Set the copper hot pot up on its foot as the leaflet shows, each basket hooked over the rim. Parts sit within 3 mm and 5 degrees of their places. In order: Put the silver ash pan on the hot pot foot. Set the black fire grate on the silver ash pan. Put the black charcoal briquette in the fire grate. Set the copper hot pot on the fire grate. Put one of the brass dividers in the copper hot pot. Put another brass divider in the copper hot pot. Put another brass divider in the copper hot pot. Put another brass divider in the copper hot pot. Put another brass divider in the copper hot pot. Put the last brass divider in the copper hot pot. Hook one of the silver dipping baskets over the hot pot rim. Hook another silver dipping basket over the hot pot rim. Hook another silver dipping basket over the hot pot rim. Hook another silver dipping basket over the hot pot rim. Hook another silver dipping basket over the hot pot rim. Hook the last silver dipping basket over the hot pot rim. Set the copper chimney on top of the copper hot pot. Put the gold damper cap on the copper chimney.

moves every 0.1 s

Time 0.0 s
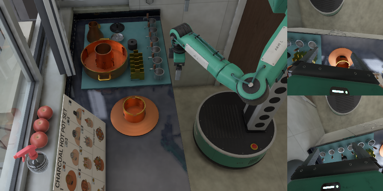C553 R558742590500600500498500400110e620722649 L540754479500600499499499400110e597698407

R501499500 L501499500
B502503502
B507509506
B514519511
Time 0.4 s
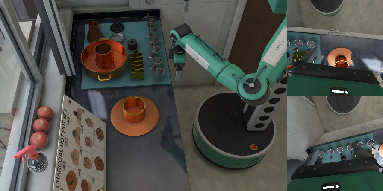C553 R556742587500600499499499400110e618722647 L539753476500600499500499400110e597698405

B521529517
B527538522
B531544526
B535550529
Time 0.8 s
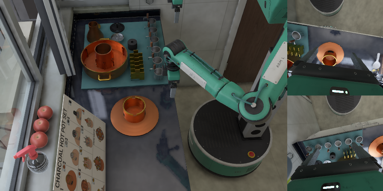C553 R540742562500600500506500400110e600722629 L530754450500600499507499400110e594698386

B537553531
B539555533
B539555533
B538555532
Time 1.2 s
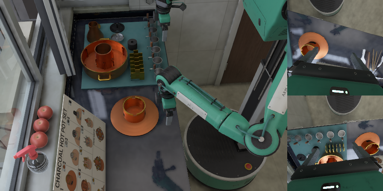C553 R524742531500600499515499401110e576722599 L524754419500600499515499401110e592698356

B535550529
B531544527
R503499503 B527537523
B521529517
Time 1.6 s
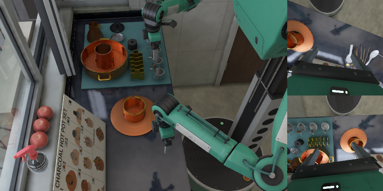C553 R511742497500600500523500403110e558722573 L520754386500600500523500403110e593698332

B514520511
B507510506
hold
hold
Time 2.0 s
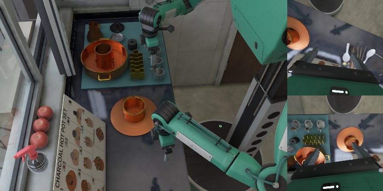C553 R509742492500600500524500403110e554722566 L519754380500600500525500403110e593698325

hold
hold
hold
hold
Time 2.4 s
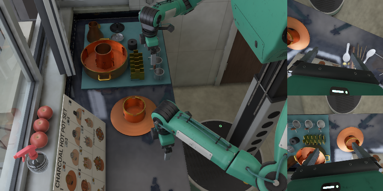C553 R508742492500600500524500403110e553722565 L519754381500600499525499403110e593698325

hold
hold
hold
hold
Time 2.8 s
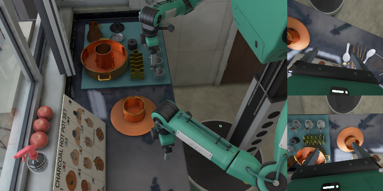C553 R508742492500600500524500403110e553722566 L519754381500600499525499403110e593698325

R497499508500500500460e495491510 L502498500
R493498518500501500460e491480524 L504496499500499500500
R486496533500502500460e489465541 L507492498
R481495545500502500460e490453551 L510489498500498500500
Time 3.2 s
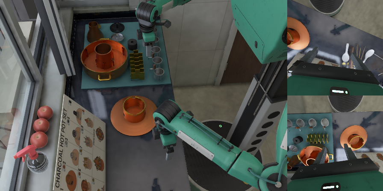C553 R504742501500600500523500403047e551714575 L521752380500600500526500403110e594697324

R478494553500502500500e494446553 L513486497500497500500
R478494555500503500500e502454545 L515485496500497500500
R477493554 L517482494500496500500
R477493553500503500500 L519480492500496500500
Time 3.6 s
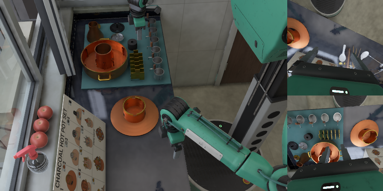C553 R494740524500600500520500402036e551695595 L527745378500600500531500405110e599694321

R477493553500503500500 L520479492500496500500
R478494553500503501500 L520479492500495500500
R477494554500502501500 L521477492500495500500
R478495553500502500500 L521477493500495500500
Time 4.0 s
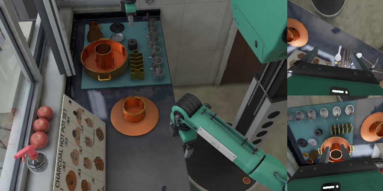C553 R484738547500600500516500401036e556684604 L535736375500600500537500407110e605690316

R478495553500503500500 L521478493500495500500
R477494552 L521479492500496499500
R477493553500503501500 L520479492501496499500
R477493553500503501500 L519480493501496500500
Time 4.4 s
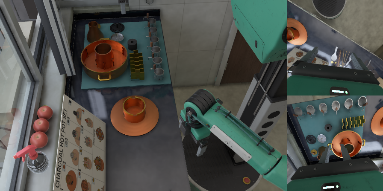C553 R474736569500600499512499401036e558677608 L543727372500600500543500410110e612684311

R478494553500503500500 L518481494500496500500
R478494552501502500500 L516483494500496500500
R479495549501502500500 L513486495500497500500
R481495544501502501500 L511489496500498499500
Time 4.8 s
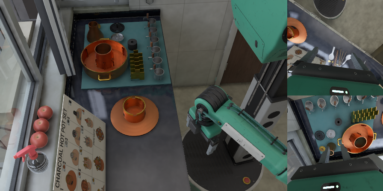C553 R464734591501600499508499400036e556675608 L549720370500600500548500412110e617678308

R487496532 L509492497500498499500
R492497519501501500500 L506494497
R497499508
hold
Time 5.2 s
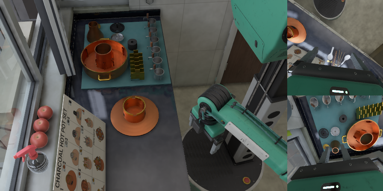C553 R460733599501600500507500400036e553676606 L551718369500600500549500413110e619676307

R502499499
R502498499500500501500
hold
hold
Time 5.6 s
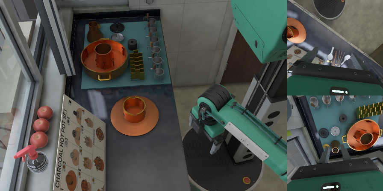C553 R460733599500600500507500400036e554675607 L551719369500600500549500413110e619676308

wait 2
L502499499
R503498498 L503499498
hold
R502498499
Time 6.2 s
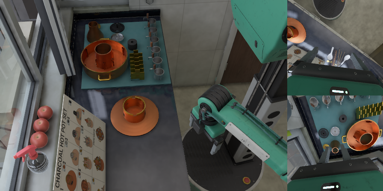C553 R461733598500600500507500400036e554675607 L551718369500600500549500413110e619676307

hold
hold
R501500499 L501501500
R502503499e498504499 L502504500e499503500
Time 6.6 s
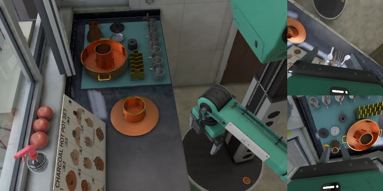C553 R460733598500600500507500400036e554675607 L551719369500600500549500413110e619676307

R502507500e498509499 L502508500e499508500
R502512500e498515499 L502513499e499514500
R501516500e497520498 L501517499e499519500
R501521499e497522498 L501522499e499521500
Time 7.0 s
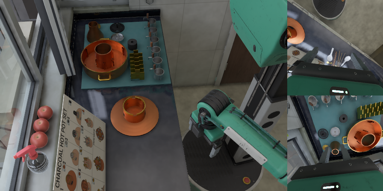C553 R461740598500600500507500400036e554680607 L551725369500600500549500413110e619681307

R501525499e498524498 L501525500e500523501
R502523499e498523498 L501523500e500522501
R502517500e498520499 L501518500e499520500
R502516500e498520499 L501518499e499520500
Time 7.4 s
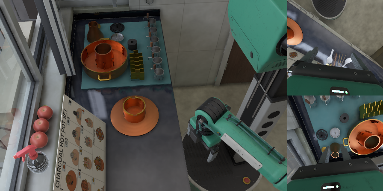C553 R461749598500600500507500400036e554689606 L551735369500600500549500413110e619690307

R502519500e498521498 L502520499e500521500
R501517499e497520498 L502518499e499520500
R501518499e497521499 L501519500e499520500
R501518499e498521499 L501519500e499521500
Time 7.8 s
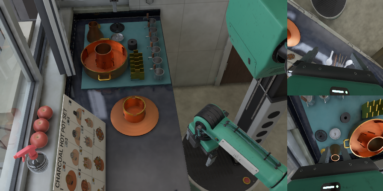C553 R461757598500600500507500400036e554697606 L551743369500600500549500413110e620698307

R502519500e498522499 L501519499e499521500
R502519500e498523499 L501520499e499522500
R502521500e498524498 L501522499e499523500
R501521499e497523498 L502522500e499523500
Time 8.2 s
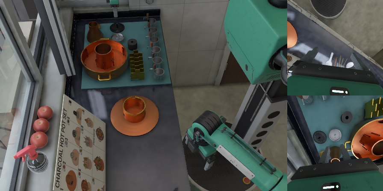C553 R461765598500600500507500400036e554706606 L551751369500600500549500413110e620707307

R501521499e497523498 L501521500e499523500
R501519500e498522499 L501520500e499522500
R502519500e498522499 L501520499e499522500
R502520500e498523499 L502521499e500522500
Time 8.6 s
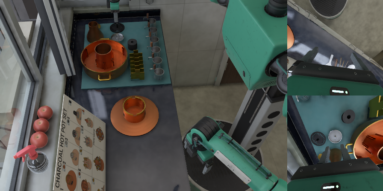C553 R461775598500600500507500400036e554715607 L551761369500600500549500413110e619716307

R502519499e498523498 L502520500e499522500
R501519499e497522498 L501520500e499522500
R501518499e497521498 L501519500e499521500
R501518500e498520499 L501519499e499520500
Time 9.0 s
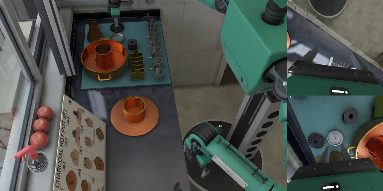C553 R461784598500600500507500400036e554724606 L551770369500600500549500413110e620724307

R501518500e498521499 L501519499e499521500
R501520500e498523498 L501521499e499522500
R501520499e498522498 L501520500e499522500
R502519499e498521499 L501519500e499521500
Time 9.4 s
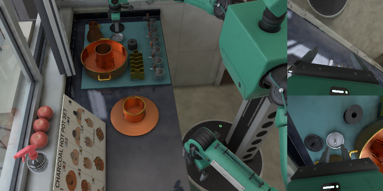C553 R461793598500600500507500400036e554733606 L551778369500600500549500413110e619733307

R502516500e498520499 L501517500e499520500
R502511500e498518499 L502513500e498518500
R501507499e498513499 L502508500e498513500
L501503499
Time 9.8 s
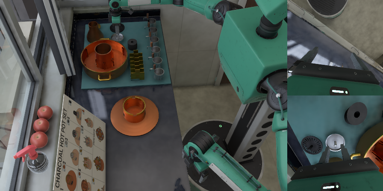C553 R461797598500600500507500400036e554739607 L551783369500600500549500413110e619740307

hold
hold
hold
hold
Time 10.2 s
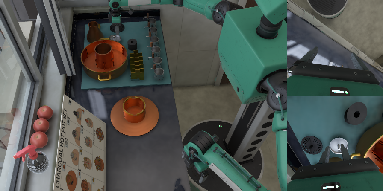C553 R461797598500600500507500400036e554740607 L551783369500600500549500413110e619740307

hold
hold
R498499497500496500500
R495499495500491500500
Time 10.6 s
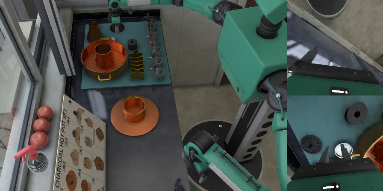C553 R460797598500600500511500401036e553740606 L551783369500600500549500413110e619740307

R493500494500486500500
R492499494500483500500
R493500494500481500500
R493499494500481500500
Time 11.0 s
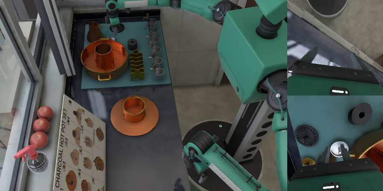C553 R456798595500600500536500407036e550741604 L551783369500600500549500413110e619740307

R494499494500481500500
R494499493500481501500
R493500493500481501500
R493500494501482500500
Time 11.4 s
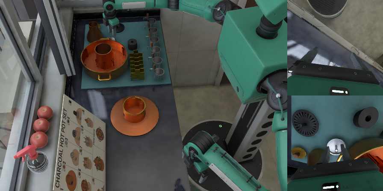C553 R453798593500600500560500420036e546742601 L551783369500600500549500413110e619740307

R493500495501485500500
R493499494500489500500
hold
R500498498500498501500
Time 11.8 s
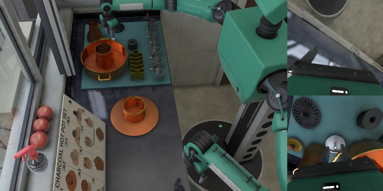C553 R450798591501600500570499428036e543743599 L551783369500600500549500413110e619740307

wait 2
R501499500
hold
R501499500
R501499501
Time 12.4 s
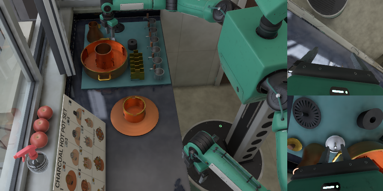C553 R451798591500600500570500429036e544743599 L551783369500600500549500413110e619740307

hold
hold
hold
R500499499500495500500
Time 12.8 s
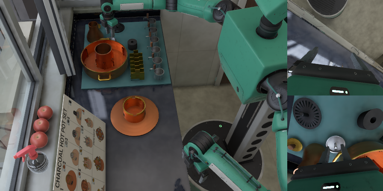C553 R450798591500600500570500429036e544743599 L551783369500600500549500413110e619740307

R500499499500489500500
R500499499500485500500
R500498499500483500500
R500498499500482500500
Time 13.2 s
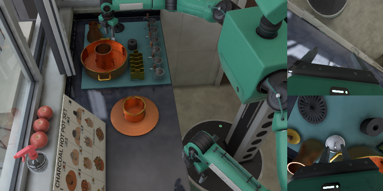C553 R450798591500600500585500447036e543743599 L551783369500600500549500413110e619740307

R500498498500482500500
R499498498500482500500
R499498499500483500500
R500499499500483501500
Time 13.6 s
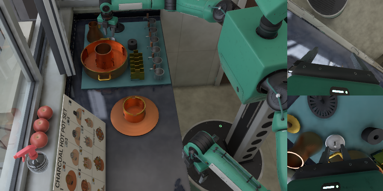C553 R449798590501600500595499470036e542742598 L551783369500600500549500413110e619740307

R500499499500482501500
R500498499500482500500
R500498499500483500500
R500499499500485500500
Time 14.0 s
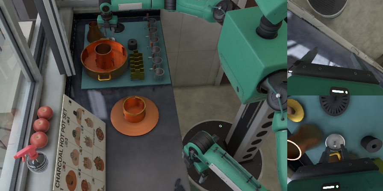C553 R449798590500600500600500495036e542742598 L551783369500600500549500413110e619740307

R500499499500488500500
R500498499500493500500
hold
hold
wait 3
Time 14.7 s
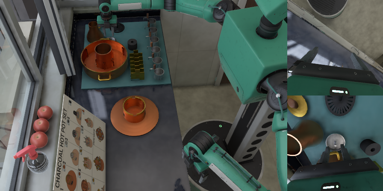C553 R448798590501600500600499504036e541741598 L551783369500600500549500413110e619740307

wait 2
R502502499500499501500
R502506499
R502512500
R501517500
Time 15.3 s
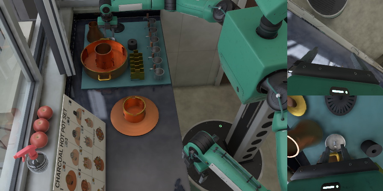C553 R449801590500600500600500505036e542742598 L551783369500600500549500413110e619740307

R501519499
R501517499
R501512499
R502507500
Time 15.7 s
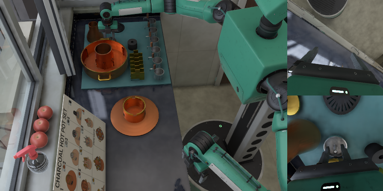C553 R449808590500600500600500505036e541745596 L551783369500600500549500413110e619740307

hold
hold
R501499499500500500464
hold
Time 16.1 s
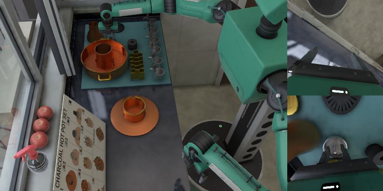C553 R449809590500600500600500505026e542745596 L551783369500600500549500413110e619740307

hold
hold
R502498501
R506495503
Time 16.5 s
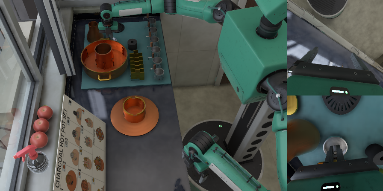C553 R449809590500600500600500505011e542745596 L551783369500600500549500413110e619740307

R511492507
R517489511
R520486514
R521479515
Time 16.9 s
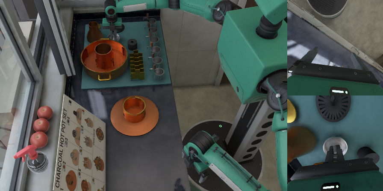C553 R456805595500600500600500505011e548742602 L551783369500600500549500413110e619740307

R518471512
R513466506
R508465498500501500500e504484508
R507469483500505500500e499489504
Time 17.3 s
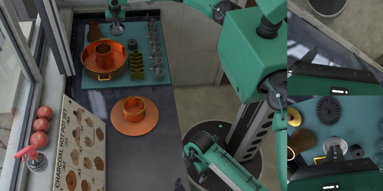C553 R460791596499600500600501503011e553734608 L551783369500600500549500413110e619740307

R508474467500510499500e499494501
R511483455500514499500e497501498
R512490447500516500500
R513496443500517500500
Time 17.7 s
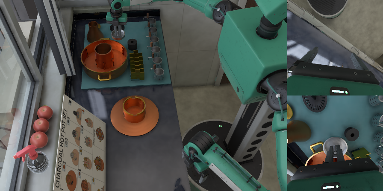C553 R464785577500600500598500483011e553733608 L551783369500600500549500413110e619740307

R513498443500518500500
R513498443500519500500
R513498443500518499500
R513498443499518499500
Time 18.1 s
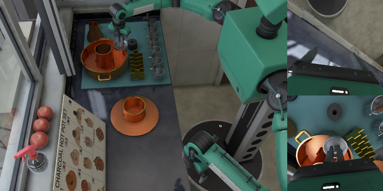C553 R469785553500600501591500457011e548740603 L551783369500600500549500413110e619740307

R514498442499518500500
R513497443500518500500
R513497443500518500500e478516475
R513498442500518500500e476509475
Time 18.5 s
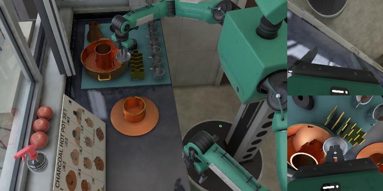C553 R474784529500600501576500435011e540748594 L551783369500600500549500413110e619740307

R513498443500518500500e474500477
R513499444499518500500e472496475
R513499444499518500500e472496473
R513500444499518500500e473499469
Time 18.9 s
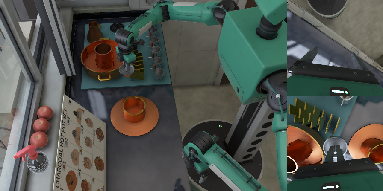C553 R480784505500600500557500418011e529747584 L551783369500600500549500413110e619740307

R513500444500518500500e472498466
R513500444500518500500e473500462
R512500444499518500500e474499460
R513501443499518500500e476500457
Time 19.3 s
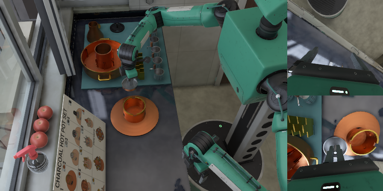C553 R485785481500600500533500406011e518747569 L551783369500600500549500413110e619740307

R513501444500518501500e477496457
R512501448500517501500e481498457
R510500454499515500500e487503459
R508500467499510500500
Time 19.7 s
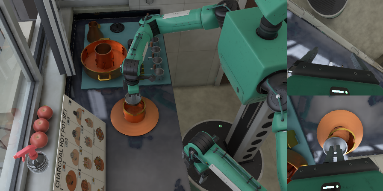C553 R489786460500600500511500401011e510747551 L551783369500600500549500413110e619740307

R506499480499505500500
R503500491499502500500
R501499498
hold
hold
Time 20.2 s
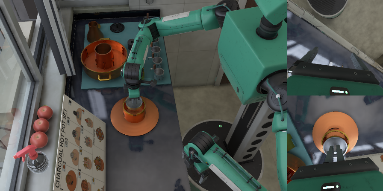C553 R490786456500600500508500400011e509748546 L551783369500600500549500413110e619740307

hold
hold
R501499502
R500500503
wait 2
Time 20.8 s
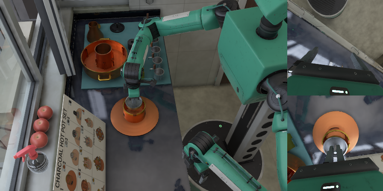C553 R490786457500600500508500400011e509748546 L551783369500600500549500413110e619740307

hold
R501501500500500501500
R501504499
R502510499
R501516500
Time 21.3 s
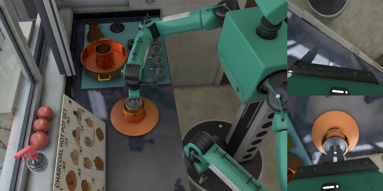C553 R490788456500600500508500400011e510749546 L551783369500600500549500413110e619740307

R501522501
R500525501
R501527501
R501527501
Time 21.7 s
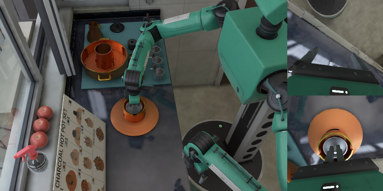C553 R490799456500600500508500400011e512753546 L551783369500600500549500413110e619740307

R500524501
R500519501
R501513501
R501507501
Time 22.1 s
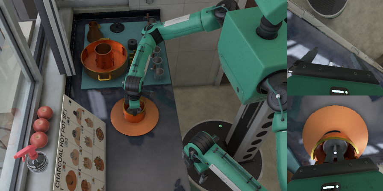C553 R490807456500600500508500400011e514757546 L551783369500600500549500413110e619740307

R501503501
hold
hold
R500499501
hold
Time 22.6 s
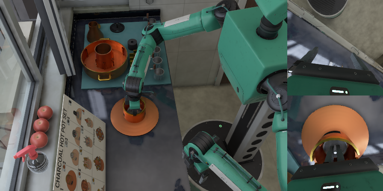C553 R490808456499600500508500400011e514757546 L551783369500600500549500413110e619740307

hold
R501499501
R501499501500500500517
hold
hold
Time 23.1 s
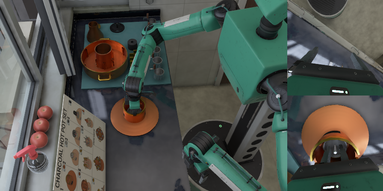C553 R490808456500600500508500400028e514757546 L551783369500600500549500413110e619740307

hold
hold
R501494501
R501486501
R501470501
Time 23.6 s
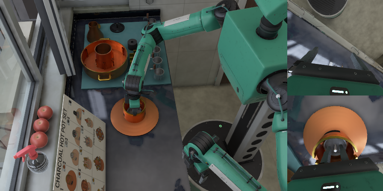C553 R490804456500600500508500400028e514756546 L551783369500600500549500413110e619740307

R501455501
R500446504
R500447509e486467507
R498459522e491466521
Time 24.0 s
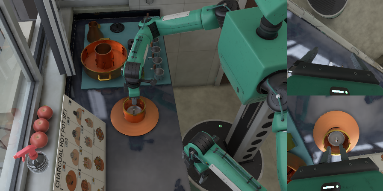C553 R489783458499600500508500400028e509747547 L551783369500600500549500413110e619740307

R494472537500500500508e500474533
R492488550
R491499556
R491505558
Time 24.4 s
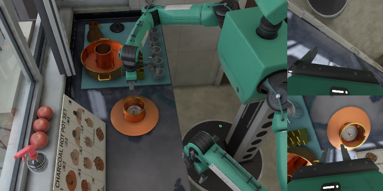C553 R486779479499600500508500400036e513740564 L551783369500600500549500413110e619740307

R490506558
R489505558
R490506558
R490506559e527487539
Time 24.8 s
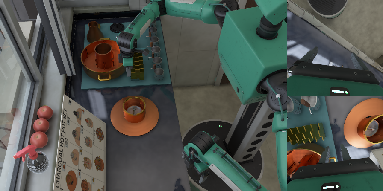C553 R481782503500600500508500400036e523737583 L551783369500600500549500413110e619740307

R490505558e527485536
R490505557
R490505557
R490506558
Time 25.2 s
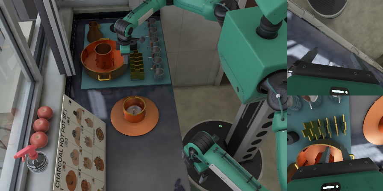C553 R476785527500600500508500400036e535731597 L551783369500600500549500413110e619740307

R491505556
R491505557
R490505557
R490505557
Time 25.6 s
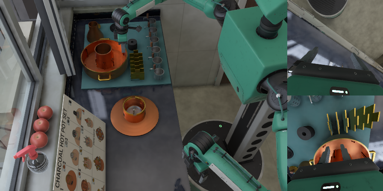C553 R472787551500600500508500400036e546726606 L551783369500600500549500413110e619740307

R490505557
R490505558
R490505557
R490506556
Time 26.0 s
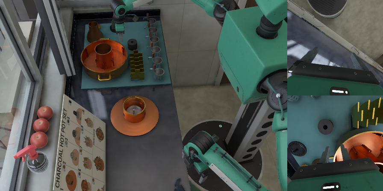C553 R467790575500600500508500400036e552722611 L551783369500600500549500413110e619740307

R490507557500500500500
R490508556e501496501
R490508556
R490508556500501501500
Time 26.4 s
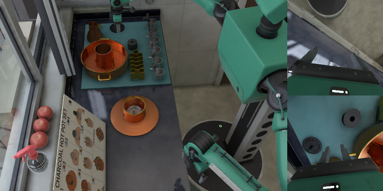C553 R463793596500600499508499400036e554720612 L551783369500600500549500413110e619740307

R491509556
R491509553
R491509548
R493506537
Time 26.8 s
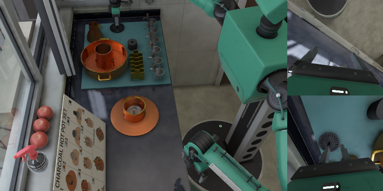C553 R459798621500600499507499400036e550724609 L551783369500600500549500413110e619740307

R496503524
R499500511
R500499503
hold
hold
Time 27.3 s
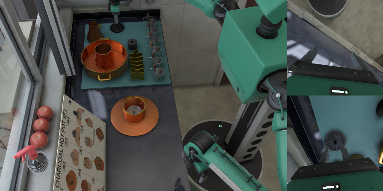C553 R458799626500600500507500400036e548725607 L551783369500600500549500413110e619740307

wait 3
R502498499
hold
R501498499
hold
hold
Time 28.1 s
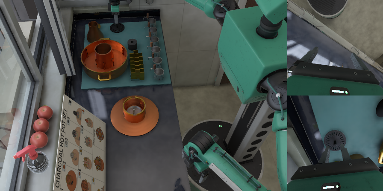C553 R458799626500600500507500400036e548725607 L551783369500600500549500413110e619740307

R502501499
R502505499
R502512499
R502517499
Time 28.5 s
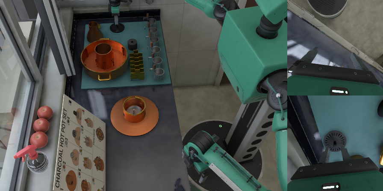C553 R458801626500600500507500400036e547726607 L551783369500600500549500413110e619740307

R502518499
R501516500
R501512499
R501507499
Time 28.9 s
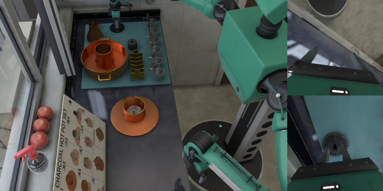C553 R458809626500600500507500400036e546729605 L551783369500600500549500413110e619740307

R501502499
hold
hold
R501498499500499500464
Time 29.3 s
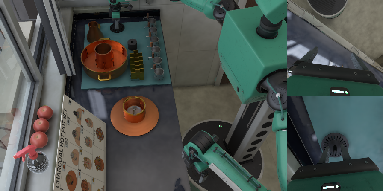C553 R458810626500600500508500400036e546730605 L551783369500600500549500413110e619740307

hold
hold
hold
hold
hold
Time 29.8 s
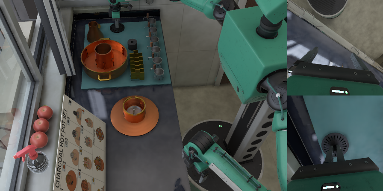C553 R458810626500600500508500400011e546730605 L551783369500600500549500413110e619740307

R502497496
R503493490
R505485479
R508476467
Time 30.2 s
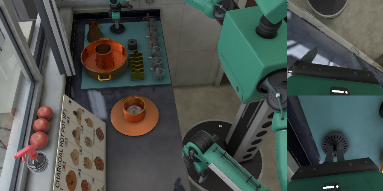C553 R459807622500600500508500400011e548728607 L551783369501600500549500413110e619740307

R510471457
R510469453e511483509
R510469453
R510469453
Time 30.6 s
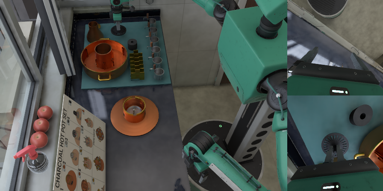C553 R463794601499600500508500400011e554721611 L551783369500600500549500413110e619740307

R510472452
R510476451
R510483448
R510490446500500500500
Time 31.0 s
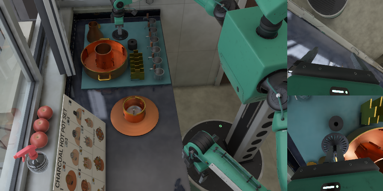C553 R467786580499600500508500400011e554720612 L551783369500600500549500413110e619740307

R511494445
R511496446
R511496445
R511496446e482510488
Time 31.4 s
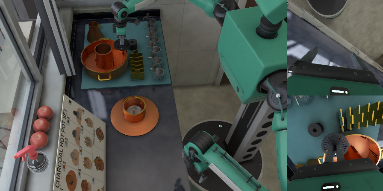C553 R471785557499600500508500400011e550723609 L551783369500600500549500413110e619740307

R511496445e479511485
R511497445500500500500e477511483
R511498445
R511498445
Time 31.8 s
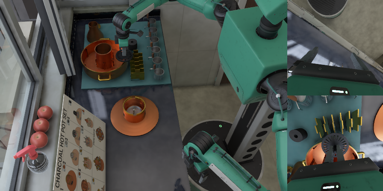C553 R475785534499600500508500400011e541728603 L551783369500600500549500413110e619740307

R511498445
R511499446
R511499445
R511498445
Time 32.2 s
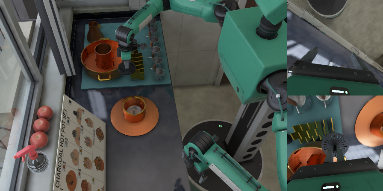C553 R479785511499600500508500400011e530735591 L551783369500600500549500413110e619740307

R511499446
R511500446e474511462
R511500446e474510459
R510500445e476511457
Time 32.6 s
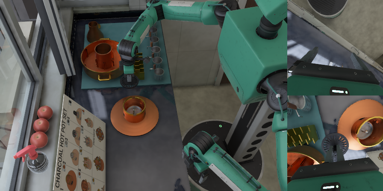C553 R483785488500600500508500400011e519740576 L551783369500600500549500413110e619740307

R511501445e478512454
R511500446e480509453
R511500448
R510500453
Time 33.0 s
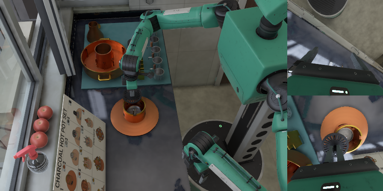C553 R487786468500600500508500400011e511744557 L551783369500600500549500413110e619740307

R508501462
R505500475
R503499488
R502499496
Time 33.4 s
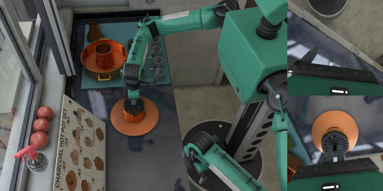C553 R489787455500600500508500400011e508746546 L551783369500600500549500413110e619740307

hold
hold
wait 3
R501499503
hold
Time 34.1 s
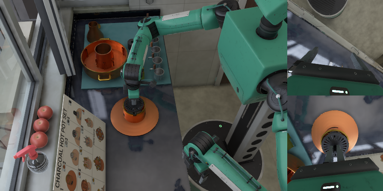C553 R489787456500600499508499400011e509746546 L551783369500600500549500413110e619740307

hold
hold
R501501502
R501505502
R501511502
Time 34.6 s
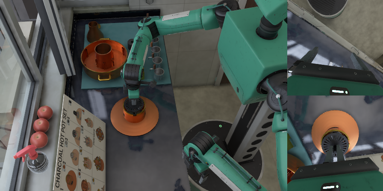C553 R489788456500600499508499400011e509747546 L551783369500600500549500413110e619740307

R500516501
R500519501
R501518501
R501513501
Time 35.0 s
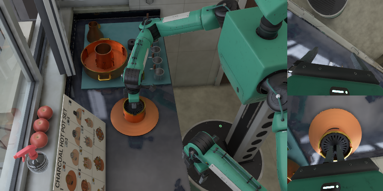C553 R489796456500600500508500400011e511750547 L551783369500600500549500413110e619740307

R501507501
R501502501
R501502501
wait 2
R500499501
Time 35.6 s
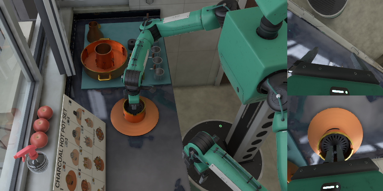C553 R489797456500600499508500400011e511751547 L551783369500600500549500413110e619740307

hold
hold
hold
R501499501
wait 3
R501499501500500500517
hold
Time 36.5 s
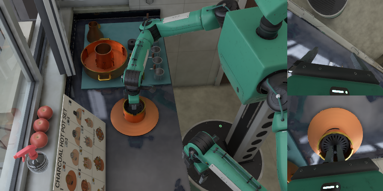C553 R489797456500600500508500400024e511751547 L551783369500600500549500413110e619740307

hold
hold
R501498501
R501493501
R501484502
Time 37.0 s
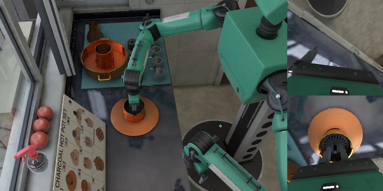C553 R489796456500600500508500400028e511750547 L551783369500600500549500413110e619740307

R501471506
R501464514
R500469528
R499481540500500500540
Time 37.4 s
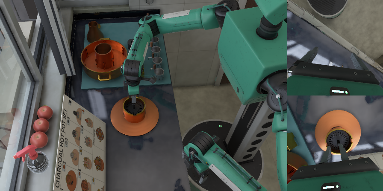C553 R489784462499600499508499400028e510745551 L551783368500600500549500413110e619740307

R499493550500500500540
R499500554500500500540
R498503556500500500526e521490548
R498503556
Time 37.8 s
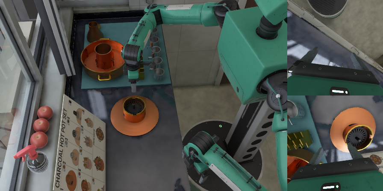C553 R488783483499600499508499400082e517742571 L551783369500600500549500413110e619740307

R499503556
R499503555
R498503555
R498503555
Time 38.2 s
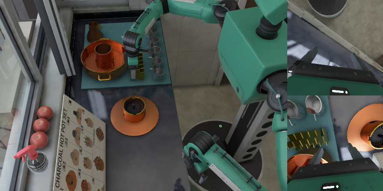C553 R487784507499600499508499400082e530737590 L551783369500600500549500413110e619740307

R499503555
R498503556
R499503556
R499503554
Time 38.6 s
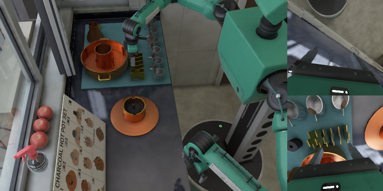C553 R486786530499600499508499400082e543729604 L551783369500600500549500413110e619740307

R498503555
R498503555
R498503556
R499503554
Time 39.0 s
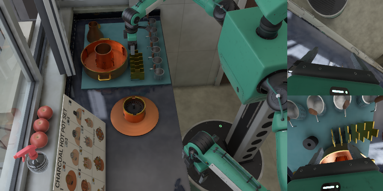C553 R485788553499600499508499400082e556721613 L551783369500600500549500413110e619740307

R499503553
R499506550
R499514542
R499521533
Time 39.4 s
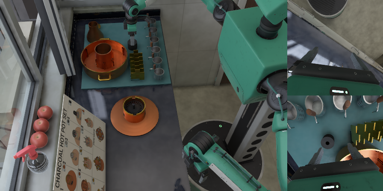C553 R484791574499600499508499400082e564714617 L551783369500600500549500413110e619740307

R500519522
R501512512
R501505505
hold
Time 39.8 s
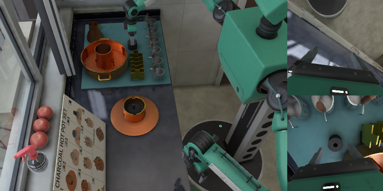C553 R484797580499600500508500400082e565714617 L551783369500600500549500413110e619740307

hold
hold
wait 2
R501498498
hold
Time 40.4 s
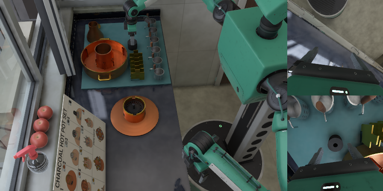C553 R484797580499600500508500400082e565714617 L551783369500600500549500413110e619740307

hold
R501500499
R501504499
R501509499500500499500
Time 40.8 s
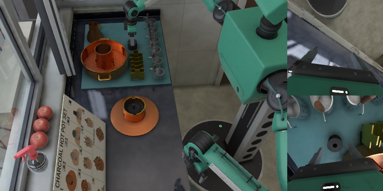C553 R484798580499600500508500400082e565714617 L551783369500600500549500413110e619740307

R500516499
R500520499
R501517500
R501510500
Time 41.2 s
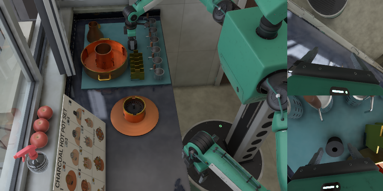C553 R484806580500600500508500400082e563717616 L551783369500600500549500413110e619740307

R501504499
hold
hold
R501499500500500500460
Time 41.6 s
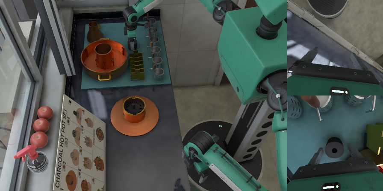C553 R483807579500600500508500400082e563718616 L551783369500600500549500413110e619740307

R501499500500500500460
R501499500500500500460
R501498500500500501460
R501497499500500501490
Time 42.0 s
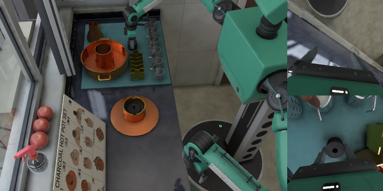C553 R483807580500600500508500400057e563718616 L551783369500600500549500413110e619740307

R502491496500500500490
R502482491500500500490
R502467484
R502456478
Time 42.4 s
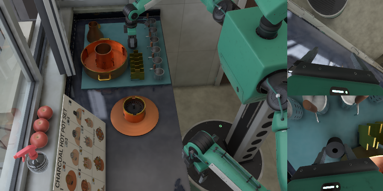C553 R484798575499600500508500400057e563716616 L551783369500600500549500413110e619740307

R502451473
R503456469e491498497
R503469460
R503483451
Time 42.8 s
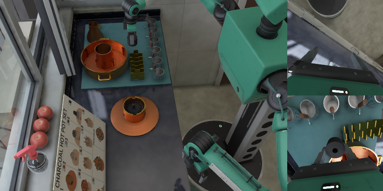C553 R484782560499600500508500400057e561715615 L551783369500600500549500413110e619740307

R504494445
R503498442
R503498441
R504498442
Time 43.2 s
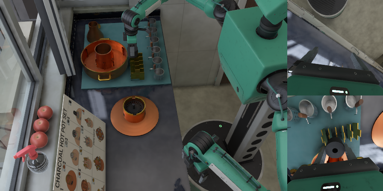C553 R485781536500600500508500400057e548725608 L551783369500600500549500413110e619740307

R504498443e464520471
R504498443
R503497442
R503498442
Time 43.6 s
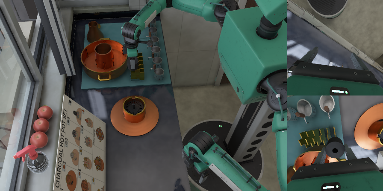C553 R487781512500600499508499400057e534733595 L551783369500600500549500413110e619740307

R504499442
R504498442
R503498442
R503498441e470510449
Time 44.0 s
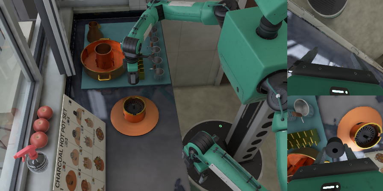C553 R488781487500600500508500400057e520740576 L551783369500600500549500413110e619740307

R504498442e473507449
R504497444
R504499448e479498452
R503500453e482492458
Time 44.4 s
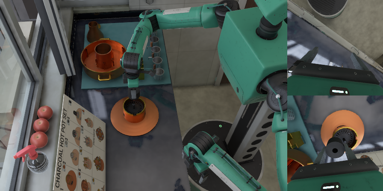C553 R489781464500600500508500400057e510742556 L551783369500600500549500413110e619740307

R502500466e487492468
R502500479
R501500491
hold
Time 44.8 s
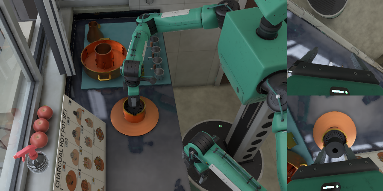C553 R489781455500600499508499400057e506740546 L551783369500600500549500413110e619740307

R501499502
hold
L501499501
hold
R501499502
R501499503
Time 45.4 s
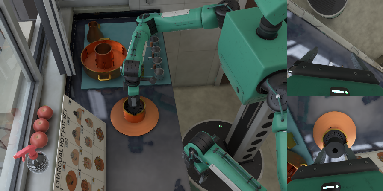C553 R489781456500600499508499400057e506740546 L551783369500600500549500413110e619740307

hold
hold
hold
R500501501501500500500
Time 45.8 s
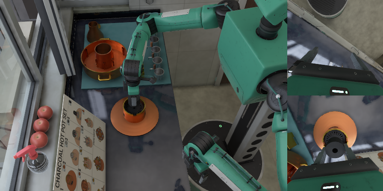C553 R489781456500600499508499400057e507741547 L551783369500600500549500413110e619740307

R500503501
R500507500
R501512501
R501516501
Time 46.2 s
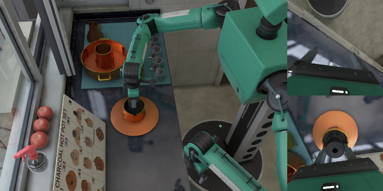C553 R489785456500600500508500400057e507742546 L551783369500600500549500413110e619740307

R500519501
R500517501
R501514501
R501509501
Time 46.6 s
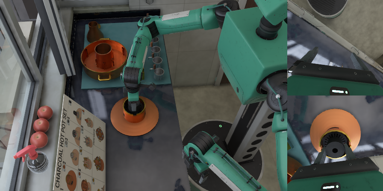C553 R489793456500600500508500400057e508745547 L551783369500600500549500413110e619740307

R501505501
R501501501
R501500501
hold
hold
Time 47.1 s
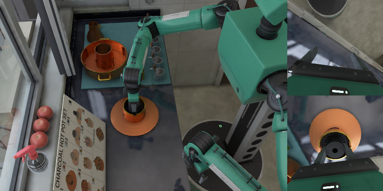C553 R489793456500600500508500400057e509746547 L551783369500600500549500413110e619740307

R501500501500500500521
hold
hold
hold
R500495501
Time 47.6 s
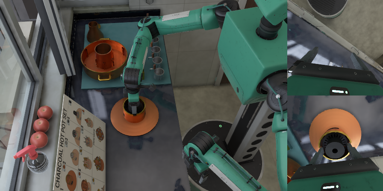C553 R489794456500600500508500400078e509746547 L551783369500600500549500413110e619740307

R500488501
R499478506
R495469514
R489469526500500500532
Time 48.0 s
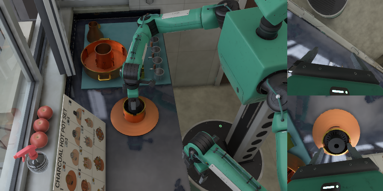C553 R488787457500600500508500400078e508743549 L551783369500600500549500413110e619740307

R483480537e504484529
R479490546
R477495550
R476496550
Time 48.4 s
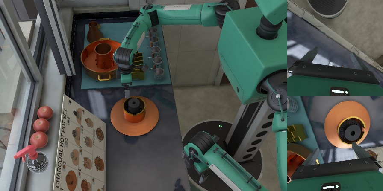C553 R479780476500600500508500400110e511737562 L551783369500600500549500413110e619740307

R476496550
R477496549
R477496550
R476496551e514488527
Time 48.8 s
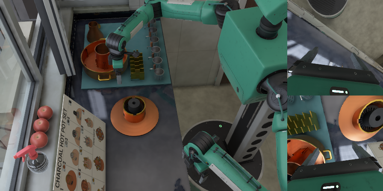C553 R470779494500600500508500400110e517734576 L551783369500600500549500413110e619740307

R477497550
R477496549
R477496549
R476496549
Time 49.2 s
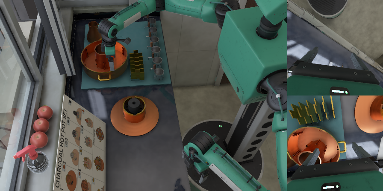C553 R458777517500600500508500400110e523730585 L551783369500600500549500413110e619740307

R476496549499500501500
R478496547
R480497543
R484497534e501494503
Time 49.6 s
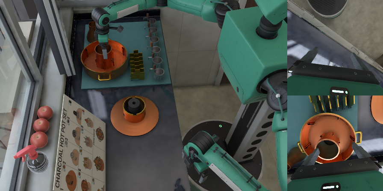C553 R448776537500600499508499400110e526727590 L551783369500600500549500413110e619740307

R490498522e499494501
R495498513
hold
hold
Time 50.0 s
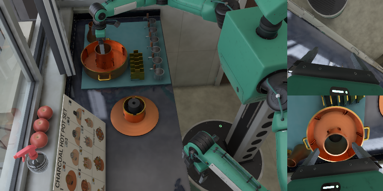C553 R445776544499600499508499400110e527726591 L551783369500600500549500413110e619740307

hold
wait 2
R501499498
hold
hold
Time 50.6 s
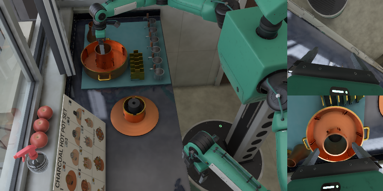C553 R445776543499600499508500400110e526726590 L551783369500600500549500413110e619740307

hold
R500503500
R500509500
R500517500
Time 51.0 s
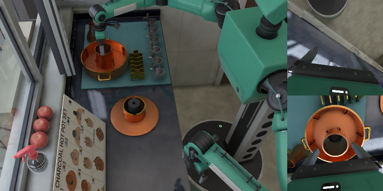C553 R445779543499600499508500400110e526727590 L551783369500600500549500413110e619740307

R500522500
R501524499
R501523499
R501517500
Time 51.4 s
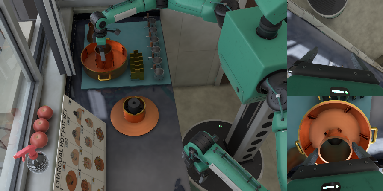C553 R445789543499600499508500400110e527730589 L551783369500600500549500413110e619740307

R501510500
R501504500
hold
hold
R501499500500501500460
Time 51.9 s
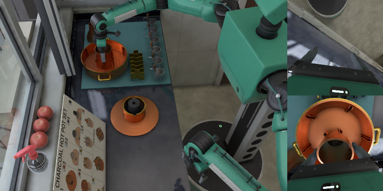C553 R445791543499600500508500400110e527731589 L551783369500600500549500413110e619740307

R501499500500501500460
R501499500500500500460
R501499501500500500490
R501498500500500500490
R501494500500500500490
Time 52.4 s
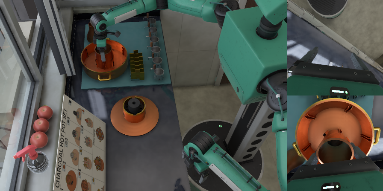C553 R445791543500600500507500400096e527731589 L551783369500600500549500413110e619740307

R501488500
R501476500
R502463498
R506452491
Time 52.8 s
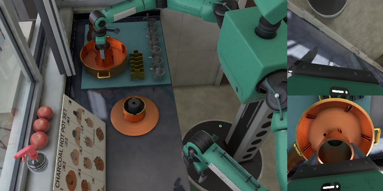C553 R445785543500600500507500400096e527729589 L551783369501600500549500413110e619740307

R511453483
R515462472e494490496
R518473465e493494494
R520480460e492499491
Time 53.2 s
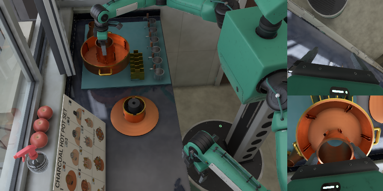C553 R450771533500600500507500400096e525725589 L551783369500600500549500413110e619740307

R521483460e490499489
R522487459500499500500e490500488
R522489459e489502486
R522490458e488505483
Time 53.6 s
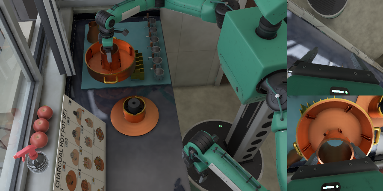C553 R457768519500600500507500400096e521726584 L551783369501600500549500413110e619740307

R522490459e487505481
R522490459e487503481
R522490459e486502479
R522490460e486502478
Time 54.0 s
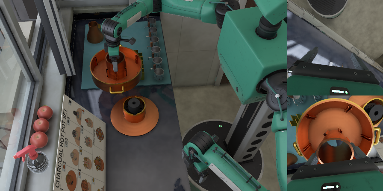C553 R467765499500600500507500400096e516728577 L551783369500600500549500413110e619740307

R522490459e485502475
R522490459e485495476
R522491459e485490476
R522490460e485491473
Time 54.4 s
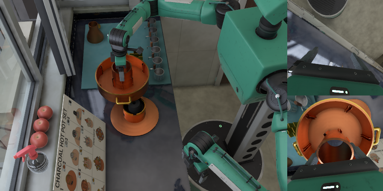C553 R476763482500600500507500400096e510726567 L551783369500600500549500413110e619740307

R522491460e486498470
R521491461e486492470
R521493461e486486469
R519494466e489490473
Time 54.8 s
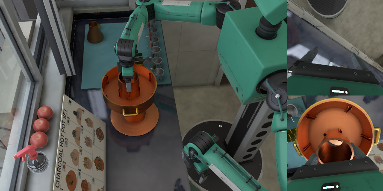C553 R484762465500600500507500400096e504723555 L551783369501600500549500413110e619740307

R515496473e492497475
R511496482e495499483
R507496490e497499489
R504495496e498498493
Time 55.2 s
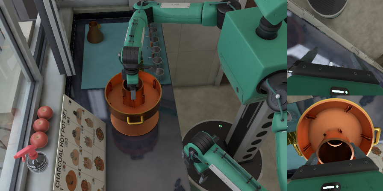C553 R489762456500600500507500400096e502723547 L551783369500600500549500413110e619740307

Re499500497
hold
hold
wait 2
R501495502
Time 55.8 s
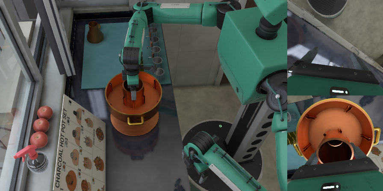C553 R489763456500600500507500400096e502723547 L551783369500600500549500413110e619740307

R501495503
hold
R502494501
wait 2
R501496501
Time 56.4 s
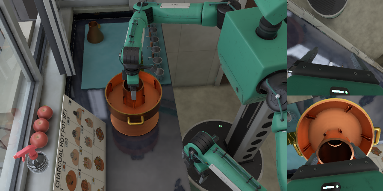C553 R489762456500600500507500400096e502723547 L551783369500600500549500413110e619740307

R501498501500500501500
R502500501
R502501501
R501501501
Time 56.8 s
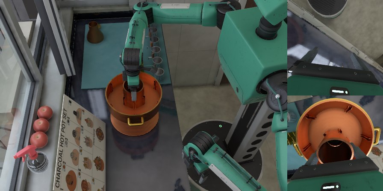C553 R489764456499600500507500400096e502724547 L551783369500600500549500413110e619740307

R501501501
R501500501
R502501501
R502501502
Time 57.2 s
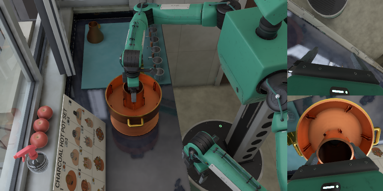C553 R489767456499600500507500400096e503725547 L551783369500600500549500413110e619740307

R502501502
R501500501
R501500500
R501500500
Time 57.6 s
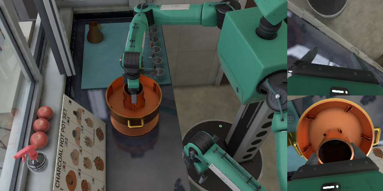C553 R489769456499600500507500400096e503727548 L551783369500600500549500413110e619740307

R501501501
R501501501
R501500502
R502500501
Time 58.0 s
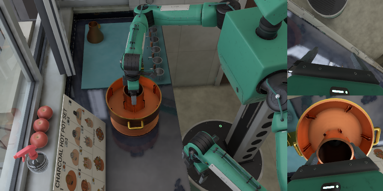C553 R489772456499600500507500400096e503728548 L551783369500600500549500413110e619740307

R502501501
R502501501
R501499501
hold
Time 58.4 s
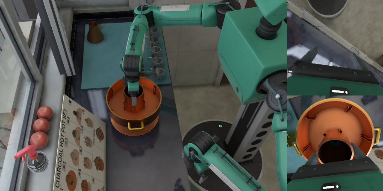C553 R489774456500600500507500400096e503729548 L551783369500600500549500413110e619740307

hold
R501495501500500500500
hold
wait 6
R501499501500500500514
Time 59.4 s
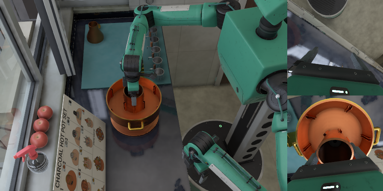C553 R489774456500600500507500400096e503729548 L551783369500600500549500413110e619740307

hold
hold
hold
R501499501
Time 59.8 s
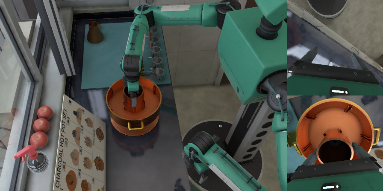C553 R489773456500600500507500400110e503729548 L551783369500600500549500413110e619740307

R501494501
R502484502
R502470502
R502459505500500501500e496478500
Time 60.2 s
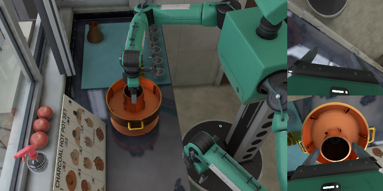C553 R489765456500600500507500400110e503726547 L551783369500600500549500413110e619740307

R502458514e498467511
R503466525500500500460e503471523
R503480537500500500460e509484533
R504497545500500499460e514497539
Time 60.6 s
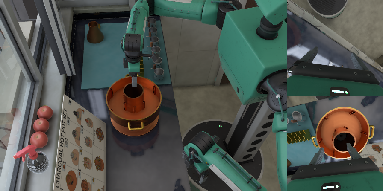C553 R490754467499600500508500400070e504716556 L551783369500600500549500413110e619740307

R503509550500500499460
R503515551500500500460
R504518550500500500480
R504521549
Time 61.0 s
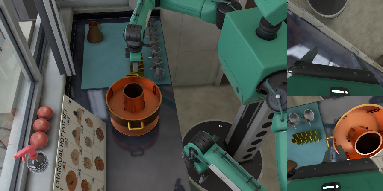C553 R491760488499600499508499400020e514718576 L551783369500600500549500413110e619741307

R503526546
R503531544
R503534541e529504532
R503535539
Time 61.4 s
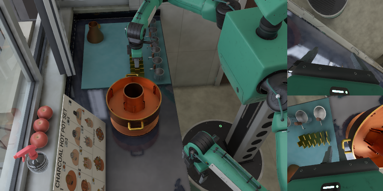C553 R492774506499600499508499400020e526721591 L551783369500600500549500413110e619740307

R503534532
R502532523
R501524512
R501516504
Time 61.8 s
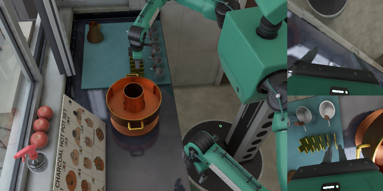C553 R493786515500600499508500400020e534723598 L551783369500600500549500413110e619740307

hold
R501501500
hold
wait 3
R500499499
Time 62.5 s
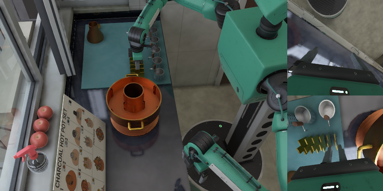C553 R493787515499600500508500400020e534724598 L551783369500600500549500413110e619740307

hold
hold
R501500500
R501505499
R500511498
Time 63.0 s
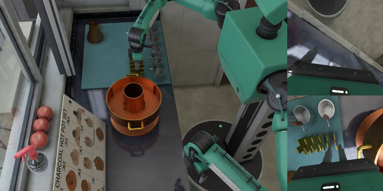C553 R492788514499600500508500400020e534724598 L551783369500600500549500413110e619740307

R500519498
R500523499
R501519500
R501512501
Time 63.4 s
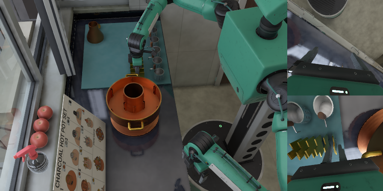C553 R492796514500600500508500400020e533727597 L551783369500600500549500413110e619740307

R501506500
hold
hold
R501499500500501500480
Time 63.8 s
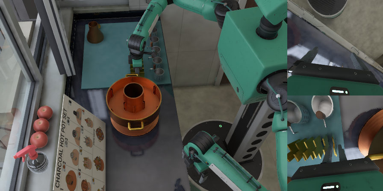C553 R492798514499600500508500400020e533728596 L551783369500600500549500413110e619740307

hold
R501499501500500500500
R501499500
R501498500
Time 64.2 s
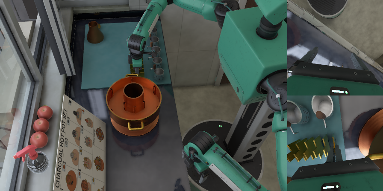C553 R492798514500600500507500400004e533728596 L551783369500600500549500413110e619740307

R501491500
R501481500
R501467499e497487500
R501454498
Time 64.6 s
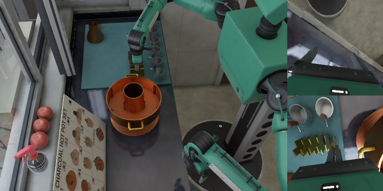C553 R492791514499600500507500400004e533725597 L551783369500600500549500413110e619740307

R500447496500499500500
R499445492
R497446486500497500500
R495451481500496500500
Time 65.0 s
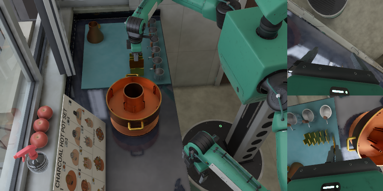C553 R491766509499600499510500401004e530719595 L551783369500600500549500413110e619740307

R492458471500494500500e473487474
R489463462500492500500
R487469456501490500500
R486472453500490500500
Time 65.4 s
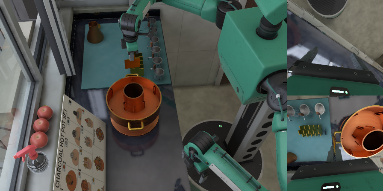C553 R486752493500600500522500402004e517714582 L551783369500600500549500413110e619740307

R487475453500490500500
R487476453500489501500e474482455
R486476452500489501500e477474454 Le498500501
R486477452499490501500e480478452
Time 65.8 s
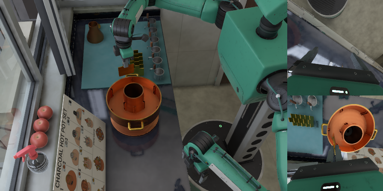C553 R479742473500600500537500407004e506707563 L551783369500600500549500413110e619740307

R485481450499489500500e482487449
R485487451500489500500e485491448
R485494452500489501500e488494448
R486502455499490501500e492498454
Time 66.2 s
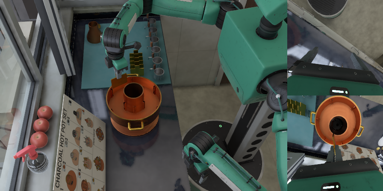C553 R473738452500600500551500414004e500702541 L551783369500600500549500413110e619740307

R488516464499493501500
R492531475499495500500
R498541489
R502542500
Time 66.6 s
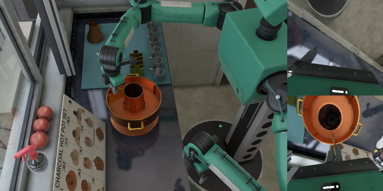C553 R470749442500600500556500417004e498707531 L551783368500600500549500413110e619741307

R503531504500500501500
R504519504
R503508502
hold
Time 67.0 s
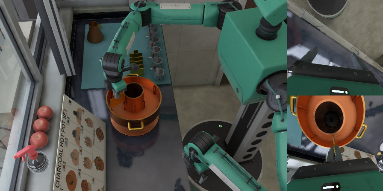C553 R471758443499600500556500417004e499713532 L551783369500600500549500413110e619741307

hold
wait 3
R501499503
hold
hold
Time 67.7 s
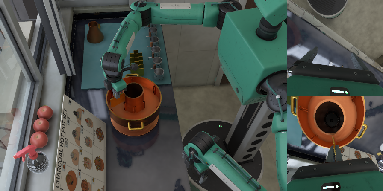C553 R471758443499600500556500417004e499713532 L551783369500600500549500413110e619741307

hold
hold
R501501502
R501503502
R500504502
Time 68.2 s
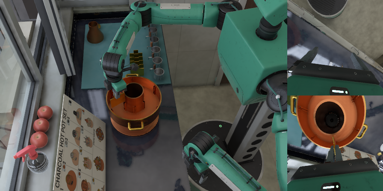C553 R471759444500600500556500417004e499713533 L551783369500600500549500413110e619741307

R500505501
R501505501e500500499
R501505501
R501504501499500500500
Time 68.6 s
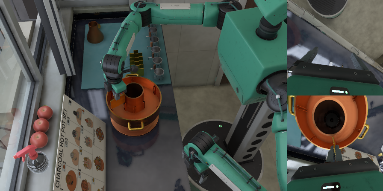C553 R471762444499600500556500417004e499713533 L551783369500600500549500413110e619740307

R501505502
R500505502
R500505501
R501505501
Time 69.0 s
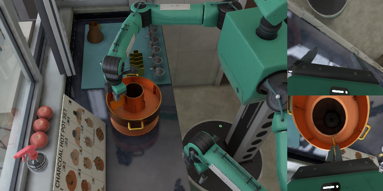C553 R471764444500600499556499417004e499715533 L551783369500600500549500413110e619740307

R501504501
R501505502
R501505501
R501505501
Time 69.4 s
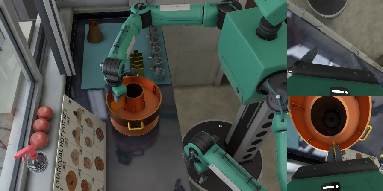C553 R471767444500600499556500417004e499716533 L551783369500600500549500413110e619740307

R501505501
R501505501
R501505502
R501504502
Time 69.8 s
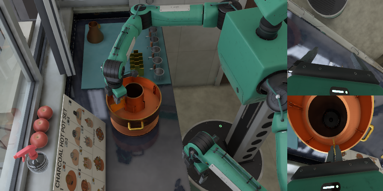C553 R471769444500600499556500417004e499718533 L551783369500600500549500413110e619740307

R501504501
R500505501
R500505501
R501505501
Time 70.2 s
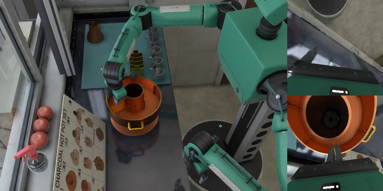C553 R471772444500600499556500417004e499719533 L551783369500600500549500413110e619740307

R501505502
R501505502
R501504501
R501504501
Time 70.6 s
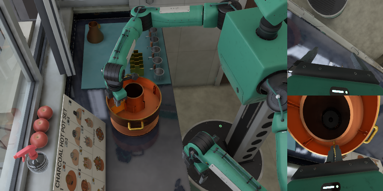C553 R471774444500600499556500417004e499720533 L551783369500600500549500413110e619740307

R500505501
R500505501
R501504501
R501504502
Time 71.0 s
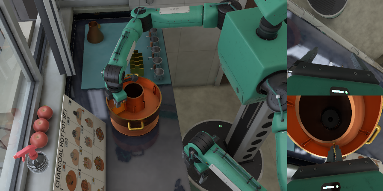C553 R471777443500600499556500417004e499722533 L551783369500600500549500413110e619740307

hold
hold
hold
R501499501500500500514
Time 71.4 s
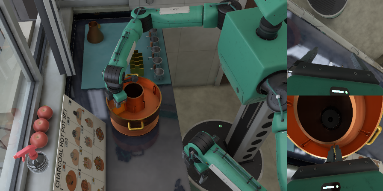C553 R471777444500600499556500417004e499722533 L551783369500600500549500413110e619740307

hold
hold
hold
R501495501
R501486502
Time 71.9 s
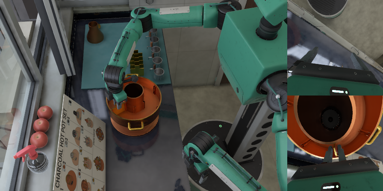C553 R471777444500600499556500417018e499722533 L551783369500600500549500413110e619740307

R502473504e498484500
R503460507
R505459517500503500500
R509469532500506500500
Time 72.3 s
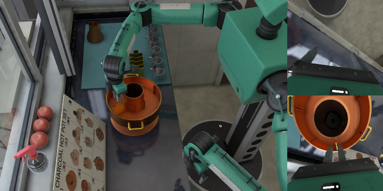C553 R472763446500600499555500417018e499715536 L551783369500600500549500413110e619740307

R512484545500509500503
R514496553500510500500
R516505557500511499500e516503552
R516509557500511499500e519503551
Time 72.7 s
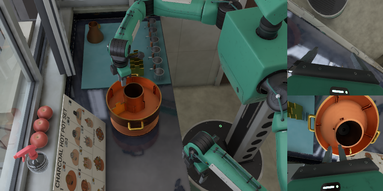C553 R477760467499600499543500410021e504714556 L551783369500600500549500413110e619740307

R516515556501511500500
R515521553501510500500
R515525553500510499500
R514526552500510499500
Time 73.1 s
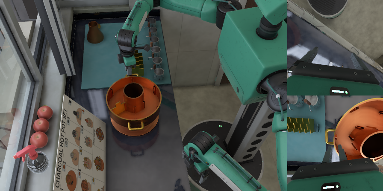C553 R483768489499600500529500404021e515717577 L551783369500600500549500413110e619740307

R515526552500511500500
R515525551500510500500
R514526548500509500500e533500534
R512527544500509500500
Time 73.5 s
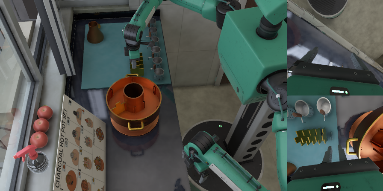C553 R489779510500600500515500401021e529719595 L551783369500600500549500413110e619740307

R509523534500507500500
R507516523500504500500
R504508512
hold
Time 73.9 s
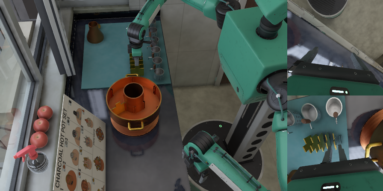C553 R492787521499600499508499400021e538719602 L551783369500600500549500413110e619740307

hold
R501499500
hold
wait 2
R501499498
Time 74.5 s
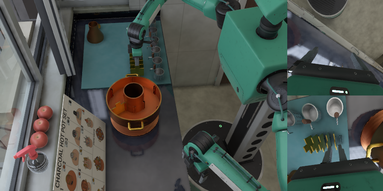C553 R492787522499600500508500400021e538719602 L551783369500600500549500413110e619740307

hold
hold
hold
R501505501
R501512501500500499500
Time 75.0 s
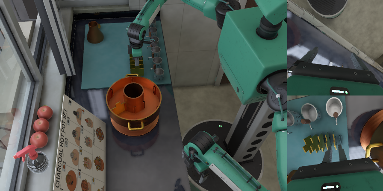C553 R492787521499600500508500400021e538720602 L551783369500600500549500413110e619740307

R501519500
R500522500
R500519500
R501513500
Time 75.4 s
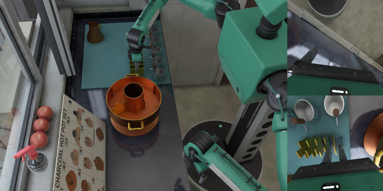C553 R492796521501600500508500400021e537723601 L551783369500600500549500413110e619740307

hold
hold
R501499500
R501499500500500500479
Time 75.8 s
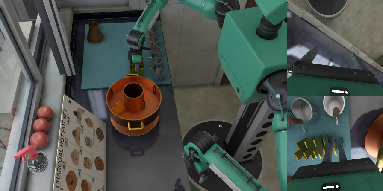C553 R492798521500600500508500400020e537723601 L551783369500600500549500413110e619740307

hold
hold
hold
R501496500
R501489500500500501500
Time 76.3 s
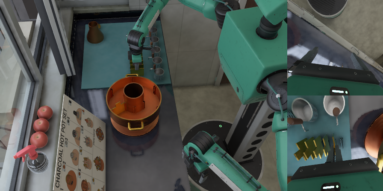C553 R492797521501600500508500400003e537723601 L551783369500600500549500413110e619740307

R501476500
R501461500
R499453495500501500500e495485498
R496451486500503500500
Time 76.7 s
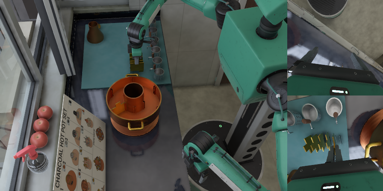C553 R492784521499600500507500400003e537719602 L551783369500600500549500413110e619740307

R492451480500505500500
R491452477500506500500
R490454476500507500500
R490456474500507500500
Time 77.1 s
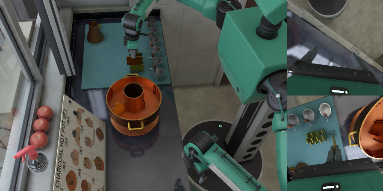C553 R487764511500600500499500400003e529715595 L551783369500600500549500413110e619740307

R488462469500509500500e471486470
R485469461500511500500e468487464
R481476456500512500500
R480482453500513500500
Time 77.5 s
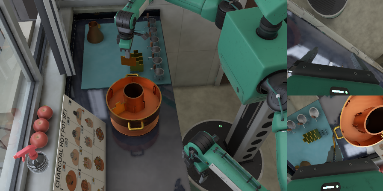C553 R481751496500600500484500401003e516710581 L551783369500600500549500413110e619740307

R480485452500513500500
R481487453500513501500
R481493455499513501500
R483505459499512501500
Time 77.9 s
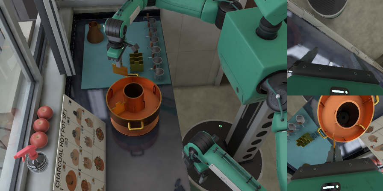C553 R472746476500600500465500406003e506708561 L551783369500600500549500413110e619740307

R487517468499509501500
R494527479500505501500
R500528490e497510490
R503523496
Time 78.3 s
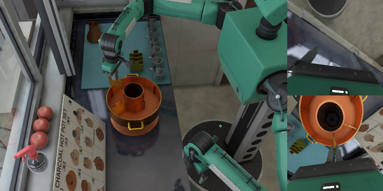C553 R469756465500600501457500410003e502712552 L551783369500600500549500413110e619740307

R503512500499500500500
hold
hold
hold
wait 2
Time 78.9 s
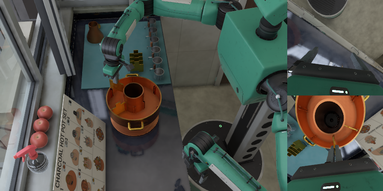C553 R469759465500600500457500410003e502713552 L551783369500600500549500413110e619740307

hold
R501499502
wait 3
R501500501
R502502501
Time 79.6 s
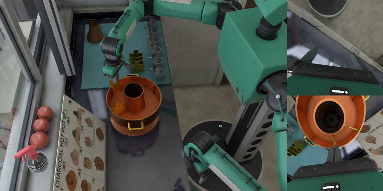C553 R469759465500600500457500410003e503713552 L551783369500600500549500413110e619740307

R502504501
R501505501
R501505501
R501505501
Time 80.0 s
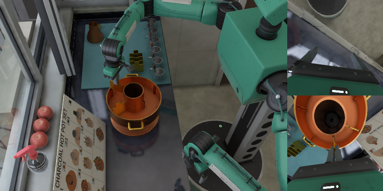C553 R469761466500600500457500410003e503714553 L551783369500600500549500413110e619740307

R501505501
R501504501
R501504501
R501505501
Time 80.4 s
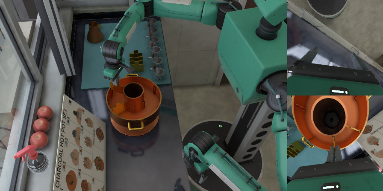C553 R469764466500600500457500410003e503715553 L551783369500600500549500413110e619740307

R501505501
R501505501
R501505501
R501505501
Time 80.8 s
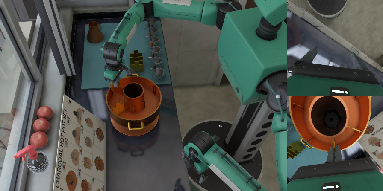C553 R469766466500600500457500410003e503717553 L551783369500600500549500413110e619740307

R501504501
R501504501
R501505501
R501505501
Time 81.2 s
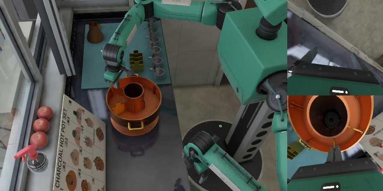C553 R469769466500600500457500410003e503718553 L551783369500600500549500413110e619740307

R501505501
R500505501
R500505501
R501505500
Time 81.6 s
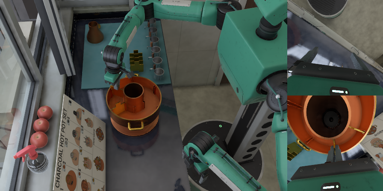C553 R469771466500600500457500410003e503719553 L551783369500600500549500413110e619740307

R501505500
R501505501
R501505501
R501505501
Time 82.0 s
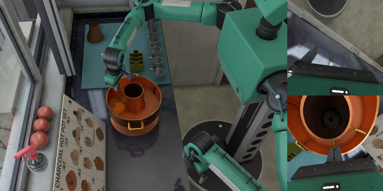C553 R469774466500600500457500410003e503721553 L551783369500600500549500413110e619740307

R501505501
R501505501
R501505501
R501504501
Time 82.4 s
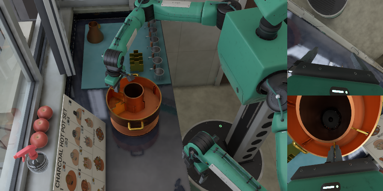C553 R469776466500600500457500410003e504722553 L551783369500600500549500413110e619740307

R501503501
hold
R501501501500501501500
hold
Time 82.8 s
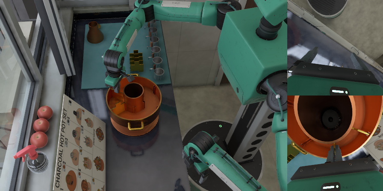C553 R469777466500600500457500410003e504722553 L551783369500600500549500413110e619740307

hold
R501499501500500500500
hold
hold
hold
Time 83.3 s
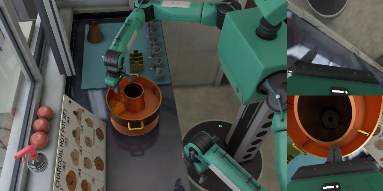C553 R469777466500600500456500410003e504722553 L551783369500600500549500413110e619740307

R501499501500500500515
hold
hold
hold
hold
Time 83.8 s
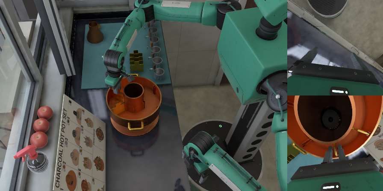C553 R469777466500600500456500410018e504722553 L551783369500600500549500413110e619740307

R501492501
R501483501
R502468503
R504458508500499500500
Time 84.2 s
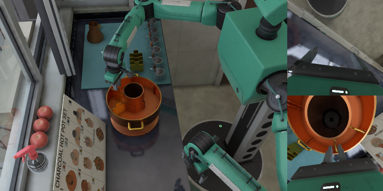C553 R470768466500600500456500410018e503720553 L551783369500600500549500413110e619740307

R508460521500496500500
R513473535500492500500
R515493544500489500500e516495539
R517512549500488500500e521503543
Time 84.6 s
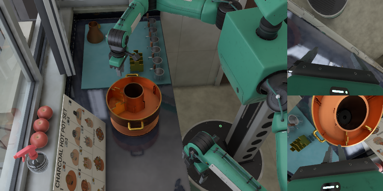C553 R474759478499600500466499406018e508715565 L551783369500600500549500413110e619740307

R518524549500488500500e525509544
R518527550501488499500e528510544
R518527550501488499500e530507542
R518527550500488500500e533505541
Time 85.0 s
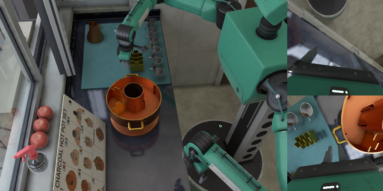C553 R482772501500600500485500401018e519718584 L551783369500600500549500413110e619740307

R518527549500488500500
R518527550500488500500
R517526547500489500500
R516523542500490500500
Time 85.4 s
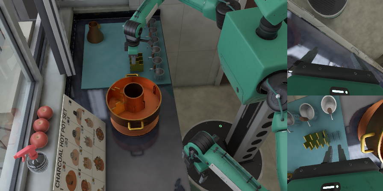C553 R488781519499600499500499400018e535719600 L551783369500600500549500413110e619741307

R512517531501493500500
R508511520501496500500
R504505509
hold
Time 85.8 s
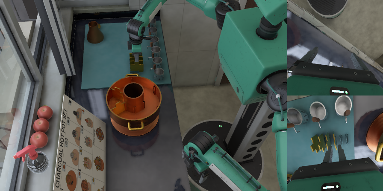C553 R491787529499600500507500400018e543719606 L551783369500600500549500413110e619741307

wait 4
R501498499
hold
hold
hold
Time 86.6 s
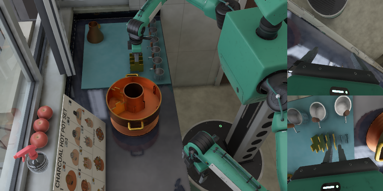C553 R491787529500600500507500400018e543719606 L551783369500600500549500413110e619741307

R500505500499500499500
R500512501
R501519501
R501522500
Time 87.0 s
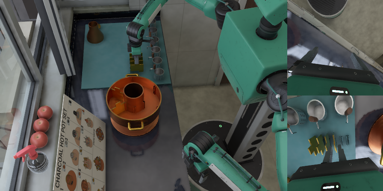C553 R491793529501600499507499400018e542720605 L551783369500600500549500413110e619741307

R501519500
R501513500
R501506500
hold
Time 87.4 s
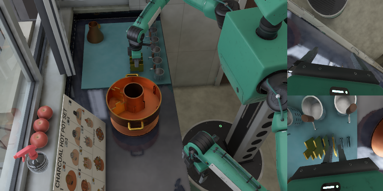C553 R491798529501600499507499400018e542722604 L551783369500600500549500413110e619741307

hold
R501499500500500500482
hold
hold
hold
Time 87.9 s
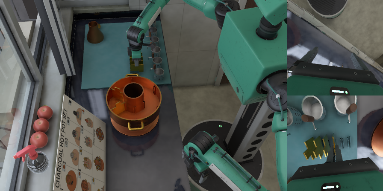C553 R491798529501600499507499400004e542722604 L551783369500600500549500413110e619741307

R501497500
R501490500
R501481500500500501500
R501467500e501489502
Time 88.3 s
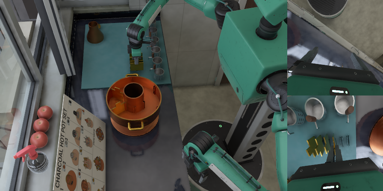C553 R491793529500600499507499400004e542721605 L551783369500600500549500413110e619741307

R501456497500499500500e499487501
R500457491500493500500e493490496
R500466484501487500500e487494492
R499472480501483500500
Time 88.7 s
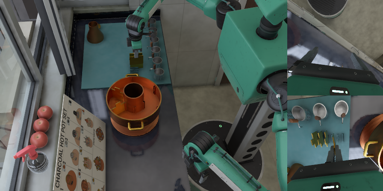C553 R491777524500600500519500402004e540717604 L551783369500600500549500413110e619740307

R499473479500481500500
R500474480500480500500
R500475480500480500500
R500478480500481500500
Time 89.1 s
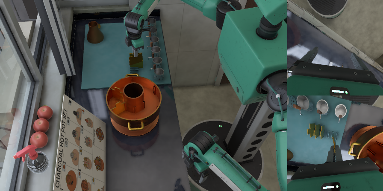C553 R490766515500600500547500412004e534715599 L551783369500600500549500413110e619740307

R499480480500481500500
R499485480500481500500
R499488480500481500500
R499488480500481500500e484496484
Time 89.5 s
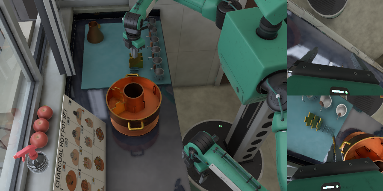C553 R489760507500600500569500428004e527714593 L551783369500600500549500413110e619740307

R500488480500480500500e484495483
R500489480500480500500e485496484
R500489480500481500500e485496483
R499488480500481500500
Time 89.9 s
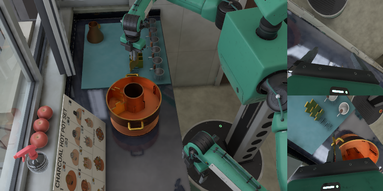C553 R489756498500600500587500450004e521712586 L551783369500600500549500413110e619741307

R499489480500481500500
R499491480500480500500
R500494480500480500500
R500498480499481501500
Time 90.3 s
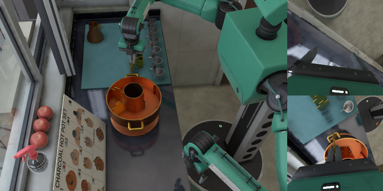C553 R488753490500600500597500477004e515711579 L551783369500600500549500413110e619741307

R499501480499481501500
R499507478500481500500
R500512478500482500500
R500513481500487500500
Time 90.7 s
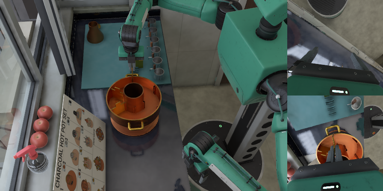C553 R487757480500600500600500504004e511713571 L551783369500600500549500413110e619741307

R500510487500493500500
R501504493
hold
R501499501
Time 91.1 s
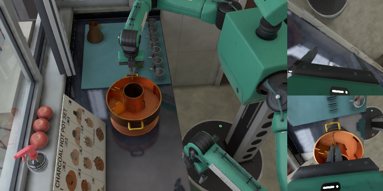C553 R487759478500600500600500507004e509714568 L551783369500600500549500413110e619741307

hold
hold
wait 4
R501500501
R502502500
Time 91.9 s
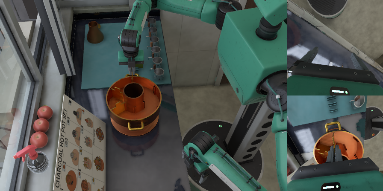C553 R487759478500600500600500507004e509714568 L551783369500600500549500413110e619741307

R502504499
R502505499
R501505500
R501505501
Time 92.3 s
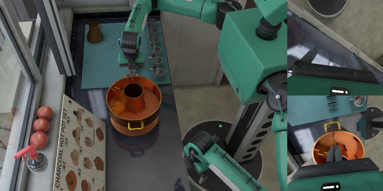C553 R488762477500600500600500507004e509715568 L551783369500600500549500413110e619741307

R501505501
R501505501
R501504501
R501504501
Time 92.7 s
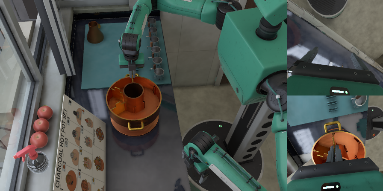C553 R488764478500600500600500507004e509717568 L551783369500600500549500413110e619741307

R501505501
R501506500e500501500
R501505500
R501505501
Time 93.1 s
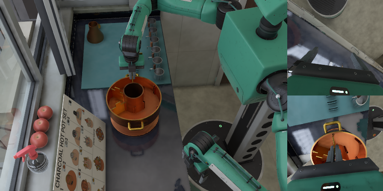C553 R488767477500600500600500507004e509717568 L551783369500600500549500413110e619740307

R501505501
R501505501
R501504500
R501504501
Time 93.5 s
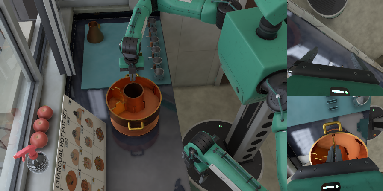C553 R488769477500600500600500507004e509718568 L551783369500600500549500413110e619740307

R501505501
R501505501
R501505500
R501505500
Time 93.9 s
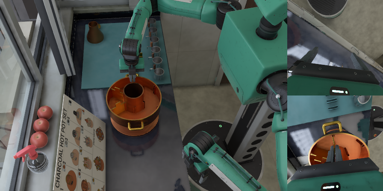C553 R488772477500600500600500507004e510719568 L551783369500600500549500413110e619740307

R501505501
R501505501
R500505501
R500505501
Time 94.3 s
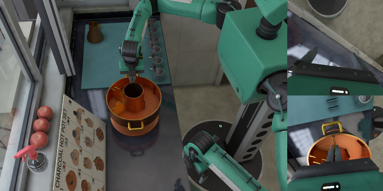C553 R487774477500600500600500507004e510721568 L551783369500600500549500413110e619740307

R501505500
R501505500
R501505501
R501504501
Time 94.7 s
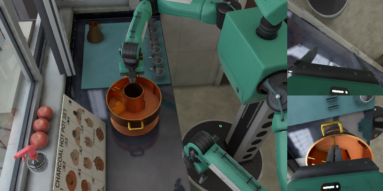C553 R488777477500600500600500507004e510722568 L551783369500600500549500413110e619740307

R501503501
hold
hold
R501500500500500501514
hold
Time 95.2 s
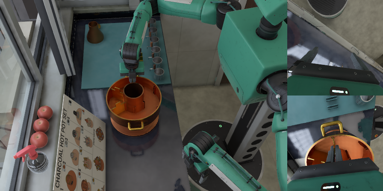C553 R488777477500600500600500507005e510722568 L551783369500600500549500413110e619740307

hold
R501499501
hold
R501493501
R501485501
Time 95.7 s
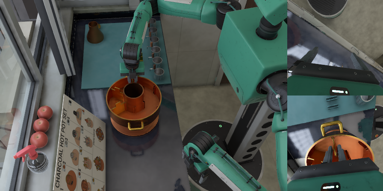C553 R488777477500600500600500507018e510722568 L551783369500600500549500413110e619740307

R501472503499500499500
R502462506499501499500e500482504
R502463513500507500500e503481510
R502473519500513500500
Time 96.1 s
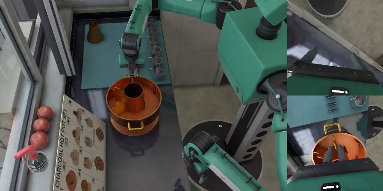C553 R488763480500600499600500503018e510716571 L551783369500600500549500413110e619740307

R502485523500517500500
R502491525500519500503
R502500525500519500500
R502506524500519500500
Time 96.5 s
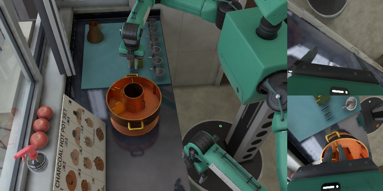C553 R488759490500600499597500477021e515714579 L551783369500600500549500413110e619740307

R503510524500519500500
R502512524500518500500
R502514524500519500500
R502514524500519500500
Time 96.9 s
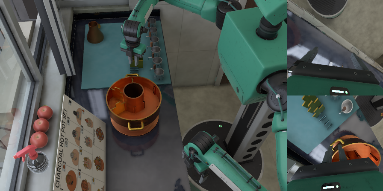C553 R489765499500600499587500452021e522716587 L551783369500600500549500413110e619740307

R502514525500519500500
R503514524500518499500
R503514524500518500500
R502514524500519500500e515499514
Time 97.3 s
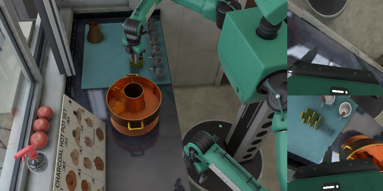C553 R489771510500600499571500430021e529718594 L551783369500600500549500413110e619740307

R502513524500519500500
R502513524500519500500
R502514524500519500500
R502514524500519500500
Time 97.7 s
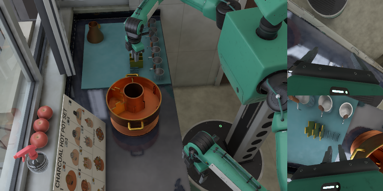C553 R490777520500600499549500413021e536718601 L551783369500600500549500413110e619741307

R502513524500519500500
R503513524500519500500
R502513523500518500500
R502513524500518500500
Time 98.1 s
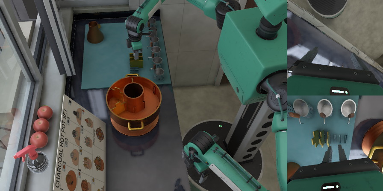C553 R490782529500600499526499404021e543718606 L551783369500600500549500413110e619741307

R502511520500515500500
R502509516500510500500
R501505508
R501501503
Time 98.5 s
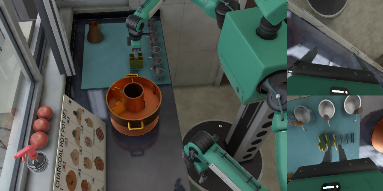C553 R491787536500600499508499400021e548717609 L551783369500600500549500413110e619741307

hold
hold
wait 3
R501499499
hold
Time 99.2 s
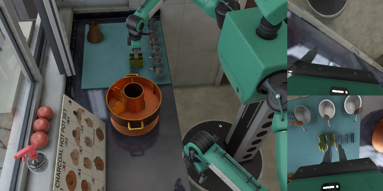C553 R491787536500600499508499400021e548717609 L551783369500600500549500413110e619741307

hold
hold
R501504499500501500500
R501511499501502501500
R501518500
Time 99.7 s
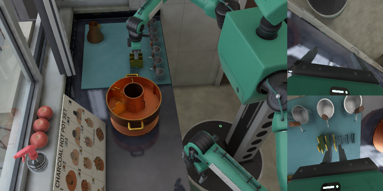C553 R491790536500600500507500400021e547718609 L551783369500600500549500413110e619741307

R501522500
R501518500
R501512500
R501505500
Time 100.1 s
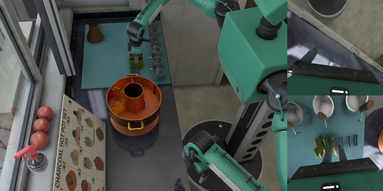C553 R491797536500600500507500400021e547720608 L551783369500600500549500413110e619741307

R501501500
hold
R500499500500500500479
hold
R501499500
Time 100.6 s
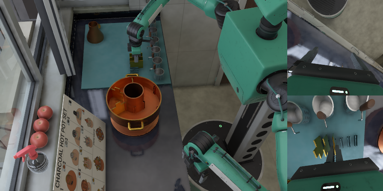C553 R491798536500600500507500400005e546721608 L551783369500600500549500413110e619741307

hold
R501498500
R501491500
R501481500499500500500
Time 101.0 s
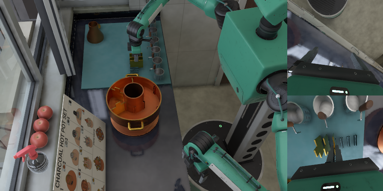C553 R491795536500600500507500400003e547720608 L551783369500600500549500413110e619741307

R502467500
R502455497500499500500e500488501
R502452487500495500500e491489495
R501458475500490499500
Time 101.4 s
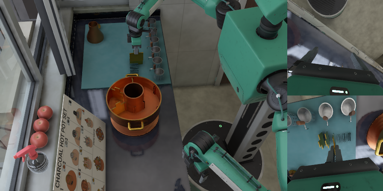C553 R491778533500600499511499401003e547716608 L551783369500600500549500413110e619740307

R501462465500485500500
R500463459500482500500
R501464457501481500500
R502465457500481500500
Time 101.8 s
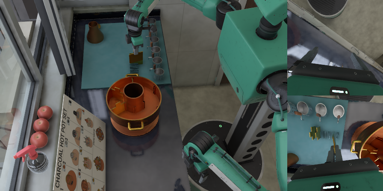C553 R491763516500600500536500407003e535715600 L551783369500600500549500413110e619741307

R502467457500481500500e466492469
R502471457500481500500e467491468
R501473456500481500500e467491464
R501474457500481500500
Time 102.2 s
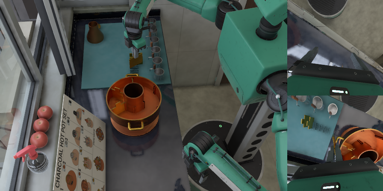C553 R491751497500600500560500420003e521712587 L551783369500600500549500413110e619741307

R501472456500481500500
R501475458500481500500
R501479458499481500500
R501484457499481500500e480485462
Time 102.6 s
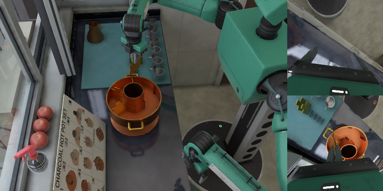C553 R491742479501600500580499440003e510708570 L551783369500600500549500413110e619740307

R501490457500481501500e483478463
R501494457500481501500e484485460
R502496458500481500500e485495459
R501497458499481500500e487497459
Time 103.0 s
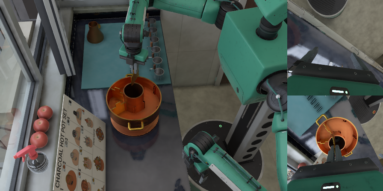C553 R491740461500600500594500465003e503702554 L551783369500600500549500413110e619740307

R501498458499481500500
R501497458499481501500
R501498457500481501500
R501501458500481500500
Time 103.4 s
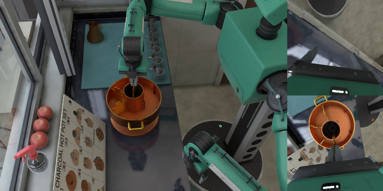C553 R491739443500600500600500492003e499701536 L551783369500600500549500413110e619740307

R501513463500484500500
R501526471499487500500
R501536486499493501500e499517488
R500538499e499518499
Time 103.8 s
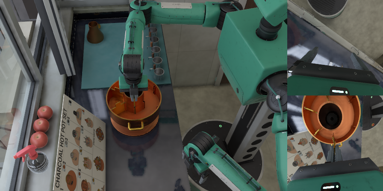C553 R491751432500600500600500507003e498705525 L551783368500600500549500413110e619741307

R500530505e500515504
R500518505
R501508504
R501502502
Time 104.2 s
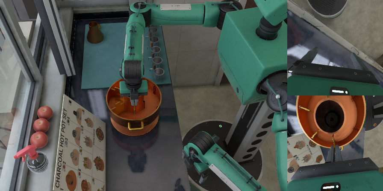C553 R491758433500600500600501507003e498710526 L551783369500600500549500413110e619740307

hold
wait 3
R501499502
R501499503
hold
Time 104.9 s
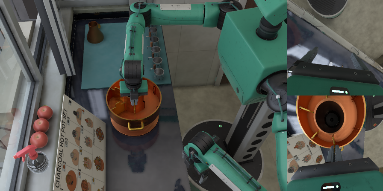C553 R491759434500600500600500507003e498710527 L551783369500600500549500413110e619740307

hold
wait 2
R501501502500500499500
R501503502
R500505502
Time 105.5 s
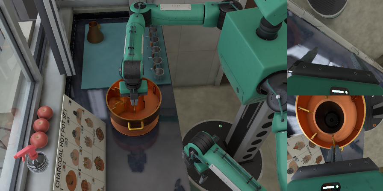C553 R491759434501600500600499507003e498711527 L551783369500600500549500413110e619740307

R501505501
R501505501
R501505501
R501505501
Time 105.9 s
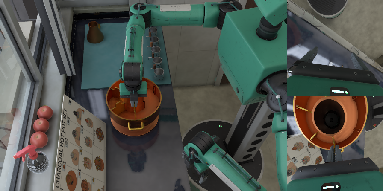C553 R491762434501600500600499507003e498712527 L551783369500600500549500413110e619740307

R501504501
R501504501
R501505501
R501505502
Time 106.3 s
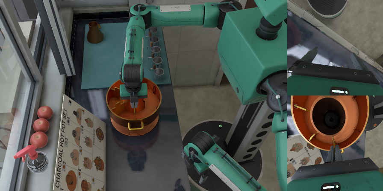C553 R491764434501600500600499507003e498713527 L551783369500600500549500413110e619740307

R500505502
R500505501
R501505501
R501505501
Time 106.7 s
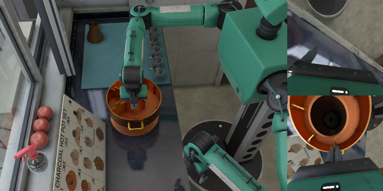C553 R491767434501600500600499507003e498715527 L551783369500600500549500413110e619740307

R500505501
R500505501
R500505502
R501505502
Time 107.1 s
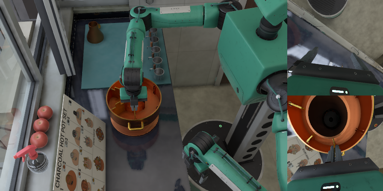C553 R491769434501600500600499507003e498716527 L551783369500600500549500413110e619740307

R501505501
R500505501
R500505501
R500505501
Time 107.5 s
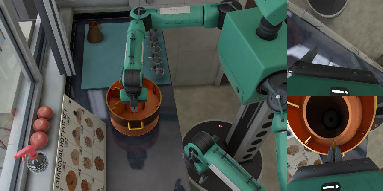C553 R491772434501600500600499507003e499718527 L551783369500600500549500413110e619740307

R500505501
R500505501
R501505502
R501505502
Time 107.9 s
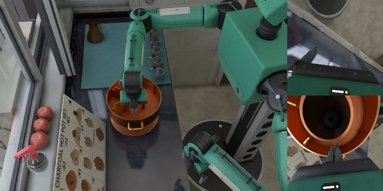C553 R491774434501600500600499507003e499719527 L551783369500600500549500413110e619740307

R501505501
R501504501
R501504501
R500503501
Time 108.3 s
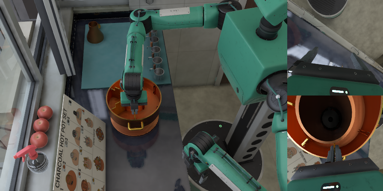C553 R491777434500600500600500507003e499720527 L551783369500600500549500413110e619740307

hold
R501499501
hold
hold
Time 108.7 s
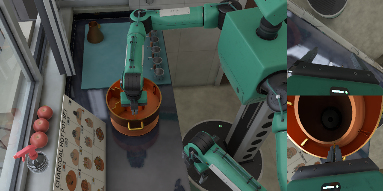C553 R491777434501600500600499507003e499720527 L551783369500600500549500413110e619740307

hold
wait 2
R500499501500500500515
hold
hold
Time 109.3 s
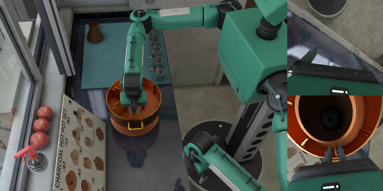C553 R491777434501600500600499507018e499720527 L551783369500600500549500413110e619740307

hold
R501497502
R501490502
R501479503500500501500
R501466506500501501500
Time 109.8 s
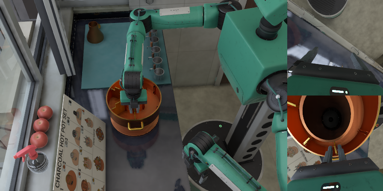C553 R491773434500600500600500507018e499719527 L551783369500600500549500413110e619740307

R501461513500503500500
R501467526500509500500
R501479538500515500500
R501491545500518500500e506496542
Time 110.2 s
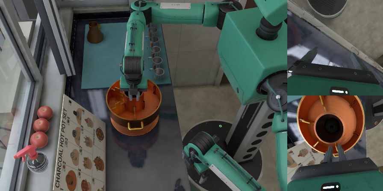C553 R491760443500600500600500495018e499713536 L551783369500600500549500413110e619740307

R500498548500519500500e508497543
R500501547500519500500 Le499501500
R501502547500519499500
R501501547500519500500
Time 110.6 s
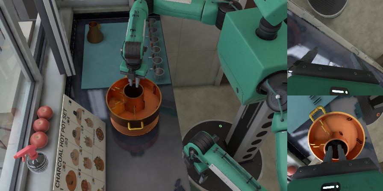C553 R490760463500600499595500467018e504712555 L551783369500600500549500413110e619740307

R501504547500519500500
R500507547500519500500
R500513547500519499500
R500516548500520499500
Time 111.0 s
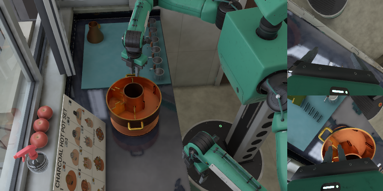C553 R490762480499600499584500446018e512714573 L551783369500600500549500413110e619740307

R500517547500520500500
R501517547500519500500
R501517547501519500500
R500517546501519500500
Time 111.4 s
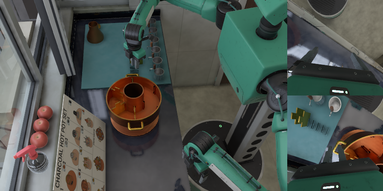C553 R490771502500600500562500422018e524717589 L551783369500600500549500413110e619740307

R500517546500519500500
R501517546500519500500
R501517546500519500500e530496525
R500517546500519500500
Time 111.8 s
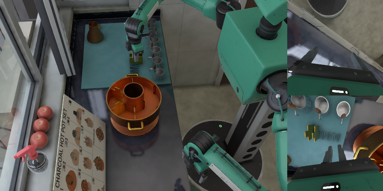C553 R490777519500600500541500409018e537717602 L551783369500600500549500413110e619740307

R500516545500519500500
R501516543500518500500
R501514538500515500500
R501510528500511500500
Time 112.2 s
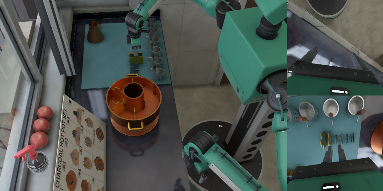C553 R490785540500600499513499401018e550715610 L551783369500600500549500413110e619740307

R501505517500506500500
R500501507
hold
hold
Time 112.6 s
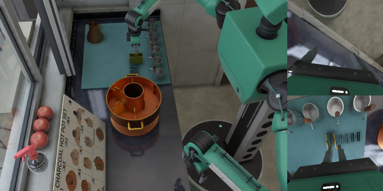C553 R490787544500600499508499400018e552715612 L551783369500600500549500413110e619740307

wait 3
R502500499
R502500498
hold
hold
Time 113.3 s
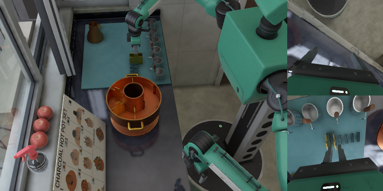C553 R490787543500600499508499400018e552715611 L551783369500600500549500413110e619740307

hold
R501504500
R501511500501501500500
R501518500
R501522500
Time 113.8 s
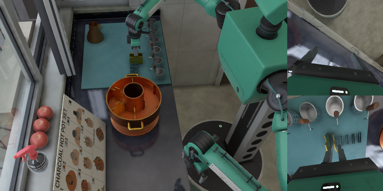C553 R490791543500600500507500400018e551716611 L551783369500600500549500413110e619740307

R501518501
R501512500
R501505500
hold
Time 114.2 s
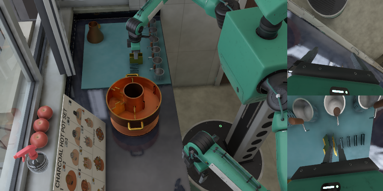C553 R490798544500600500507500400018e550718610 L551783369500600500549500413110e619740307

hold
R501499500500500501482
hold
hold
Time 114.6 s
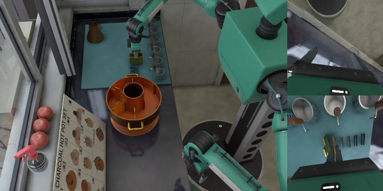C553 R490798544500600500507500400004e551718610 L551783369500600500549500413110e619740307

hold
R501498499
R501491499
R501480500
R502465499499500500500
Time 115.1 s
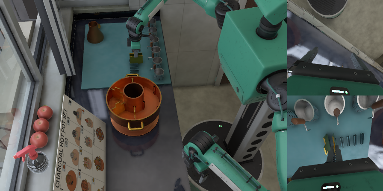C553 R490794544500600500507500400003e551717611 L551783369500600500549500413110e619740307

R503454495
R505454484500502500500
R507460470500504499500e482494491
R509466458500506499500
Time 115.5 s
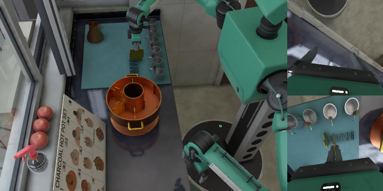C553 R491778539499600500505500400003e549714610 L551783369500600500549500413110e619740307

R510469453500507500500
R512470451500508500500
R512470452500508500500
R512470452500508500500
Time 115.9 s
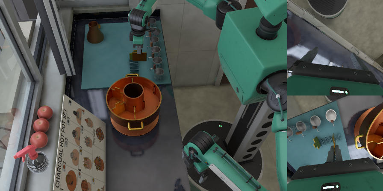C553 R496764517500600500493500400003e536713601 L551783369500600500549500413110e619741307

R511470451500507500500
R511473451500507500500e463492464
R512474449500508500500e463490460
R512475448500508500500e464490456
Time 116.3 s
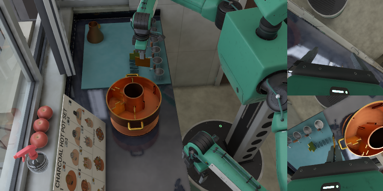C553 R500753496500600500482500402003e521710586 L551783369500600500549500413110e619741307

R512475448499508500500e466490452
R512476449499508500500e471487452
R512476450500508500500
R512478449500508500500
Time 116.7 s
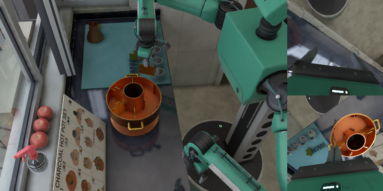C553 R505743474500600500471500404003e508705565 L551783369501600500549500413110e619741307

R512480448499508500500e481479448
R512488449499508500500e486475450
R511498453499507501500e490480454
R509516462499506500500e492500462
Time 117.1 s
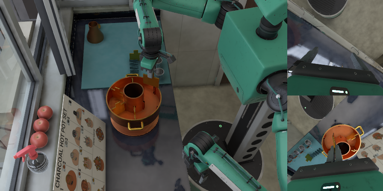C553 R509738453500600500460500408003e501696544 L551783369500600500549500413110e619740307

R506531473499504500500
R501542488
R497543499
R497533504
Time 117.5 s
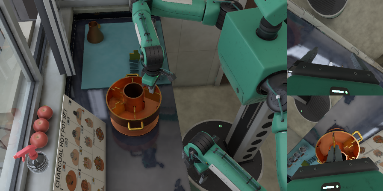C553 R510753445500600500457500410003e499703538 L551783369500600500549500413110e619740307

R498521504
R499509502
hold
hold
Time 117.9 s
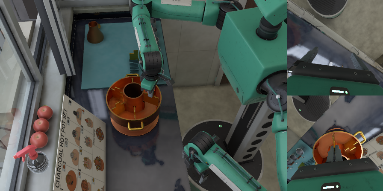C553 R509759446500600500457500410003e499707538 L551783369500600500549500413110e619740307

hold
R501499502
hold
R501499503
hold
R501499503
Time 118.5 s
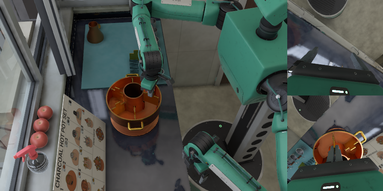C553 R509759446500600500457500410003e499707539 L551783369500600500549500413110e619740307

hold
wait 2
R500500501
R500502502
R500504502
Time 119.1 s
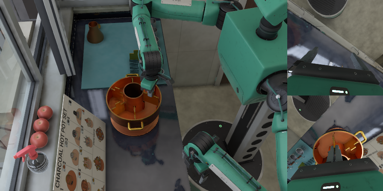C553 R509760446500600500457500410003e499707539 L551783369500600500549500413110e619740307

R500505502
R501505502
R501505501
R501505501
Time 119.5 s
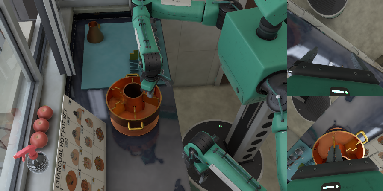C553 R509762447500600500457500410003e499709540 L551783369500600500549500413110e619740307

R501505501
R501504501
R501504501
R500505502
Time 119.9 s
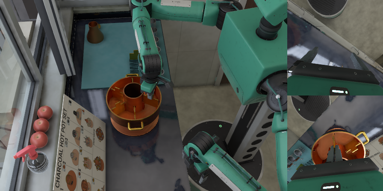C553 R509764446500600500457500410003e499710539 L551783369500600500549500413110e619740307

R500505502
R501505501
R501505501
R501505501
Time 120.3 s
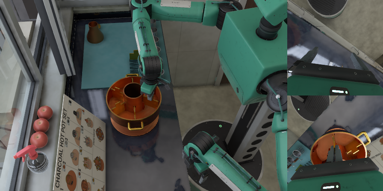C553 R509767447500600500457500410003e499711539 L551783369500600500549500413110e619740307

R501505501
R501505501
R501505501e500501499
R500505501e500500499
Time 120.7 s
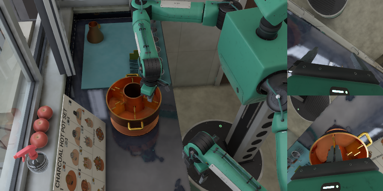C553 R509769447500600500457500410003e499712539 L551783369500600500549500413110e619740307

R500504501
R501505502
R501505502
R501505501
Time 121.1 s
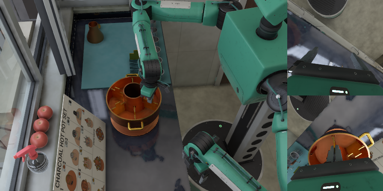C553 R509772447500600500457500410003e500713540 L551783369500600500549500413110e619740307

R501505501
R501505501
R501505501
R501505501
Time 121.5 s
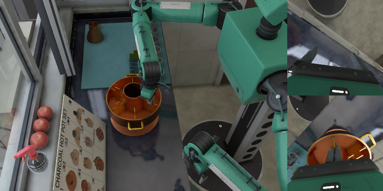C553 R509774447500600500457500410003e500715539 L551783369500600500549500413110e619740307

R501505501
R500504501
R500504501
R501504502
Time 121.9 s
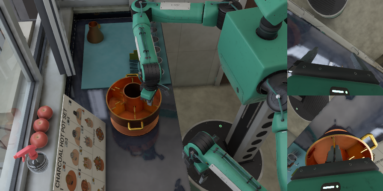C553 R509776446500600500457500410003e500716539 L551783369500600500549500413110e619740307

hold
hold
R501499501500500500500
hold
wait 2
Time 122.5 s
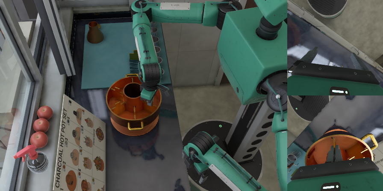C553 R509777446500600499457499410003e500716539 L551783369500600500549500413110e619740307

hold
R500499501500500500515
hold
hold
hold
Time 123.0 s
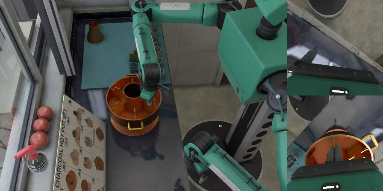C553 R509777446500600500457500410003e500716539 L551783369500600500549500413110e619740307

hold
hold
R501500502
hold
R501495502
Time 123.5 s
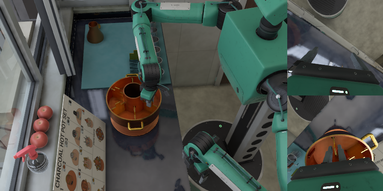C553 R509777447500600500457500410018e500716540 L551783369500600500549500413110e619740307

R501488501
R501475503
R501461505
R499458516500499500500
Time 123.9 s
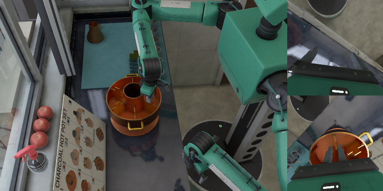C553 R509767447500600500457500410018e500712541 L551783369500600500549500413110e619740307

R496467530500496500500
R493482544500494500503e511490542
R491497553500492500500e516498552
R491509557501492500500e520504555
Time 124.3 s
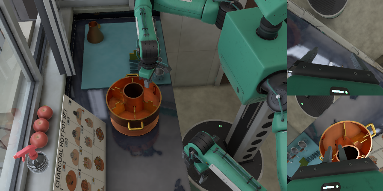C553 R506759464499600499464499407021e504707557 L551783369500600500549500413110e619740307

R491515557501492499500e524507553
R490516555500492500500
R490517555500492500500
R491518555501492500500
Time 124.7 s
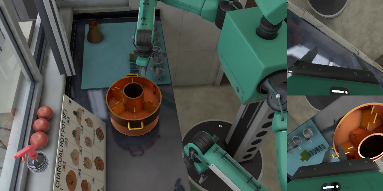C553 R501766487500600499475499403021e516710579 L551783369500600500549500413110e619740307

R491518556501492500500
R491518556500492500500
R491517555500492500500
R491517555500492500500e537500533
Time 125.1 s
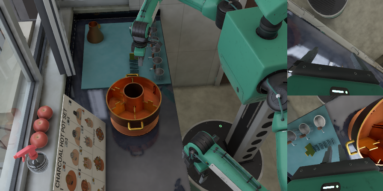C553 R497773510500600499487499401021e531713597 L551783369500600500549500413110e619740307

R491517555501492500500e535499528
R491517555501492500500e534498525
R491518555500492500500
R490516552500492501500
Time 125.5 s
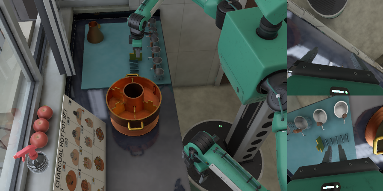C553 R493781533500600499499499400021e547712609 L551783369500600500549500413110e619740307

R492515549500493501500
R493512540500494500500
R496508527
R498504514501498500500
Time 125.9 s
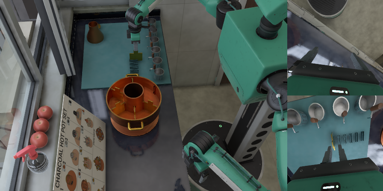C553 R490787550500600499507499400021e556712613 L551783369500600500549500413110e619740307

hold
hold
hold
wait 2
R501498498
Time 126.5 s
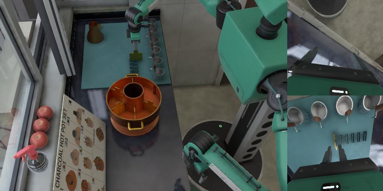C553 R489787552500600500508500400021e556712614 L551783369500600500549500413110e619740307

hold
hold
hold
R501505500500501501500
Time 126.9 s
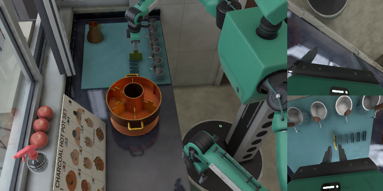C553 R489787551500600500508500400021e556712613 L551783369500600500549500413110e619740307

R501512500
R501519500
R500521500
R500519500
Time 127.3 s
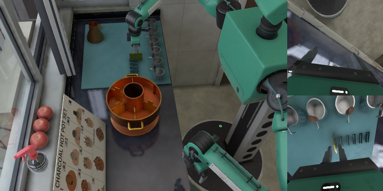C553 R489793551500600500507500400021e555713613 L551783369500600500549500413110e619740307

R501512499
R502506499
hold
hold
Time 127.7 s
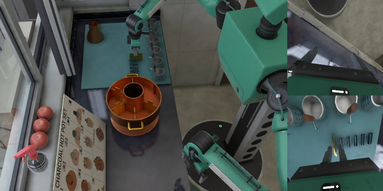C553 R489798551500600500507500400021e554714612 L551783369500600500549500413110e619740307

R501498500500500500479
hold
hold
hold
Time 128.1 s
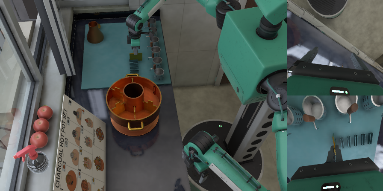C553 R489798551500600500507500400004e554714612 L551783369500600500549500413110e619740307

R501498500
R501492500
R501482500
R501467499
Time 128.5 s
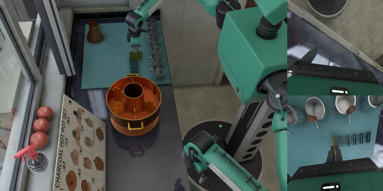C553 R489793551500600500507500400003e555714613 L551783369500600500549500413110e619740307

R502456497
R504454489500498500500
R507460478500496500500e491493497
R509468465500494500500
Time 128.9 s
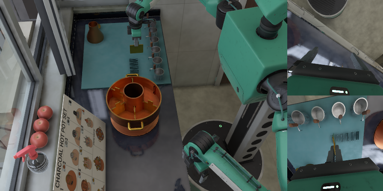C553 R491777547499600500510500401003e555711613 L551783369500600500549500413110e619740307

R511473456500492500500
R513476452500491499500
R513476451500491499500
R513476452500491500500
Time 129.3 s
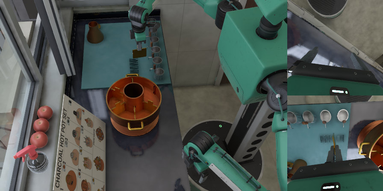C553 R496765525500600500524500403003e544710607 L551783369500600500549500413110e619740307

R513476452500491500500e465493475 Le500501500
R513476451500490500500e464491472
R512476451500491500500e463491468
R513477451500491500500e464491465
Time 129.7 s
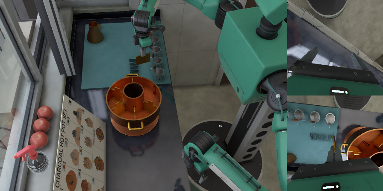C553 R501756504500600500536500407003e529707595 L551783369500600500549500413110e619740307

R513478450499490500500e465490462
R513481450499490500500
R513484449500491500500
R513492451500491500500
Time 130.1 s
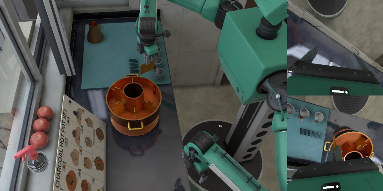C553 R506749483500600500549500413003e515703578 L551783369500600500549500413110e619741307

R511501455500491500500
R508514464499493500500
R504524474499496500500e488509475
R500523486 Le499500500
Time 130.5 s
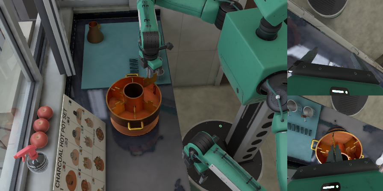C553 R508754470500600500556500417003e506704563 L551783369500600500549500413110e619741307

R499516495
R499507500
hold
hold
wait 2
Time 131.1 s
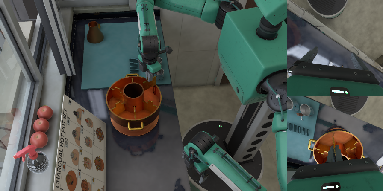C553 R507759468500600500556500417003e506706562 L551783369500600500549500413110e619740307

hold
R501499502
hold
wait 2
R500501500
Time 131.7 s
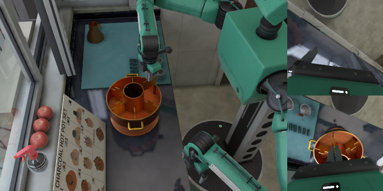C553 R507759468500600500556500417003e506706562 L551783369500600500549500413110e619740307

R500502500
R500504500
R500504500
R501505501
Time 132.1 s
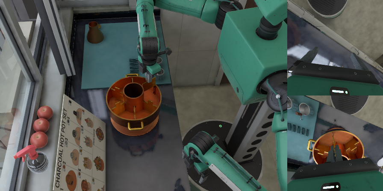C553 R507761468500600500556500417003e506707561 L551783369500600500549500413110e619740307

R501505501
R501505501
R500505501
R501505501
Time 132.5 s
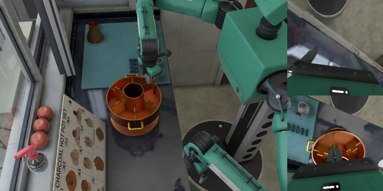C553 R507763468500600500556500417003e506708561 L551783369500600500549500413110e619740307

R501505501
R501505501
R501505501
R501505501
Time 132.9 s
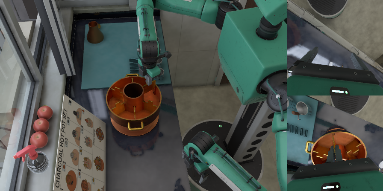C553 R507766468500600500556500417003e506709562 L551783369500600500549500413110e619740307

R501505500
R501505500
R501505501
R501505501
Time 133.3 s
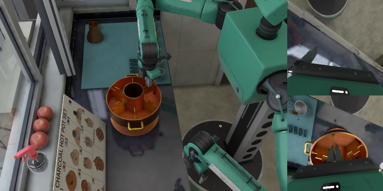C553 R507768468500600500556500417003e506711561 L551783369500600500549500413110e619740307

R501505501
R500505501
R500505501
R501505501
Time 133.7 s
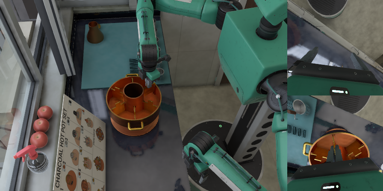C553 R507771468500600500556500417003e506712561 L551783369500600500549500413110e619740307

R501504501
R501504501
R501505501
R501505501
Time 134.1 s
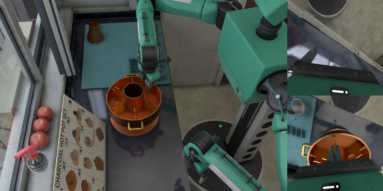C553 R507773468500600500556500417003e506713561 L551783369500600500549500413110e619740307

R501505500
R501505500
R501505501
R501505501
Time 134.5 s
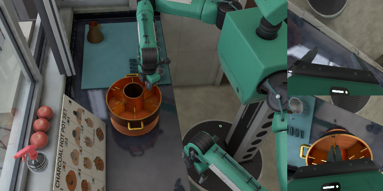C553 R507775468500600500556500417003e506715561 L551783369500600500549500413110e619740307

R501505501
R501504501
hold
hold
R501501501500500500515
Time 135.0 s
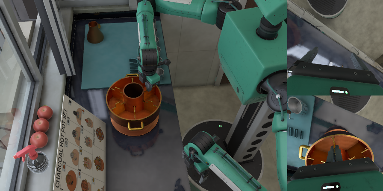C553 R507777468500600500556500417003e506716561 L551783369500600500549500413110e619740307

hold
hold
hold
R501497501
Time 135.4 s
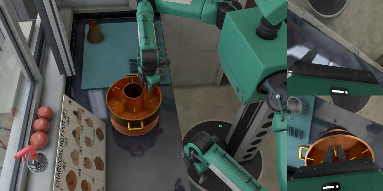C553 R507777468500600500556500417018e506716561 L551783369500600500549500413110e619740307

R501490501
R501481502
R501468504
R503460510500502500500
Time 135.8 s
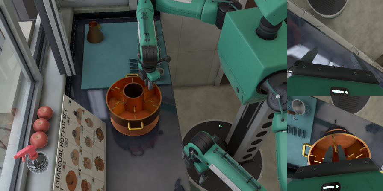C553 R507770469500600500556500417018e506713562 L551783369500600500549500413110e619740307

R505464523500506500500
R507478536500510500518e517486533
R508497544500513500500e522497541
R508513548500514500500e528506544
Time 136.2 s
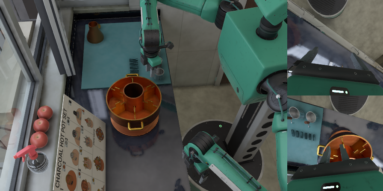C553 R509760481499600499545500411037e513707575 L551783369500600500549500413110e619740307

R508524548500515500500e531511543
R508528549500515500500
R509529547500514500500
R509528547500514500500
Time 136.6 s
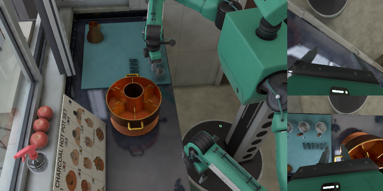C553 R512772501500600499525499403036e528712594 L551783369500600500549500413110e619741307

R508526543500514500500
R507522538500512500500
R505516527501507500500
R503509516501504500500
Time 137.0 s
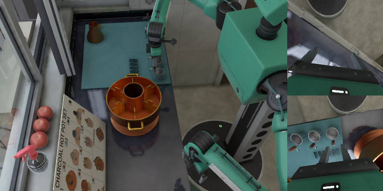C553 R515781517500600499509499400036e542714606 L551783369500600500549500413110e619741307

R502504507
hold
hold
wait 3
R500499499
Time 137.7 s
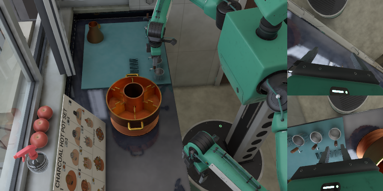C553 R515782519500600500508500400036e544714607 L551783369500600500549500413110e619741307

hold
hold
R501500500
R502505499
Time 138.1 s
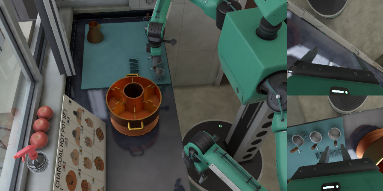C553 R515782519500600500508500400036e544715606 L551783369500600500549500413110e619741307

R502511498
R501518499e495502496
R501522500
R501519500
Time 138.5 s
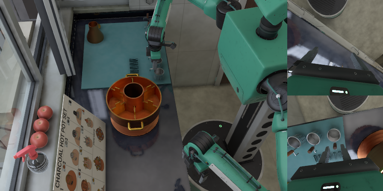C553 R515789518500600500508500400036e542716605 L551783369500600500549500413110e619740307

R502513500
R501506500499500500500
hold
hold
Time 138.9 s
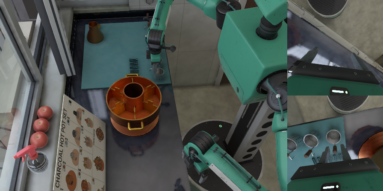C553 R516793518500600499508499400036e542717605 L551783369500600500549500413110e619740307

R501499500500500500464
hold
hold
hold
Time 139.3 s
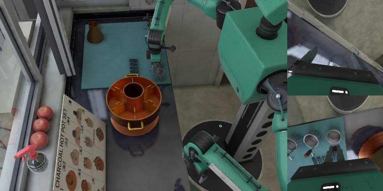C553 R516793518500600499508499400012e542717605 L551783369500600500549500413110e619740307

R500498500
R498492497
R495483493
R490471487
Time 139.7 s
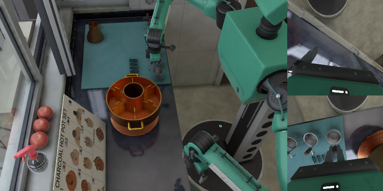C553 R514790517500600499508499400012e541716604 L551783369500600500549500413110e619740307

R486460482
R483454479
R482452479
R482451479e476483479
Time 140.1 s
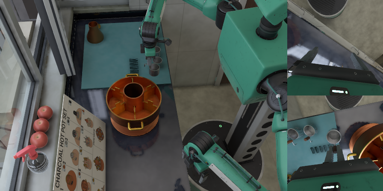C553 R508775510500600499508499400012e533713598 L551783369500600500549500413110e619740307

R482451477e475482478
R479456475e474483473
R476462472
R473467468
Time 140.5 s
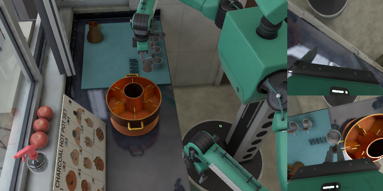C553 R499756500500600500507500400012e522705588 L551783369500600500549500413110e619740307

R470471464
R468473462
R469475463
R468480462e478488457
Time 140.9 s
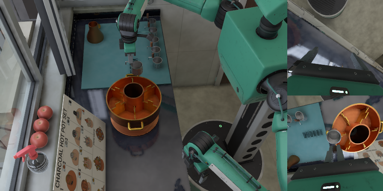C553 R484743482501600500507500400012e511701571 L551783369500600500549500413110e619740307

R466487461e480489455
R465492460
R464496459
R467503462
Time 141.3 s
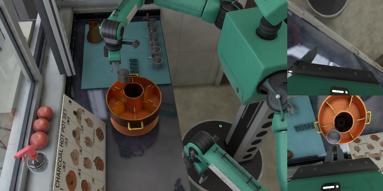C553 R469739465501600500507500400012e503697551 L551783369500600500549500413110e619740307

R470511466
R478523476
R487531487e496512483
R494529496
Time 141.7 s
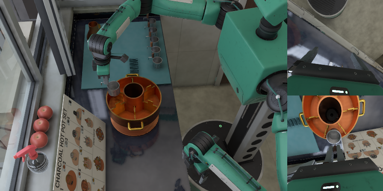C553 R459748454500600500507500400012e500701538 L551783368500600500549500413110e619740307

R499519501
R501509502
R501503501
hold
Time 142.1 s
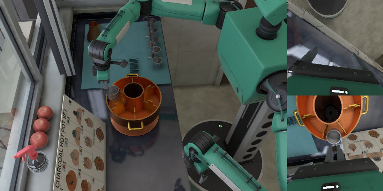C553 R459753454500600500507500400012e499703538 L551783369500600500549500413110e619740307

hold
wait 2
R501499502
R501499503
hold
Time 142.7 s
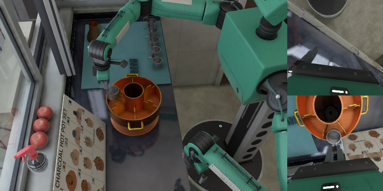C553 R459753454500600500508500400012e499703538 L551783369500600500549500413110e619740307

hold
hold
R501501501
R500504501
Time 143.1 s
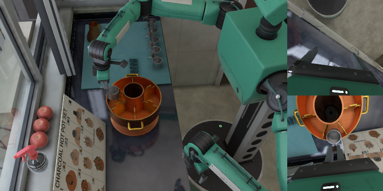C553 R459753454500600500507500400012e499703538 L551783369500600500549500413110e619740307

R500509501
R500514501
R501519501
R501523502
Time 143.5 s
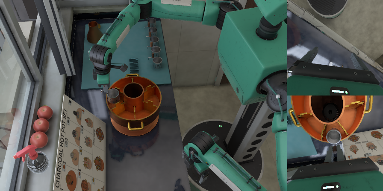C553 R459760454500600500508500400012e499706538 L551783369500600500549500413110e619740307

R501525502
R501525501
R501522501
R501516501
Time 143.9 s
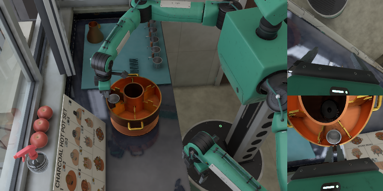C553 R459770454500600500508500400012e499712538 L551783369500600500549500413110e619740307

R501511501e500504498
R501506501e499501496
R501502501
hold
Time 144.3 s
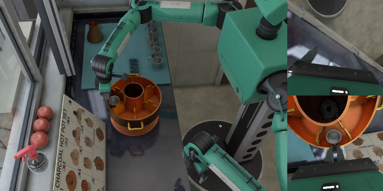C553 R459773454500600500508500400012e499713538 L551783369500600500549500413110e619740307

hold
hold
R501499501500500500518
hold
hold
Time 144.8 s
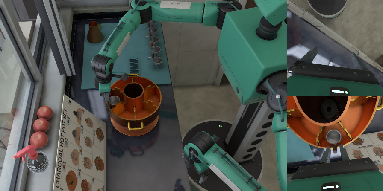C553 R459773454500600500508500400030e499713538 L551783369500600500549500413110e619740307

hold
R501495501
R501488501
R503478504
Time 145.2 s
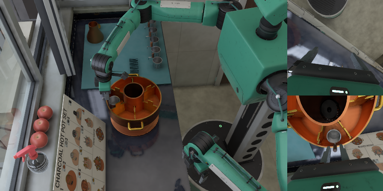C553 R459770454500600500508500400030e499712538 L551783369500600500549500413110e619740307

R506467510
R512467520500500500506
R519477530e507489531
R525493539e510497539
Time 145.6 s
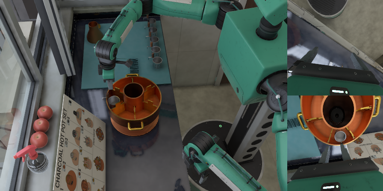C553 R464759463499600500508500400036e501707547 L551783369500600500549500413110e619740307

R528505544e514502545
R529512546
R529514546
R530514545
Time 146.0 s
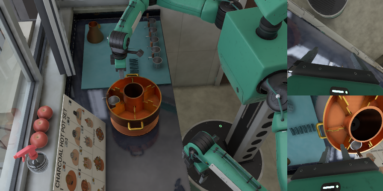C553 R476764481499600500508500400036e508708567 L551783369500600500549500413110e619740307

R530514545
R529514545
R529514546
R530514546e533502540
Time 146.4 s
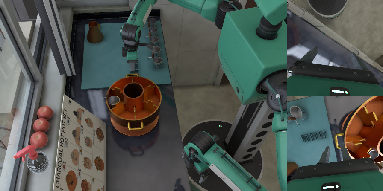C553 R487769498499600499508500400036e520711585 L551783369500600500549500413110e619740307

R530514545e536499540
R529513544
R530513545
R529513545
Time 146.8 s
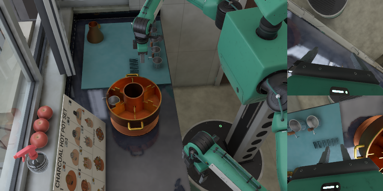C553 R500775519500600499508500400036e537712602 L551783369500600500549500413110e619740307

R529514545
R528513542
R526511539
R520508529
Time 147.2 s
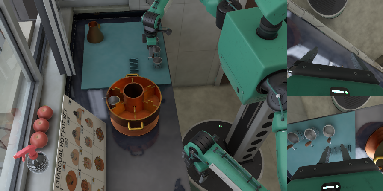C553 R510780534500600499508499400036e557711614 L551783369500600500549500413110e619740307

R514506520
R508503510
hold
R501499501
hold
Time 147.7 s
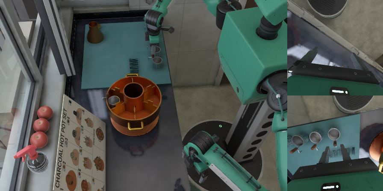C553 R514782540500600500508500400036e564710617 L551783369500600500549500413110e619740307

hold
hold
hold
R501499499
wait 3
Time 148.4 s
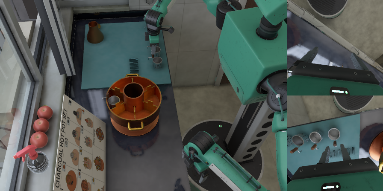C553 R514782540500600500508500400036e564710617 L551783369500600500549500413110e619740307

R501506500
R501512500
R501519500
R501523500
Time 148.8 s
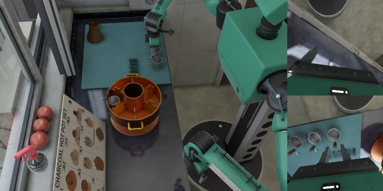C553 R514785540500600500508500400036e563711617 L551783369500600500549500413110e619740307

R501520500
R501513500
hold
R501501500
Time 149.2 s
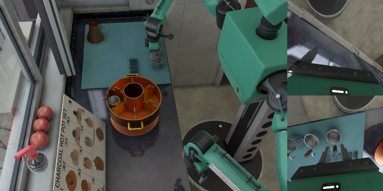C553 R514793540500600500508500400036e562712616 L551783369500600500549500413110e619740307

hold
R501499500500500500464
hold
hold
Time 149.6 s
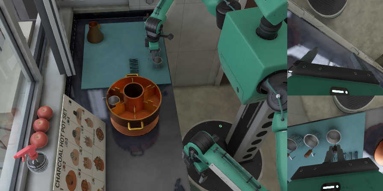C553 R514793540500600500508500400012e562712616 L551783369500600500549500413110e619740307

hold
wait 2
R500496497500499500500
R498491491500498500500
R495481481500496500500
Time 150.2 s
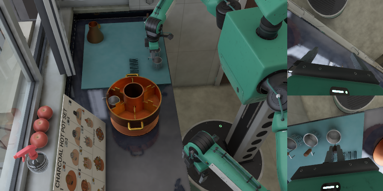C553 R513792539500600500509500400012e560712615 L551783369500600500549500413110e619740307

R491471470500493500500
R488463463500490500500e463497482
R487461460500489500500e459494478
R487460460500489500500
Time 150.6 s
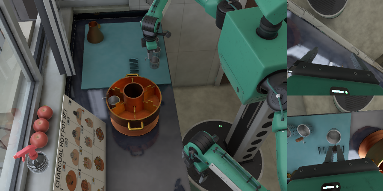C553 R508778524500600500522500402012e547711609 L551783369500600500549500413110e619740307

R488459459500489500500
R488459460500489500500
R487459460500489501500
R487461459500488500500
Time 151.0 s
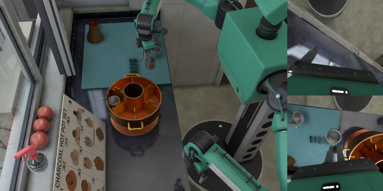C553 R503761507500600500537500407012e530708596 L551783369500600500549500413110e619740307

R487463458500488500500
R486465456500488500500e466482460
R486468454500488501500
R485470453500487501500
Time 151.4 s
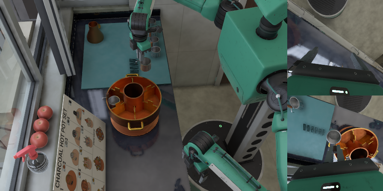C553 R496747489500600500553500415012e516701579 L551783369500600500549500413110e619740307

R485472453499487500500
R484478452499487500500
R484487449500486500500
R483494447500485501500e480495445
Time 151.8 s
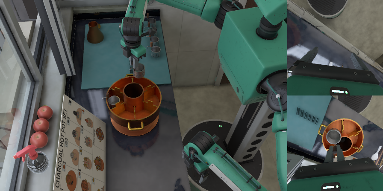C553 R489738468501600500568500427012e505697559 L551783369500600500549500413110e619740307

R482497445499485501500e484495446
R482497446499485501500e487497444
R482497446500485500500e490499442
R483502449500485500500e494499446
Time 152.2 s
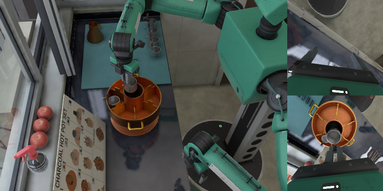C553 R481737445501600500583500444012e500695535 L551783369500600500549500413110e619740307

R485511454499487501500
R488522466499491501500
R492533480499495501500
R496535493
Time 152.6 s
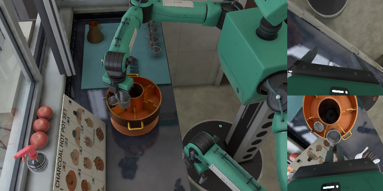C553 R476745429501600500590500456012e499699519 L551783368500600500549500413110e619740307

R499527500
R500515502
R501506502
hold
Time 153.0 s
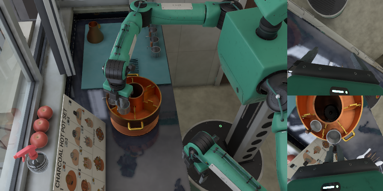C553 R476753428500600500590500457012e498703519 L551783369500600500549500413110e619740307

hold
hold
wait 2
R500499503
hold
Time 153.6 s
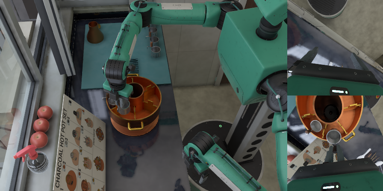C553 R476753429500600500590500456012e498703520 L551783369500600500549500413110e619740307

R501499502
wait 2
R501501501
R502503500
R502509500
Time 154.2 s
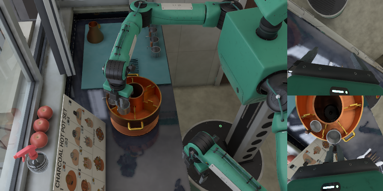C553 R476754429500600500590500456012e498704520 L551783369500600500549500413110e619740307

R501513501
R501519501e500507499
R501523502
R501524501
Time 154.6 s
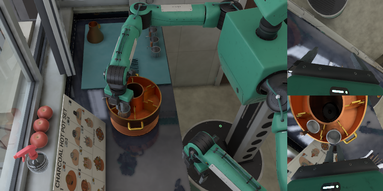C553 R476762428500600500590500456012e498707520 L551783369500600500549500413110e619740307

R500523501
R501521501
R501517502
R501511502
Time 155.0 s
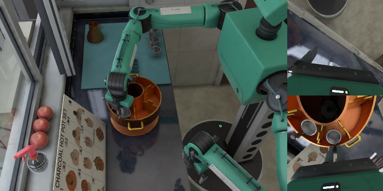C553 R476771428500600500590500456012e498712520 L551783369500600500549500413110e619740307

R501506501
hold
hold
hold
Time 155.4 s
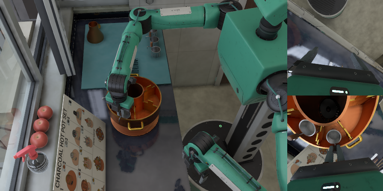C553 R476773428500600500590500456012e498713519 L551783369500600500549500413110e619740307

R500500502500500500518
hold
hold
hold
R501494501
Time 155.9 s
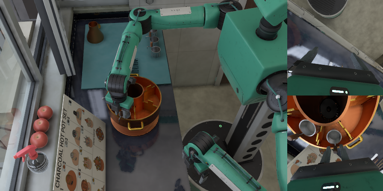C553 R476773429500600500590500457030e498713519 L551783369500600500549500413110e619740307

R502486502
R503477508
R506470520500499500500
R510473534500499500506e501484533
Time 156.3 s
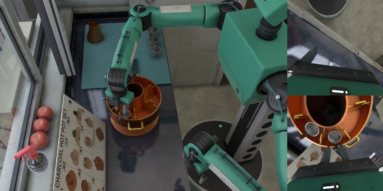C553 R477765432500600500590500457030e498709523 L551783368500600500549500413110e619740307

R513483547500499500500
R515493554
R516497557500499500500
R516500557
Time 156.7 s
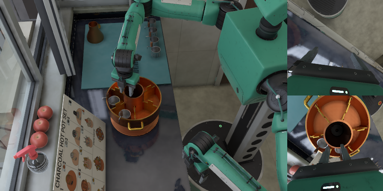C553 R483760453499600499591500458036e500707545 L551783369500600500549500413110e619740307

R516501557501499499500e516500554
R516502557501499499500
R516504557
R516508556500498500500
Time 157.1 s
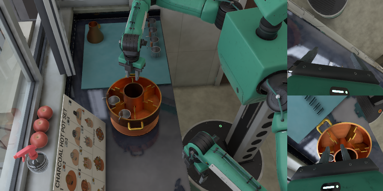C553 R489761476500600500591500459036e508707567 L551783369500600500549500413110e619740307

R515511556
R515513556
R516514555501499499500e535504545
R516513554e538502543
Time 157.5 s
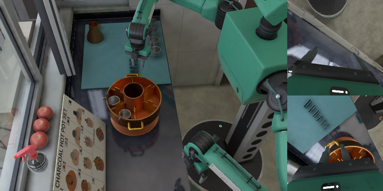C553 R495766499500600500592500461036e522710588 L551783369500600500549500413110e619740307

R516513554500499499500e542500542
R515513554500499500500
R515512554500499500500
R515512554
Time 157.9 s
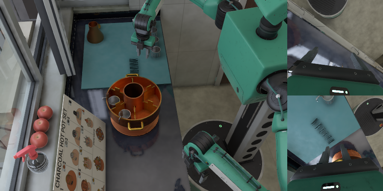C553 R501772522500600499593500462036e542710606 L551783369500600500549500413110e619740307

R516513554500499500500
R516513553501498500500
R515513554
R515512552
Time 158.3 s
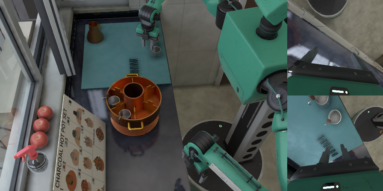C553 R507778545500600500593500464036e565710617 L551783369500600500549500413110e619740307

R514511548500499500500
R511508539
R508505526
R504503513
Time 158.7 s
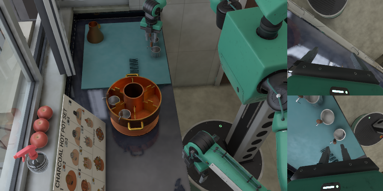C553 R512782561500600499594500465036e580707621 L551783369500600500549500413110e619740307

R502501505
hold
hold
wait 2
R501499499
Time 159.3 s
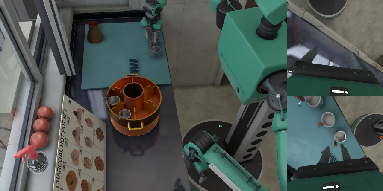C553 R512782563500600500594500465036e582707621 L551783369500600500549500413110e619740307

R501499498
R502499498
hold
R501499499
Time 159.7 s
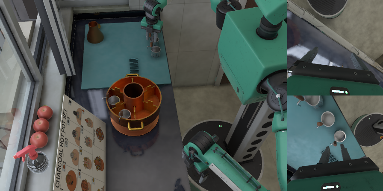C553 R512782562500600500594500465036e581707621 L551783369500600500549500413110e619740307

hold
R501500500
R501504500
R501510500
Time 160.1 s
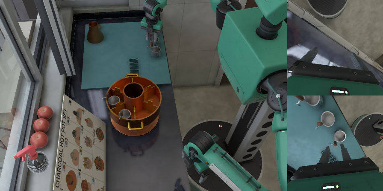C553 R512783562500600500594500465036e581707621 L551783369500600500549500413110e619740307

R501518500
R501523500
R501520500
R500513500
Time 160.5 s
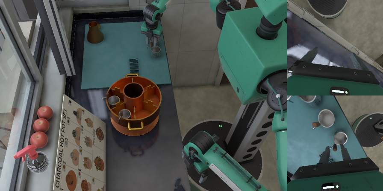C553 R512791562500600500594500465036e578708621 L551783369500600500549500413110e619740307

R501506500
hold
hold
R501499500500500500464
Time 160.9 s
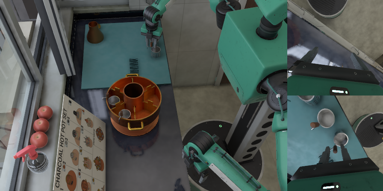C553 R512793562500600500594500465036e578708621 L551783369500600500549500413110e619740307

hold
hold
hold
R501499499
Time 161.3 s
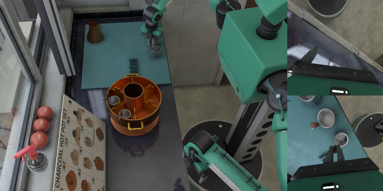C553 R512793562500600500594500465012e578708621 L551783369500600500549500413110e619740307

R500495494500503500500
R499491488500507500500
R498486481500512500500
R498483477500517500500
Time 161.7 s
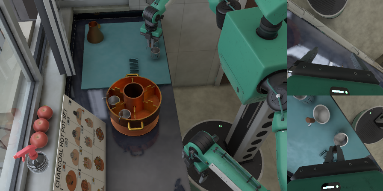C553 R511790558500600500590500456012e575708620 L551783369500600500549500413110e619740307

R498481475500519500500
R499482475500519500500
R498481475500519500500
R498482476500519500500
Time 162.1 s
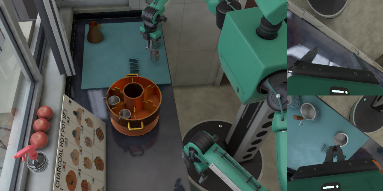C553 R510782546500600500572500430012e568710618 L551783369500600500549500413110e619740307

R498482475500519500500
R498482475500519500500e477500492
R498481475500519500500e476498491
R498482476500519500500e476498490
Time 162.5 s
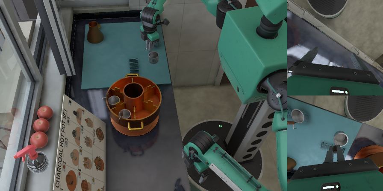C553 R509774535500600500550500413012e559710615 L551783369500600500549500413110e619740307

R498483476500519500500e476498489 Le498501500
R498482475500520500500
R498481475500520500500
R498481475500519500500
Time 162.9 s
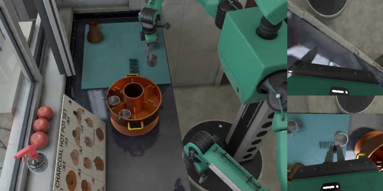C553 R507767525500600500523500403012e548709610 L551783369500600500549500413110e619740307

R498482475499519500500
R498482476500519500500
R498482475500520501500
R498482476500519501500
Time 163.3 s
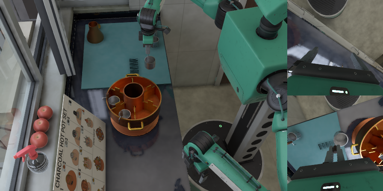C553 R506760515500600500495500400012e538708603 L551783369500600500549500413110e619740307

R498482475499519500500
R498482475499519500500
R498485476500519500500
R499489476500519500500e479491479
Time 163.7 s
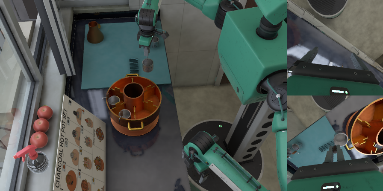C553 R505753504500600500468500405012e529706595 L551783369500600500549500413110e619740307

R498491476500520500500
R498492475499520500500
R498494475499519500500
R498497476500519500500
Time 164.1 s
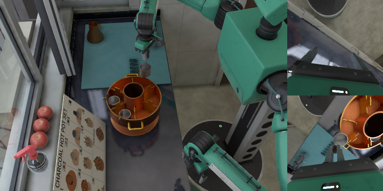C553 R504751494501600500442500418012e521703586 L551783369500600500549500413110e619740307

R498501476500519501500
R498504477500519501500
R498506480500515500500
R499504484499510500500
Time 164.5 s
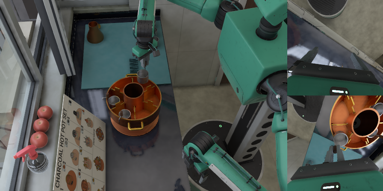C553 R502753484500600500425501434012e514702577 L551783369500600500549500413110e619740307

R500502491
hold
R502499501500500500500
hold
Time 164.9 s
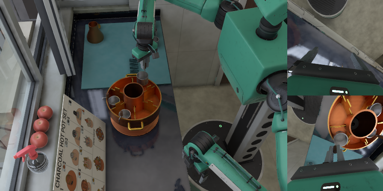C553 R502753483500600500423500436012e513703575 L551783369500600500549500413110e619740307

hold
R500501501
R500503502
R501508503500501500500
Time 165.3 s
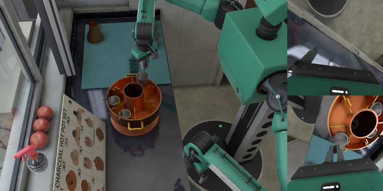C553 R502754483500600500423500436012e513703576 L551783369500600500549500413110e619740307

R501513502
R501519501
R501522501
R501524501
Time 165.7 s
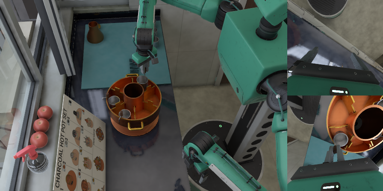C553 R502763483500600500422500437012e513707576 L551783369500600500549500413110e619740307

R501523501e500508500
R500521500
R500517500
R501512500
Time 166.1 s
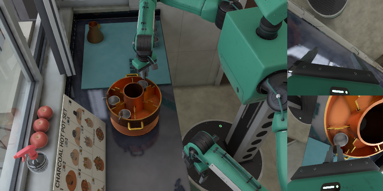C553 R502771483500600500422500437012e513710576 L551783369500600500549500413110e619740307

R501507501
hold
hold
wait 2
R501500501500500500518
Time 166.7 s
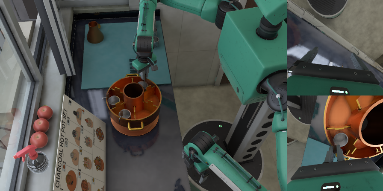C553 R502773483500600500422500437012e513711576 L551783369500600500549500413110e619740307

hold
hold
hold
R501495500
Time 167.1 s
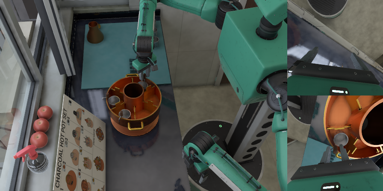C553 R502773483500600500422500437030e513711576 L551783369500600500549500413110e619740307

R501487500
R502476505500499500500
R502466514500498500500
R503467526500496500506
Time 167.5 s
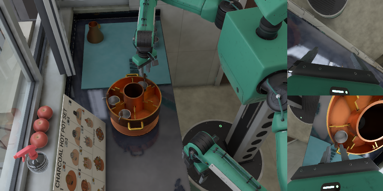C553 R502764486500600500423500436030e515708578 L551783369500600500549500413110e619740307

R505481540500494500500
R505496550500491500500e534499541
R505508555500490500500e540501542
R505513557500490500500
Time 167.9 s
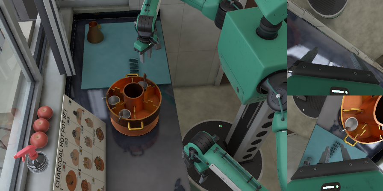C553 R504760505500600499431499427036e529706595 L551783369500600500549500413110e619740307

R506515557501490500500
R506515557501490500500
R506515556500490500500
R506515557500490500500
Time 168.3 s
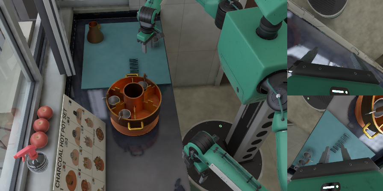C553 R506767528500600499443499418036e550709611 L551783369500600500549500413110e619740307

R506515557500490500500
R505514556501490500500
R505514557501490500500
R506514556500490500500
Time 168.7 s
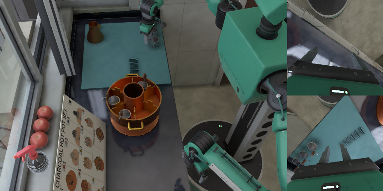C553 R507773550500600500454500411036e572709619 L551783369500600500549500413110e619740307

R506515556500490500500
R505514555501490500500e536498507
R505513552501490500500e530500505
R504510541500492500500
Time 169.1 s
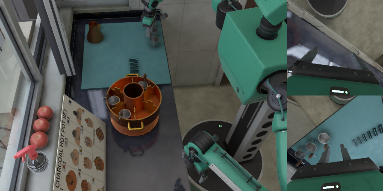C553 R510780576500600500469500405036e588707622 L551783369500600500549500413110e619740307

R503507528500495500500
R502504516
hold
R501499501
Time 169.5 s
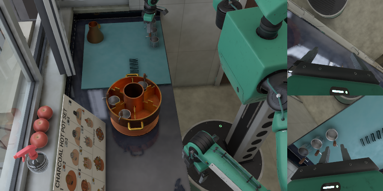C553 R510782584501600499473500404036e592707623 L551783369500600500549500413110e619740307

hold
hold
R502504500
R502511501500499501500
R501519501
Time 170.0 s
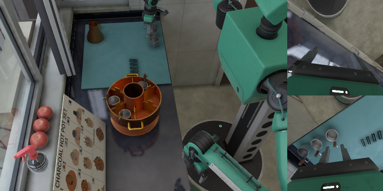C553 R510784584500600500473500404036e592707623 L551783369500600500549500413110e619740307

R501523500
R501519499
R501512500
R501505500
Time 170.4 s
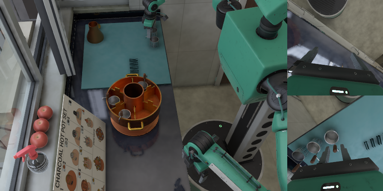C553 R510792584500600500474500403036e590706623 L551783369500600500549500413110e619740307

R501501500
hold
R501499499500500500464
hold
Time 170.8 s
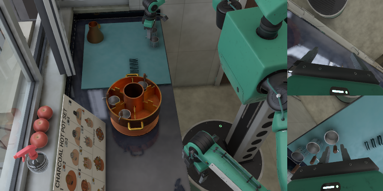C553 R510793584500600500474500403023e590706623 L551783369500600500549500413110e619740307

hold
R501499500
R501498499
R501495493500498500500
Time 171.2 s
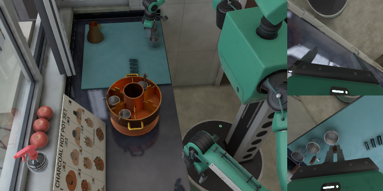C553 R510793584500600500474500403012e590706623 L551783369500600500549500413110e619740307

R501490483500495500500
R500483470500489500500
R500476458500484500500
R500472451500481500500
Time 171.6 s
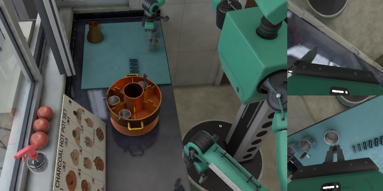C553 R510785570500600500492500400012e585707622 L551783369500600500549500413110e619740307

R500472449500480500500
R500472449500480500500
R500472449500480500500
R500472449500480500500
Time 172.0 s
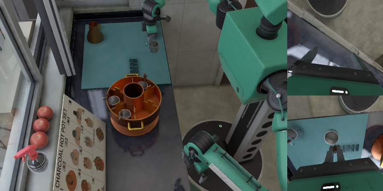C553 R510775551500600500517500401012e572708620 L551783369500600500549500413110e619740307

R500473450500480500500
R499472450500480500500e452497482 Le500500500
R500472450500480500500
R499471449500480500500
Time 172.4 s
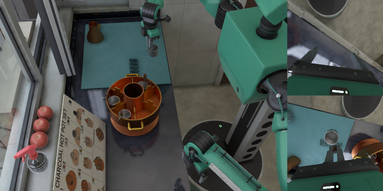C553 R509764530500600500545500411012e553708612 L551783369500600500549500413110e619740307

R500473449500480499500
R500472450500480500500
R500472450500480500500e453487463
R500472450499480500500e456483459
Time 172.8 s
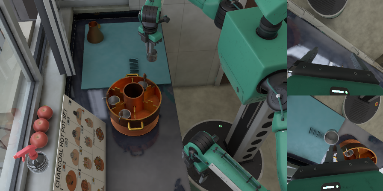C553 R508752509500600500569500427012e533704598 L551783369500600500549500413110e619740307

R500473450500480500500
R500475450500480500500
R500479451499480500500
R499485451499481500500
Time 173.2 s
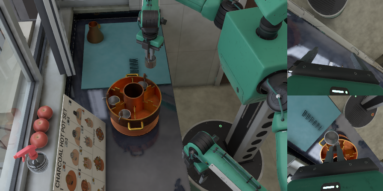C553 R508742488500600500587500450012e517698580 L551783369500600500549500413110e619740307

R500490450500480500500
R500492450500480500500e475491451
R500493450499480501500
R499494451499481501500
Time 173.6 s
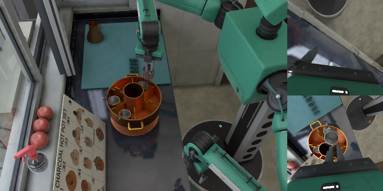C553 R507739464500600500598500481012e506694559 L551783369500600500549500413110e619740307

R500496451499480500500
R500497450500480500500
R500498452500480500500
R499503453499481500500e493502452
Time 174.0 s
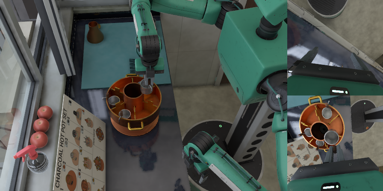C553 R507738443501600501599499510012e500694537 L551783369500600500549500413110e619740307

R499512458499483501500e496504457
R500525470499488501500
R500533483499494500500
R499530495
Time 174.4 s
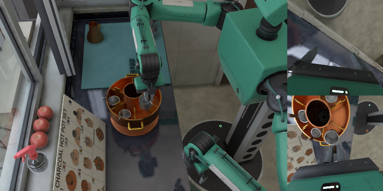C553 R506749431501600500597499525012e499699524 L551783368500600500549500413110e619740307

R500521500
R501509502
hold
hold
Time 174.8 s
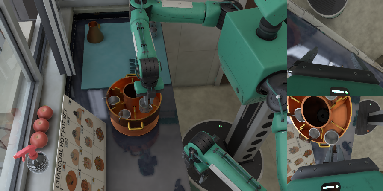C553 R506753431500600500597500525012e498702524 L551783369500600500549500413110e619740307

hold
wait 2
R501499502
R501500503
hold
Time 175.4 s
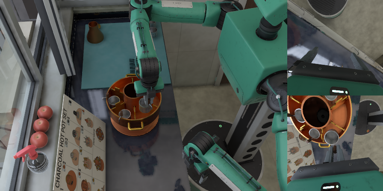C553 R506753431500600500597500525012e498702524 L551783369500600500549500413110e619740307

hold
hold
R501501501
R501504500500500501500
R501509500
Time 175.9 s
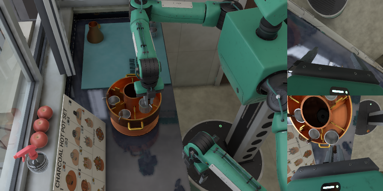C553 R506754431500600500597500525012e498702524 L551783369500600500549500413110e619740307

R501513501
R500518501
R500522501
R501526501e499512499
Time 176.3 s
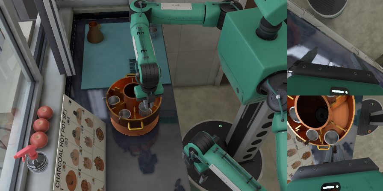C553 R506762431500600500597500525012e498707524 L551783369500600500549500413110e619740307

R501525502
R501521502
R500516502
R500510501
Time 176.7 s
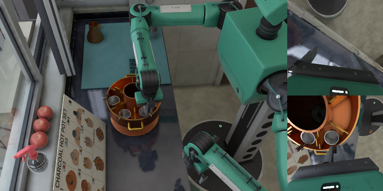C553 R506770431500600500597500525012e498711524 L551783369500600500549500413110e619740307

R501507501
hold
R501500501
hold
hold
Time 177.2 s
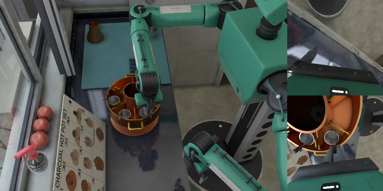C553 R506773431500600500597500525012e498712524 L551783369500600500549500413110e619740307

R501500501500500500518
hold
hold
hold
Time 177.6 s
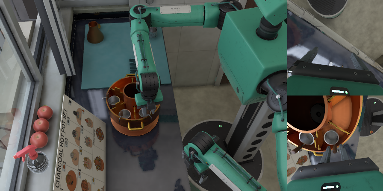C553 R506773431500600500597500525030e498712524 L551783369500600500549500413110e619740307

R501494502
R501487503
R501478509500501500500
R501471521500503500500
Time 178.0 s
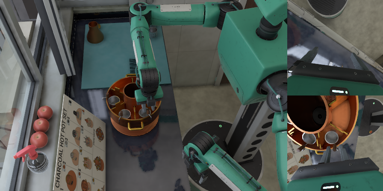C553 R506767433500600500597500524030e498710525 L551783368500600500549500413110e619740307

R501472536500507500507e502486535
R501482549500510500500e505489547 Le499503501
R502493556500512499500e509494554
R502498559500512499500e513501557 Le498504501
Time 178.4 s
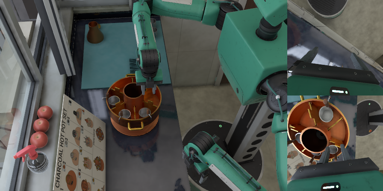C553 R507761453500600500600500509037e500705543 L551784369500600500549500413110e619741307

R501499558500512500500e516503556
R501501558500512500500e520502555
R503506559501513500500e524505555
R502506558501513500500e528503555
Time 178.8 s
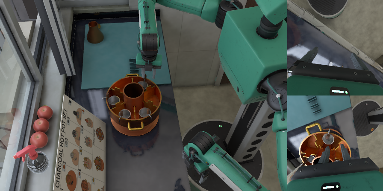C553 R507762478500600500600500491037e509706568 L551783369500600500549500413110e619740307

R501506557500512500500
R501506557500512500500
R502508558500512500500
R502509557500512499500
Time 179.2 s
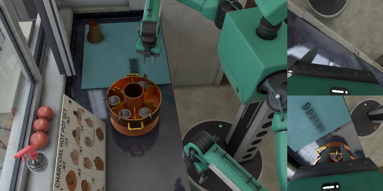C553 R507765501500600499596500474037e524708590 L551783369500600500549500413110e619741307

R502509557501512499500
R501508557501513500500
R501508556501512500500
R502508557500512500500
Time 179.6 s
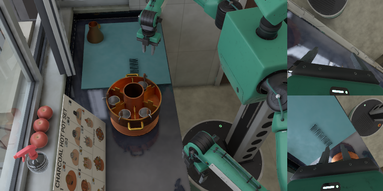C553 R507769525500600500590500457037e545710608 L551783369500600500549500413110e619741307

R502508558500512500500
R502508557500513500500
R501508556501513500500
R501509556501512500500
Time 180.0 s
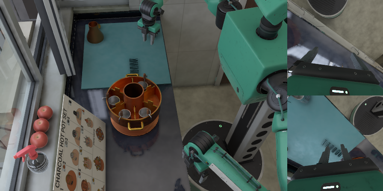C553 R508773549500600500581500441037e567709618 L551783369500600500549500413110e619741307

R502508555500512500500
R502508556500512500500
R502508557500512500500e537499506 Le499501501
R502508556500512501500
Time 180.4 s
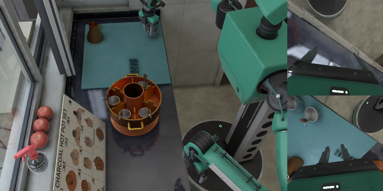C553 R508776573500600499569499428037e584707622 L551783369500600500549500413110e619741307

R501508556500513501500
R502508556501513500500
R502508554501512500500
R501507549501511500500e513501501
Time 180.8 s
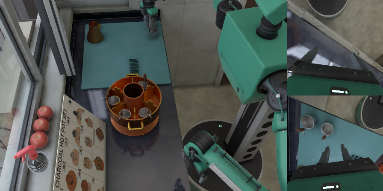C553 R508780597500600500555500417037e595706623 L551783369500600500549500413110e619741307

R501505540500508500500
R501503527500505500500
R502501514
R501500505
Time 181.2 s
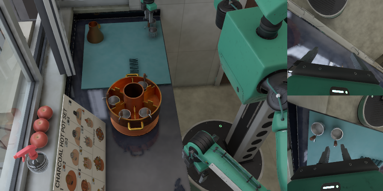C553 R508782607500600499550499413037e598707623 L551783369500600500549500413110e619741307

hold
hold
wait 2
R502498499
R502498497
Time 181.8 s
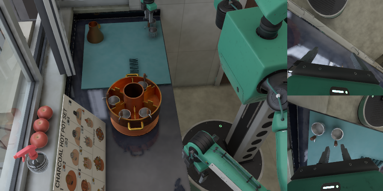C553 R508782607500600500550500413037e598706623 L551783369500600500549500413110e619741307

hold
hold
hold
R501502499
R501506499
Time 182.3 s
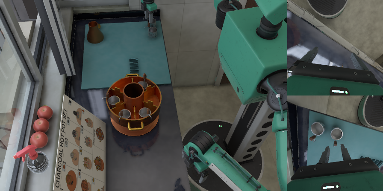C553 R508782606500600500550500413037e598706623 L551783369500600500549500413110e619741307

R501512499
R501517500
R501518500
R501517500
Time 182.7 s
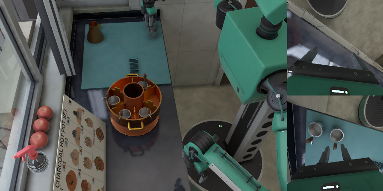C553 R508789606500600500550500413037e596706623 L551783369500600500549500413110e619741307

R501512499
R501507499500501501500
hold
hold
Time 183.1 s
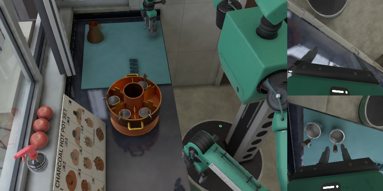C553 R508793606500600500549500413037e595706623 L551783369500600500549500413110e619741307

hold
R501499500500500500464
hold
hold
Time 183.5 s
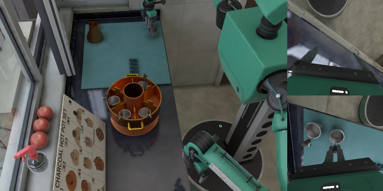C553 R508793606500600500549500413012e595706623 L551783369500600500549500413110e619741307

hold
R500498496
R498495489501501500500
R495490478501504500500
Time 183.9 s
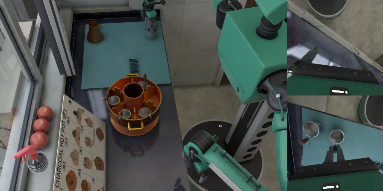C553 R508792603500600500548500412012e594706623 L551783369500600500549500413110e619741307

R491484465500508500500
R488481456500511500500
R487479452500512500500
R487479450500512500500
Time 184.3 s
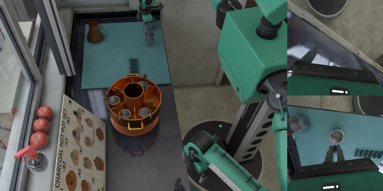C553 R502784585500600500533501406012e586707622 L551783369500600500549500413110e619741307

R487479451499511500500
R487479451499512500500
R487479450500512500500
R487478450500512500500
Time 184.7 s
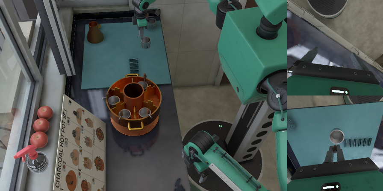C553 R497777567500600500519500402012e573708620 L551783369500600500549500413110e619741307

R487478450500512500500
R487479451500512500500e457499484 Le499501501
R487480450500512500500e455497481
R486478450499512500500e456496479
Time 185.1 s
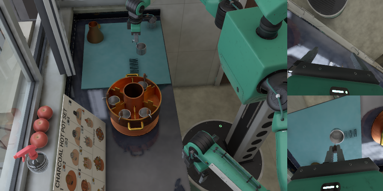C553 R490768543500600500499500400012e555708613 L551783369500600500549500413110e619741307

R487479451499512500500e456497475
R487479451500512500500e457494473
R487479451500512500500
R487479450500512501500
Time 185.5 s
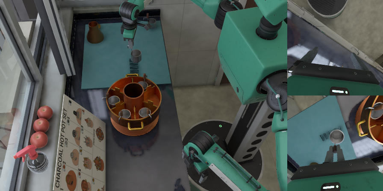C553 R485760525501600500484500401012e537706602 L551783369500600500549500413110e619741307

R487479451500512501500
R487479451500512500500
R487479452499512500500e465489461
R487480451499512500500e467488459
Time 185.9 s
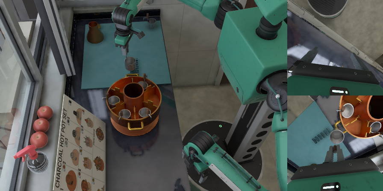C553 R478751502500600500464500407012e522703587 L551783369500600500549500413110e619741307

R487482452500511501500e470488458
R489492456500510501500
R490505461500509501500
R492513471499507500500
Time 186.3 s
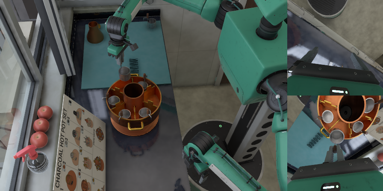C553 R473750484500600501451501413012e511700571 L551783369500600500549500413110e619741307

R495513482499504500500
R498508492
R501503498
hold
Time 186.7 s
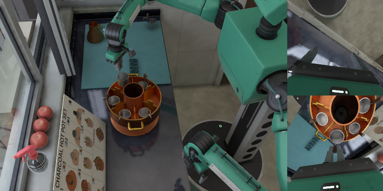C553 R472753480500600500449500414012e508702567 L551783369500600500549500413110e619741307

hold
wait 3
R501500502
R501500503
hold
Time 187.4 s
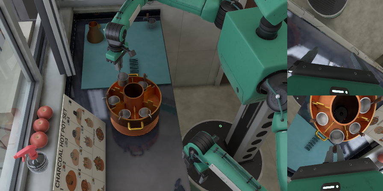C553 R472753481500600500449500414012e509702567 L551783369500600500549500413110e619741307

hold
hold
R500501501500501500500
R499503501
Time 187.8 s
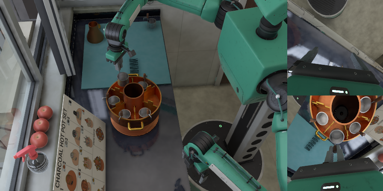C553 R472754481500600500449500414012e509702567 L551783369500600500549500413110e619741307

R499508501
R500513501
R501519501
R501523501
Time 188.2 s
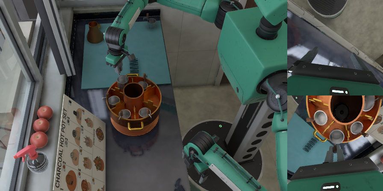C553 R472760481500600500449500414012e508705567 L551783369500600500549500413110e619741307

R501525501
R501524500e499507497
R500520500e498505498
R500515500
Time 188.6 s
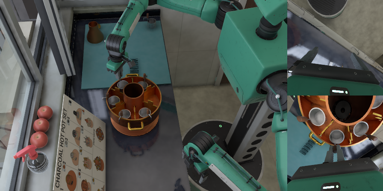C553 R471770481500600500449500414012e508708567 L551783369500600500549500413110e619741307

R501511501
R501507501
hold
hold
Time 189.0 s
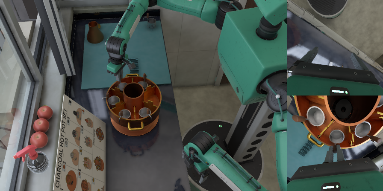C553 R471773481500600500449500414012e508710567 L551783369500600500549500413110e619741307

R501500501500501500518
hold
hold
hold
R501497500
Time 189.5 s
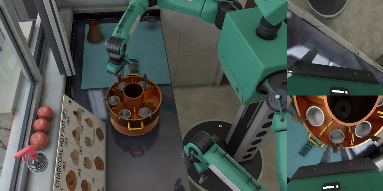C553 R471773481500600500448500415030e508710567 L551783369500600500549500413110e619741307

R501490500
R502481502
R503470510500501501500
R506465520500503500506
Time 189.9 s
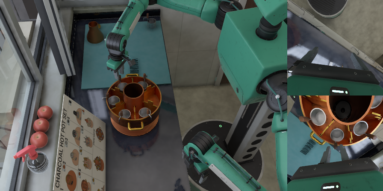C553 R472766483500600500448500415030e509707569 L551783369500600500549500413110e619741307

R509474534500506500500
R512489546500508500500
R514501555500510500500e529501542
R514507557500510499500e532501541
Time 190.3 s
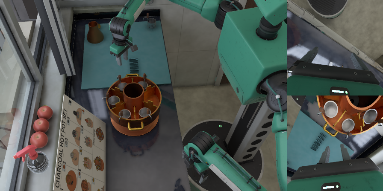C553 R476760500499600500439499421036e519705584 L551783369500600500549500413110e619741307

R514509557500510499500
R515509556500511500500
R515508555500511500500
R514509556500510500500
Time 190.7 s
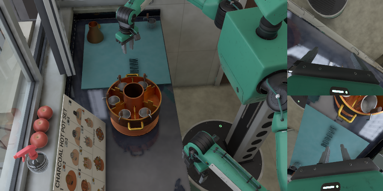C553 R481763521500600500428499430036e535707601 L551783369500600500549500413110e619741307

R514509557501510500500
R515509557501511500500
R515509556500511500500
R514509556500511500500
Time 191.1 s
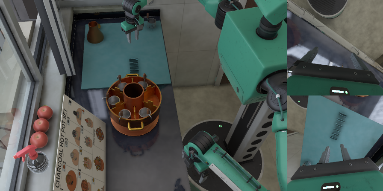C553 R487768547500600500418500443036e554709613 L551783369500600500549500413110e619741307

R514509556500511500500
R515509556500510499500
R515509556500510500500
R515509556500511500500
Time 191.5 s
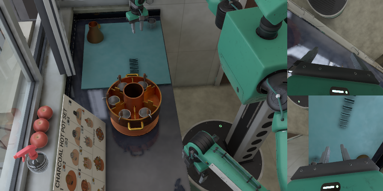C553 R493772571500600499410500456036e573708620 L551783369500600500549500413110e619741307

R514509556501511500500e535500507 Le500501500
R515509556501510500500e532501506
R514508555500510500500e529501504
R515509556500511500500
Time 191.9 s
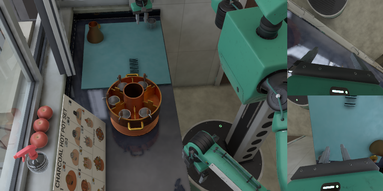C553 R499776595500600500404500471036e587708622 L551783369500600500549500413110e619741307

R514509556500511500500
R514508555500510500500
R513507551501510500500
R512507545501509500500e511501501
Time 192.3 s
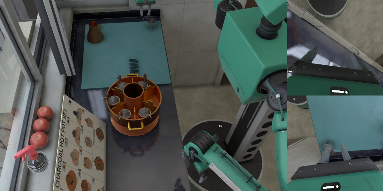C553 R504779616500600499401500484036e596707623 L551783369500600500549500413110e619741307

R509505533500506500500e507503501
R506502520500503500500
R504500509
hold
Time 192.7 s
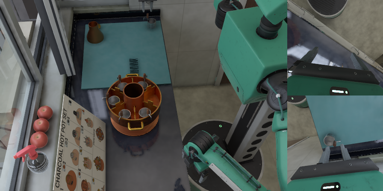C553 R507782629501600499400500492036e598708623 L551783369500600500549500413110e619741307

hold
hold
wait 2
R501498498
hold
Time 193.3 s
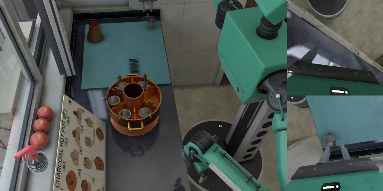C553 R507782628500600500400500492036e598708623 L551783369500600500549500413110e619741307

hold
R501499499
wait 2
R501502499500500501500
R502506499
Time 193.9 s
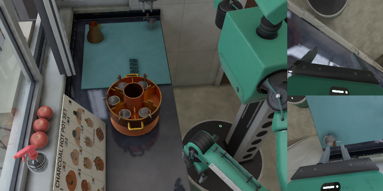C553 R507782628500600500400500492036e598708623 L551783369500600500549500413110e619741307

R502512500
R502516500
R501518499
R501517499
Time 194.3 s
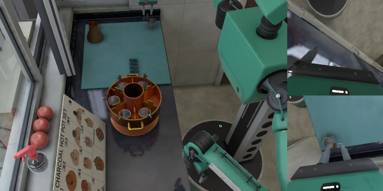C553 R507789628500600500400500492036e597708623 L551783369500600500549500413110e619741307

R501512499
R501507500
hold
hold
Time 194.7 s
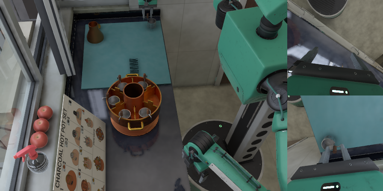C553 R507793628500600500400500492036e595707623 L551783369500600500549500413110e619741307

hold
R501499499500500500464
hold
hold
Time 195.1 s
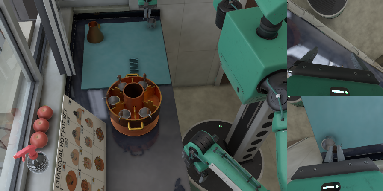C553 R507793628500600499400500492012e595707623 L551783369500600500549500413110e619741307

hold
R502497495500498500500
R502494488501495500500
R503490478501490500500
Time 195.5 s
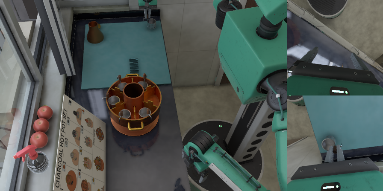C553 R507792625500600500401500487012e596707623 L551783369500600500549500413110e619741307

R504487468500484500500e505502501
R504485463499481500500
R503485462500480500500
R503485462500480500500
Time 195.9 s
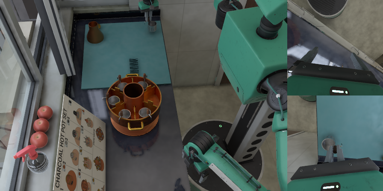C553 R508786610500600500408500460012e598707623 L551783369500600500549500413110e619741307

R504485462500480500500
R504485462500480500500
R504485462500480500500e495503501
R504486463499480500500
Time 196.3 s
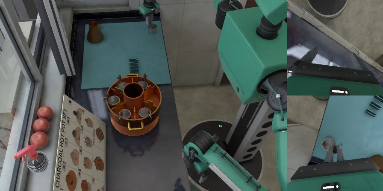C553 R509780594500600500424500436012e597707623 L551783369500600500549500413110e619741307

R504485462499480500500
R504486462500480500500
R503485462500480500500
R503485462500480500500
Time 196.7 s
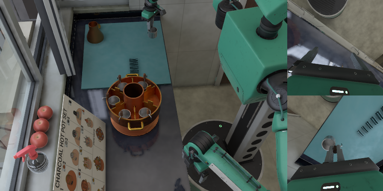C553 R510774578500600500445500416012e593708623 L551783369500600500549500413110e619741307

R504485462500480500500
R504486462500480500500
R504486462500480500500
R504485463500480500500
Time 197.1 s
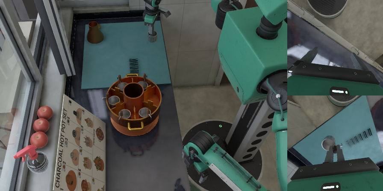C553 R511769564500600500469500405012e585708622 L551783369500600500549500413110e619741307

R504485463500480500500
R503486463500480500500
R503486462500480500500
R504485462500480500500
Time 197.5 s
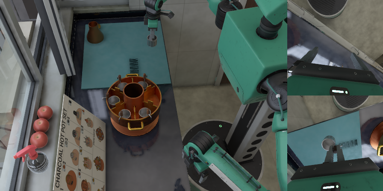C553 R513763547500600500501500400012e573708620 L551783369500600500549500413110e619741307

R504485462500480499500
R504485462500480500500
R503486462500480500500e463495485 Le499499500
R504486463500480500500
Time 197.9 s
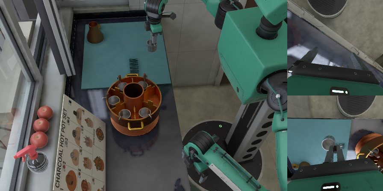C553 R514757531500600500530500405012e558708615 L551783369500600500549500413110e619741307

R503485463500480500500
R504486463499480500500
R504485462499480500500
R504485463500480500500
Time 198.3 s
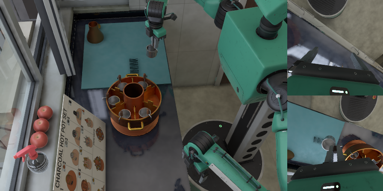C553 R515751515500600500557500417012e542705606 L551783369500600500549500413110e619741307

R503485463500480500500
R503486463500480500500
R504486463500480500500e466487466
R504485463500480500500e468486465
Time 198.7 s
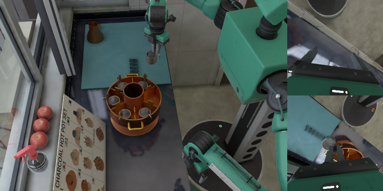C553 R516746499500600500578500437012e527701593 L551783369500600500549500413110e619741307

R504485463500480500500
R504488462500480500500
R503493463499480500500
R503497463499480500500
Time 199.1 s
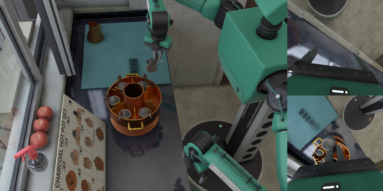C553 R517742483500600500593500463012e515697578 L551783369500600500549500413110e619741307

R504499463500480500500
R504503463500480501500
R504508463500480500500
R503514465499481500500e485505464
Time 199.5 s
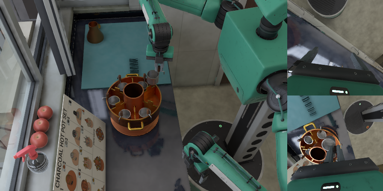C553 R518744467501600501600500491012e506698561 L551783369500600500549500413110e619741307

R503519468499483500500
R502520475499487501500
R502518486500493500500
R502512495
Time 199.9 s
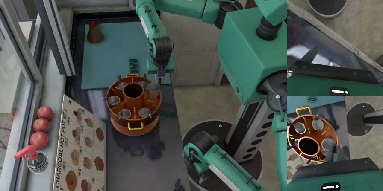C553 R519752458501600500600499507012e502701550 L551783368500600500549500413110e619741307

R501505499
hold
hold
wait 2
R501499502
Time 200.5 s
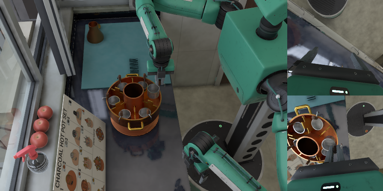C553 R519753458500600500600500507012e502702549 L551783369500600500549500413110e619741307

R501500503
R501500503
hold
hold
R501501501
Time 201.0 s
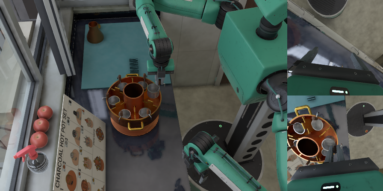C553 R519753458500600500600500507012e502702550 L551783369500600500549500413110e619741307

R502504501
R502509501499500501500
R502513501
R501518502
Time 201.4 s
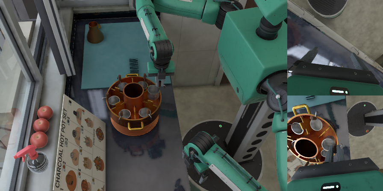C553 R519757458500600499600500507012e502705550 L551783369500600500549500413110e619741307

R501522501
R500524501
R500524501
R500521501
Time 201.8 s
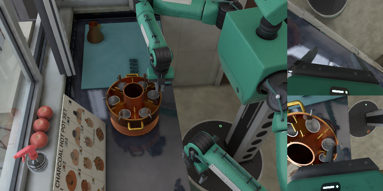C553 R519766458500600500600500507012e502710550 L551783369500600500549500413110e619741307

R501516501
R501511501
R501506501
hold
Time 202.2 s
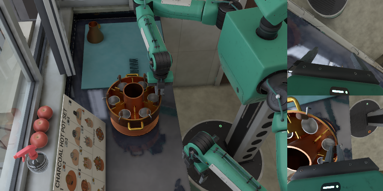C553 R519772458500600499600500507012e502714550 L551783369500600500549500413110e619741307

R501501501
hold
hold
R501499501
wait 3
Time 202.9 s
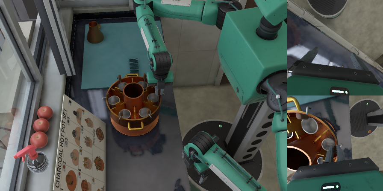C553 R519772458500600499600500507012e502714550 L551783369500600500549500413110e619741307

R501500501500500500518
hold
hold
hold
R501496501
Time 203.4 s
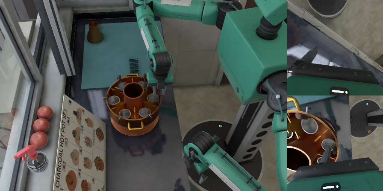C553 R519772458500600499600500507030e502714550 L551783369500600500549500413110e619741307

R501489501
R499480505500501500500
R493471513500504500500
R487471523499508500540
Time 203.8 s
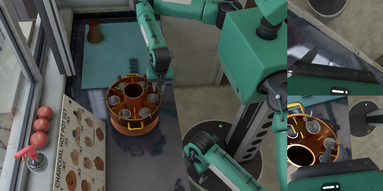C553 R518765460500600500600500505030e503710552 L551783369500600500549500413110e619741307

R479480534498513500540
R474493543498517500540
R471502546497518500533e524502550
R470505547497519500500e527501548
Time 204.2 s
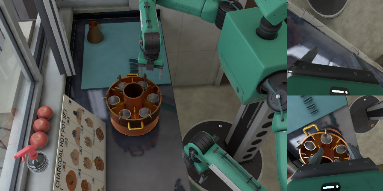C553 R509760474500600497599500486080e510708571 L551783369500600500549500413110e619741307

R469506548498520501500
R470505547498519501500
R470506547498519501500
R469506547498519501500
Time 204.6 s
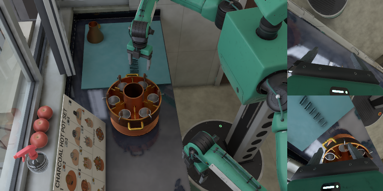C553 R494763496497600493590499456083e523710589 L551783369500600500549500413110e619741307

R469507548498520502500
R469507547498519502500
R470507547498519502500e522500519
R469506547498519502500e521498518
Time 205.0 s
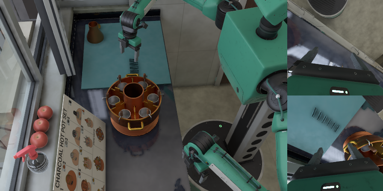C553 R481767516493599492574499433083e534711600 L551783369500600500549500413110e619741307

R470506547499519502500e517498514
R470506546499519502500
R469506547499520502500
R470506546499519503500
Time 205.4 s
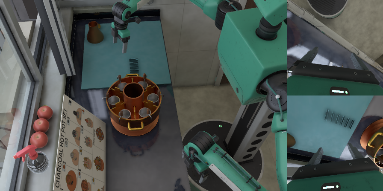C553 R467770535489599492552499415083e541711605 L551783369500600500549500413110e619741307

R470507547499519503500
R469506547499519503500
R469506547499519503500
R470506546500519503500e497500498
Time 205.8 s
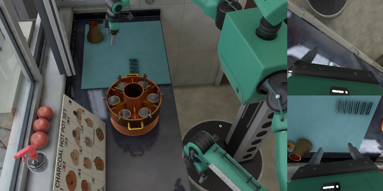C553 R456773553484599494530499405083e543712606 L551783369500600500549500413110e619741307

R469506547500520503500e494499496
R470506547500520503500e493500495
R470506547500519503500
R469506548500519503500
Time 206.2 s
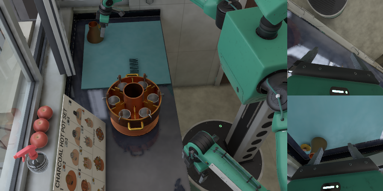C553 R441776576479598500498499400083e541712605 L551783369500600500549500413110e619741307

R470506546501519503500
R470506545501519503500
R472505542501517503500
R477504535501514502500
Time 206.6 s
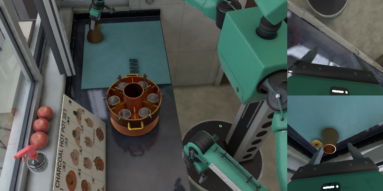C553 R428779595476597506472499404083e534715599 L551783369500600500549500413110e619741307

R485502524501510501500
R492501513501505501500e487499489
R497499505
hold
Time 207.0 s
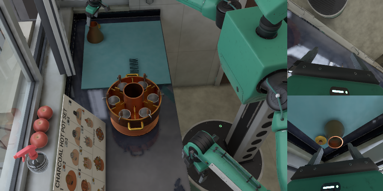C553 R423780603477597509463500407083e529715595 L551783369500600500549500413110e619740307

hold
hold
hold
hold
R501498497
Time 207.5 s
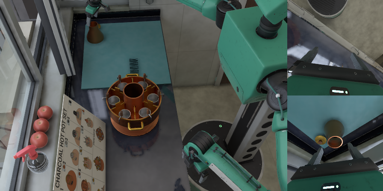C553 R423780603476597509464500407083e529715595 L551783369500600500549500413110e619740307

hold
hold
hold
R502502499
R502506499
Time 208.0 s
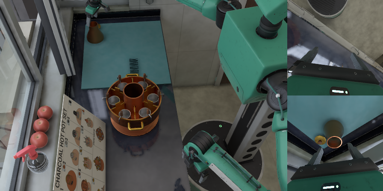C553 R423781602476597509464500407083e529715595 L551783369500600500549500413110e619740307

R501512499500501500500
R501516499
R501518499
R501517500
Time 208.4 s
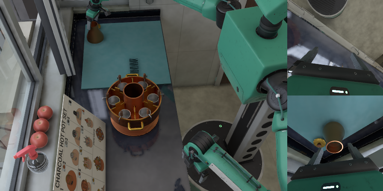C553 R423787602476597509463500407083e529718594 L551783369500600500549500413110e619740307

R501512500
R502507500
hold
R501499499
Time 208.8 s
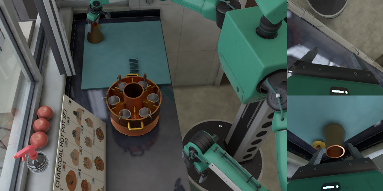C553 R423791602476597509463500407083e528720594 L551783369500600500549500413110e619740307

R501499499500500500460
R501499499500500500460
R501499500500500500460
R501498500500500501460
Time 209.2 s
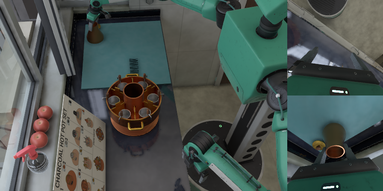C553 R423792602476597509463500407056e528720593 L551783369500600500549500413110e619740307

R502498499500500501490
R504495493500500500490
R508491484500500500490
R514483472
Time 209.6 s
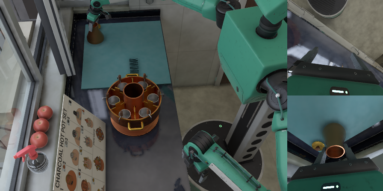C553 R424791599476597509463500407056e530719595 L551783369501600500549500413110e619740307

R519478462
R521474455e511488511
R522474452e508488508
R522474451e505491505
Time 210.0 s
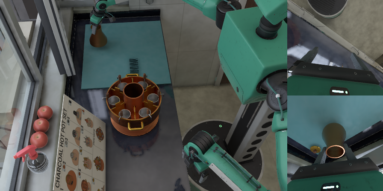C553 R432782582476596509463500407056e535714601 L551783369501600500549500413110e619741307

R522474452e501492502
R522474452
R523474452
R522475452
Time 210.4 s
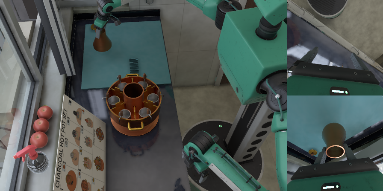C553 R441772562476597509463500407056e537712602 L551783369501600500549500413110e619741307

R522474452
R522475452
R522475452500499500500e486492489
R522475451
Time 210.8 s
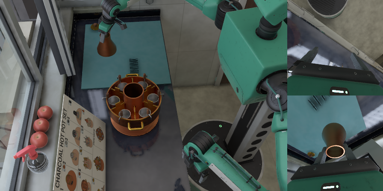C553 R450762542476597509463499407056e534709599 L551783369500600500549500413110e619741307

R522474452
R522474452
R522475452
R521476453e478489476
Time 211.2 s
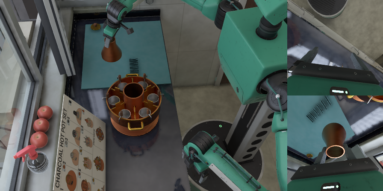C553 R459752522476597509463499407056e527707593 L551783369500600500549500413110e619741307

R522475452500500500500
R522476453
R523477452
R523482452
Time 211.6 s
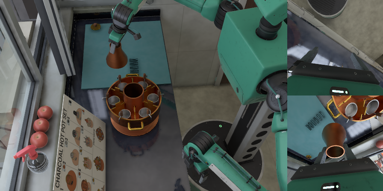C553 R468742502476597509463500407056e518702582 L551783369500600500549500413110e619741307

R524488449e477490464
R524492449e477490459
R523492449e478492457
R524493449e480494456
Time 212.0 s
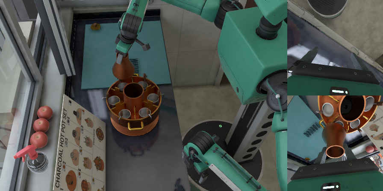C553 R476739483476597509463500407056e508698566 L551783369500600500549500413110e619740307

R524495450e483487454
R522498453e488479457
R519499459
R514500471
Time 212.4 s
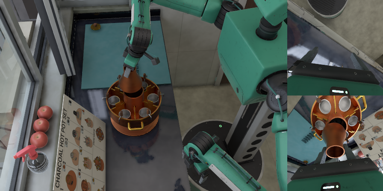C553 R486738461476597509463500407056e503692549 L551783369500600500549500413110e619741307

R509500483
R505500493
R502499499500500500500
hold
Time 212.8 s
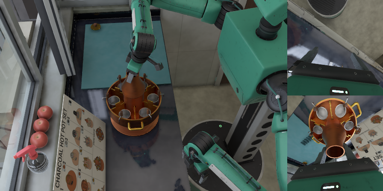C553 R488738455476597509463500407056e502692543 L551783369500600500549500413110e619741307

hold
hold
hold
R501498503
R501499504
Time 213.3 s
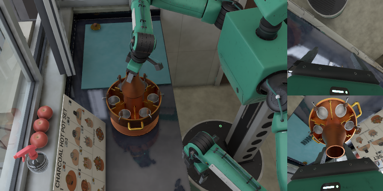C553 R488738456476597509463500407056e502692544 L551783369500600500549500413110e619741307

hold
R501499502
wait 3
R500501502
R500503502
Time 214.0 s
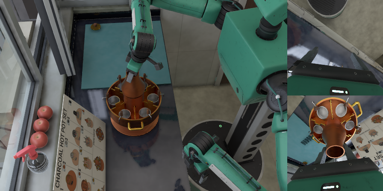C553 R488739456476597509463500407056e502692544 L551783369500600500549500413110e619741307

R500504502
R501504501
R501504501
R501504501
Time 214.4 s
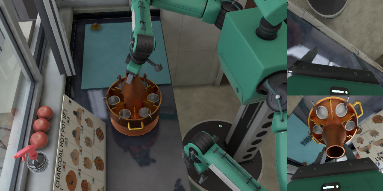C553 R488741456476597509463500407056e502694544 L551783369500600500549500413110e619741307

R501505502
R501505502
R501498501
hold
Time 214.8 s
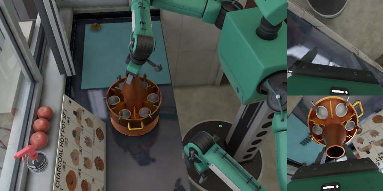C553 R488742456476597509463499407056e501694545 L551783369500600500549500413110e619741307

R501498501
hold
hold
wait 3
R502500501
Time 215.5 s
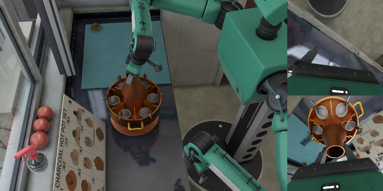C553 R488742456476597509463500407055e501694544 L551783369500600500549500413110e619741307

R502502501
R502504501
R501505501
R501504501
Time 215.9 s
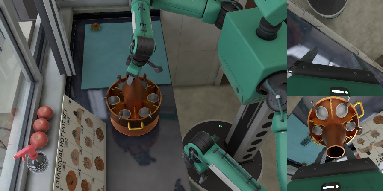C553 R488743456476597509463500407055e501695544 L551783369500600500549500413110e619741307

R501504502
R501504502
R501505501
R501503501
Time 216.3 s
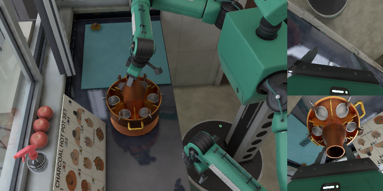C553 R488746456476597509463499407055e501696545 L551783369500600500549500413110e619741307

R501499501
hold
hold
hold
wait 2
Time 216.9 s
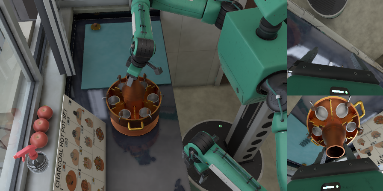C553 R488746456476597509463500407055e501696545 L551783369500600500549500413110e619741307

R501499501500500500519
hold
hold
hold
hold
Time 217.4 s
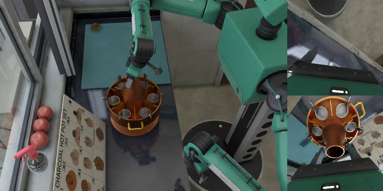C553 R488745456476597509463500407074e501696545 L551783369500600500549500413110e619741307

R501494502
R501486502
R500473504
R499461507e506472505
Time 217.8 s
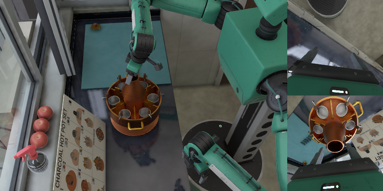C553 R488738457476597509463500407074e502694545 L551783369500600500549500413110e619741307

R495460518e510468515
R489470532500500500472e512479527
R485489543500501501500e512498536
R482507549e513510541
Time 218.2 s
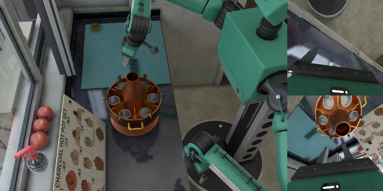C553 R483729470475596509462499407046e506685555 L551783369500600500549500413110e619741307

R481519551501501501500e514516542
R481522551501501501500e516517542
R482522550e518517540
R482522551501501501500e519517537
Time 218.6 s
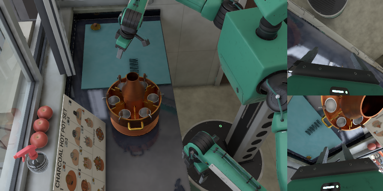C553 R474738492474596510462500408046e513692573 L551783369500600500549500413110e619741307

R481522551501501502500e521516536
R482522550e522514533
R482522550500501501500
R481522551501501502500
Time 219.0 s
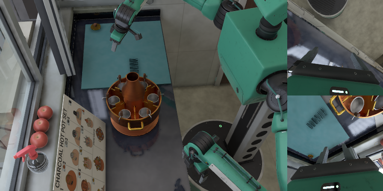C553 R466748513473596511461499408046e523698588 L551783369500600500549500413110e619741307

R481522550
R482522549
R482522550500501501500e520509519
R482521551501501502500e520507518
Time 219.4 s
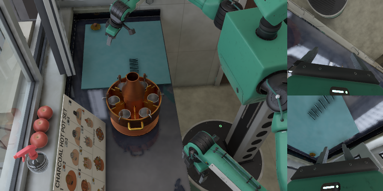C553 R458758534471595512460500408046e532704598 L551783369500600500549500413110e619741307

R482520550501501502500e518506515
R481522550501501502500
R481522549500501502500
R482521549500501502500
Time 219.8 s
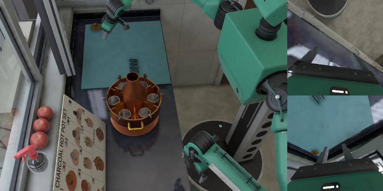C553 R449767555469594513459499409046e540707604 L551783369500600500549500413110e619742307

R482521550
R481521550501501502500
R481522550e502503502
R482522549e499502499
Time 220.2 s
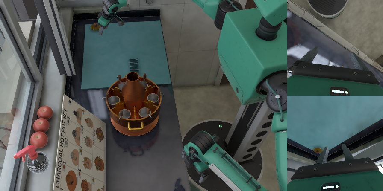C553 R441777576468594514458500409046e543710606 L551783369500600500549500413110e619741307

R482521549501501502500
R482522549
R481521549501501502500
R481521549
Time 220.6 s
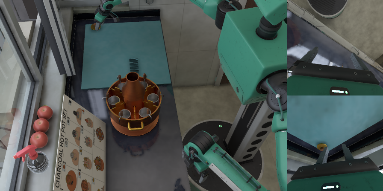C553 R433787598466593516457500410046e541712605 L551783369500600500549500413110e619741307

R481521549501501502500
R481521548e481510484
R482520545500501502500
R483518542
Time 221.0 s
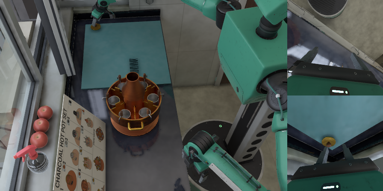C553 R425796618465592516456499410046e534717600 L551783369500600500549500413110e619741307

R487515533
R492510522501500501500
R496504510
hold
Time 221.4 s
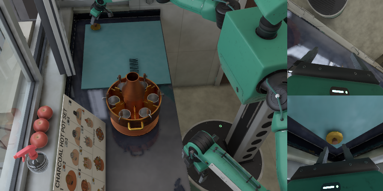C553 R422800627465592517456500410046e528723592 L551783369500600500549500413110e619741307

hold
hold
hold
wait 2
R501497497
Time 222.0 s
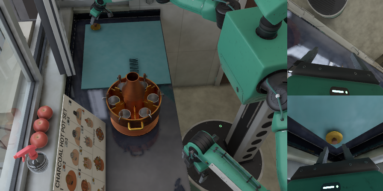C553 R422800627464592517456500410046e527723592 L551783369500600500549500413110e619741307

hold
R502498498
hold
hold
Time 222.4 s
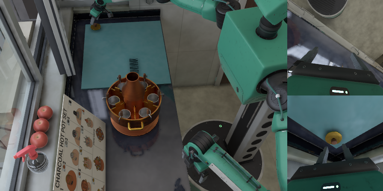C553 R422800626464592517456500410046e528723593 L551783369500600500549500413110e619741307

R501503500500500501500
R501508500
R501515500
R502518500
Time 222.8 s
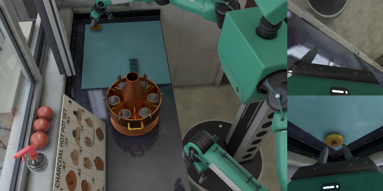C553 R422805626464592517456499410046e527725591 L551783369500600500549500413110e619741307

R502515500
R501509499
R502503499
R502500499
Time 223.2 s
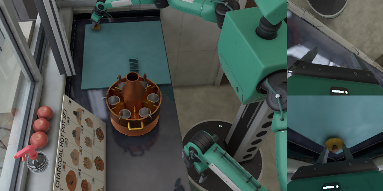C553 R422809626464592517456499410046e526728589 L551783369500600500549500413110e619741307

hold
R501498499500501500460
R501498499500501500460
R501498499500500500460
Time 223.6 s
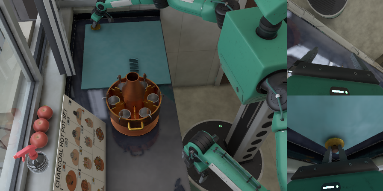C553 R422809627464592518455499411021e526728589 L551783369500600500549500413110e619741307

hold
R502498498
R504495492
R508490484
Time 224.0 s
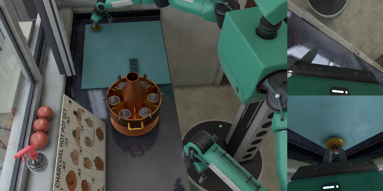C553 R422808624464592518455500411021e526727590 L551783369500600500549500413110e619741307

R513482471e518478524
R518476460500500500500e520472525
R521473452e521476522
R521473451
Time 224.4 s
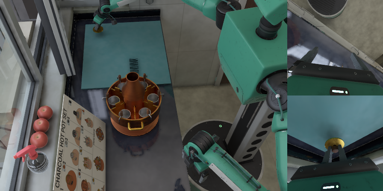C553 R429799608464591518455500411021e536717601 L551783369500600500549500413110e619741307

R520473450
R519474451
R519474451
R520473451
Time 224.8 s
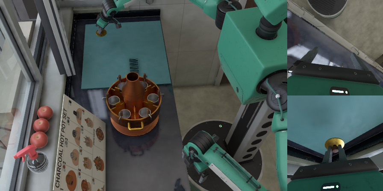C553 R437789587464592517455499411021e542713606 L551783369500600500549500413110e619741307

R520472450e502492502
R520473450e497490499
R520473450
R520474451
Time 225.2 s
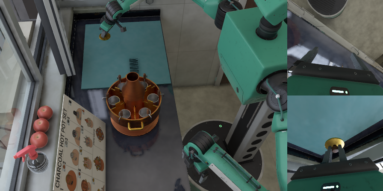C553 R445778567464592517455499411021e543709606 L551783369500600500549500413110e619741307

R520473450
R519474451
R519473450
R520474450
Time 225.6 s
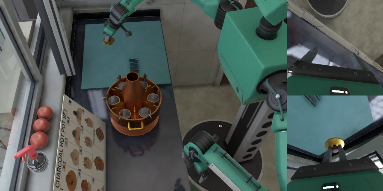C553 R453767546464592517455499411021e539708604 L551783369500600500549500413110e619741307

R520474451501500500500e480490484
R520474451e478488482
R520473450e477488480
R520475451e475490476
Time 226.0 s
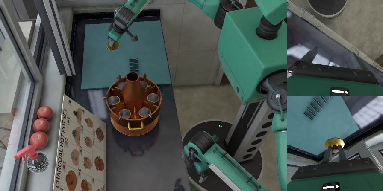C553 R461757526463591518455500411021e531703597 L551783369500600500549500413110e619741307

R520474451e475488474
R520473451
R520474451
R520474451
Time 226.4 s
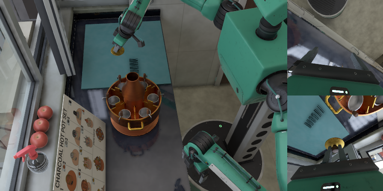C553 R469746505464591518455500411021e521698585 L551783369500600500549500413110e619741307

R520474452
R520474452e477483461
R520474452e479480459
R520475452e481480456
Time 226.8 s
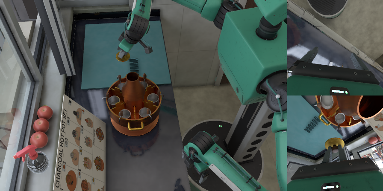C553 R477736485464591518455500411021e511691569 L551783369500600500549500413110e619741307

R521479450e485472453
R521484450e488473452
R520489452e492472453
R518493457e495476457
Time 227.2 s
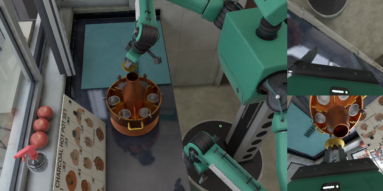C553 R485730464464591518455500411021e506680549 L551783369500600500549500413110e619741307

R513495469e497484468
R509496481e498494480
R504498493e499499491
hold
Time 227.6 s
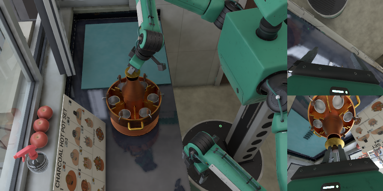C553 R488729456464592518455500411021e505675540 L551783369500600500549500413110e619741307

R501499502
hold
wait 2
R501500502
R501500504
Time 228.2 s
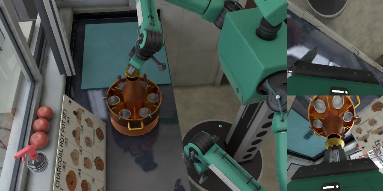C553 R488729456464592518455500411021e505675540 L551783369500600500549500413110e619741307

hold
hold
hold
hold
R500501501
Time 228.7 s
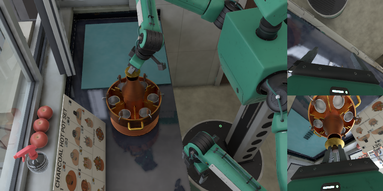C553 R488730457464592518455500411021e505676540 L551783369500600500549500413110e619741307

R500502501
R500504501
R501505501
R501505501
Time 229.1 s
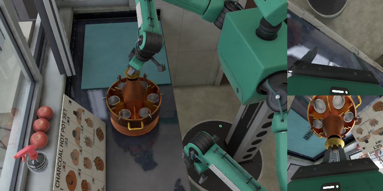C553 R488732457464592518455500411021e505677540 L551783369500600500549500413110e619741307

R501504501
R501505501
R501505502
R501505502
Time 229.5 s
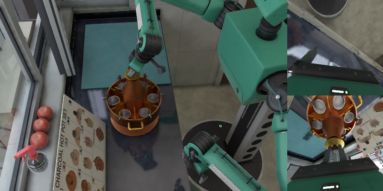C553 R488734457464592518455500411021e504678540 L551783369500600500549500413110e619741307

R501505501
R501505501
R501505501
R501505501
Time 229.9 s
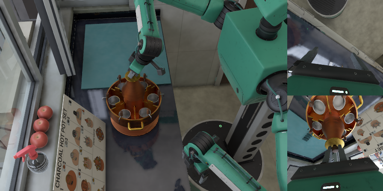C553 R488736457464592518455500411021e504679540 L551783369500600500549500413110e619741307

R501504502
R501503502
R501499501
hold
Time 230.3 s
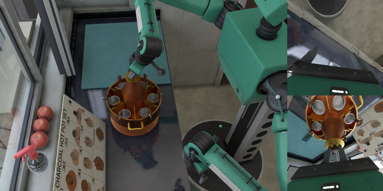C553 R488737456464592518455499411021e504680540 L551783369500600500549500413110e619741307

hold
R501499502
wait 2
R501499502500500500517
hold
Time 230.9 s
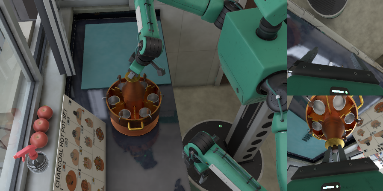C553 R488737457464592518455500411026e504680540 L551783369500600500549500413110e619741307

hold
hold
R501497501
R503490500
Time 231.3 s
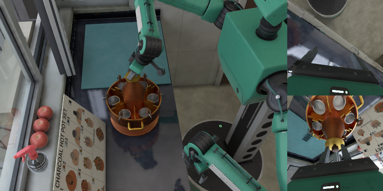C553 R488737457464592518455500411038e504680540 L551783369500600500549500413110e619741307

R510483497499499498500
R523478490496499493500
R534478485493500488540
R541480482492500484540
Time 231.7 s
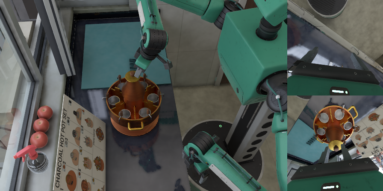C553 R498728452475596511456499410050e504677539 L551783369500600500549500413110e619741307

R543484480492500483540
R543486480492500483540e498502490
R539487483493500485531
R530489488495500490500
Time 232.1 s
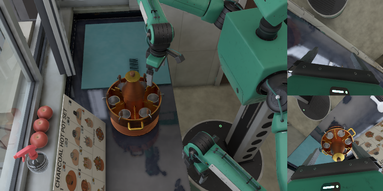C553 R515722443497600501455500411109e504678535 L551783369500600500549500413110e619741307

R518494493497500494500
R508497497
hold
hold
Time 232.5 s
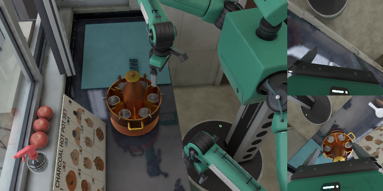C553 R518721442500600500455500411109e504678533 L551783369500600500549500413110e619741307

R501500502
hold
hold
hold
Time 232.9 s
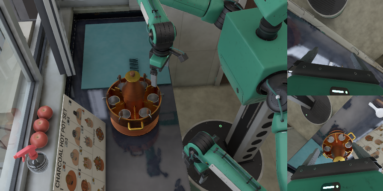C553 R518721442501600500455500411109e503678533 L551783369500600500549500413110e619741307

hold
hold
hold
hold
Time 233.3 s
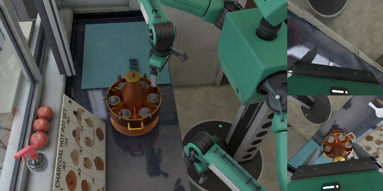C553 R518721442501600500455500411109e503678533 L551783369500600500549500413110e619741307

done
